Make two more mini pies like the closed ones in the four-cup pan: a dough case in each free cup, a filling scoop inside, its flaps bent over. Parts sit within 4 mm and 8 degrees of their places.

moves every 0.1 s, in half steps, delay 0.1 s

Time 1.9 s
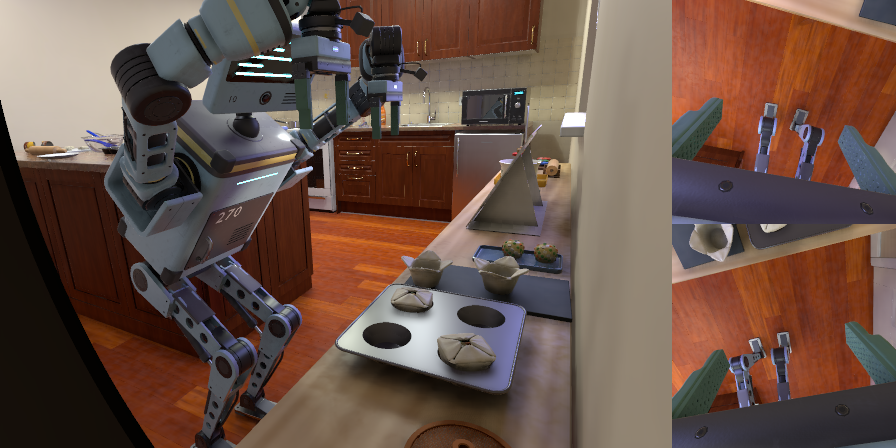C516 R497506423501600500451500413110e429488418 L533518506500600500451500413110e527492577

hold
B502498498
B506494493
B513487485
B519480478
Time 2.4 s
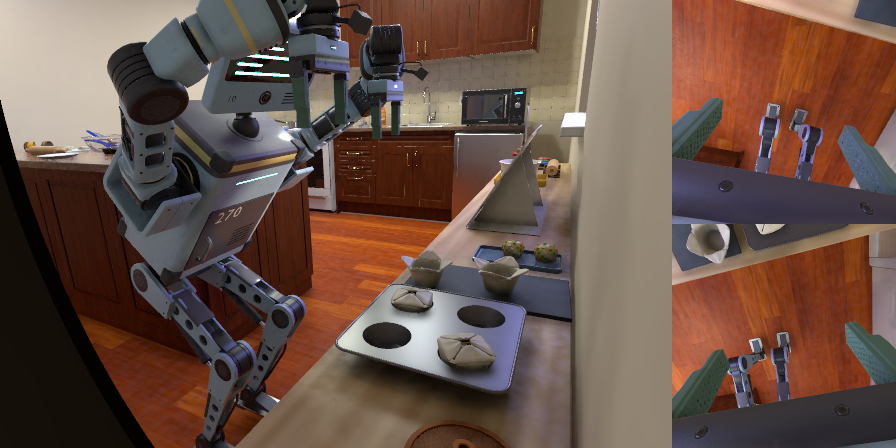C516 R495506418501600500449500414110e427488414 L533518501500600500449500414110e528492571

B524474472
B528470468
B531467464
B533465462
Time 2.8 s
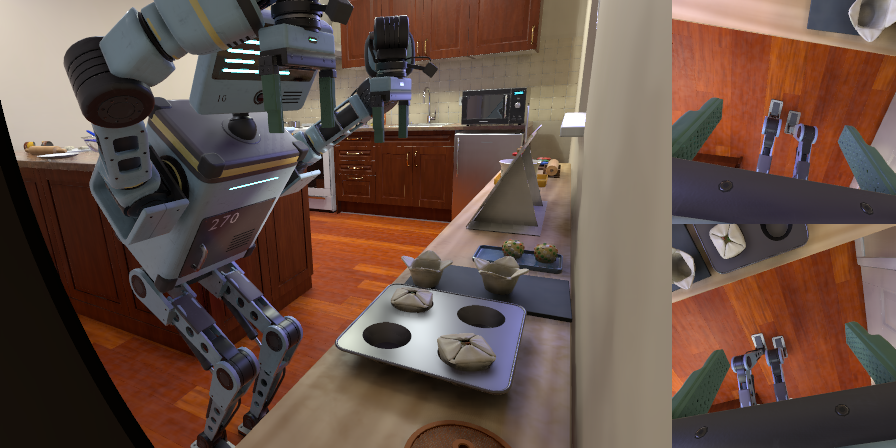C516 R487506393501600500441500419110e418488396 L532518472500600500441500419110e534492543

B534464460
B533464461
B530466463
B528470467
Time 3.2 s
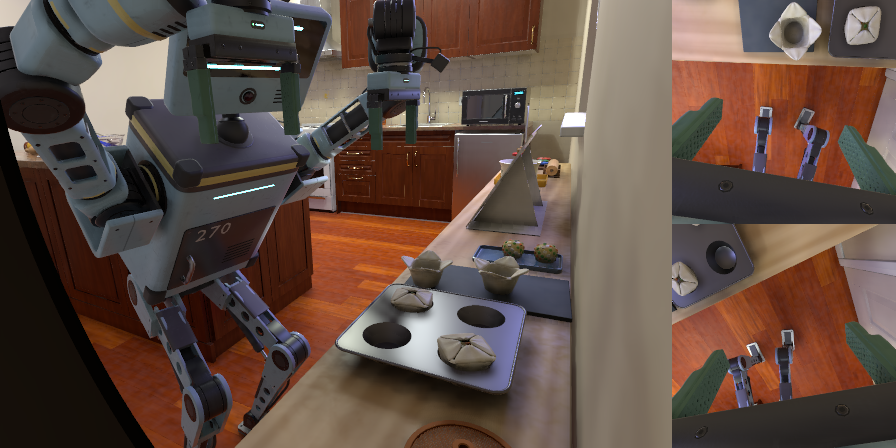C516 R474507364501600500432500427110e406488375 L527518437500600500432500427110e538492507

B524475472
B519480478
B514486484
B507493491
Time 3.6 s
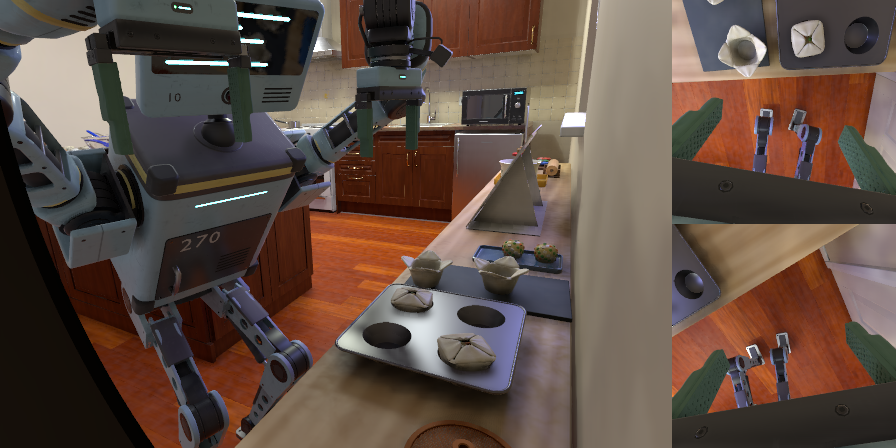C516 R464507347501600500427501432110e397488363 L522518416500600500427500432110e538492486

hold
hold
hold
hold
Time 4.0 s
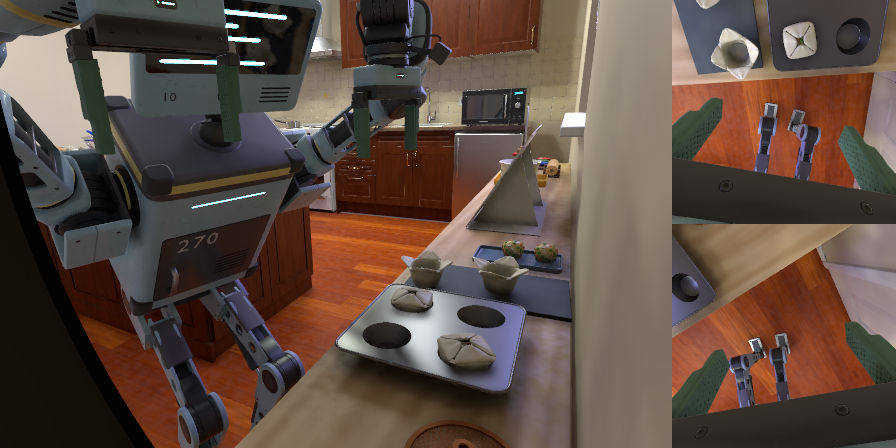C516 R463506347501600500427500432110e396488363 L522518416500600500427500432110e538492485

hold
hold
hold
E508500
E532501
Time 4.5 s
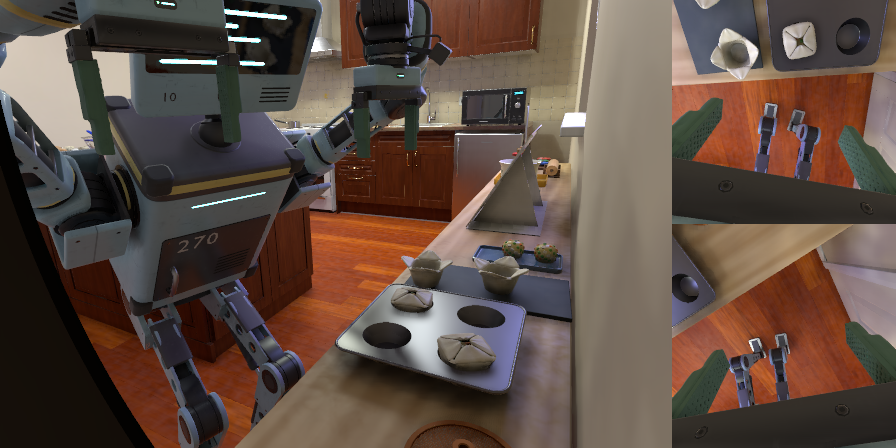C516 R463506347501600500427500432110e396488362 L522518415500600500427500432110e538492485

E565503
E596505
E615505
E617505
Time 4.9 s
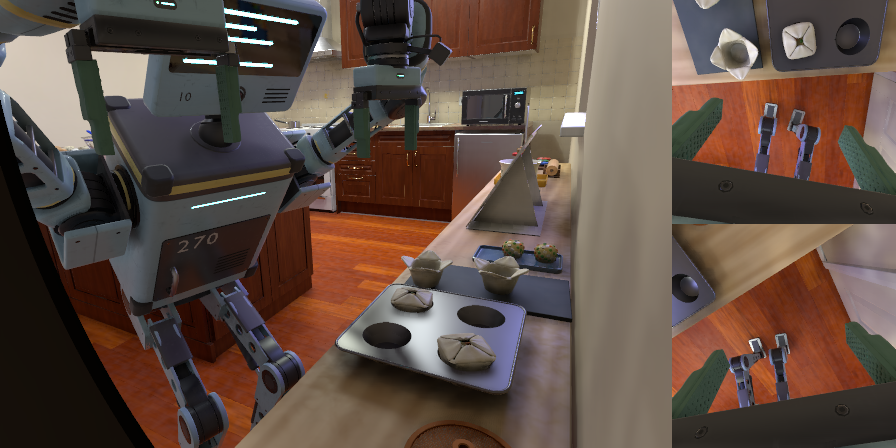C516 R463506346501600500427500432110e396488362 L522518415500600500427500432110e538492485

E601504
E568503
hold
hold
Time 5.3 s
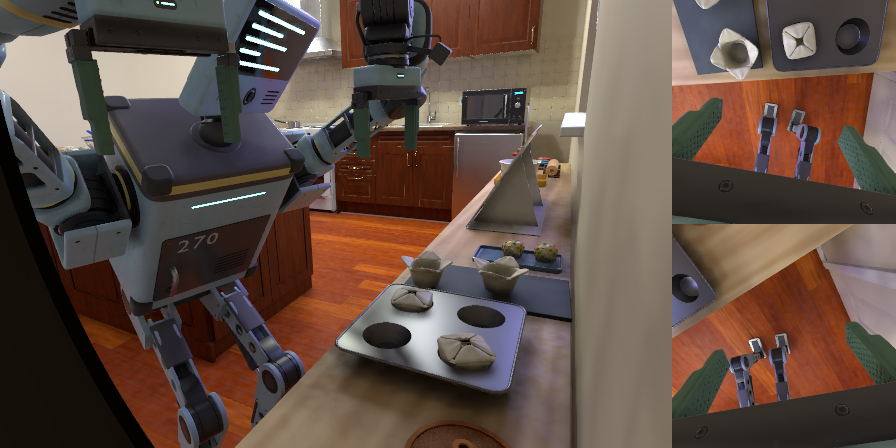C516 R463506346501600500427500432110e396488362 L522518415500600500427500432110e538492485

hold
hold
hold
hold
L503508503500492500481
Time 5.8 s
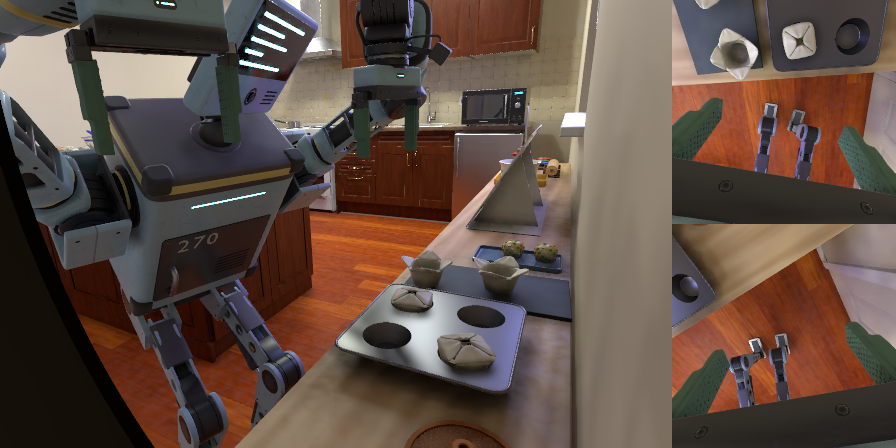C516 R463506346501600500427500432110e396488362 L522518415500600500427500432110e538492485

L508520506500484500500
L514532509500476500500
L517540512500468500500
L520544514500464500500
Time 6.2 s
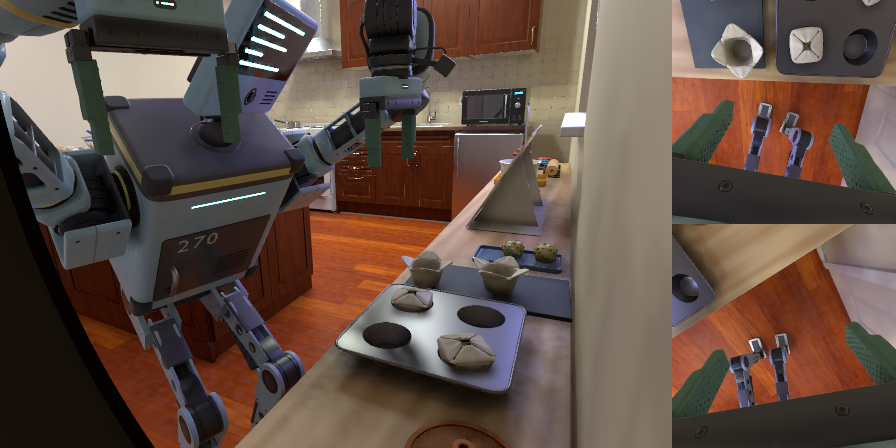C516 R463506346501600500427500432110e396488362 L524524417501600500440500420091e541495488

L520544514500464500500
L520546514500464500500
L520546514500462500500e514510524
L518546514500462502500
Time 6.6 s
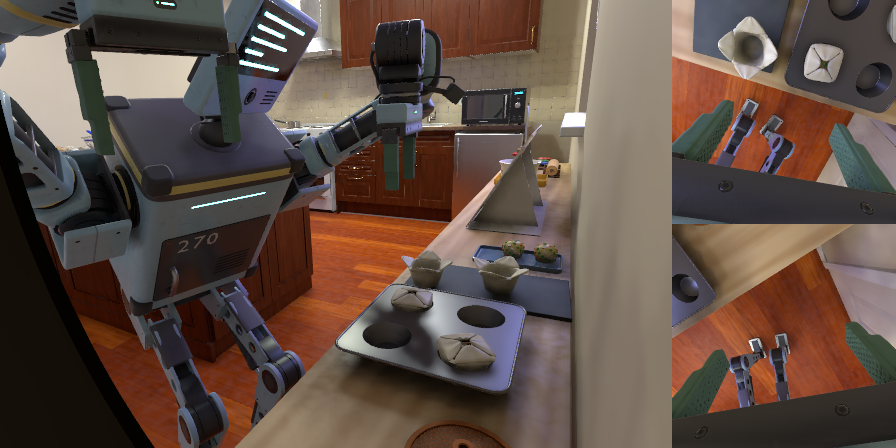C516 R463506346501600500427500432110e396488362 L529534420501600500464500407091e545498493

L518544514500464500500
L520544514500464500500
L520546514500462500500
L520546514500464500500
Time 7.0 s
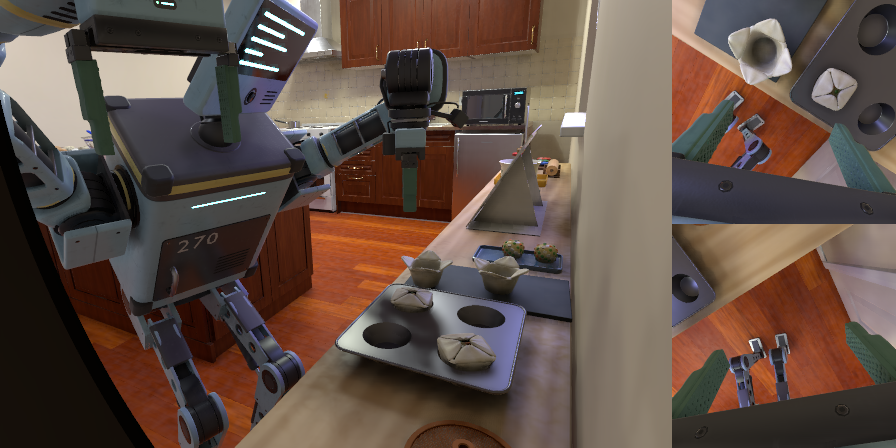C516 R463506346501600500427500432110e396488362 L533544423500600500491500400091e548502498

L520544516500464500500
L518544514500464500500
L518546514500462500500e516532517
L520546514500464500500
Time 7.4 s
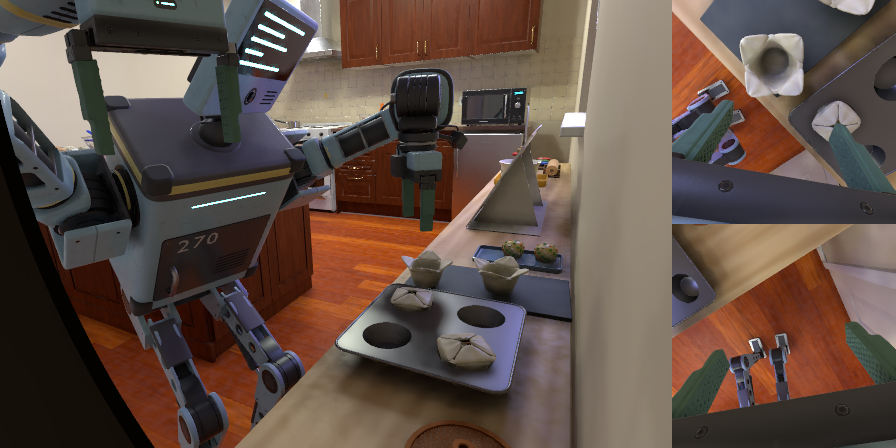C516 R463506346501600500427500432110e396488362 L537554426500600500519500402091e551507501

L520542514500466500500
L513532511500474500500
L508522506500482500500
L505512503500490500500
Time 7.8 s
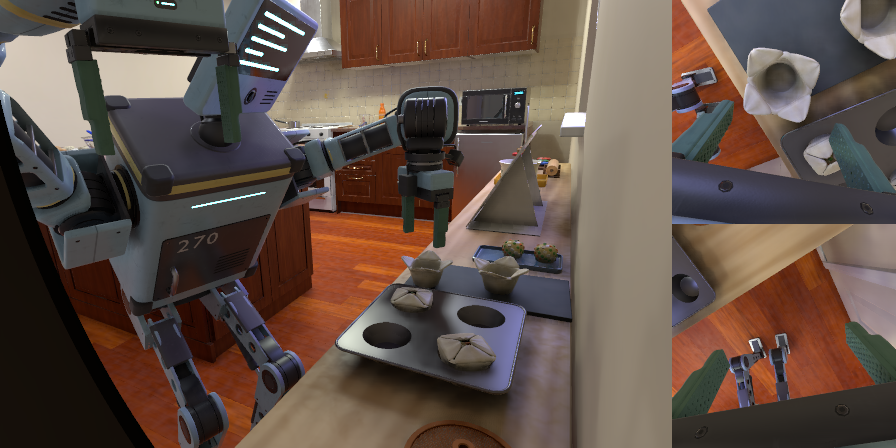C516 R463506347501600500427500432110e396488362 L540561428500600500538500408091e553511504

hold
hold
hold
L503514505500502500497
L509530512500502500496
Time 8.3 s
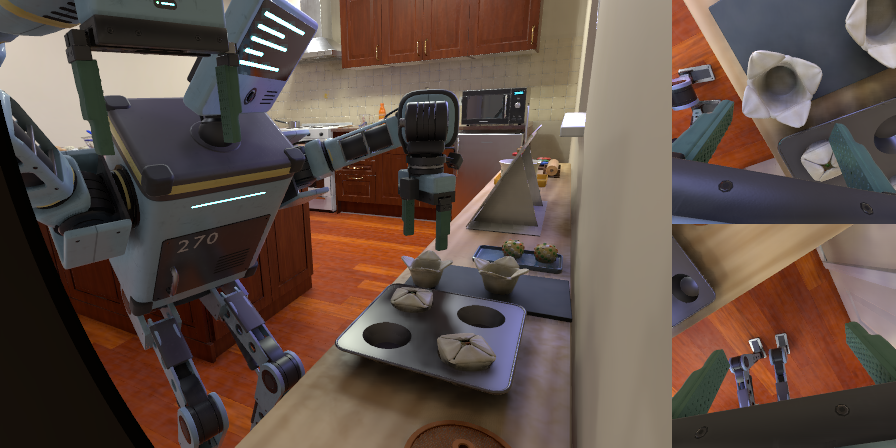C516 R463506346501600500427500432110e396488362 L540562429500600500540500408091e553511505

L512538516
L509538512500502500497
L504536507
L502534501
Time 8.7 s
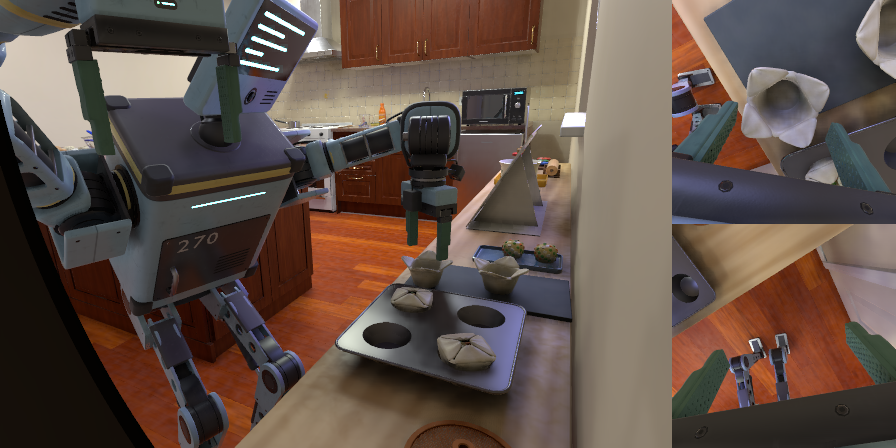C516 R463506347501600500427500432110e396488362 L542570431500600500538500408084e554516508

L500530500
L500526500
L500514500
hold
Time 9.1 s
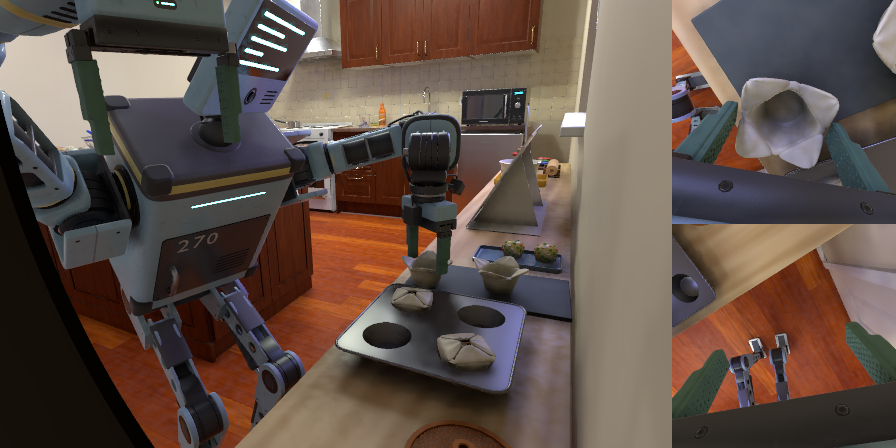C516 R463506346501600500427500432110e396488362 L543576431500600500538500408084e555518507

hold
L500500500500500500497
L500500500500500500496
hold
L500500500500500500497
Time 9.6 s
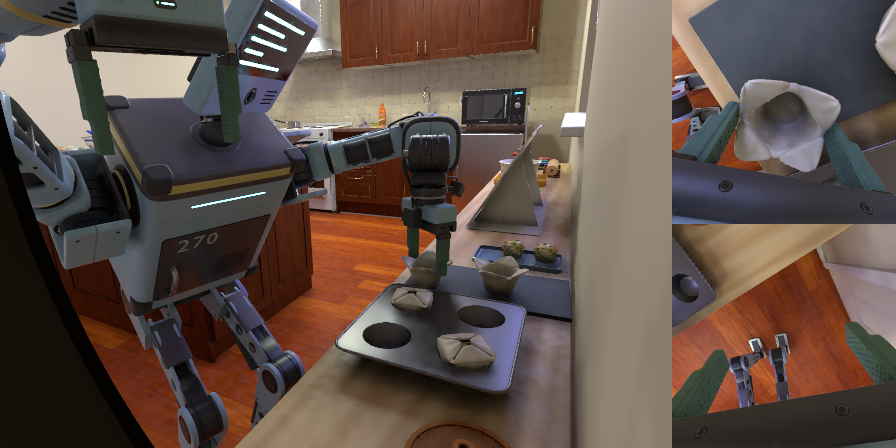C516 R463506346501600500427500432110e396488362 L542576431500600500538500408080e555518507

hold
L500500500500500500497
hold
hold
L500500500500500500496
L500500500500500500509
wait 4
L500482500e496484501
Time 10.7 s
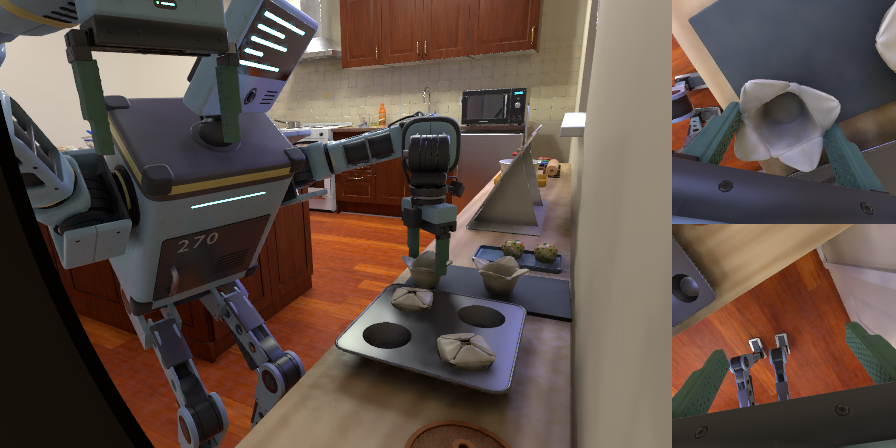C516 R463506346501600500427500432110e396488362 L542576431500600500538500408077e555518507

L500460498
L495434489
L488424476
L476440450500502500500
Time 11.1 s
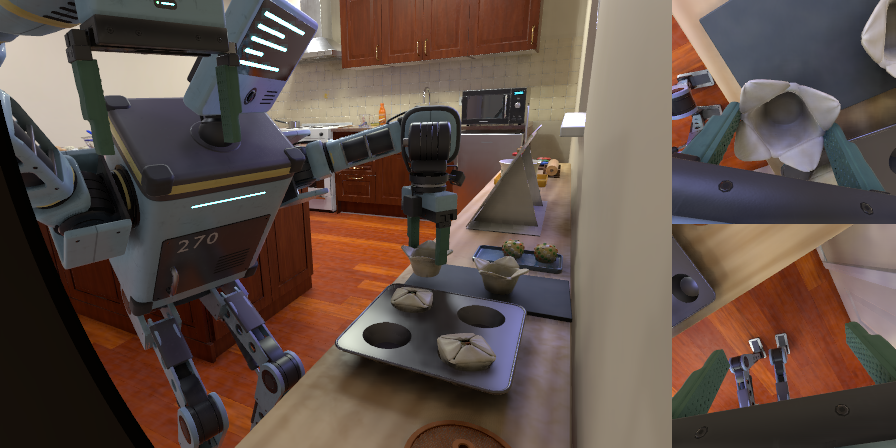C516 R463506347501600500427500432110e396488362 L542566430500600500538500408077e553512505

L464468424500506500500
L457486411500506500500e471480410
L456494408500506500500
L456494410500506500500
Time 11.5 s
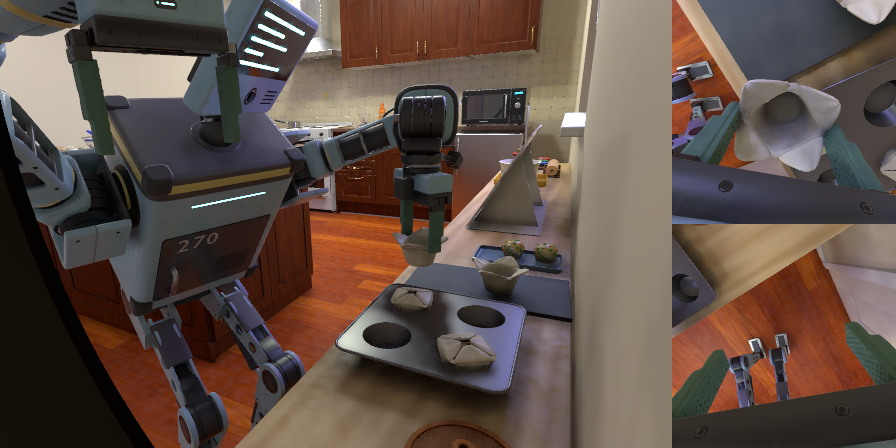C516 R463506346500600500427500432110e396488362 L534559414500600500535500406077e547508487

L456498410500506500500
L456496410498506499500
L456496408498506499500
L456496410498506499500
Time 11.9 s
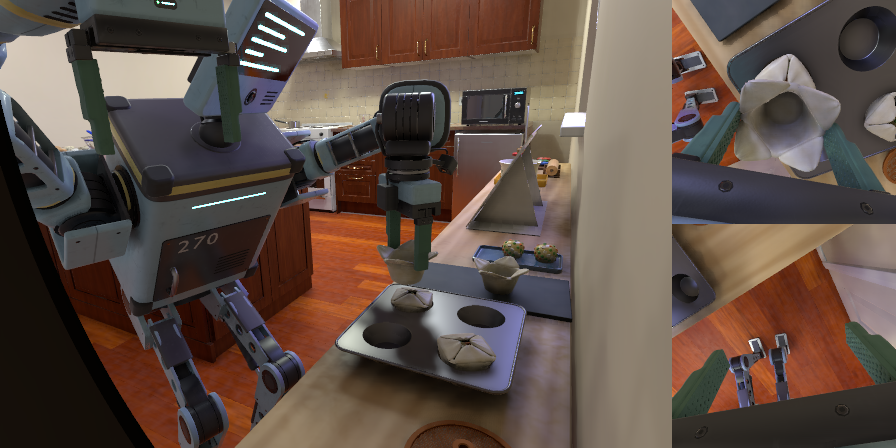C516 R463506346501600500427500432110e396488362 L524558394500600501531501405077e537509467

L460498417498506500500
L469498435
L480498457
L491498479500502498500
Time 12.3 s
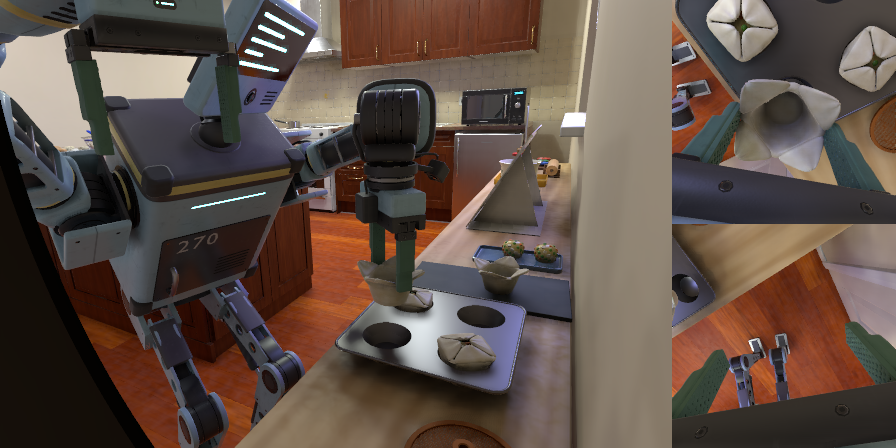C516 R463506346501600500427500432110e396488362 L516558378499600500528501404077e525511454

hold
L502500500
hold
L500504500
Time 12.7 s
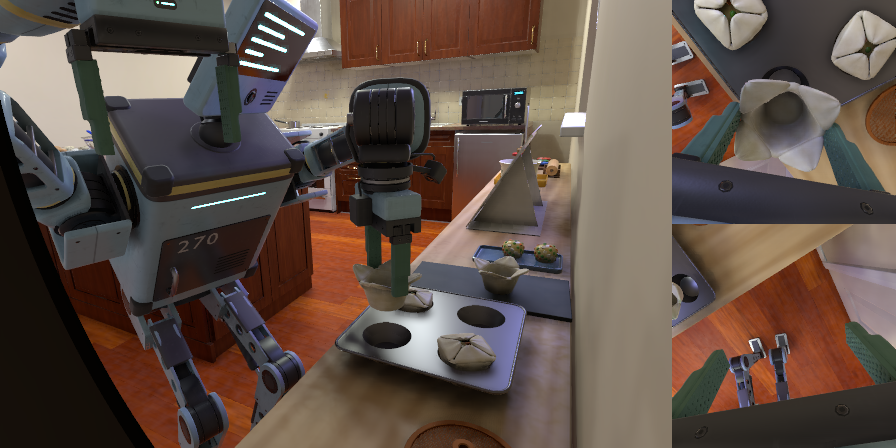C516 R463506347501600500427500432110e396488362 L516557377500600500527500404077e524511453

L500522500
L500542500e509514502
L500554500e511520504
L500554500498502500500e513520503
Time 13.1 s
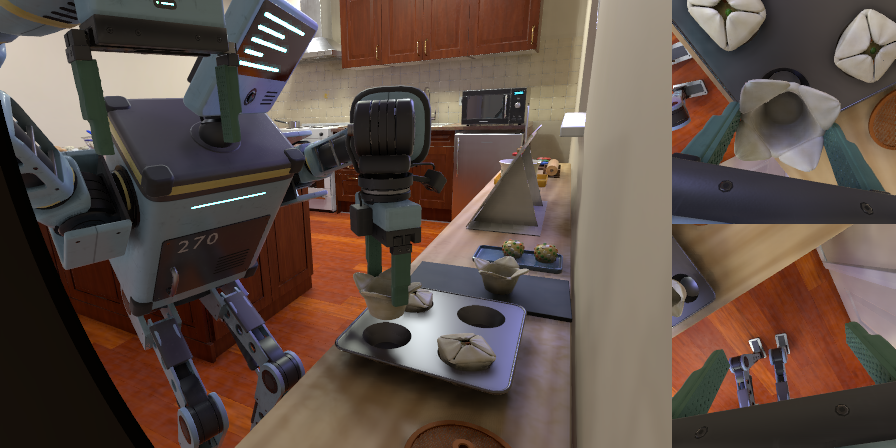C516 R463506346501600500427500432110e396488362 L516564377500600500527500404077e525514453

L500548500
L500540502
L500534502
L500528500
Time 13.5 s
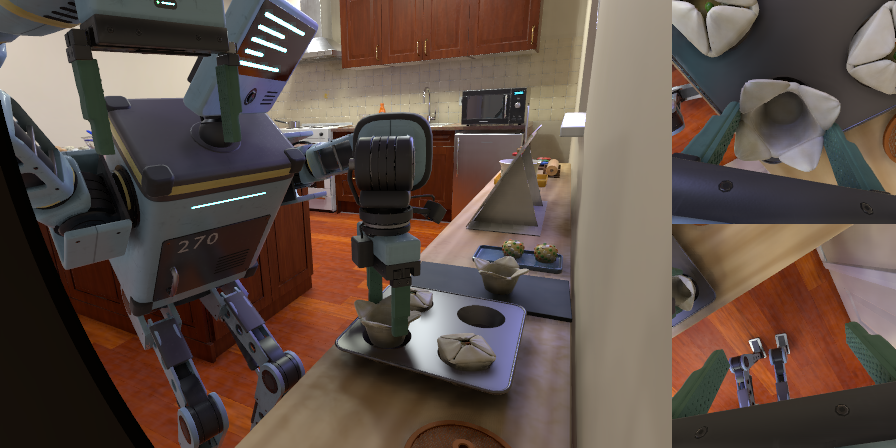C516 R463506346501600500427500432110e396488362 L516574377500600500526500403077e527518453

L500516500
L500506500500500500512
hold
hold
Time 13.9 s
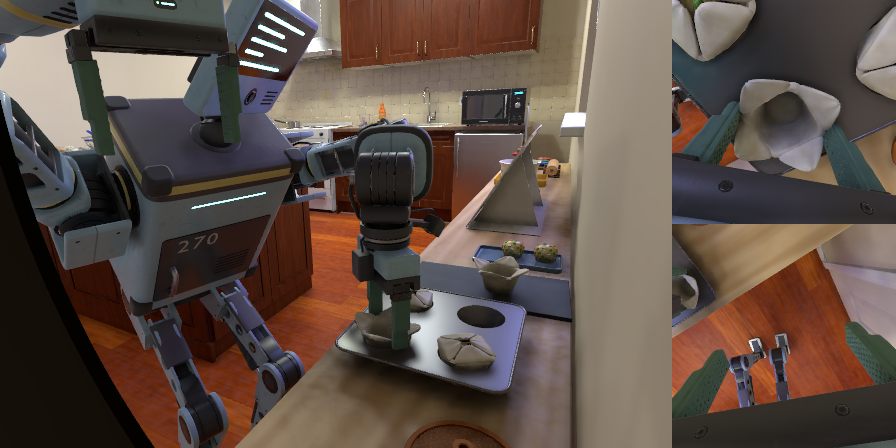C516 R463506346501600500427500432110e396488362 L516577377500600500526500403089e528520453

hold
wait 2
L500482500
L502462501
L517444512500502500500
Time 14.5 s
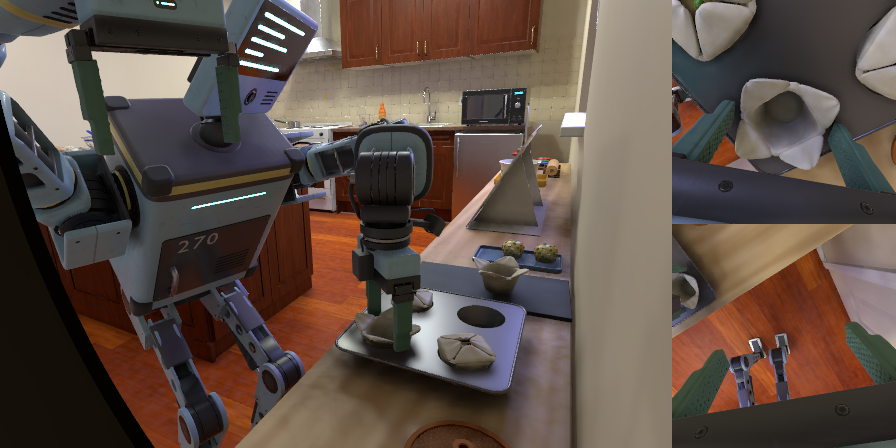C516 R463506346501600500427500432110e396488362 L516574377500600500526500403089e527518453

L535440527
L557458544500506500500
L573484557500510500503
L582498561502510501500
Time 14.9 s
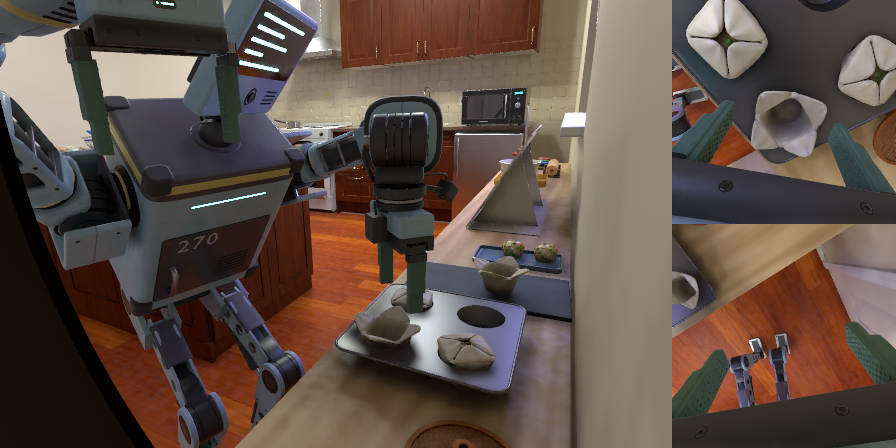C516 R463506346501600500427500432110e396488362 L525564384500600499522499403089e535514462

L580500561502508501500
L580500561500508500500e541494562
L580500561500510500500e536496559
L580500561500510500500
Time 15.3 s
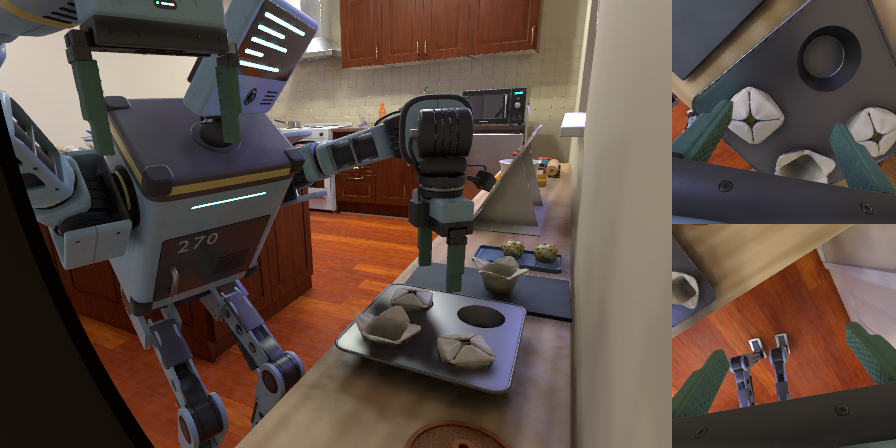C516 R463506346501600500427500432110e396488362 L543564397500600500516500401092e544513476

L580502561500508500500
L580500560500508500500
L580500560502508500500
L580500560502508500500
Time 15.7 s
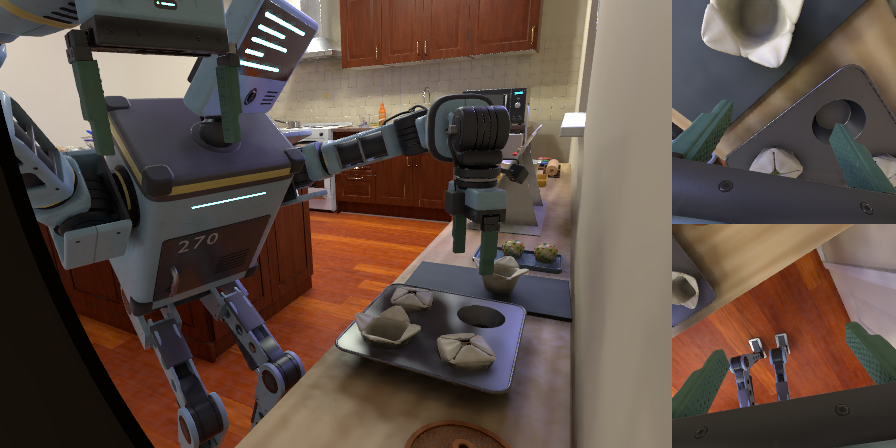C516 R463506346501600500427500432110e396488362 L560564410499600500509500400092e550516488

L572502555500508500500
L553510541500506500500
L530516524
L512512509
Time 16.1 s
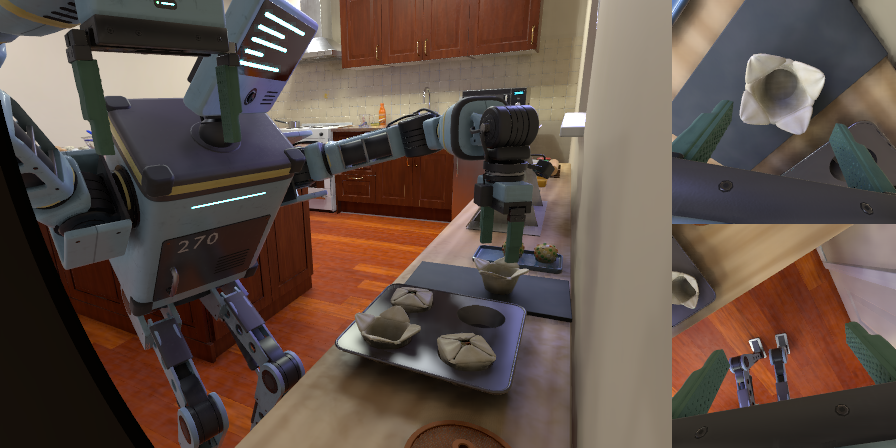C516 R463506347501600500427500432110e396488362 L573566420499600500504500400092e553518495

hold
hold
L500512498500502498497e500496498
L500526498500504498496
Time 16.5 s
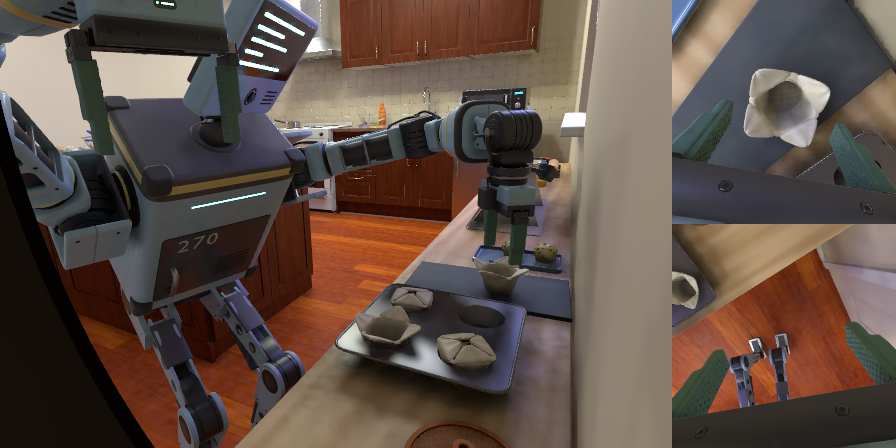C516 R463506346501600500427500432110e396488362 L574567421500600500504500400092e553518495

L500532498
L500532500
L500528500500500500497
L500524500
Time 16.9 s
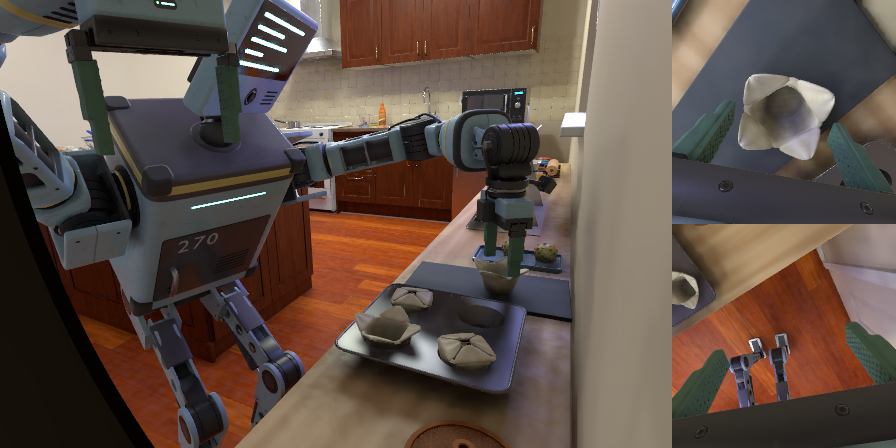C516 R463506346501600500427500432110e396488362 L574573421500600500502500400085e553521495

L500514500
hold
L500500500
L500500500500500500497
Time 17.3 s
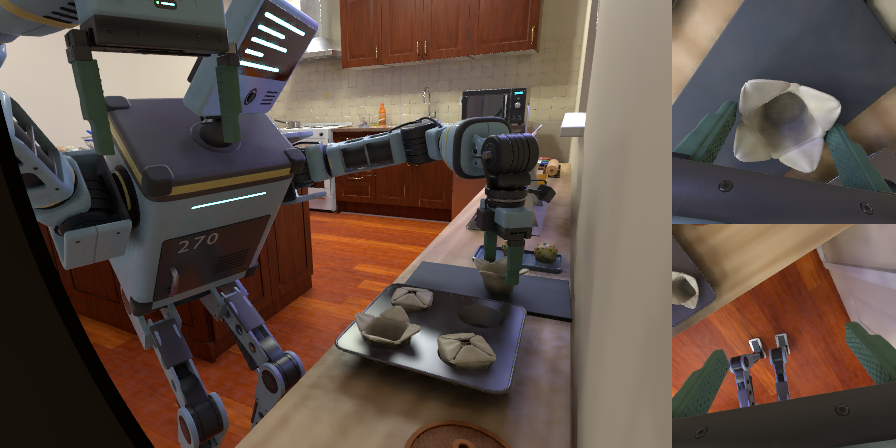C516 R463506346501600500427500432110e396488362 L574576421500600500502500400085e554521495

hold
L500500500500500500497
hold
L500500500500500500497
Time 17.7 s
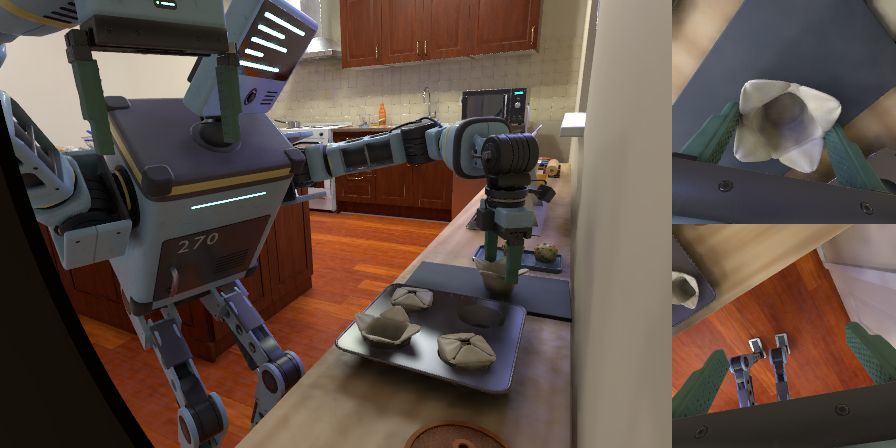C516 R463506346501600500427500432110e396488362 L574576421500600500502500400079e554521495

hold
hold
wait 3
L500480500
L500458498
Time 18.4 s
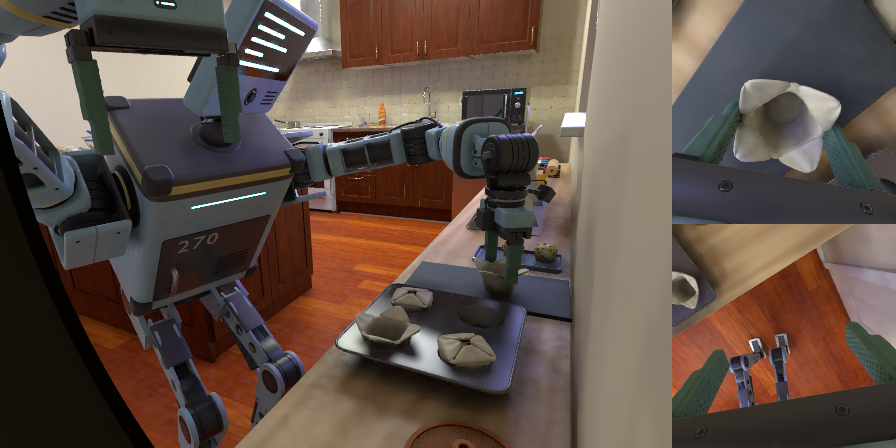C516 R463506346501600500427500432110e396488362 L574576421500600500502500400077e554521495

L493434489
L486424476
L470438450500492500500
L454466426500482500500
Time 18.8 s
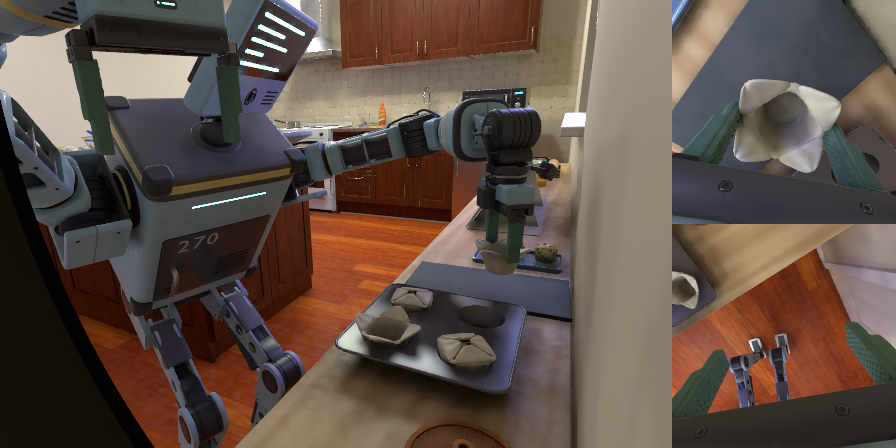C516 R463506347501600500427500432110e396488362 L572562417500600500503500400077e550515489

L447484414500480500500
L447492414500482500500e456488416
L448494416500482500500
L450494419500484500500
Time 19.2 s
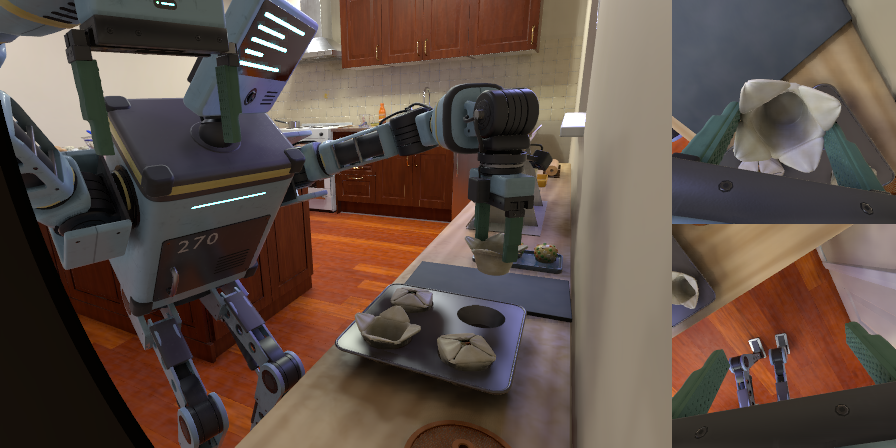C516 R463506346501600500427500432110e396488362 L561558399500600500517500401077e541513471

L463498437500488500500
L476498456500492498500
L489498480
L497498495500498500500
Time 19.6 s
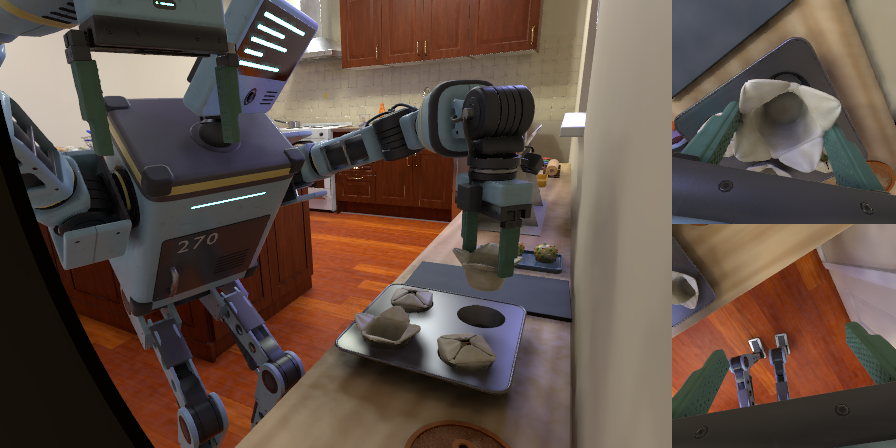C516 R463506346501600500427500432110e396488362 L553558387500600500525500403077e533514460

L500500500
hold
L500502500
L500514500
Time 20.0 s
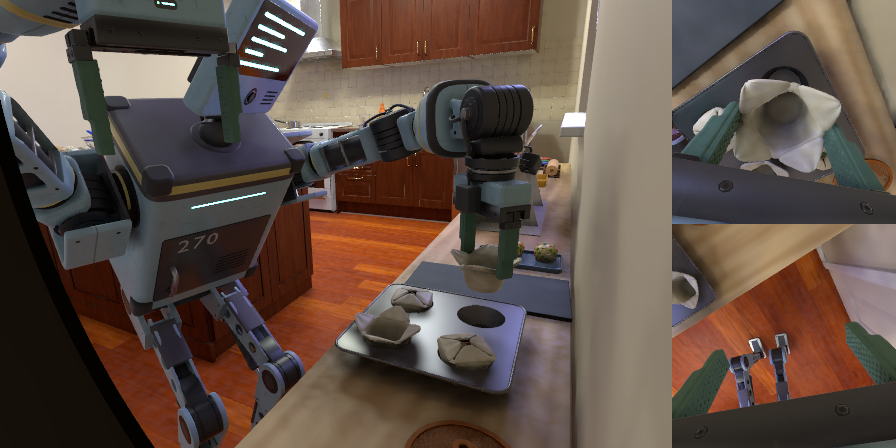C516 R463506346501600500427500432110e396488362 L553558387500600501526501403077e533514460

L500530500
L500546500
L500552502
L500546502498500500500
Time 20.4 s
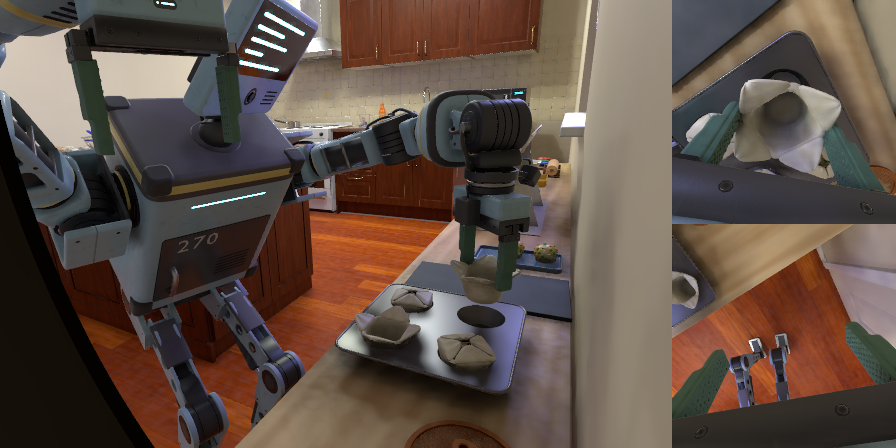C516 R463506346501600500427500432110e396488362 L553565387500600501526501403077e535518461

L498536500
L498530500
L500528500
L500526500
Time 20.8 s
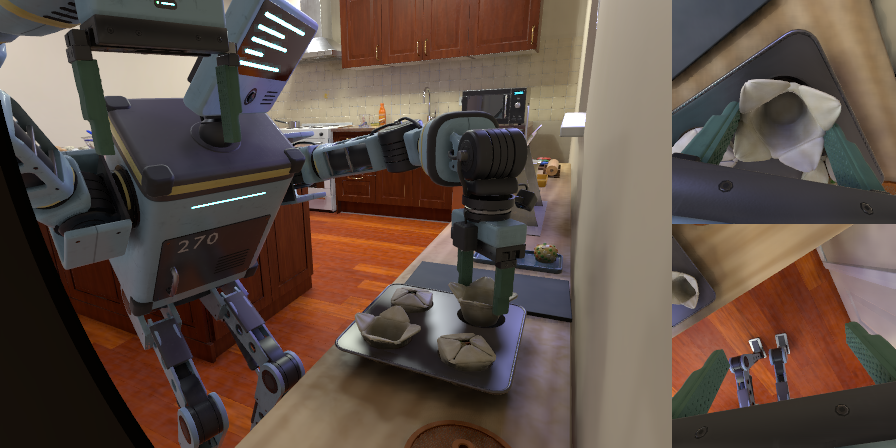C516 R463506346501600500427500432110e396488362 L553573387500600500526500403077e537522462

L500522500
L500514500
L500506500500500500512
hold
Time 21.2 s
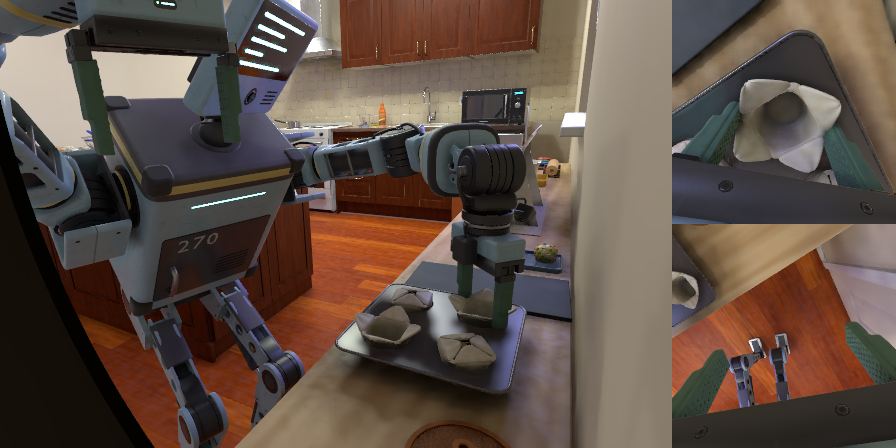C516 R463506346501600500427500432110e396488362 L553577387500600500526500403077e538523463

hold
hold
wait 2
L500480500
L503458503
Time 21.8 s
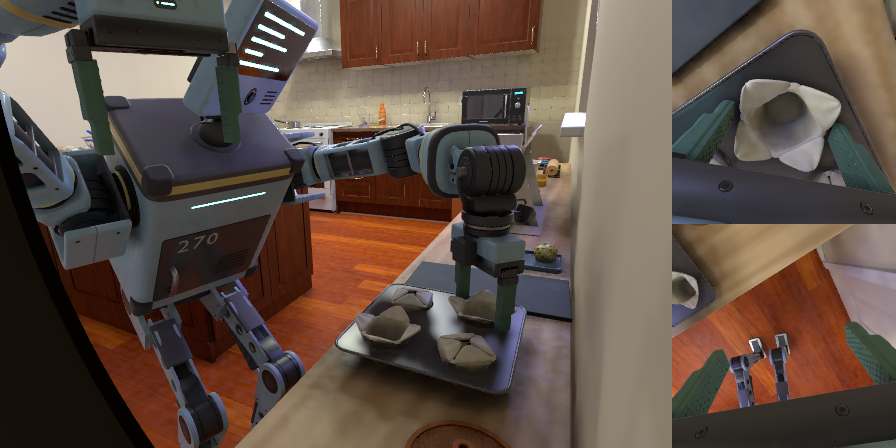C516 R463506346501600500427500432110e396488362 L553577387500600500526500403089e537522463

L515440521501500496500
L531436544503500493500
L548458567502500491500
L560486583502500489469
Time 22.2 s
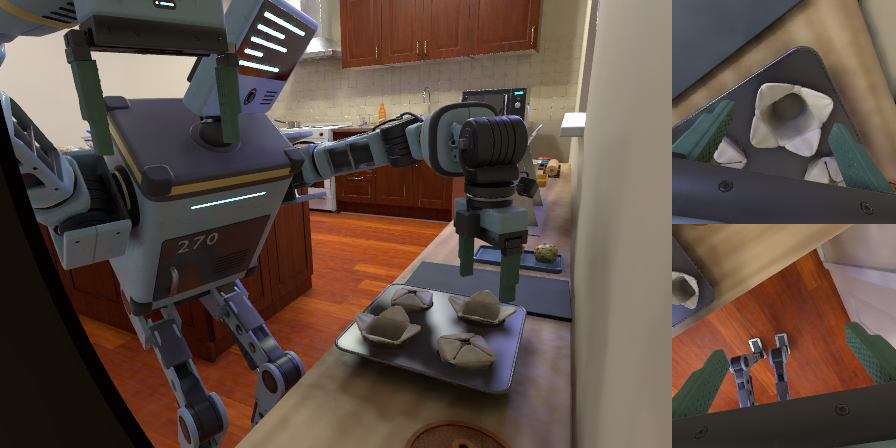C516 R463506346501600500427500432110e396488362 L558564393503600501526500403089e541516470

L564500590504500489500e542484583
L562500590506500488500
L562498590504500489500
L566500589504500489500
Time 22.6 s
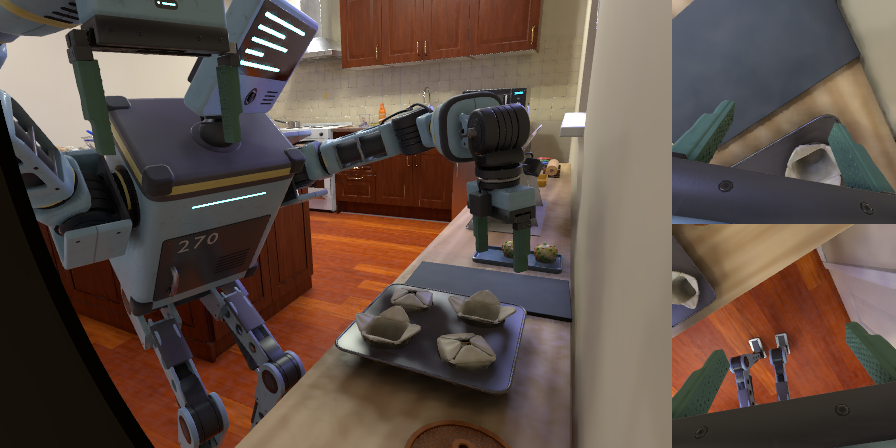C516 R463506346501600500427500432110e396488362 L571564412512599503526500403089e550513489

L568500589506500488500
L567500587505500487500
L569498585503500487500e512498569
L572498582504500489500e506496562
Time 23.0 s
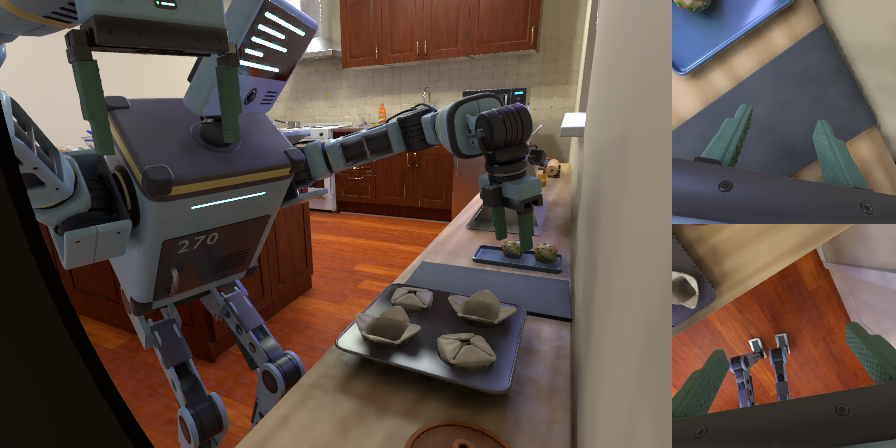C516 R463506346501600500427500432110e396488362 L586564431521598505526500403058e554514505

L578500578504500489500
L581502576504500489500
L580506570504500489500
L572512563504500489500
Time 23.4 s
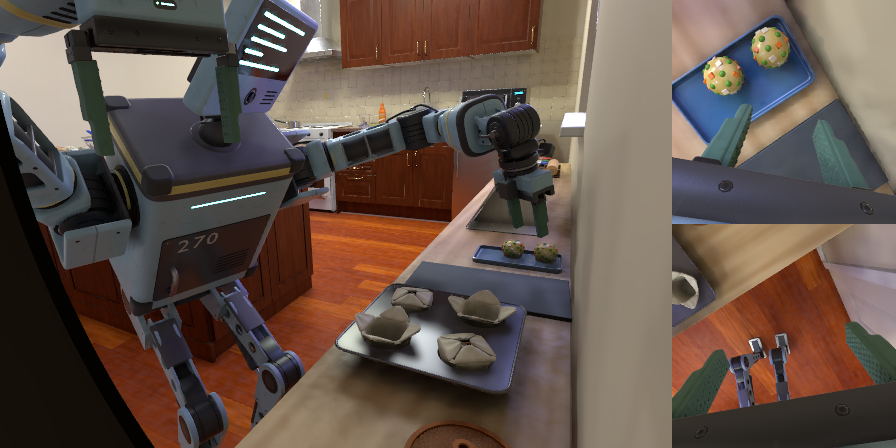C516 R463506346501600500427500432110e396488362 L603564448529595507525500403058e555515515

L549526542
L523534519
L507524504
hold
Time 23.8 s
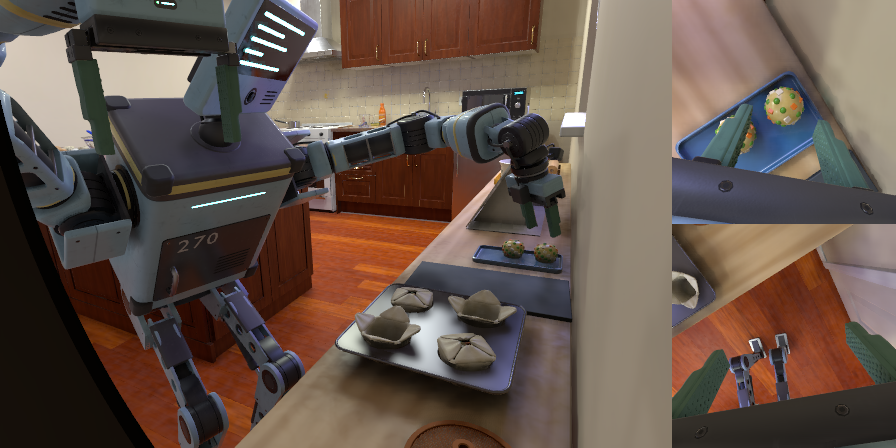C516 R463506346501600500427500432110e396488362 L612570456533594509525500403058e555519518

hold
hold
L508508500501500496497
L516516500502500491496
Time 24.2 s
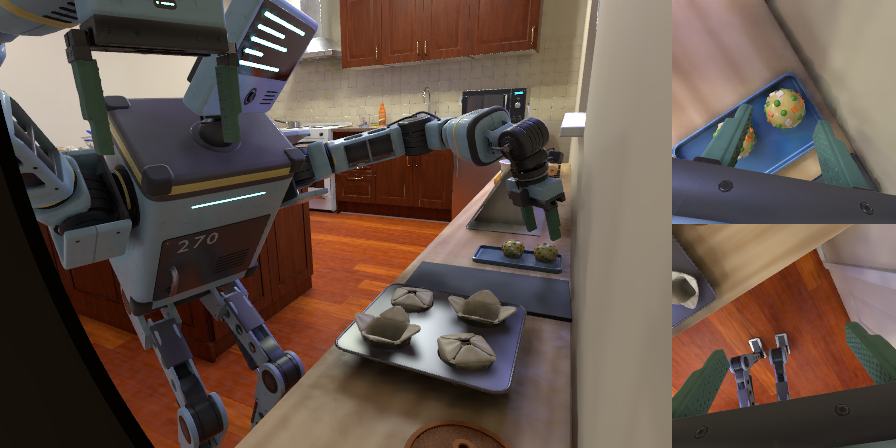C516 R463506346501600500427500432110e396488362 L612570456534594509525500403055e555519518

L514526499503500493497
L506530499
L500530500500500500497
L500526502
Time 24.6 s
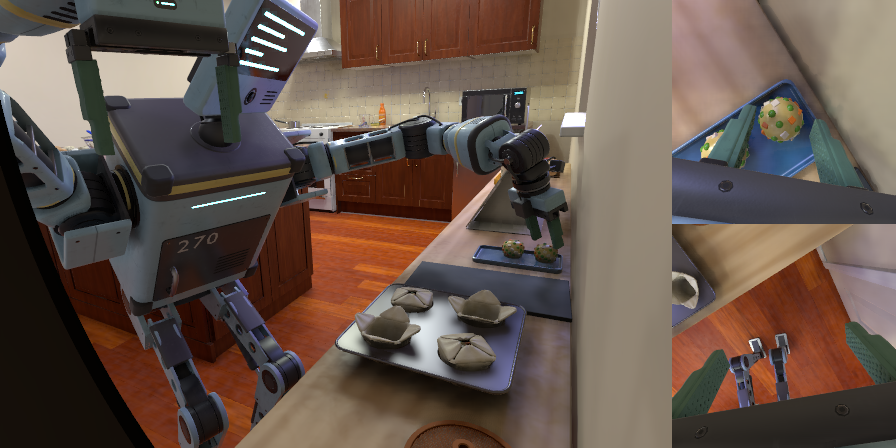C516 R463506346501600500427500432110e396488362 L614576456536593510526500403049e556521517

L500516502
L500506500
hold
L500500498500500500497
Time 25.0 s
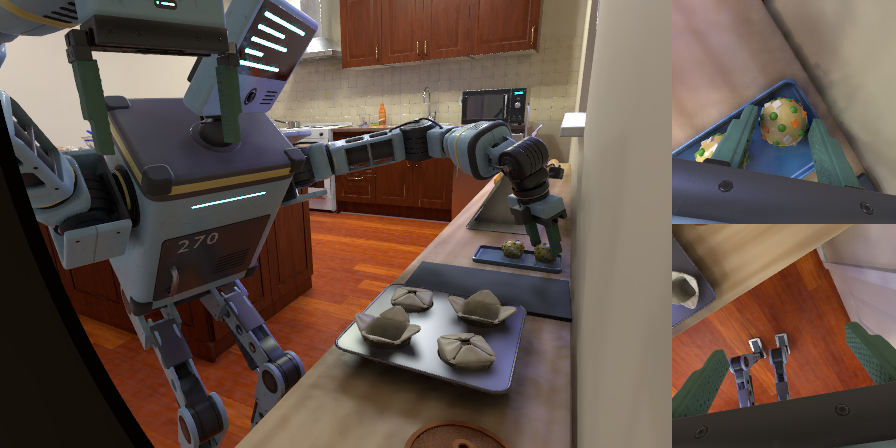C516 R463506346501600500427500432110e396488362 L614578456536593510526500403049e556522517

L500500500500500500496
hold
L500500500500500500497
hold
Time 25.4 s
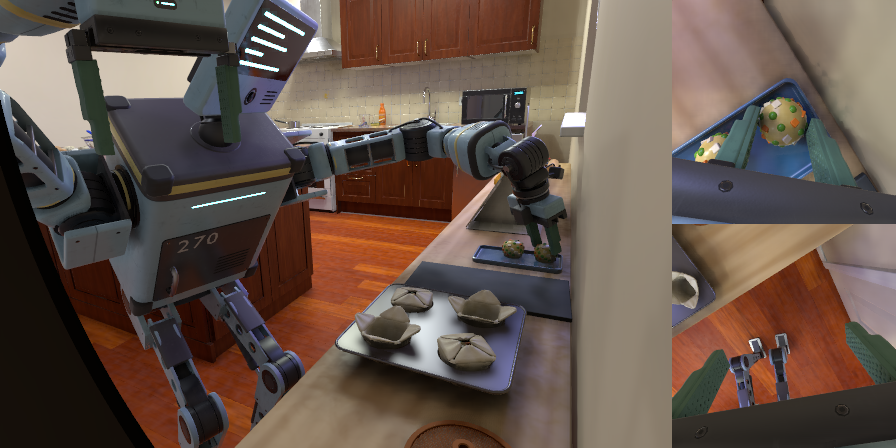C516 R463506346501600500427500432110e396488362 L614578456536593510526500403044e556522517

hold
hold
L500500500500500500497
L500500500500500500496
L500502502500500500508
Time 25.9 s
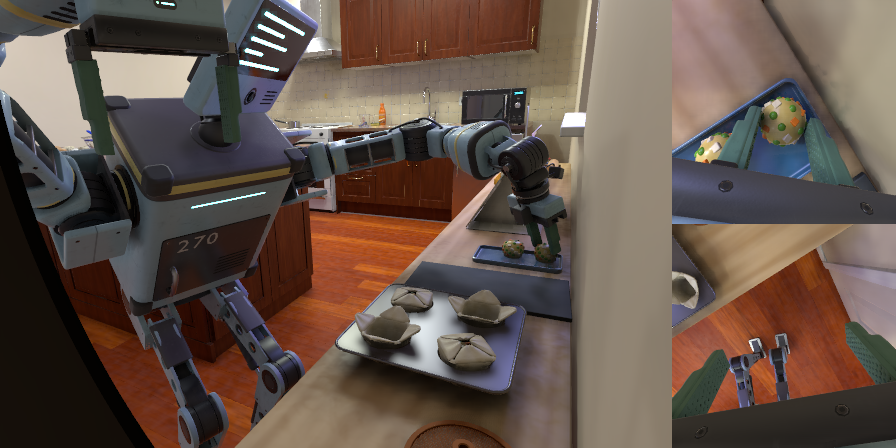C516 R463506346501600500427500432110e396488362 L614578456537593510525500403041e556522517

hold
hold
hold
L500502502500500500510
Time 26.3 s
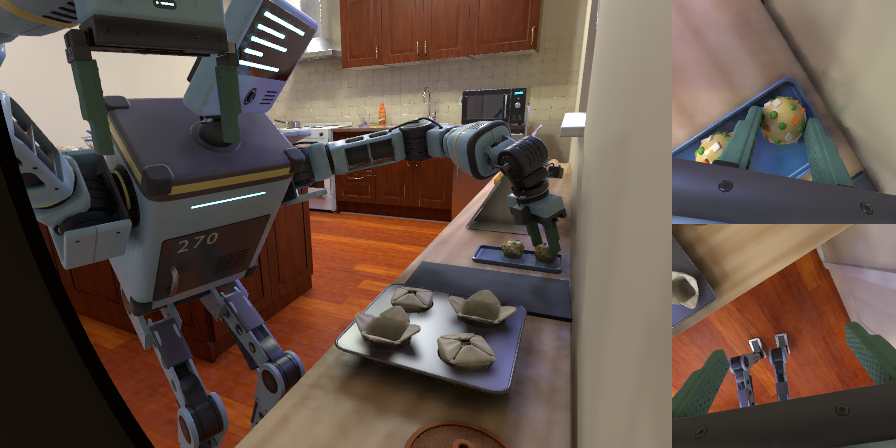C516 R463506346501600500427500432110e396488362 L614578456537593509525500403041e556522518

L500502502500500500508
L500500500
hold
L500502498
hold
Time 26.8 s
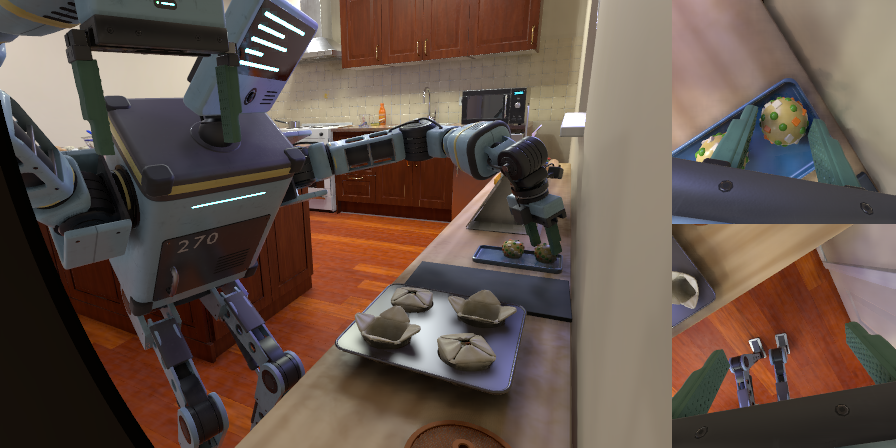C516 R463506346501600500427500432110e396488362 L614578456537593509525499403049e556522518

L500504500500500500497
L500502500
L500500500500500500497
hold
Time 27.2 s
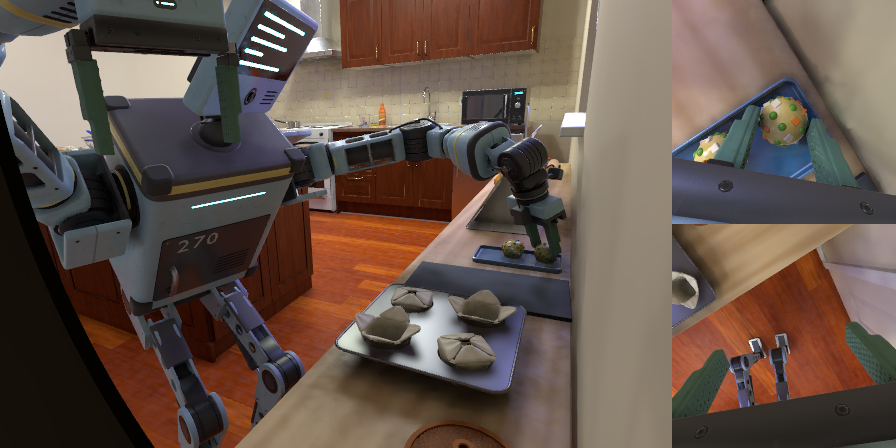C516 R463506346501600500427500432110e396488362 L614579456537593509525499403045e556522518

hold
L500500500500500500497
hold
hold
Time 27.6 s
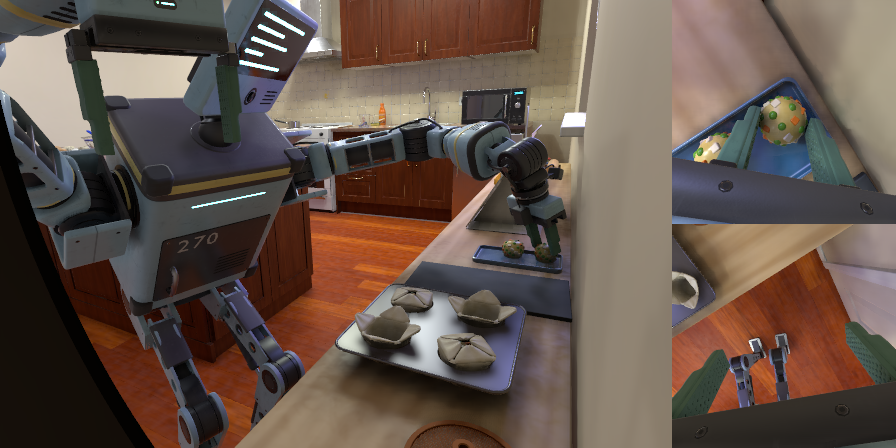C516 R463506346501600500427500432110e396488362 L614579456537593509525499403043e556522518

hold
hold
L500480500
L500456498e497478495
L493426489500500500497e492464492
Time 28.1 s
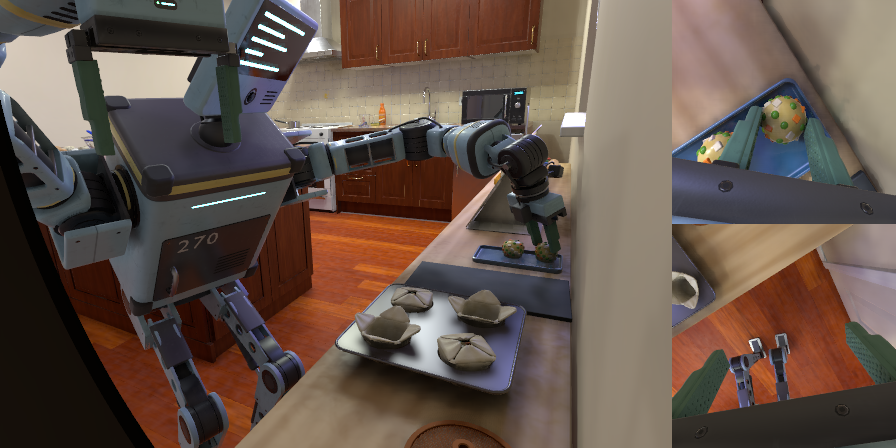C516 R463506346501600500427500432110e396488362 L614574455537593509525499403041e556520517

L482414477
L460434452500500500497
L446468437
L464492459
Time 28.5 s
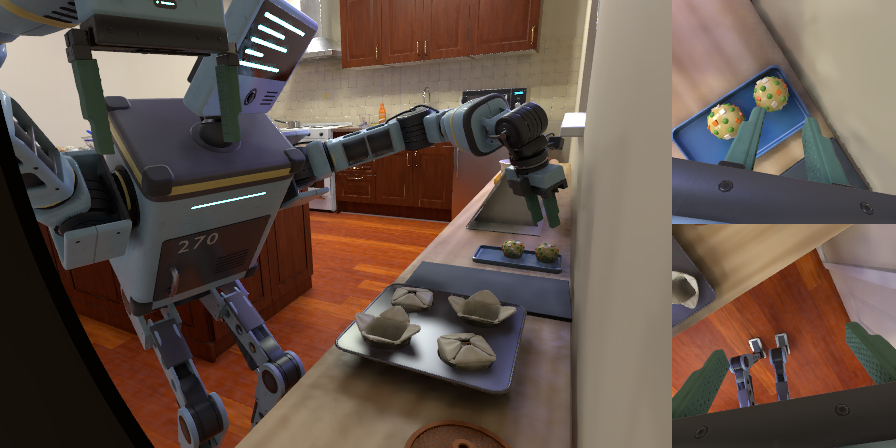C516 R463506347501600500427500432110e396488362 L606561446537593509525499403036e554514511

L489500488
hold
L500500502500500500522
L503500503500506502500
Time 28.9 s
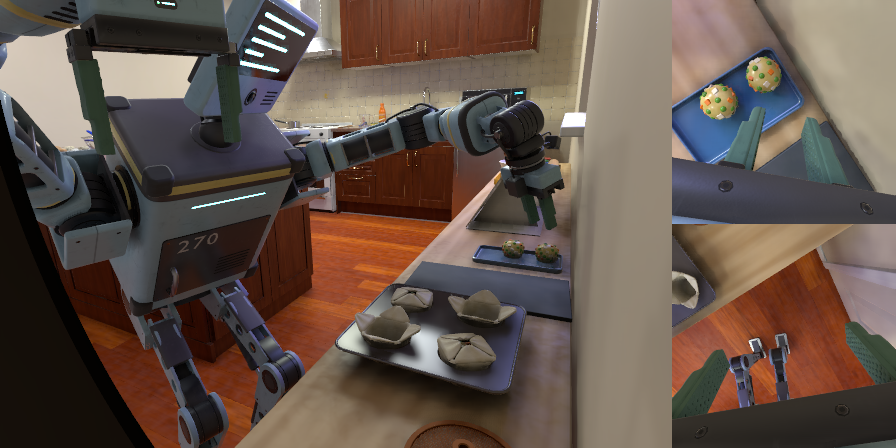C516 R463506347501600500427500432110e396488362 L605561445537593509525500403036e554514511

L508502506501514504500
L513504511499524506500
L516506515500532510500
L519506518503534512500
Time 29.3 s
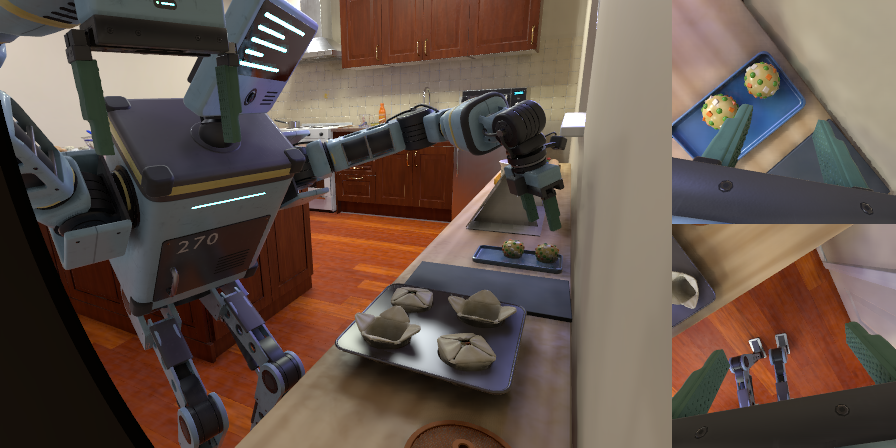C516 R463506347501600500427500432110e396488362 L607562447533594504509501400058e555515514

L519506518502536510500
L517506519500536510500
L517506521501536512500
L516506517501536512500
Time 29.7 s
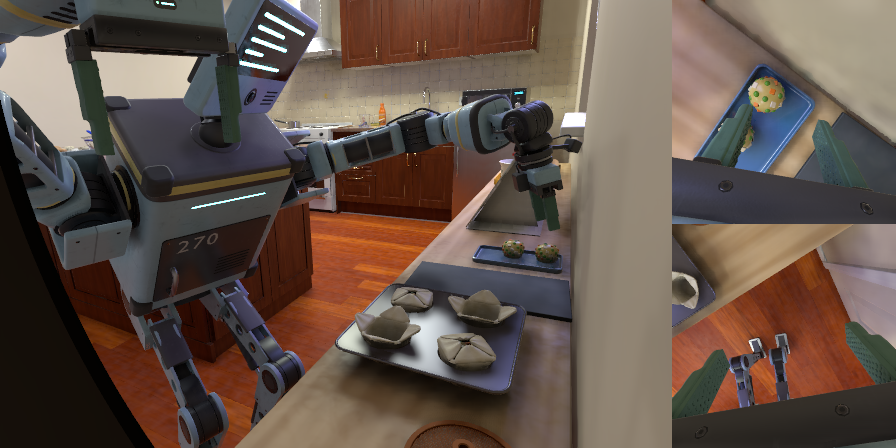C516 R463506347501600500427500432110e396488362 L611563451525597497482502402058e555518517

L514506515500536510500
L511508514502536510500
L511512512502532508500
L509524510501520506500
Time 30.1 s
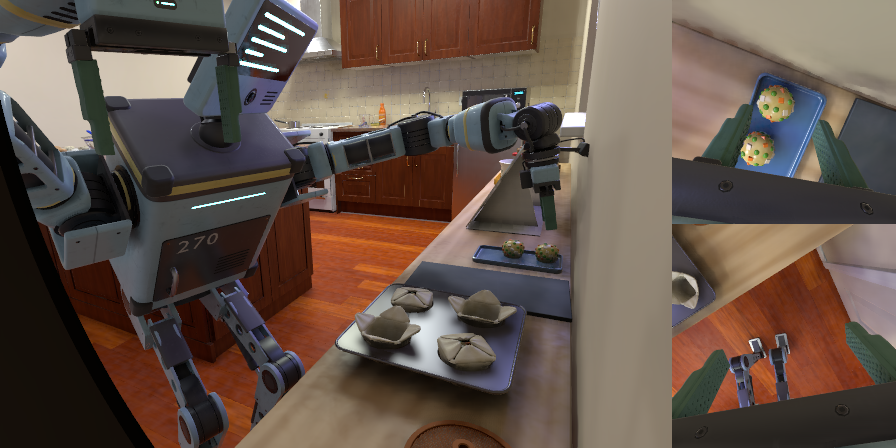C516 R463506347501600500427500432110e396488362 L614565454517598492457500410058e556520517

L509536512
L506526507
L502510501
hold
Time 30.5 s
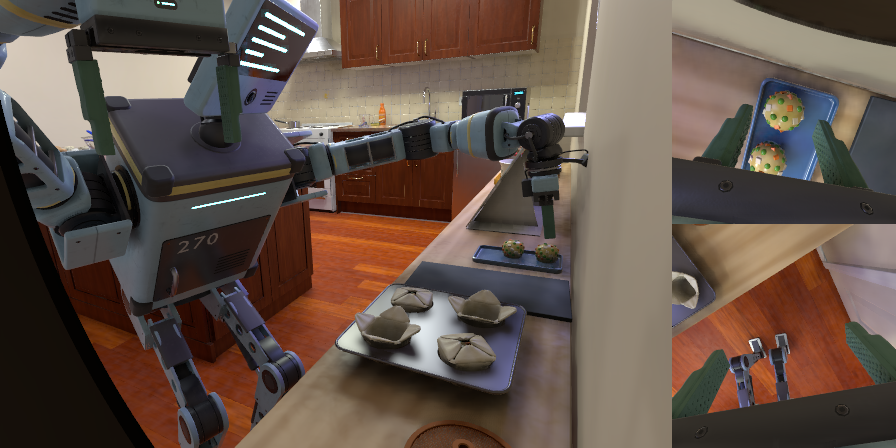C516 R463506346501600500427500432110e396488362 L615570456515599492454500411058e556522518

hold
L498514500500502500497
L496526499500502500496
L498532500
L500532500500500500497
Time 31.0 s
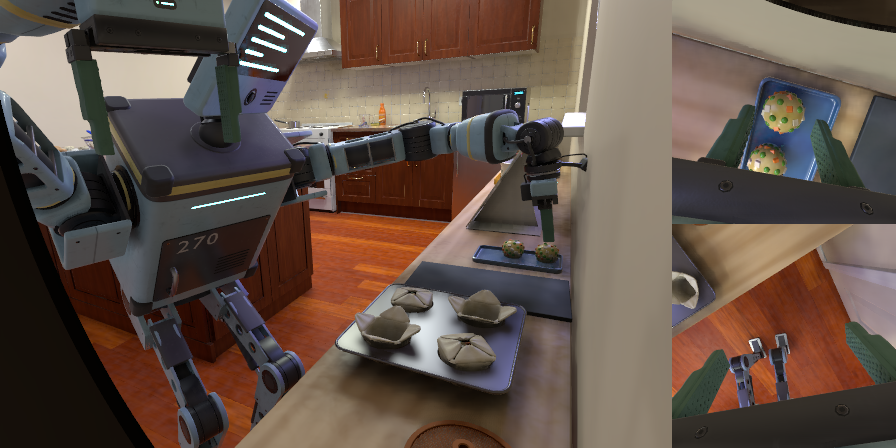C516 R463506346501600500427500432110e396488362 L614573456515599492453500412054e556524519

L500530500e502504501
L500526500
L500514500
L500506500
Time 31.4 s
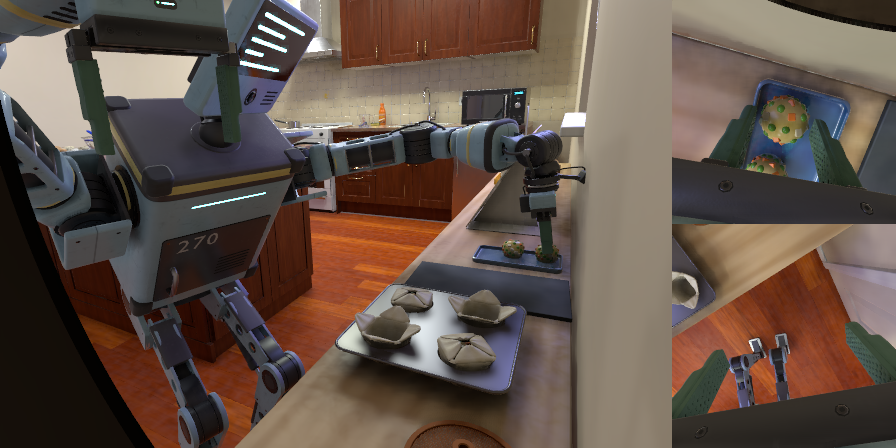C516 R463506346501600500427500432110e396488362 L615579456515599492453500412051e556525519

hold
L500500500500500500497
L500500500500500500496
hold
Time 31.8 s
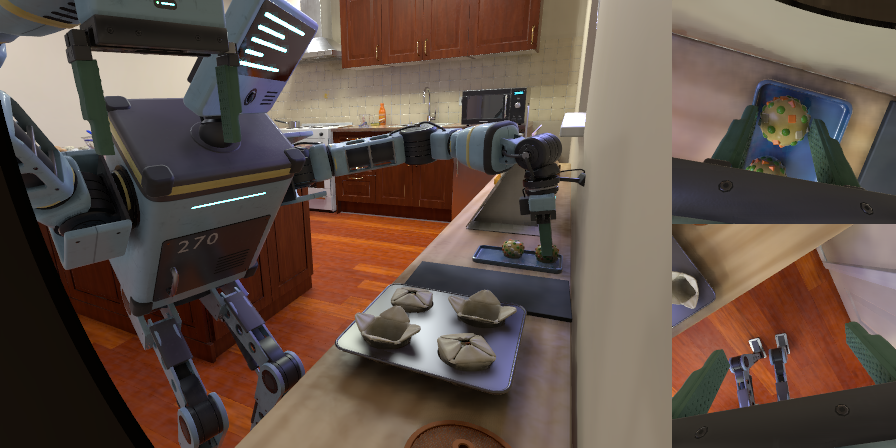C516 R463506346501600500427500432110e396488362 L615580456515599492453500412047e556525519

L500500500500500500497
hold
hold
L500500500500500500497
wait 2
L500478500
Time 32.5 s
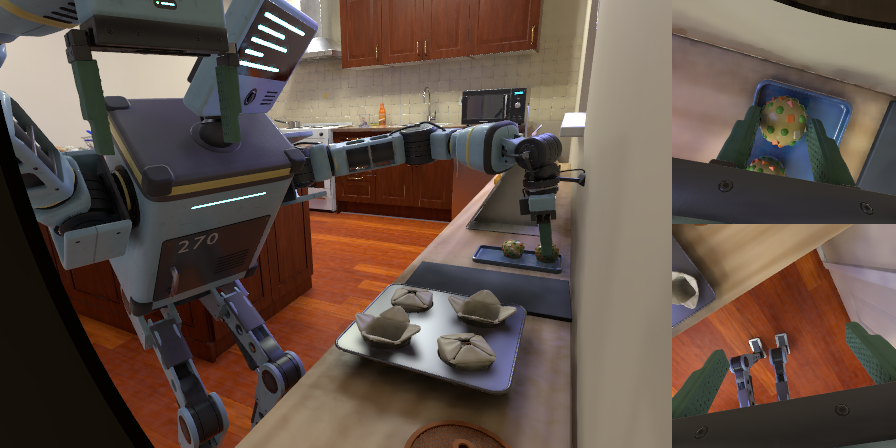C516 R463506346501600500427500432110e396488362 L615580456515599492453500412043e556525519

L498452499
L489422490500498500500
L475412481500494500500
L448434463500486500500
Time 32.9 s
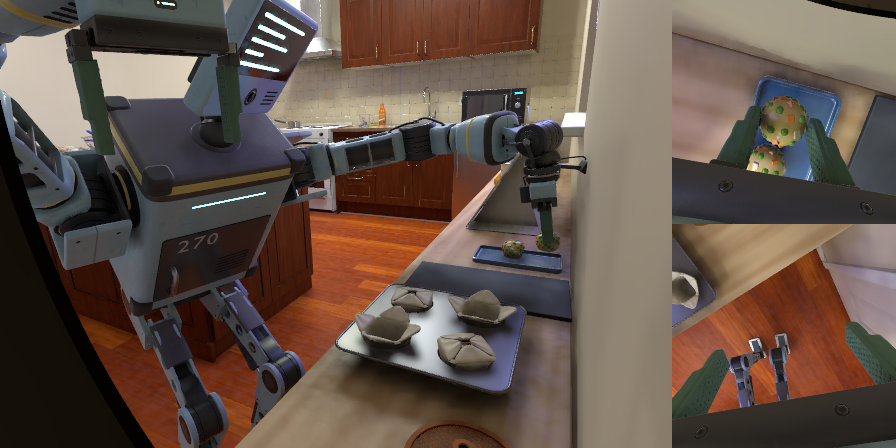C516 R463506347501600500427500432110e396488362 L613568454515599492454500411043e556520518

L426468445500480500500
L418488431500476500500e495480477
L419494424500476500500e495480460
L424498419500474500500e492478446
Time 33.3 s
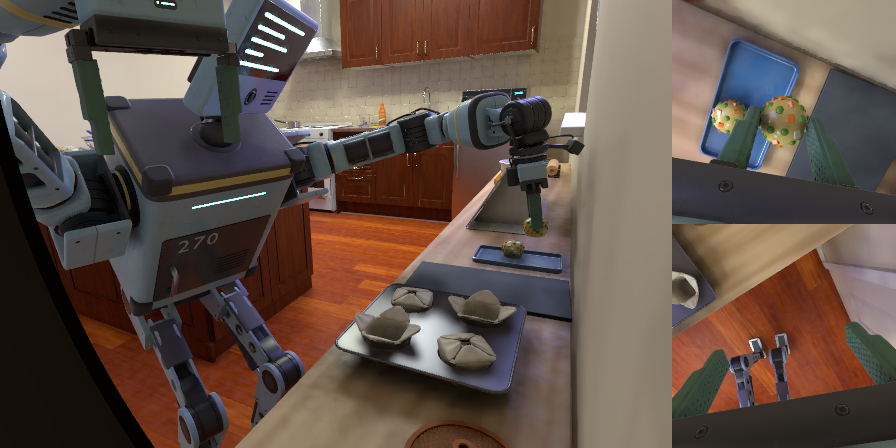C516 R463506347501600500427500432110e396488362 L598561442517598495468500405043e555515513

L429498416500472500500
L433496413498474500500
L432498411499474502500
L432496411500474502500
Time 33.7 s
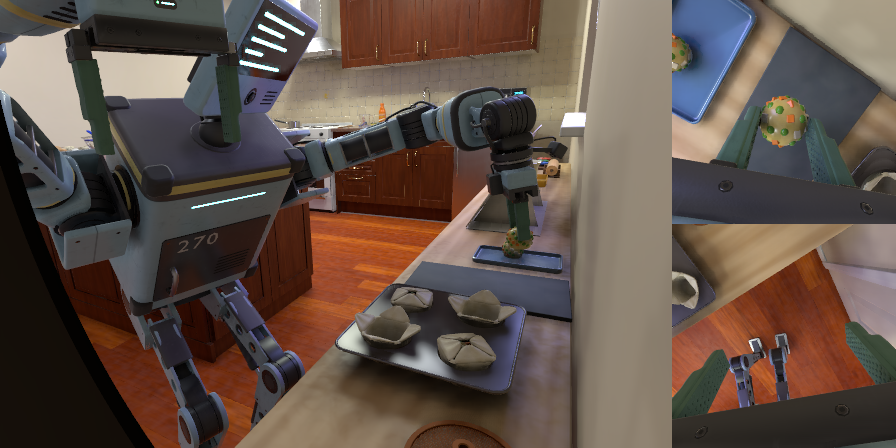C516 R463506346501600500427500432110e396488362 L582560424518598498488500401043e552512497

L430496412500474500500
L430498412500474500500
L432498411500474500500e454492406
L432496411500474500500
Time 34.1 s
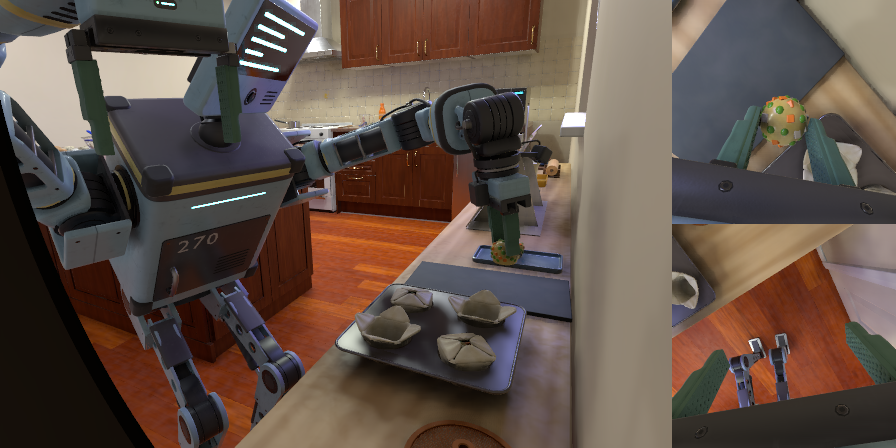C516 R463506346501600500427500432110e396488362 L567560405517599502508500400043e544511477

L435496416498476499500
L448498434498482499500
L465498455500486500500
L482498477
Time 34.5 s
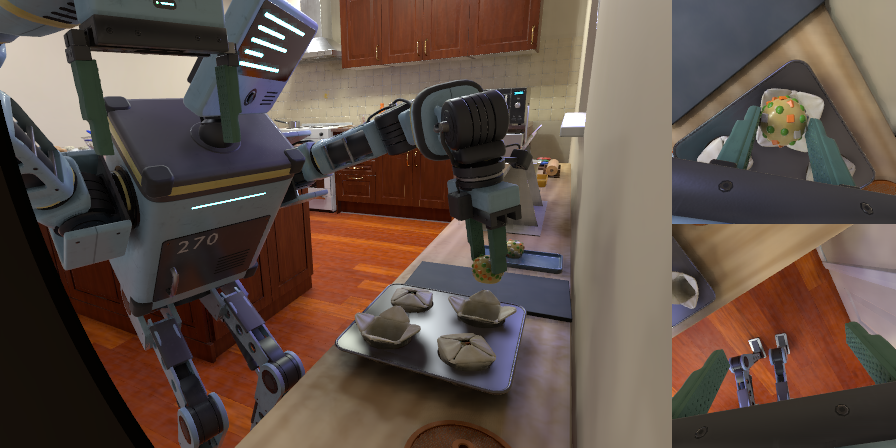C516 R463506346501600500427500432110e396488362 L555559389517598504524500403043e533512461

hold
hold
hold
L502514500
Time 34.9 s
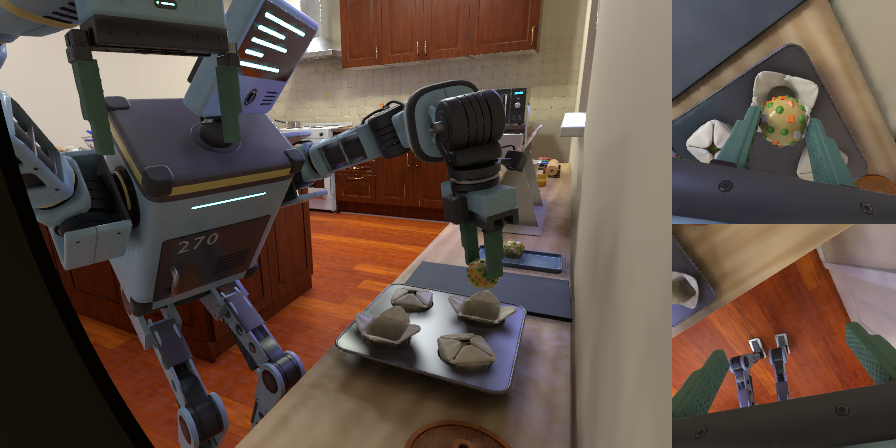C516 R463506347501600500427500432110e396488362 L553559387516599505525500403043e532512460

L502530500
L500542500
L500544500
L500540500500498498500
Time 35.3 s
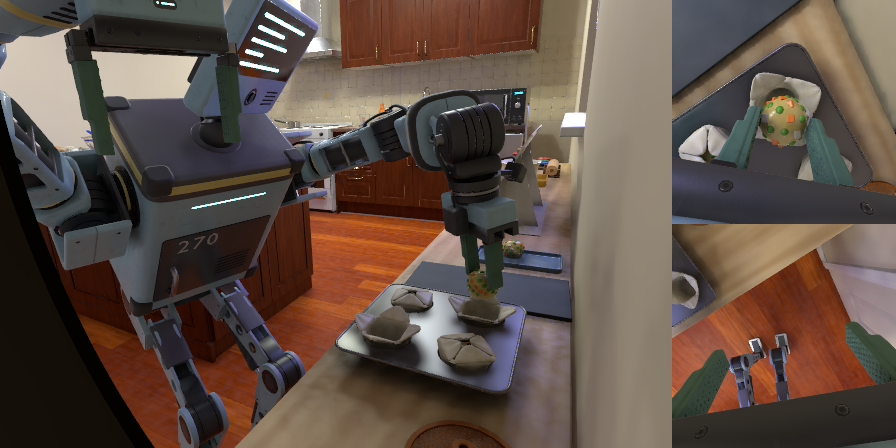C516 R463506346501600500427500432110e396488362 L553566387516599504525500403043e534515461

L500534502
L500528500
L500522500
L500512500
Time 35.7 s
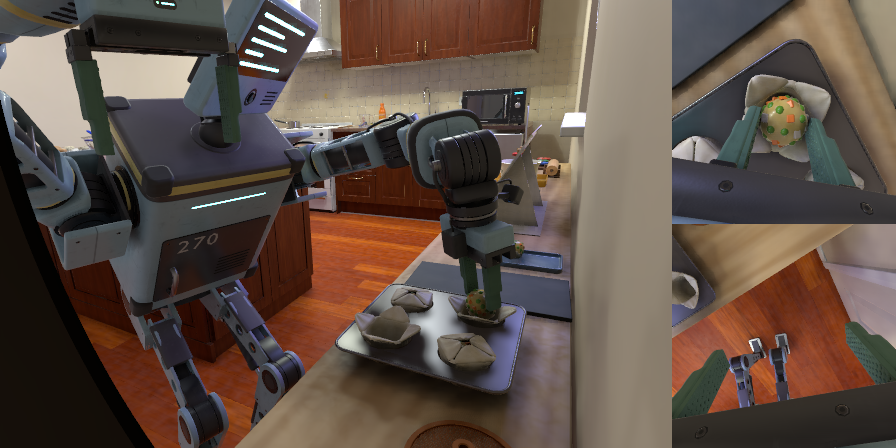C516 R463506346501600500427500432110e396488362 L554573387517598504526500404043e535518461

L500504500500500500504
hold
hold
hold
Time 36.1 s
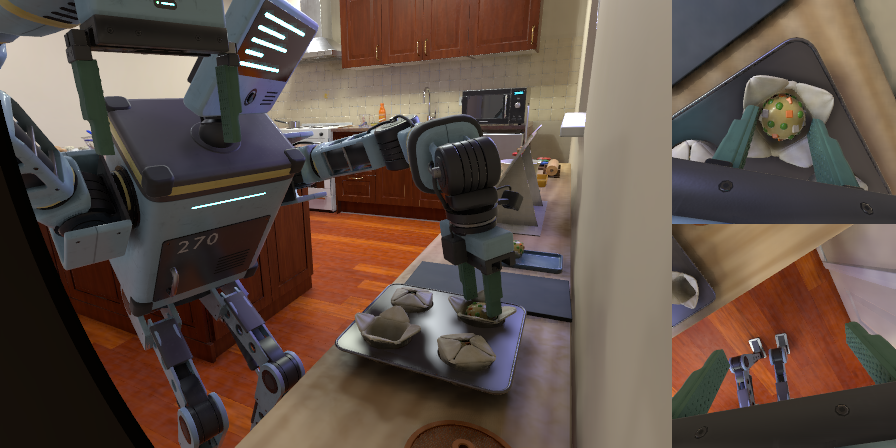C516 R463506346501600500427500432110e396488362 L554574387517598504526500404047e535519461

hold
hold
L500480502
L506460507
L519452530499500502500
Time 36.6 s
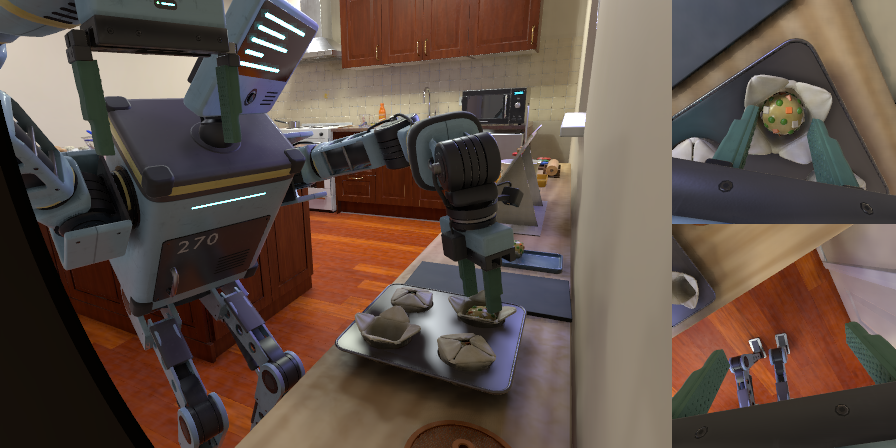C516 R463506346501600500427500432110e396488362 L554570388517598504526500403047e535517462

L534458558499500504500
L550474581499500506500e547478579
L553492588499500506510e548486590
L554500592499500506500
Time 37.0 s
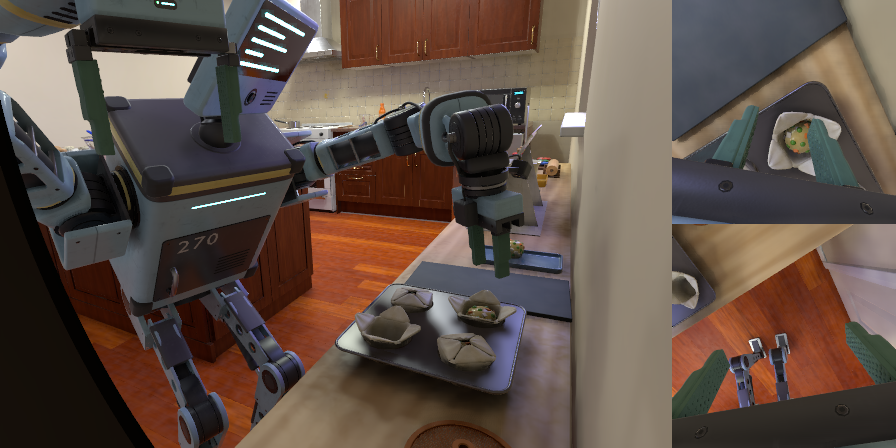C516 R463506347501600500427500432110e396488362 L563564403514599503526500403048e544512477

L554500590499500506500
L554500590499500506500
L554500590499500506500
L554500590499500506500
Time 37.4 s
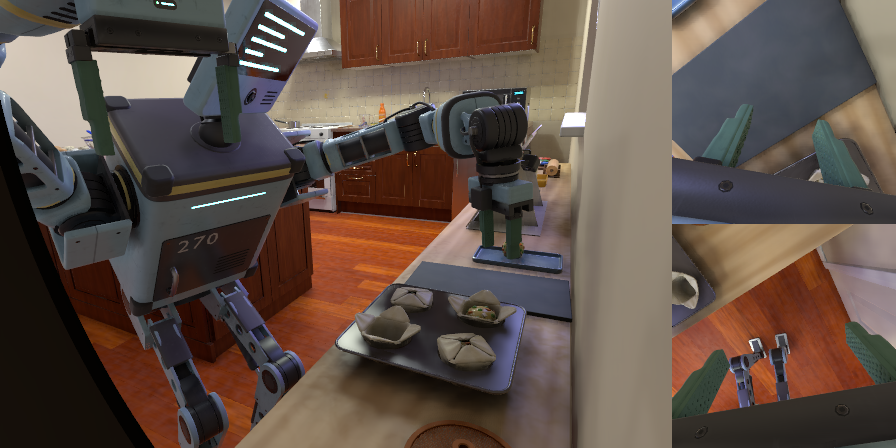C516 R463506346501600500427500432110e396488362 L575564422509600502526500403057e552514496

L556500592499500506500e515508581
L554500592499500506500e509504576
L554500590499500506500
L554500590499500506500
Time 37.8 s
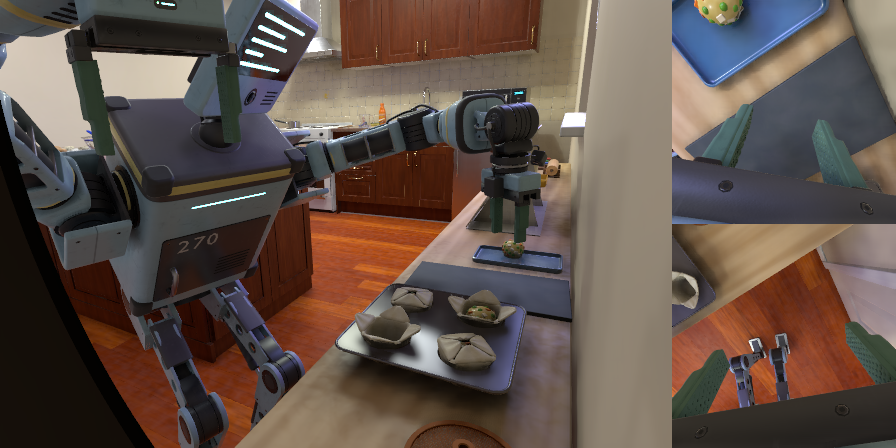C516 R463506347501600500427500432110e396488362 L587564442505600501526500403057e555515512

L554502590499500506500
L553506588499500504500
L550512581499500504500
L533524554
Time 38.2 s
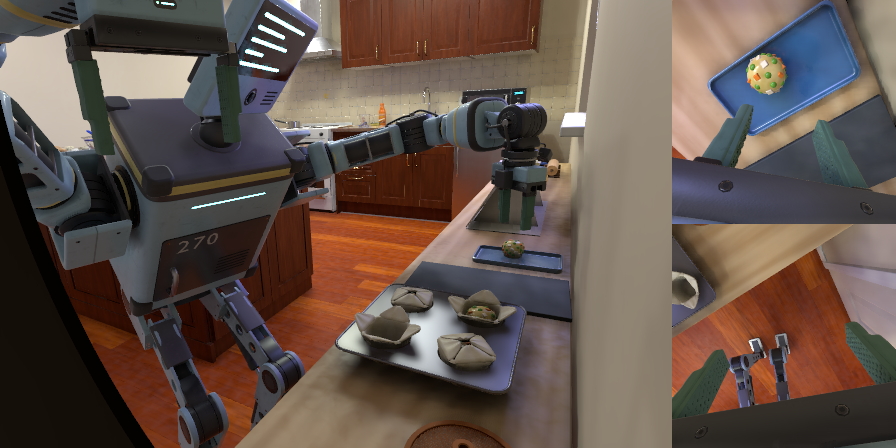C516 R463506347501600500427500432110e396488362 L598565461501600500525500403057e555519524

L514532525500500502500
L503524505
hold
L500500500
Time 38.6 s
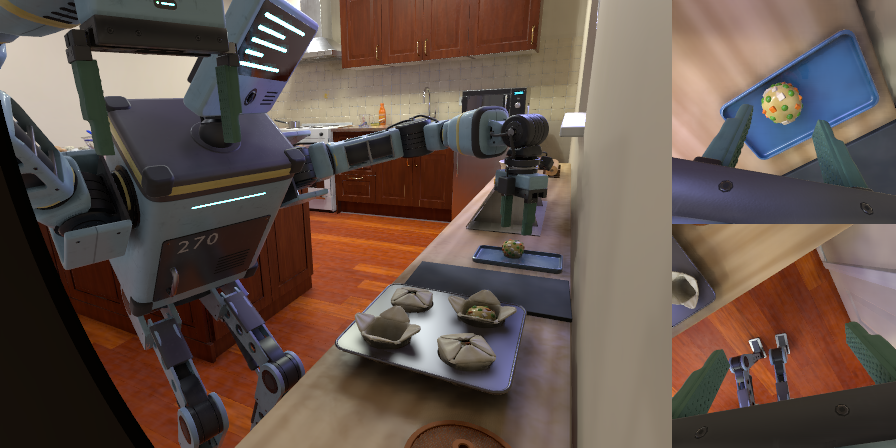C516 R463506346501600500427500432110e396488362 L600570464500600500525500403057e555522526

hold
L500502500500500500497
L498512500500500500496
L499524502500500500497
L499532502e499506506
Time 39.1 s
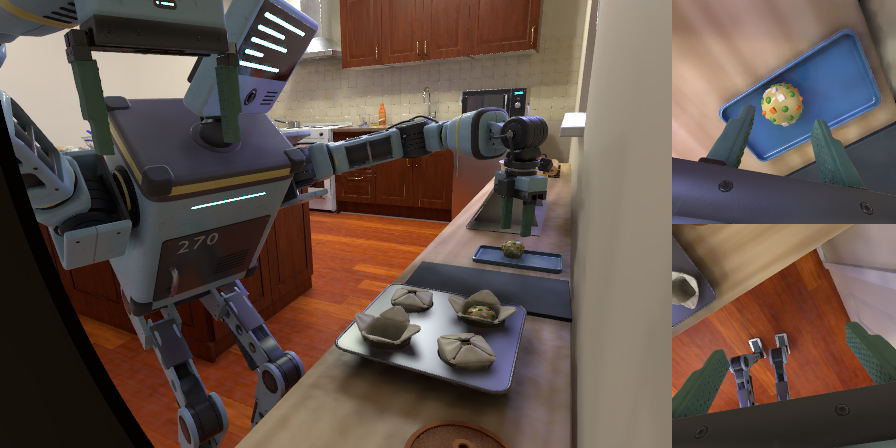C516 R463506346501600500427500432110e396488362 L600572464500600500525500403051e555522527

L500534500e500504502
L500530500
L500526500
L500516500
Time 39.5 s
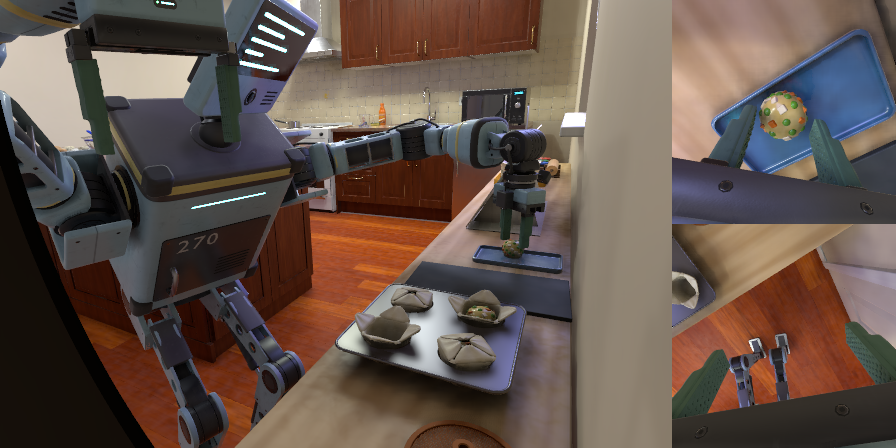C516 R463506346501600500427500432110e396488362 L600579465500600500525500403051e555524527

hold
hold
L500498500500500500497
L500500500500500500496
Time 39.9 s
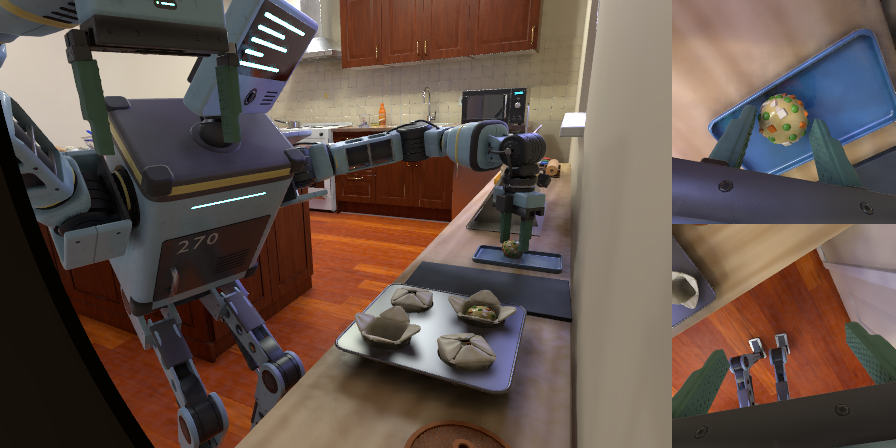C516 R463506346501600500427500432110e396488362 L600580464500600500525500403048e555524527

L500500500
L500500500500500500497
hold
L500500500500500500497
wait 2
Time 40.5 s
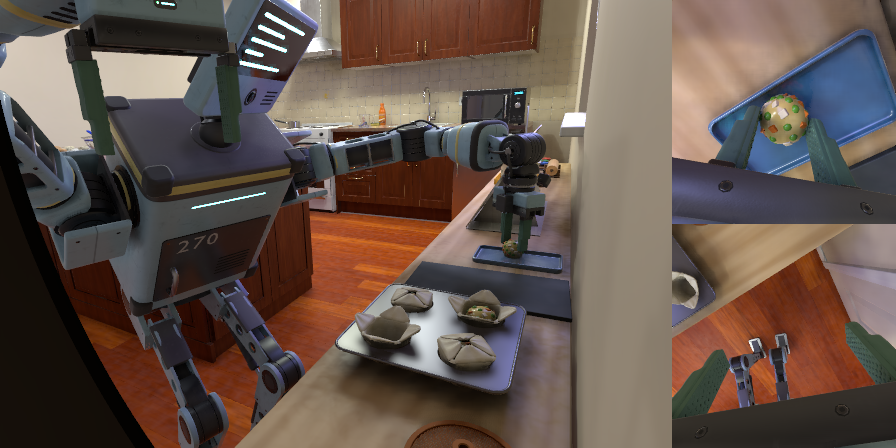C516 R463506346501600500427500432110e396488362 L600580464500600500525500403043e555524527

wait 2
L500480500
L500456498
L494428491
L484416483
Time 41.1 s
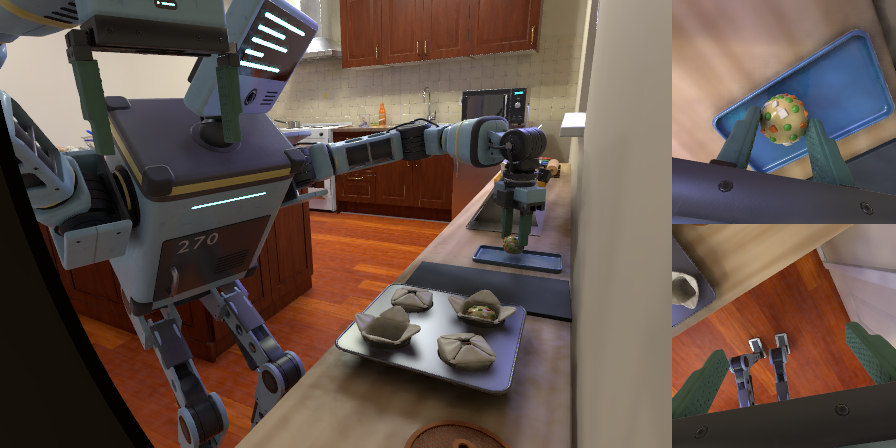C516 R463506346501600500427500432110e396488362 L600573464500600500525500403043e555521527

L462434462
L441464440e498476472
L429484424e498478464
L427494423e499484459
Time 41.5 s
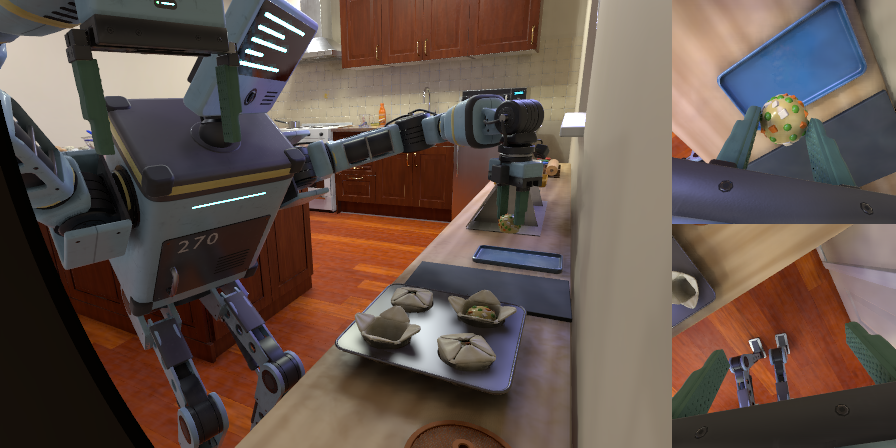C516 R463506346501600500427500432110e396488362 L590561455500600500525500403043e555516521

L427498423e498486455
L427500423e496486449
L427498423
L427498423
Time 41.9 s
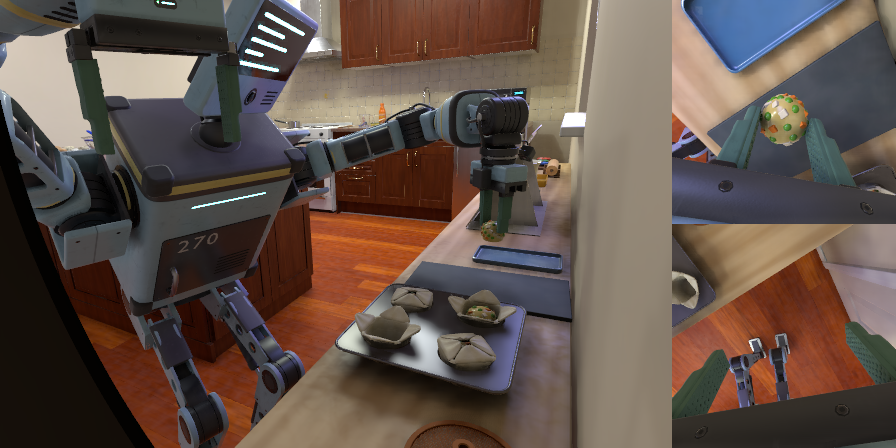C516 R463506347501600500427500432110e396488362 L574561438500600500525500403043e554513510

L427498423
L425498423
L427498425e480482433
L427498423
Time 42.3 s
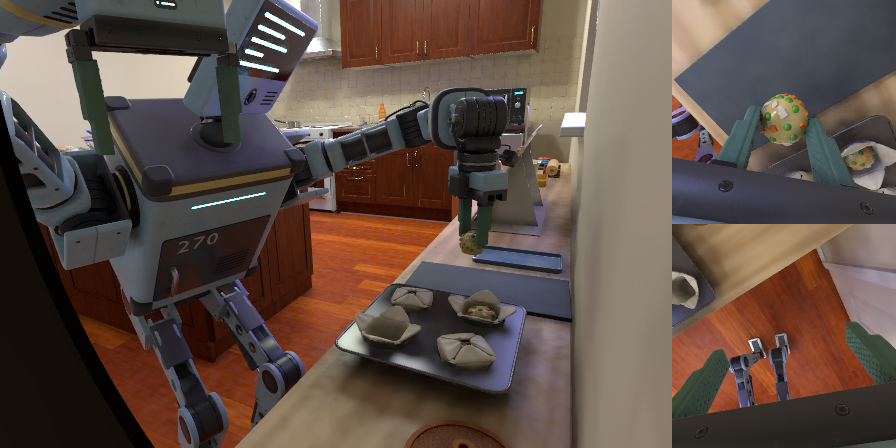C516 R463506346501600500427500432110e396488362 L558561421500600500525500403043e551511496

L427496423
L427498423
L427498425
L427498423
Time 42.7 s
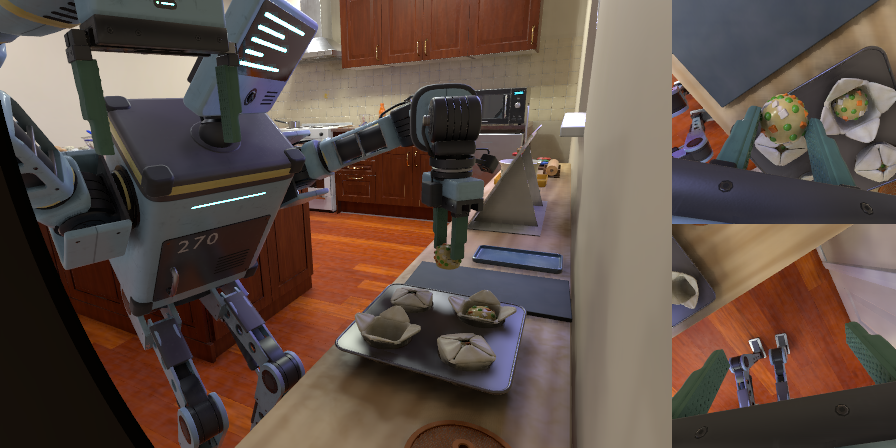C516 R463506346501600500427500432110e396488362 L542560404500600500525500403043e544509479

L427498425e452494425
L427498423
L429496424
L432498429
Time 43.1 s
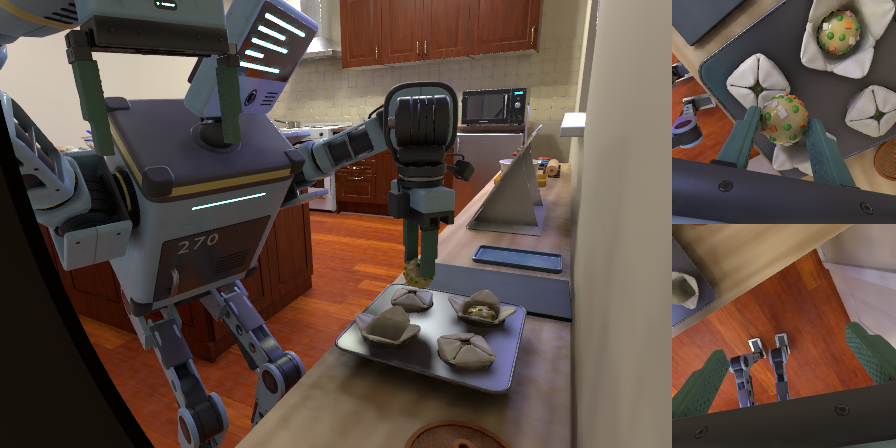C516 R463506346500600500427500432110e396488363 L526560388500600501525501403043e532509462

L446498445
L463498463
L483500481
hold
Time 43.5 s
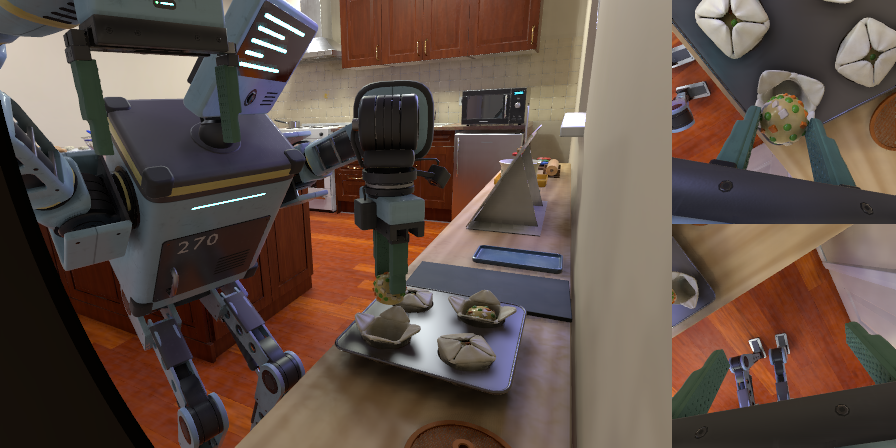C516 R463506346501600500427500432110e396488363 L516559377500600500525501403043e524511453

hold
L500500500
L500502500
L500514500
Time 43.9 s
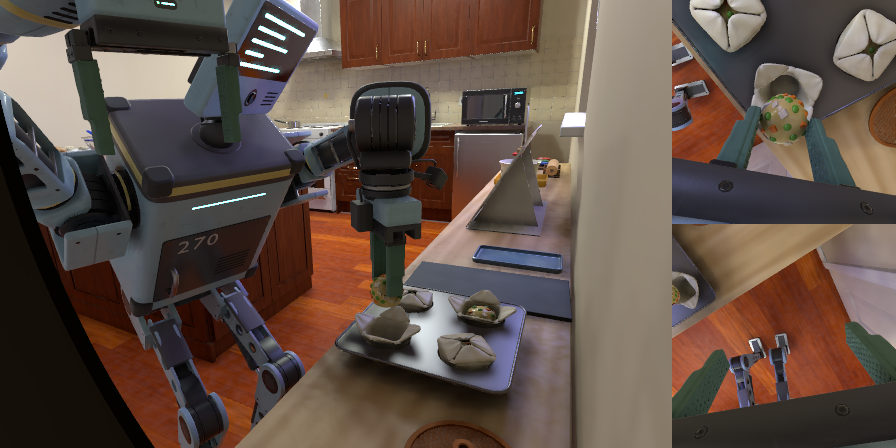C516 R463506346501600500427500432110e396488362 L516560377500600500525500403043e524511453

L502530500500498500500
L502542500
L500544500
L500540500
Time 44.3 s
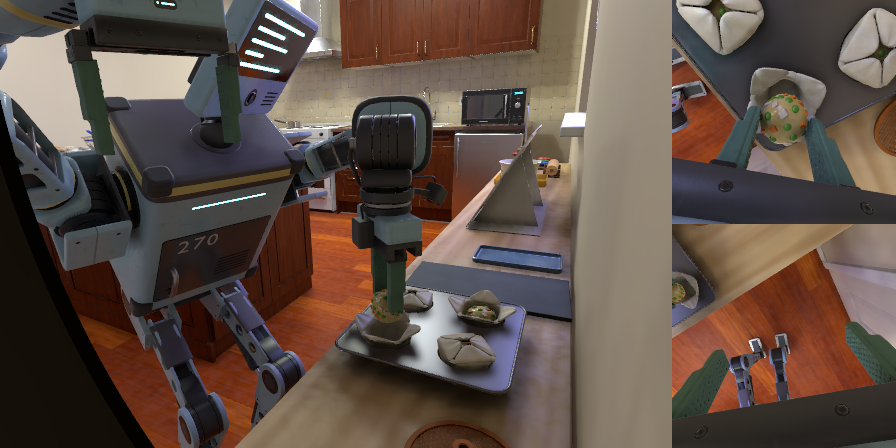C516 R463506346501600500427500432110e396488362 L516568377500600500526500403043e526514453

L500532500
L500528500
L500524500
L500514500
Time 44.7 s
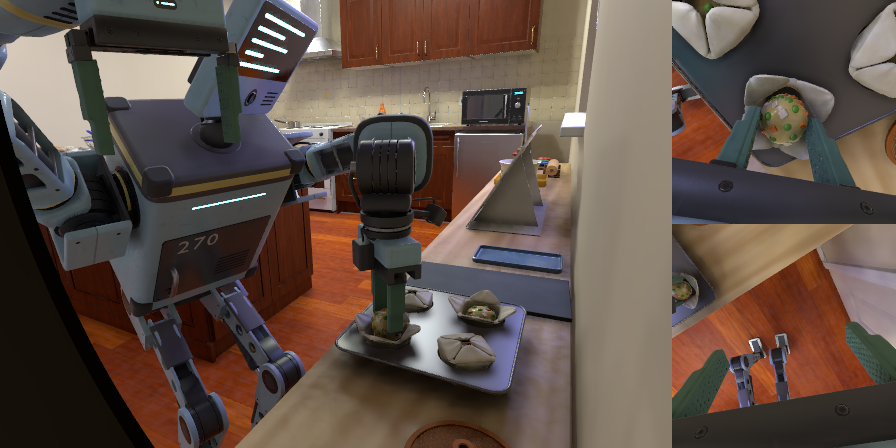C516 R463506346501600500427500432110e396488362 L516574377500600500526500403043e527518453

L500504500500500500504
hold
hold
hold
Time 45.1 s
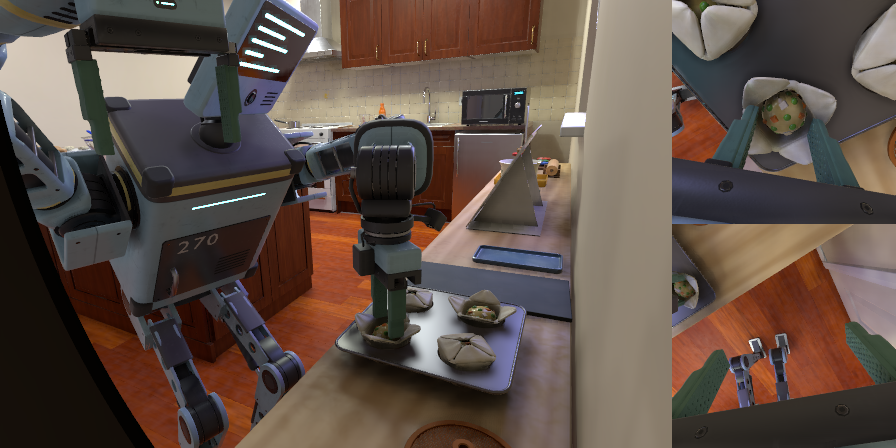C516 R463506346501600500427500432110e396488363 L516575377500600500526500403047e527518453

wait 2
L500494500
L500484500
L500474500e495480505
L500470500498492499540
L500480500500456498540
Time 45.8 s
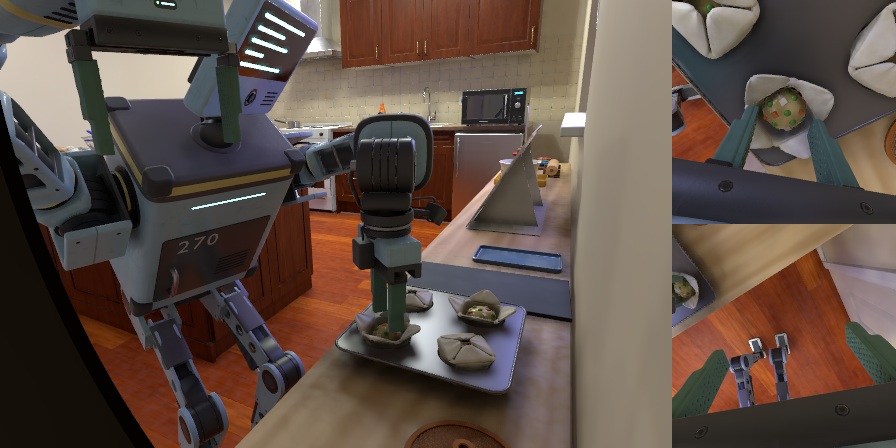C516 R463506346501600500427500432110e396487362 L516571377500600500527500404047e526514454

L500496500500418500540
L500500500500398502540
L500498500500402500530
L500498500500438500500
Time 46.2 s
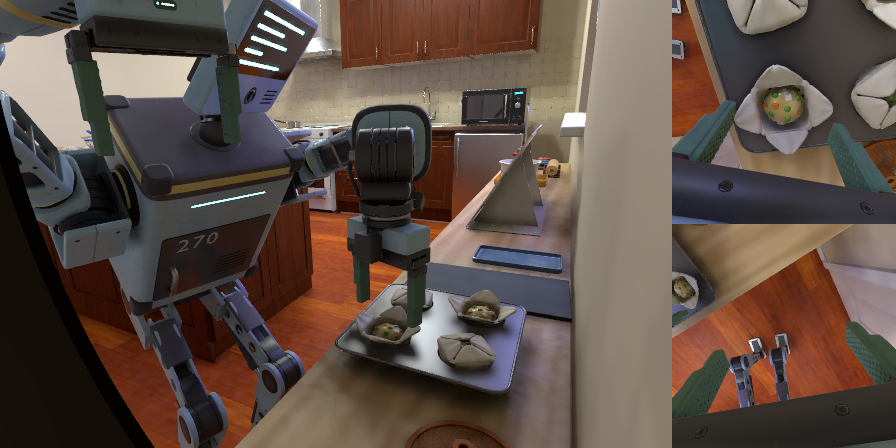C516 R463506346501600500427500432110e396488362 L516569377500600500576500435102e525513453

hold
L500502500500496500500
hold
hold
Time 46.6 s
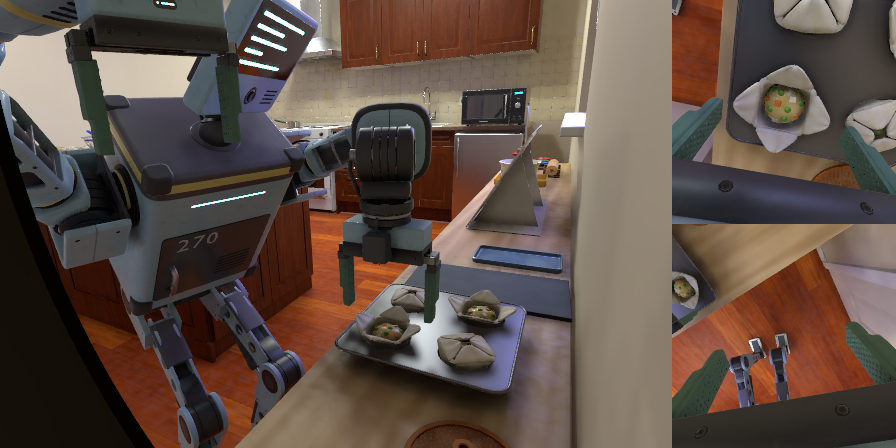C516 R463506346501600500427500432110e396488362 L516569377500600500587500451110e525512453

L498516500500502500500
L498532500
L500540500
L500534500
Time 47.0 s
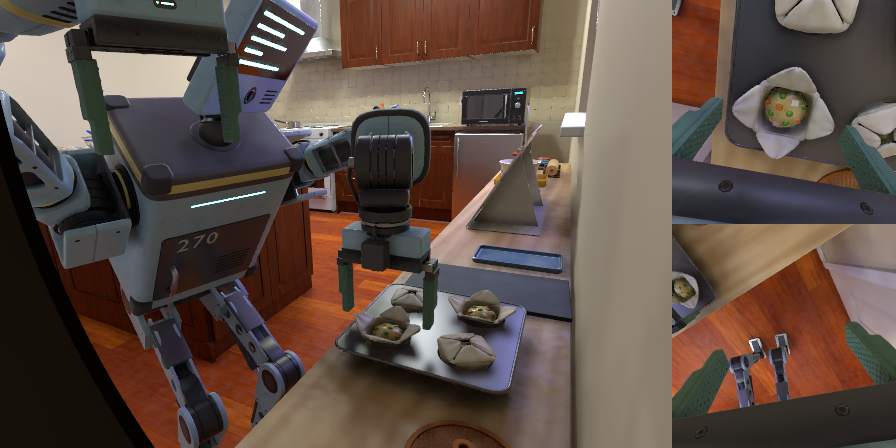C516 R463506346501600500427500432110e396488362 L516573377500600500587500450110e526515453

hold
L500500500500500500488
L500492500
L500492500500500500491e496490501
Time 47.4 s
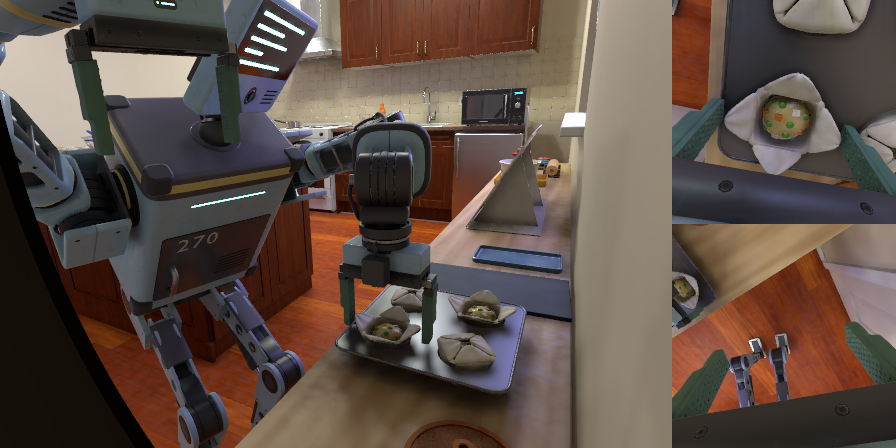C516 R463506346501600500427500432110e396488362 L516576377500600500587500450098e526516453

L500492498
L500496500
L500494500
hold
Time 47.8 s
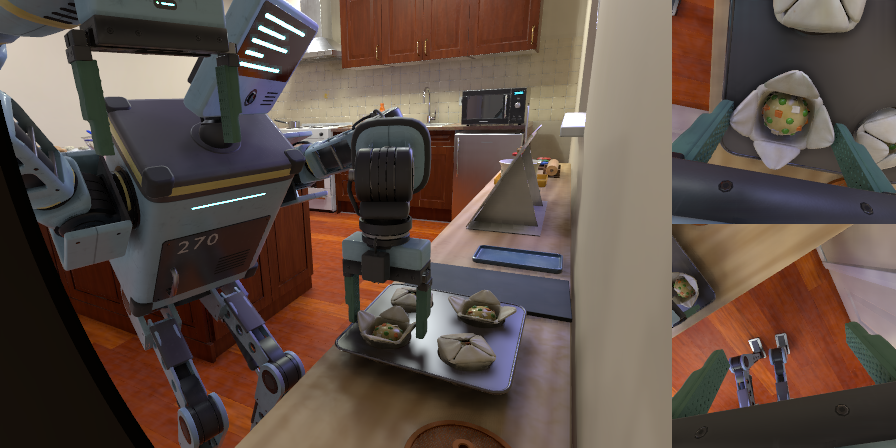C516 R463506346501600500427500432110e396488362 L516575377500600500587500450091e526514453

L500500500500500500468
hold
hold
hold
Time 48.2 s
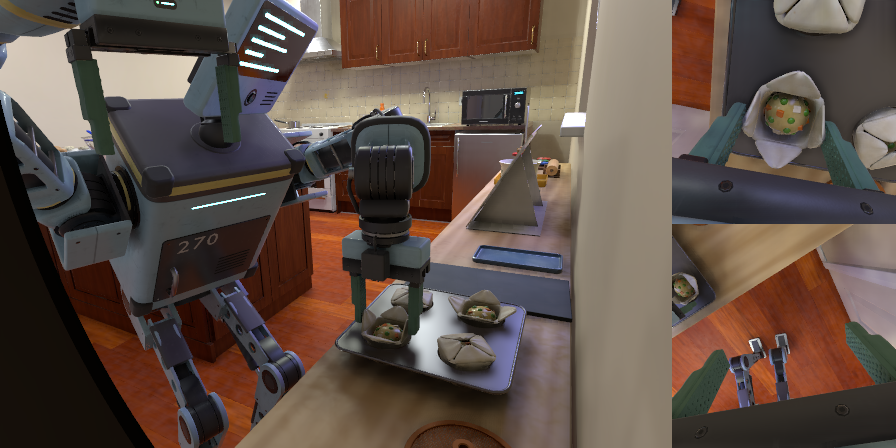C516 R463506346501600500427500432110e396488362 L516575377500600500587500450059e526514453

hold
hold
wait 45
L500494500
L500490500500500500490
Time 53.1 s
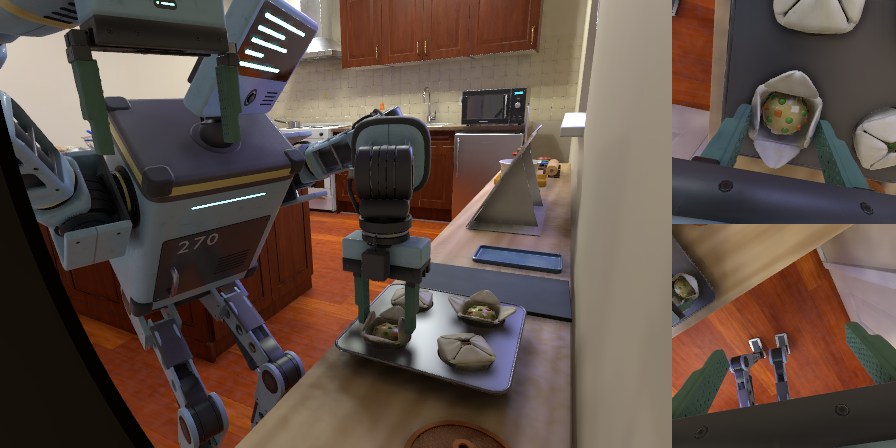C516 R463506346501600500427500432110e396488362 L516574377500600500587500450059e526514453

L500490500500500500460
L500496500500500500460
L500500500500500500472
hold
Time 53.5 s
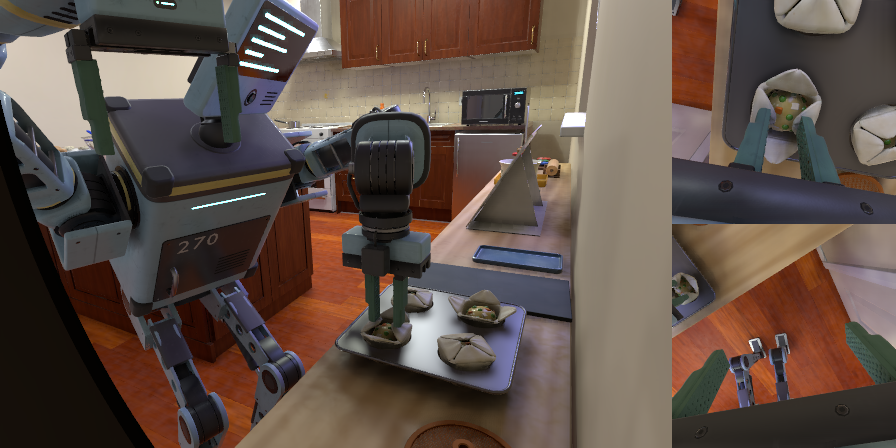C516 R463506346501600500427500432110e396488362 L516573377500600500587500450013e525514453

hold
L500498500
L500486500
L500474498500508500540
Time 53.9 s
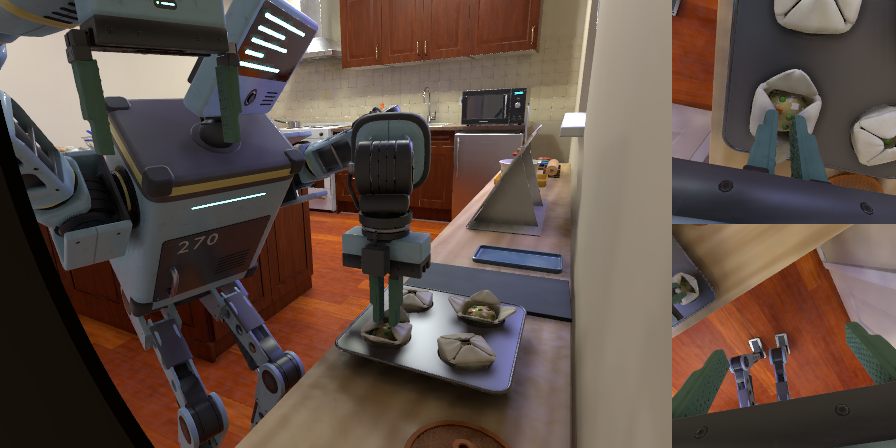C516 R463506346501600500427500432110e396488362 L516572377500600500587500450013e525513453

L500480500500544500540
L500492500500582500540
L500500500500600500540
L500500500500606500540
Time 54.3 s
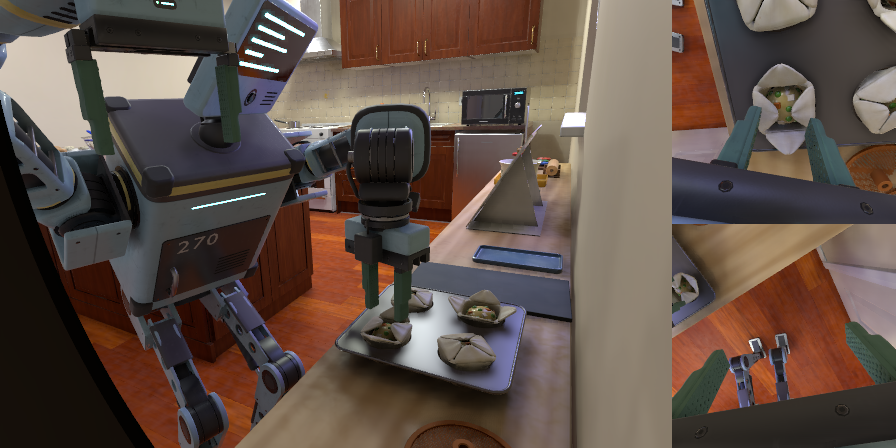C516 R463506346501600500427500432110e396488362 L516569377500600500551500414057e526514453

L500500500500606500540e502504501
L500500500500604500538
L500500500500604500500
L500502500500598500500
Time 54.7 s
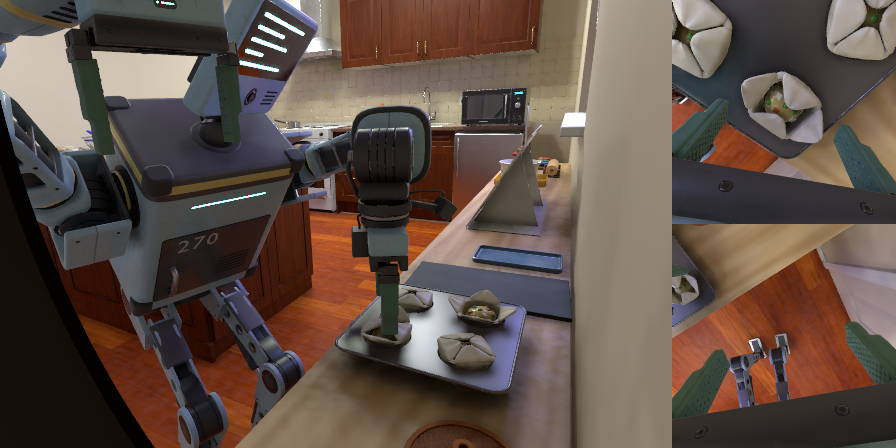C516 R463506347501600500427500432110e396488362 L516569377500600500476500403109e527516453

L500500500500562500500
L500500500
hold
hold
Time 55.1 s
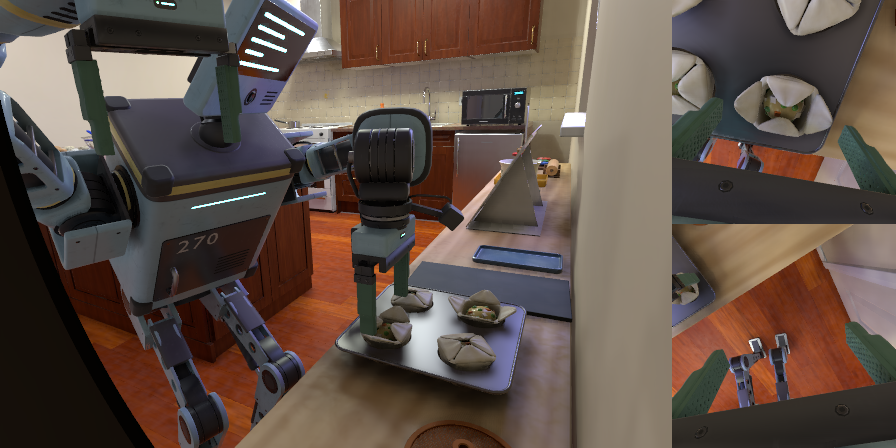C516 R463506346501600500427500432110e396488362 L516569377500600500450500413109e527517453

L502516500
L502532500
L502538500
L501532498
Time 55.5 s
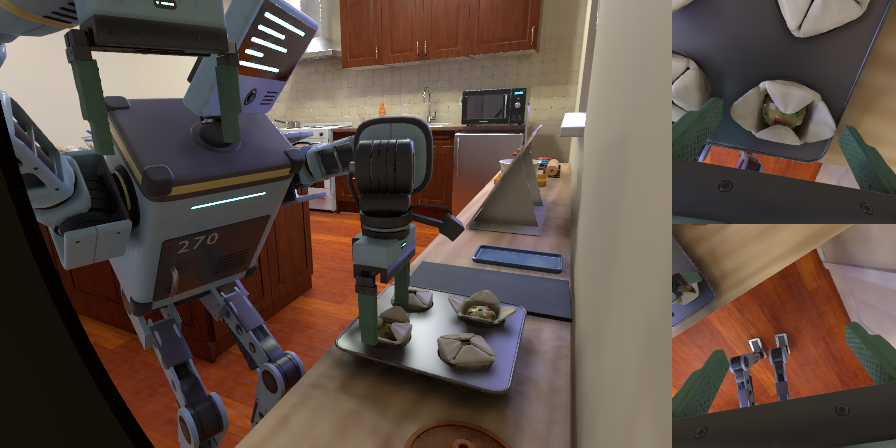C516 R463506346501600500427500432110e396488362 L516575377500600500451500413109e528520453

hold
L500502500500500500488
L500492500
L500490500500500500484
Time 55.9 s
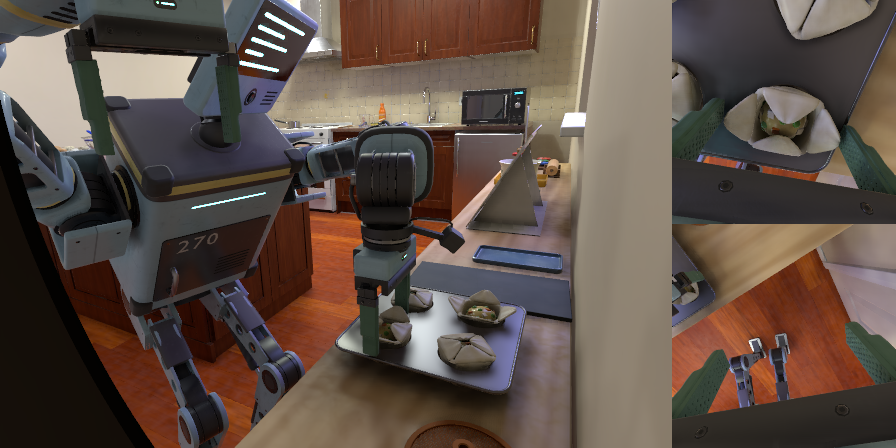C516 R463506346501600500427500432110e396488362 L516576377500600500451500413098e528520453

L500492500
L500496500
L500496500
hold
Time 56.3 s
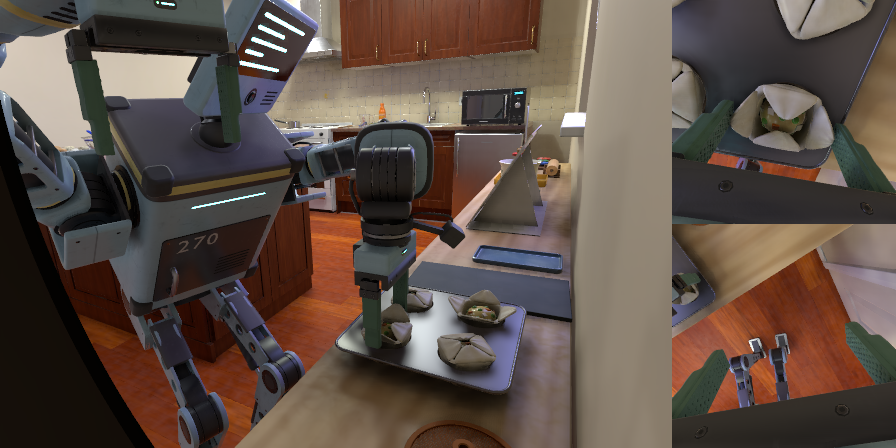C516 R463506346501600500427500432110e396488362 L516575377500600500451500413091e527520453

L500498500500500500468
L500500500
hold
hold
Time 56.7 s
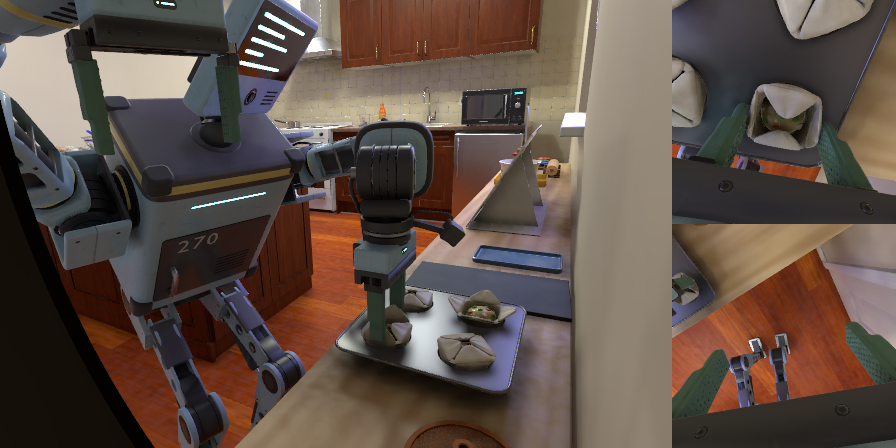C516 R463506346501600500427500432110e396488362 L516575377500600500451500413059e527520453

L500500500
L500494500
L500490500500500500490
L500492500500500500460
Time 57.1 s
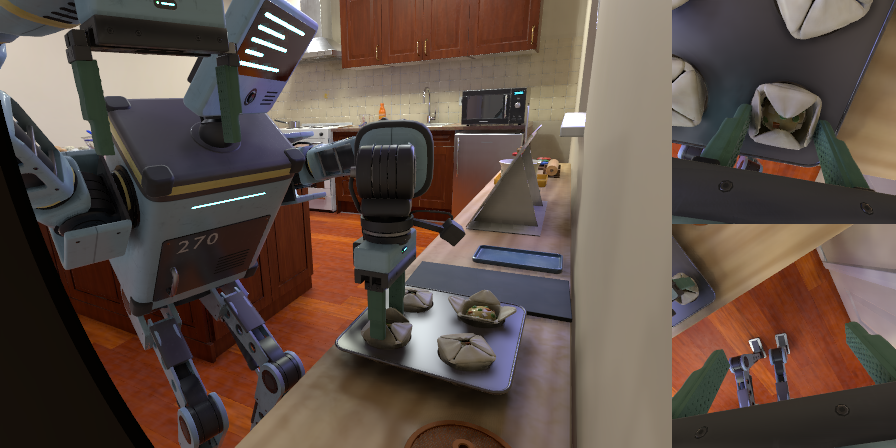C516 R463506346501600500427500432110e396488362 L516574377500600500451500413057e527519453

L500496500500500500460
L500498500500500500470
hold
hold
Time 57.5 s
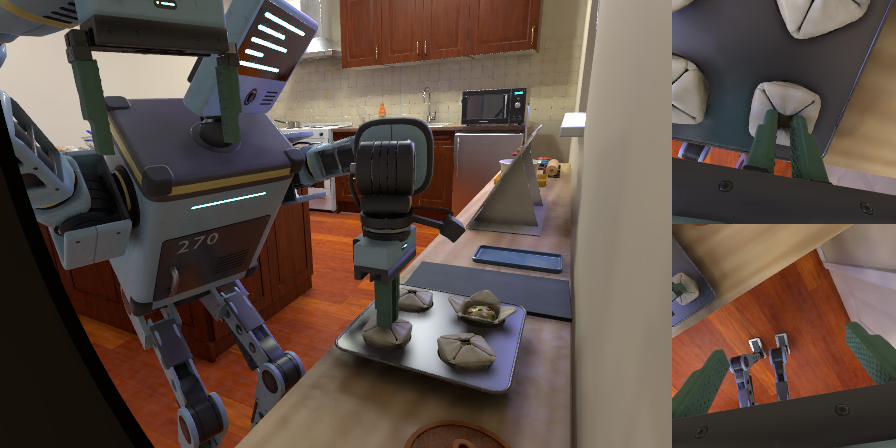C516 R463506346501600500427500432110e396488362 L516573377500600500451500413012e527519453

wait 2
L504484501
L515470505
L548474513
L581490522
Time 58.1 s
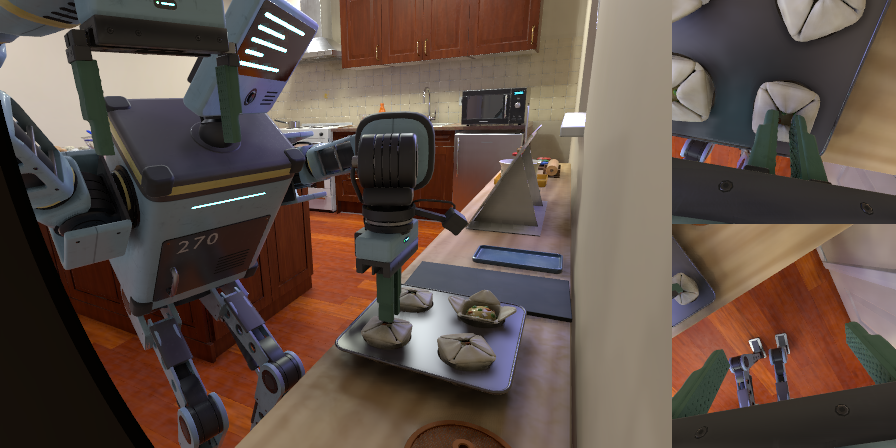C516 R463506346501600500427500432110e396488362 L518569377500600500450500413012e529517455

L599500528
L601504528500500500540
L599502528500502500540
L593502528502502500540e516504515
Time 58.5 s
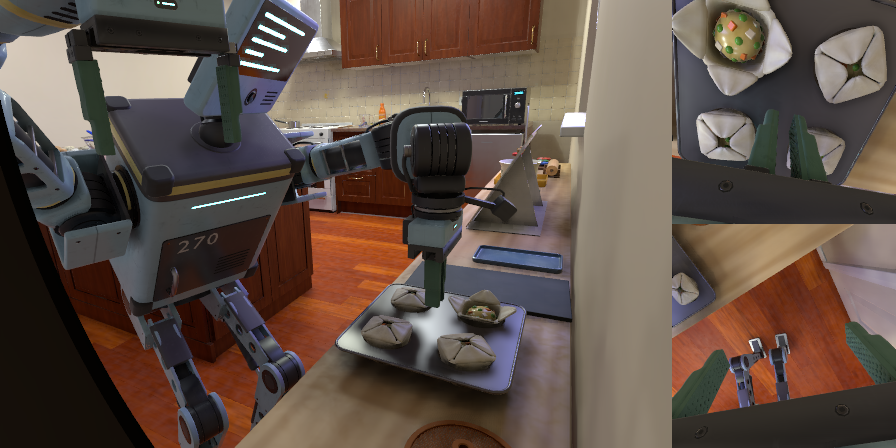C516 R463506346501600500427500432110e396488362 L539569383500600500450499413019e535519461

L570500521501500498540e508502508
L548500513500500498540e506498507
L524500505500500500540e500498502
Re502502500 L509502502500500500540e500502500
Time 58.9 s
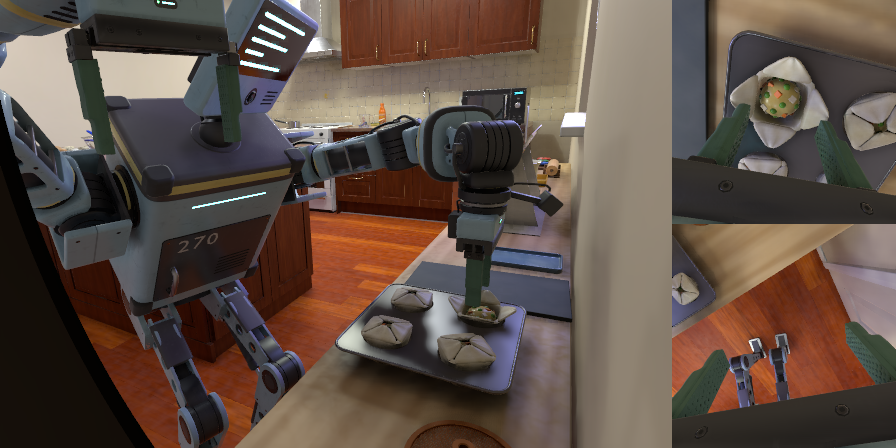C516 R463506346501600500427500432110e396488363 L553569387500600500450500413077e536519462

hold
hold
L498518499
L499530496
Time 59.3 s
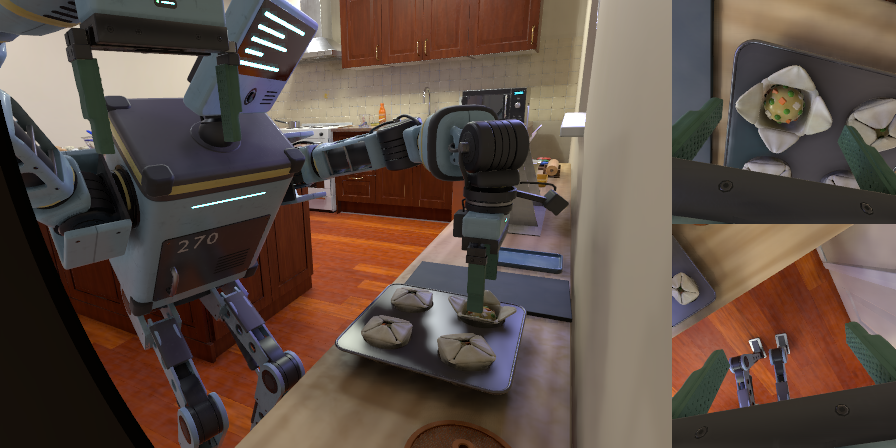C516 R463506347501600500427500432110e396488362 L553569387500600500450500414109e536520462

L500538498
L502532500
L500516500
L500502500500498500488
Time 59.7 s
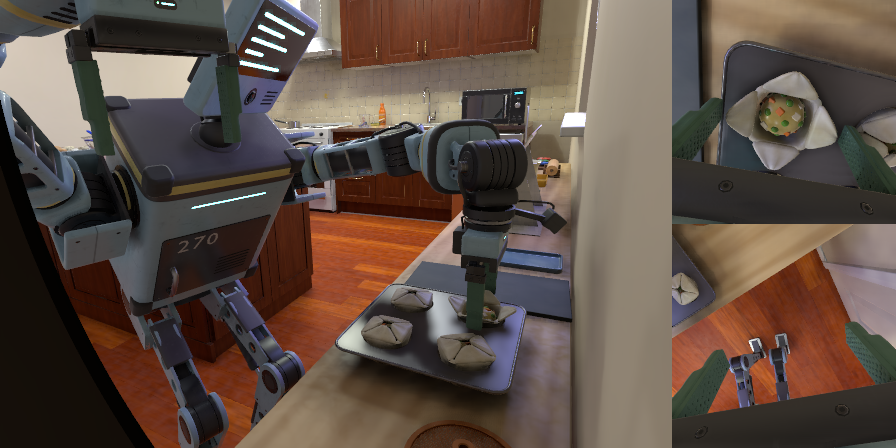C516 R463506346501600500427500432110e396488362 L553576387500600500450500414109e537523462

L500494500
L500492500500500500489
L500492500
L500494500
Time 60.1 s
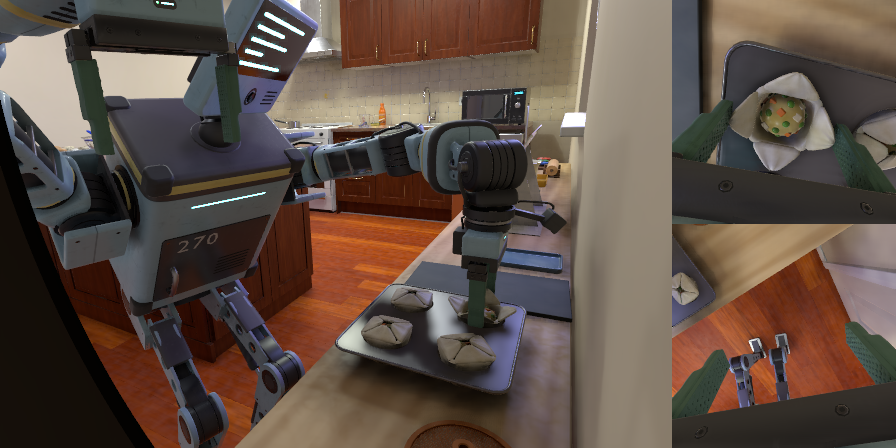C516 R463506347501600500427500432110e396488362 L553575387500600500450500413092e537522462

hold
hold
L500500500500500500467
hold
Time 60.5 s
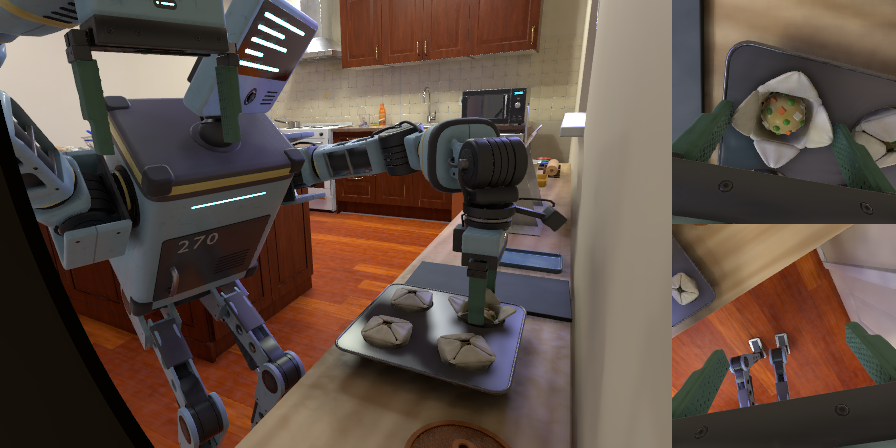C516 R463506346501600500427500432110e396488362 L553574387500600500450500413085e537522462

hold
hold
hold
hold
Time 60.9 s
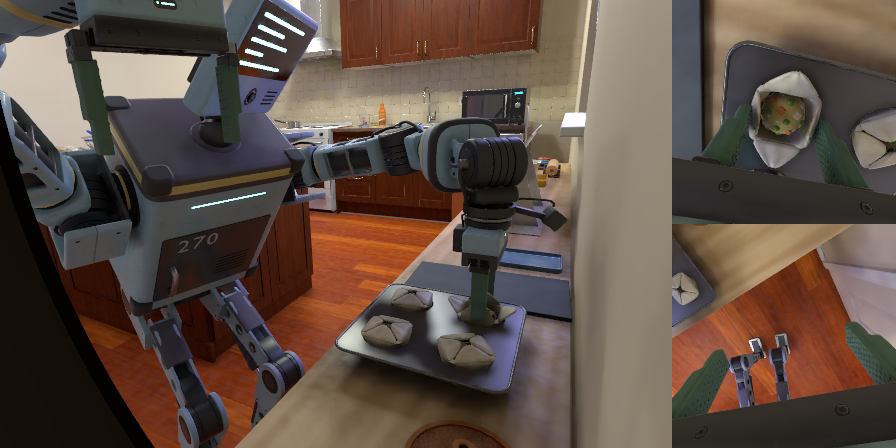C516 R463506346501600500427500432110e396488362 L553574387500600500450500413059e537522462

L500498500
L500494500
L500488500500500500460
L500492500500500500460
L500496500500500500460
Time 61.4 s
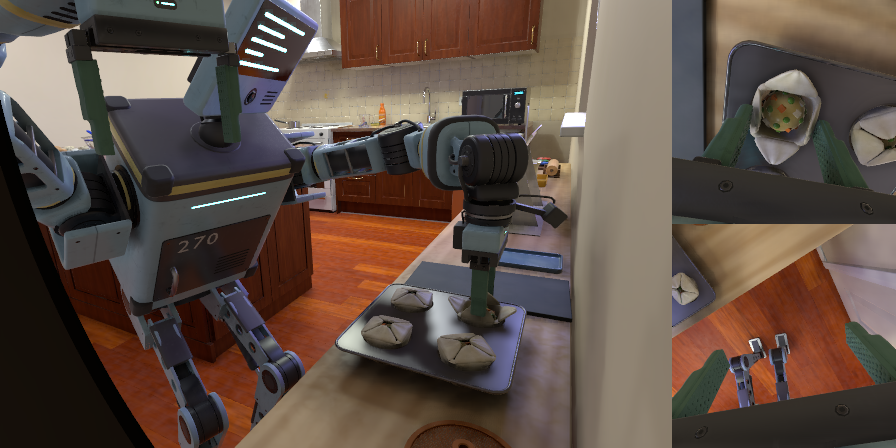C516 R463506346501600500427500432110e396488362 L553573387500600500450500413043e537521462

L500500500500500500469
hold
hold
L500498500
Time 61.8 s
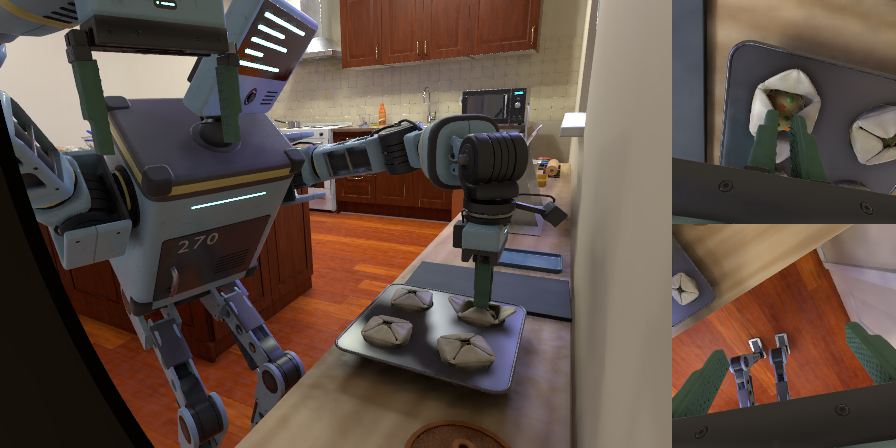C516 R463506346501600500427500432110e396488362 L553573387500600500450500413012e537521462

L500484500
L500474498500494500540
L500480498500456500540
L498494500500416500540
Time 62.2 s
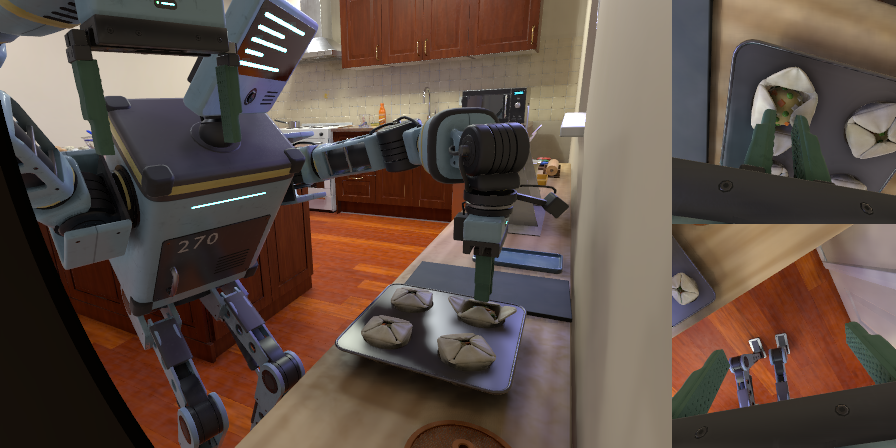C516 R463506346501600500427500432110e396488362 L553569387500600500462500408031e536520461

L500500500500398500540
L500500500500396500540
L500500500500396500540
L500500500500394500536
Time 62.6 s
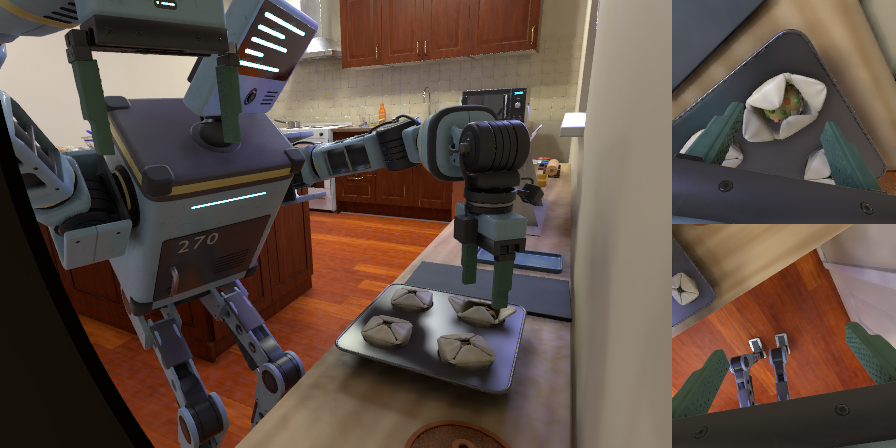C516 R463506346501600500427500432110e396488362 L553569387500600500537500407088e536519461

L500500500500394500500e499488502
L500500500500402498500
L500498500500438498500
hold
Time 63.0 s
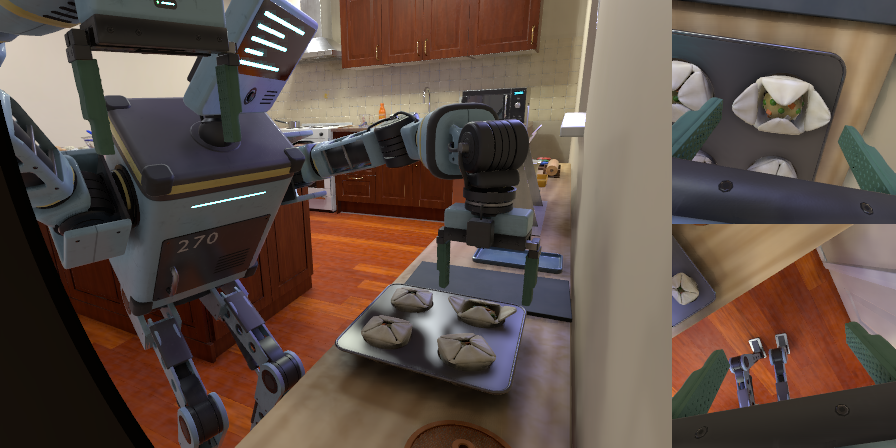C516 R463506347501600500427500432110e396488362 L553569387501600500586499449110e535517462

hold
hold
L499518502
L497534503500500502500
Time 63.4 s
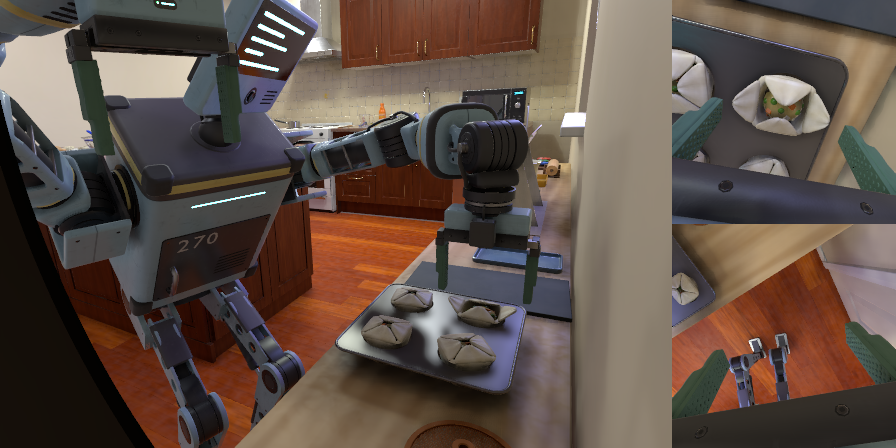C516 R463506346501600500427500432110e396488362 L553570387501600500587499450110e536518462

L499540502
L500534500
L500518502
L500502502500500500488
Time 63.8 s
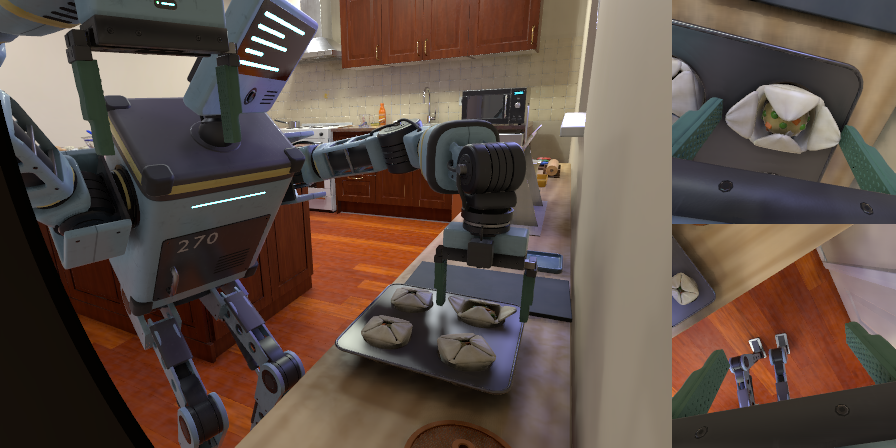C516 R463506346501600500427500432110e396488362 L553577387500600500587500450110e537521462

L500492500
L500492498500500500488
L500494498
L500496500
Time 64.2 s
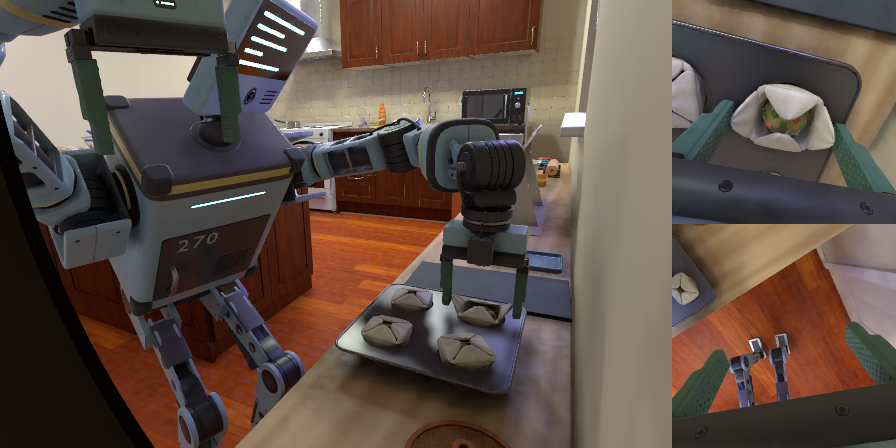C516 R463506346501600500427500432110e396488362 L553575387500600500587500450091e537520462

hold
hold
L500500500500500500468
hold
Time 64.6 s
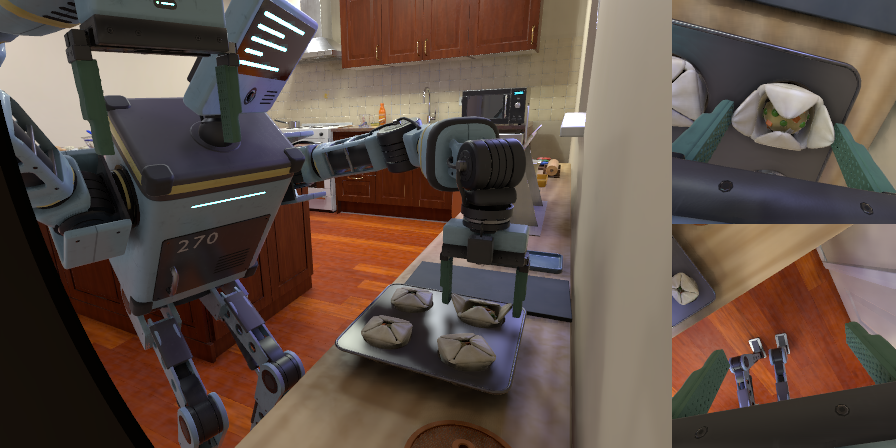C516 R463506347501600500427500432110e396488362 L553575387500600500587500450077e537520462

hold
hold
hold
hold
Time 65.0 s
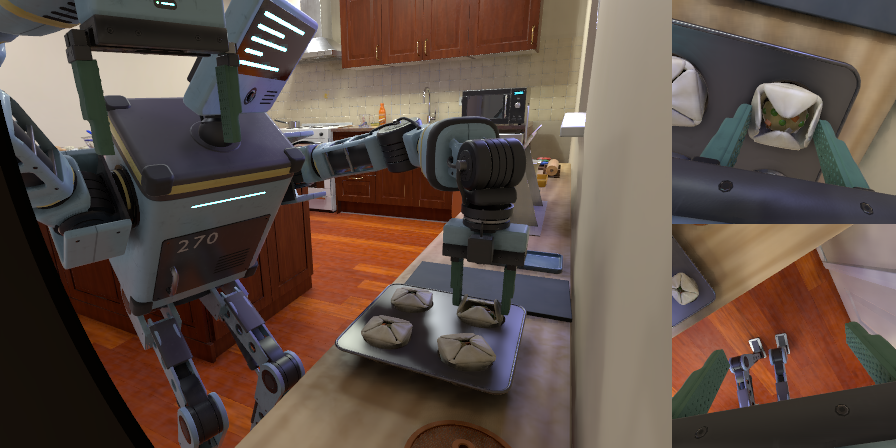C516 R463506346501600500427500432110e396488362 L553575387500600500587500450059e537520462

hold
hold
hold
hold
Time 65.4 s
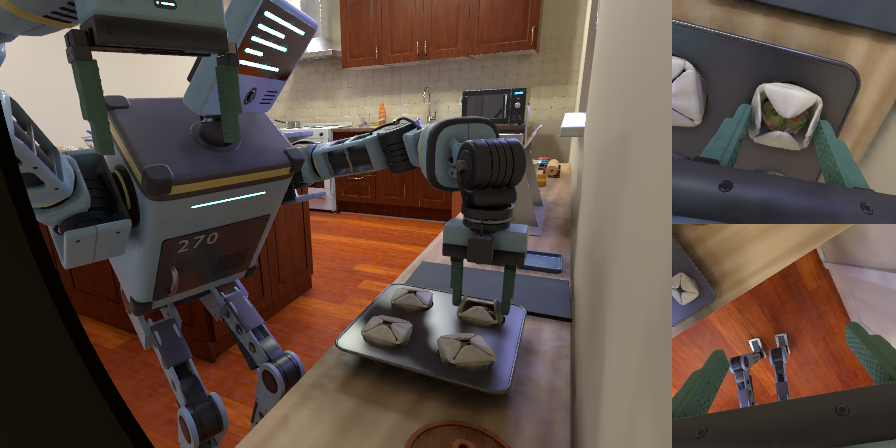C516 R463506346501600500427500432110e396488362 L553575387500600500587500450059e537520462

hold
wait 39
L500498500
L500494500
L500490500500500500490
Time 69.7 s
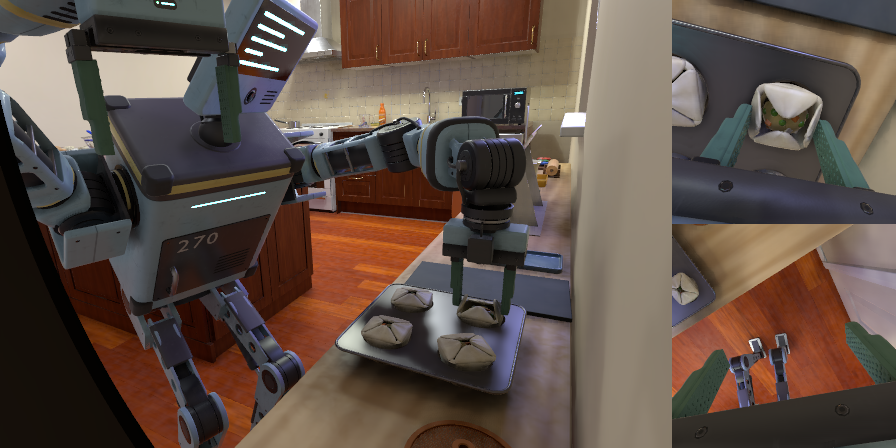C516 R463506346501600500427500432110e396488362 L553574387500600500587500450059e537520462

L500492500500500500460
L500496500500500500460
L500498500500500500470
hold
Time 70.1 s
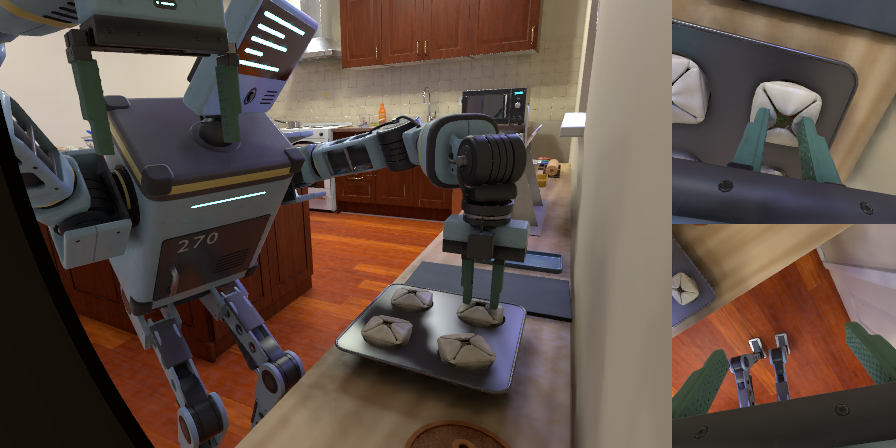C516 R463506346501600500427500432110e396488362 L553573387500600500587500450013e536519462

hold
hold
hold
L502482500500500500540
L500462500500500500540
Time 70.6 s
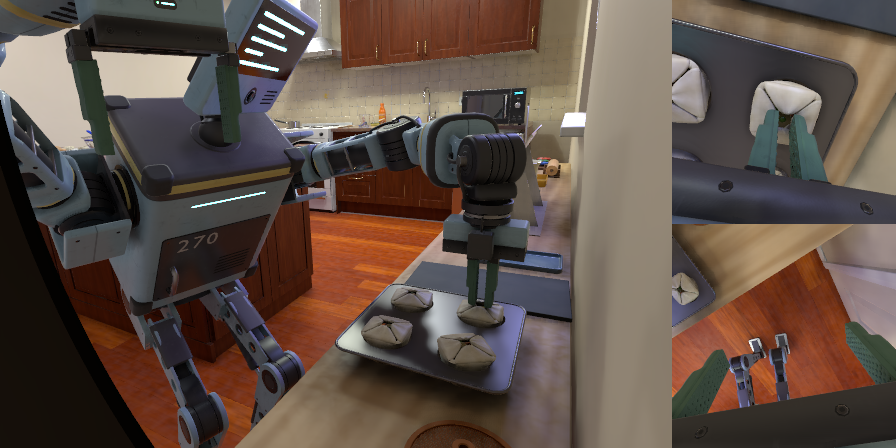C516 R463506346501600500427500432110e396488362 L553572387500600500587500450019e536519462

L494434501500500500540
L487416507500500500540
L475410514500500500540
L465418518500500500540
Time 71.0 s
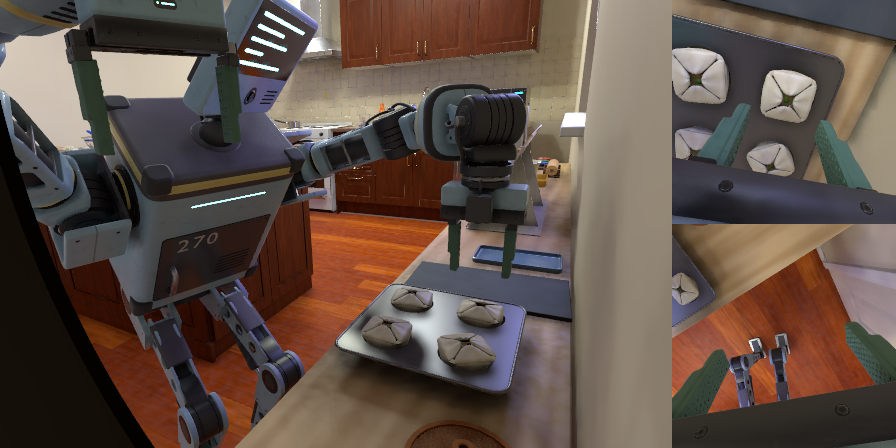C516 R463506346501600500427500432110e396488362 L550555389500600500587500450077e534511463

L469438517500500500533
L480460511
L491482506
hold
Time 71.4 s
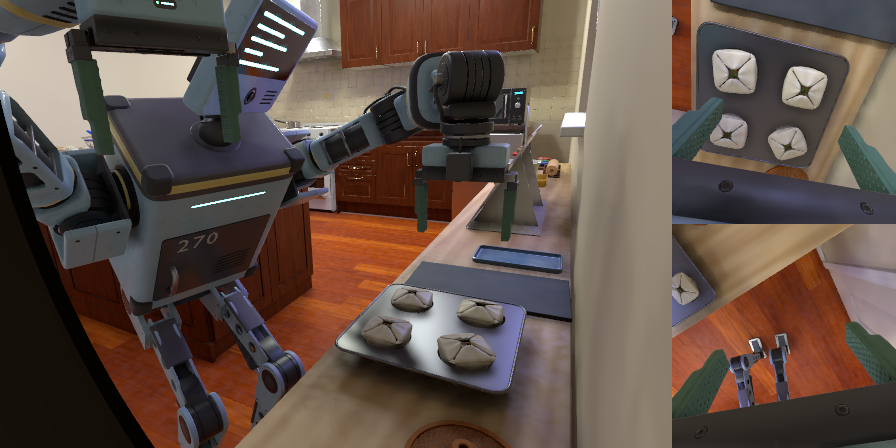C516 R463506346501600500427500432110e396488362 L545546391500600500587500450110e534505466

hold
hold
hold
hold
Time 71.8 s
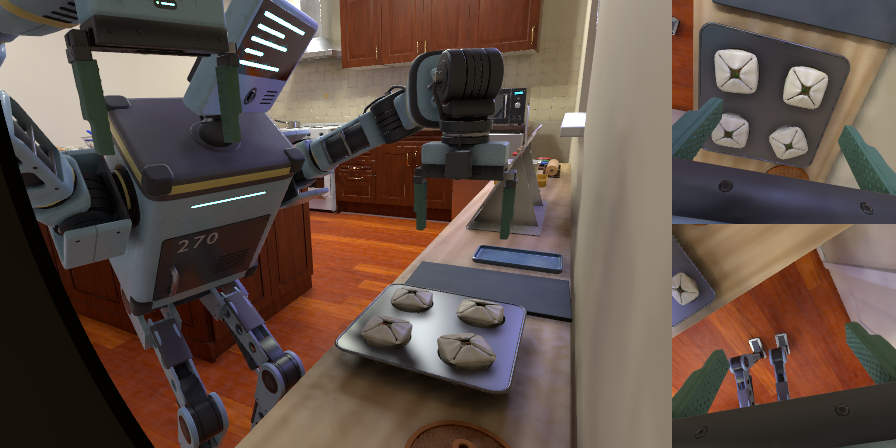C516 R463506346501600500427500432110e396488362 L545546391500600500587500450110e534505466

hold
hold
hold
hold
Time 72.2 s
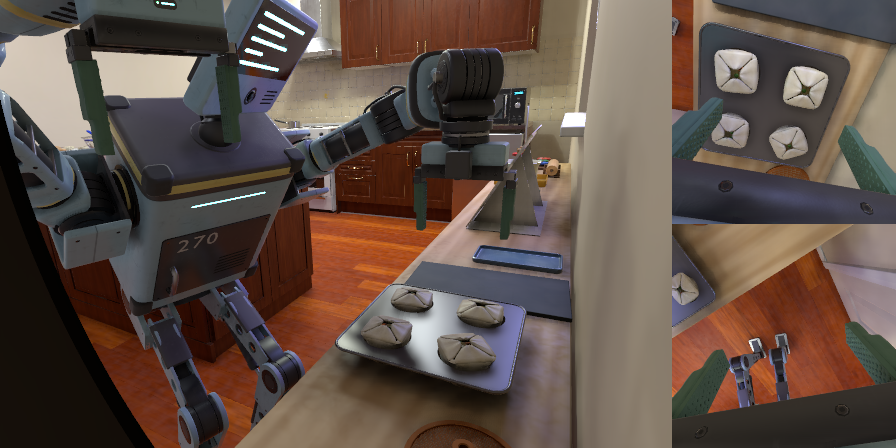C516 R463506346501600500427500432110e396488362 L545546391500600500587500450110e534505466

done
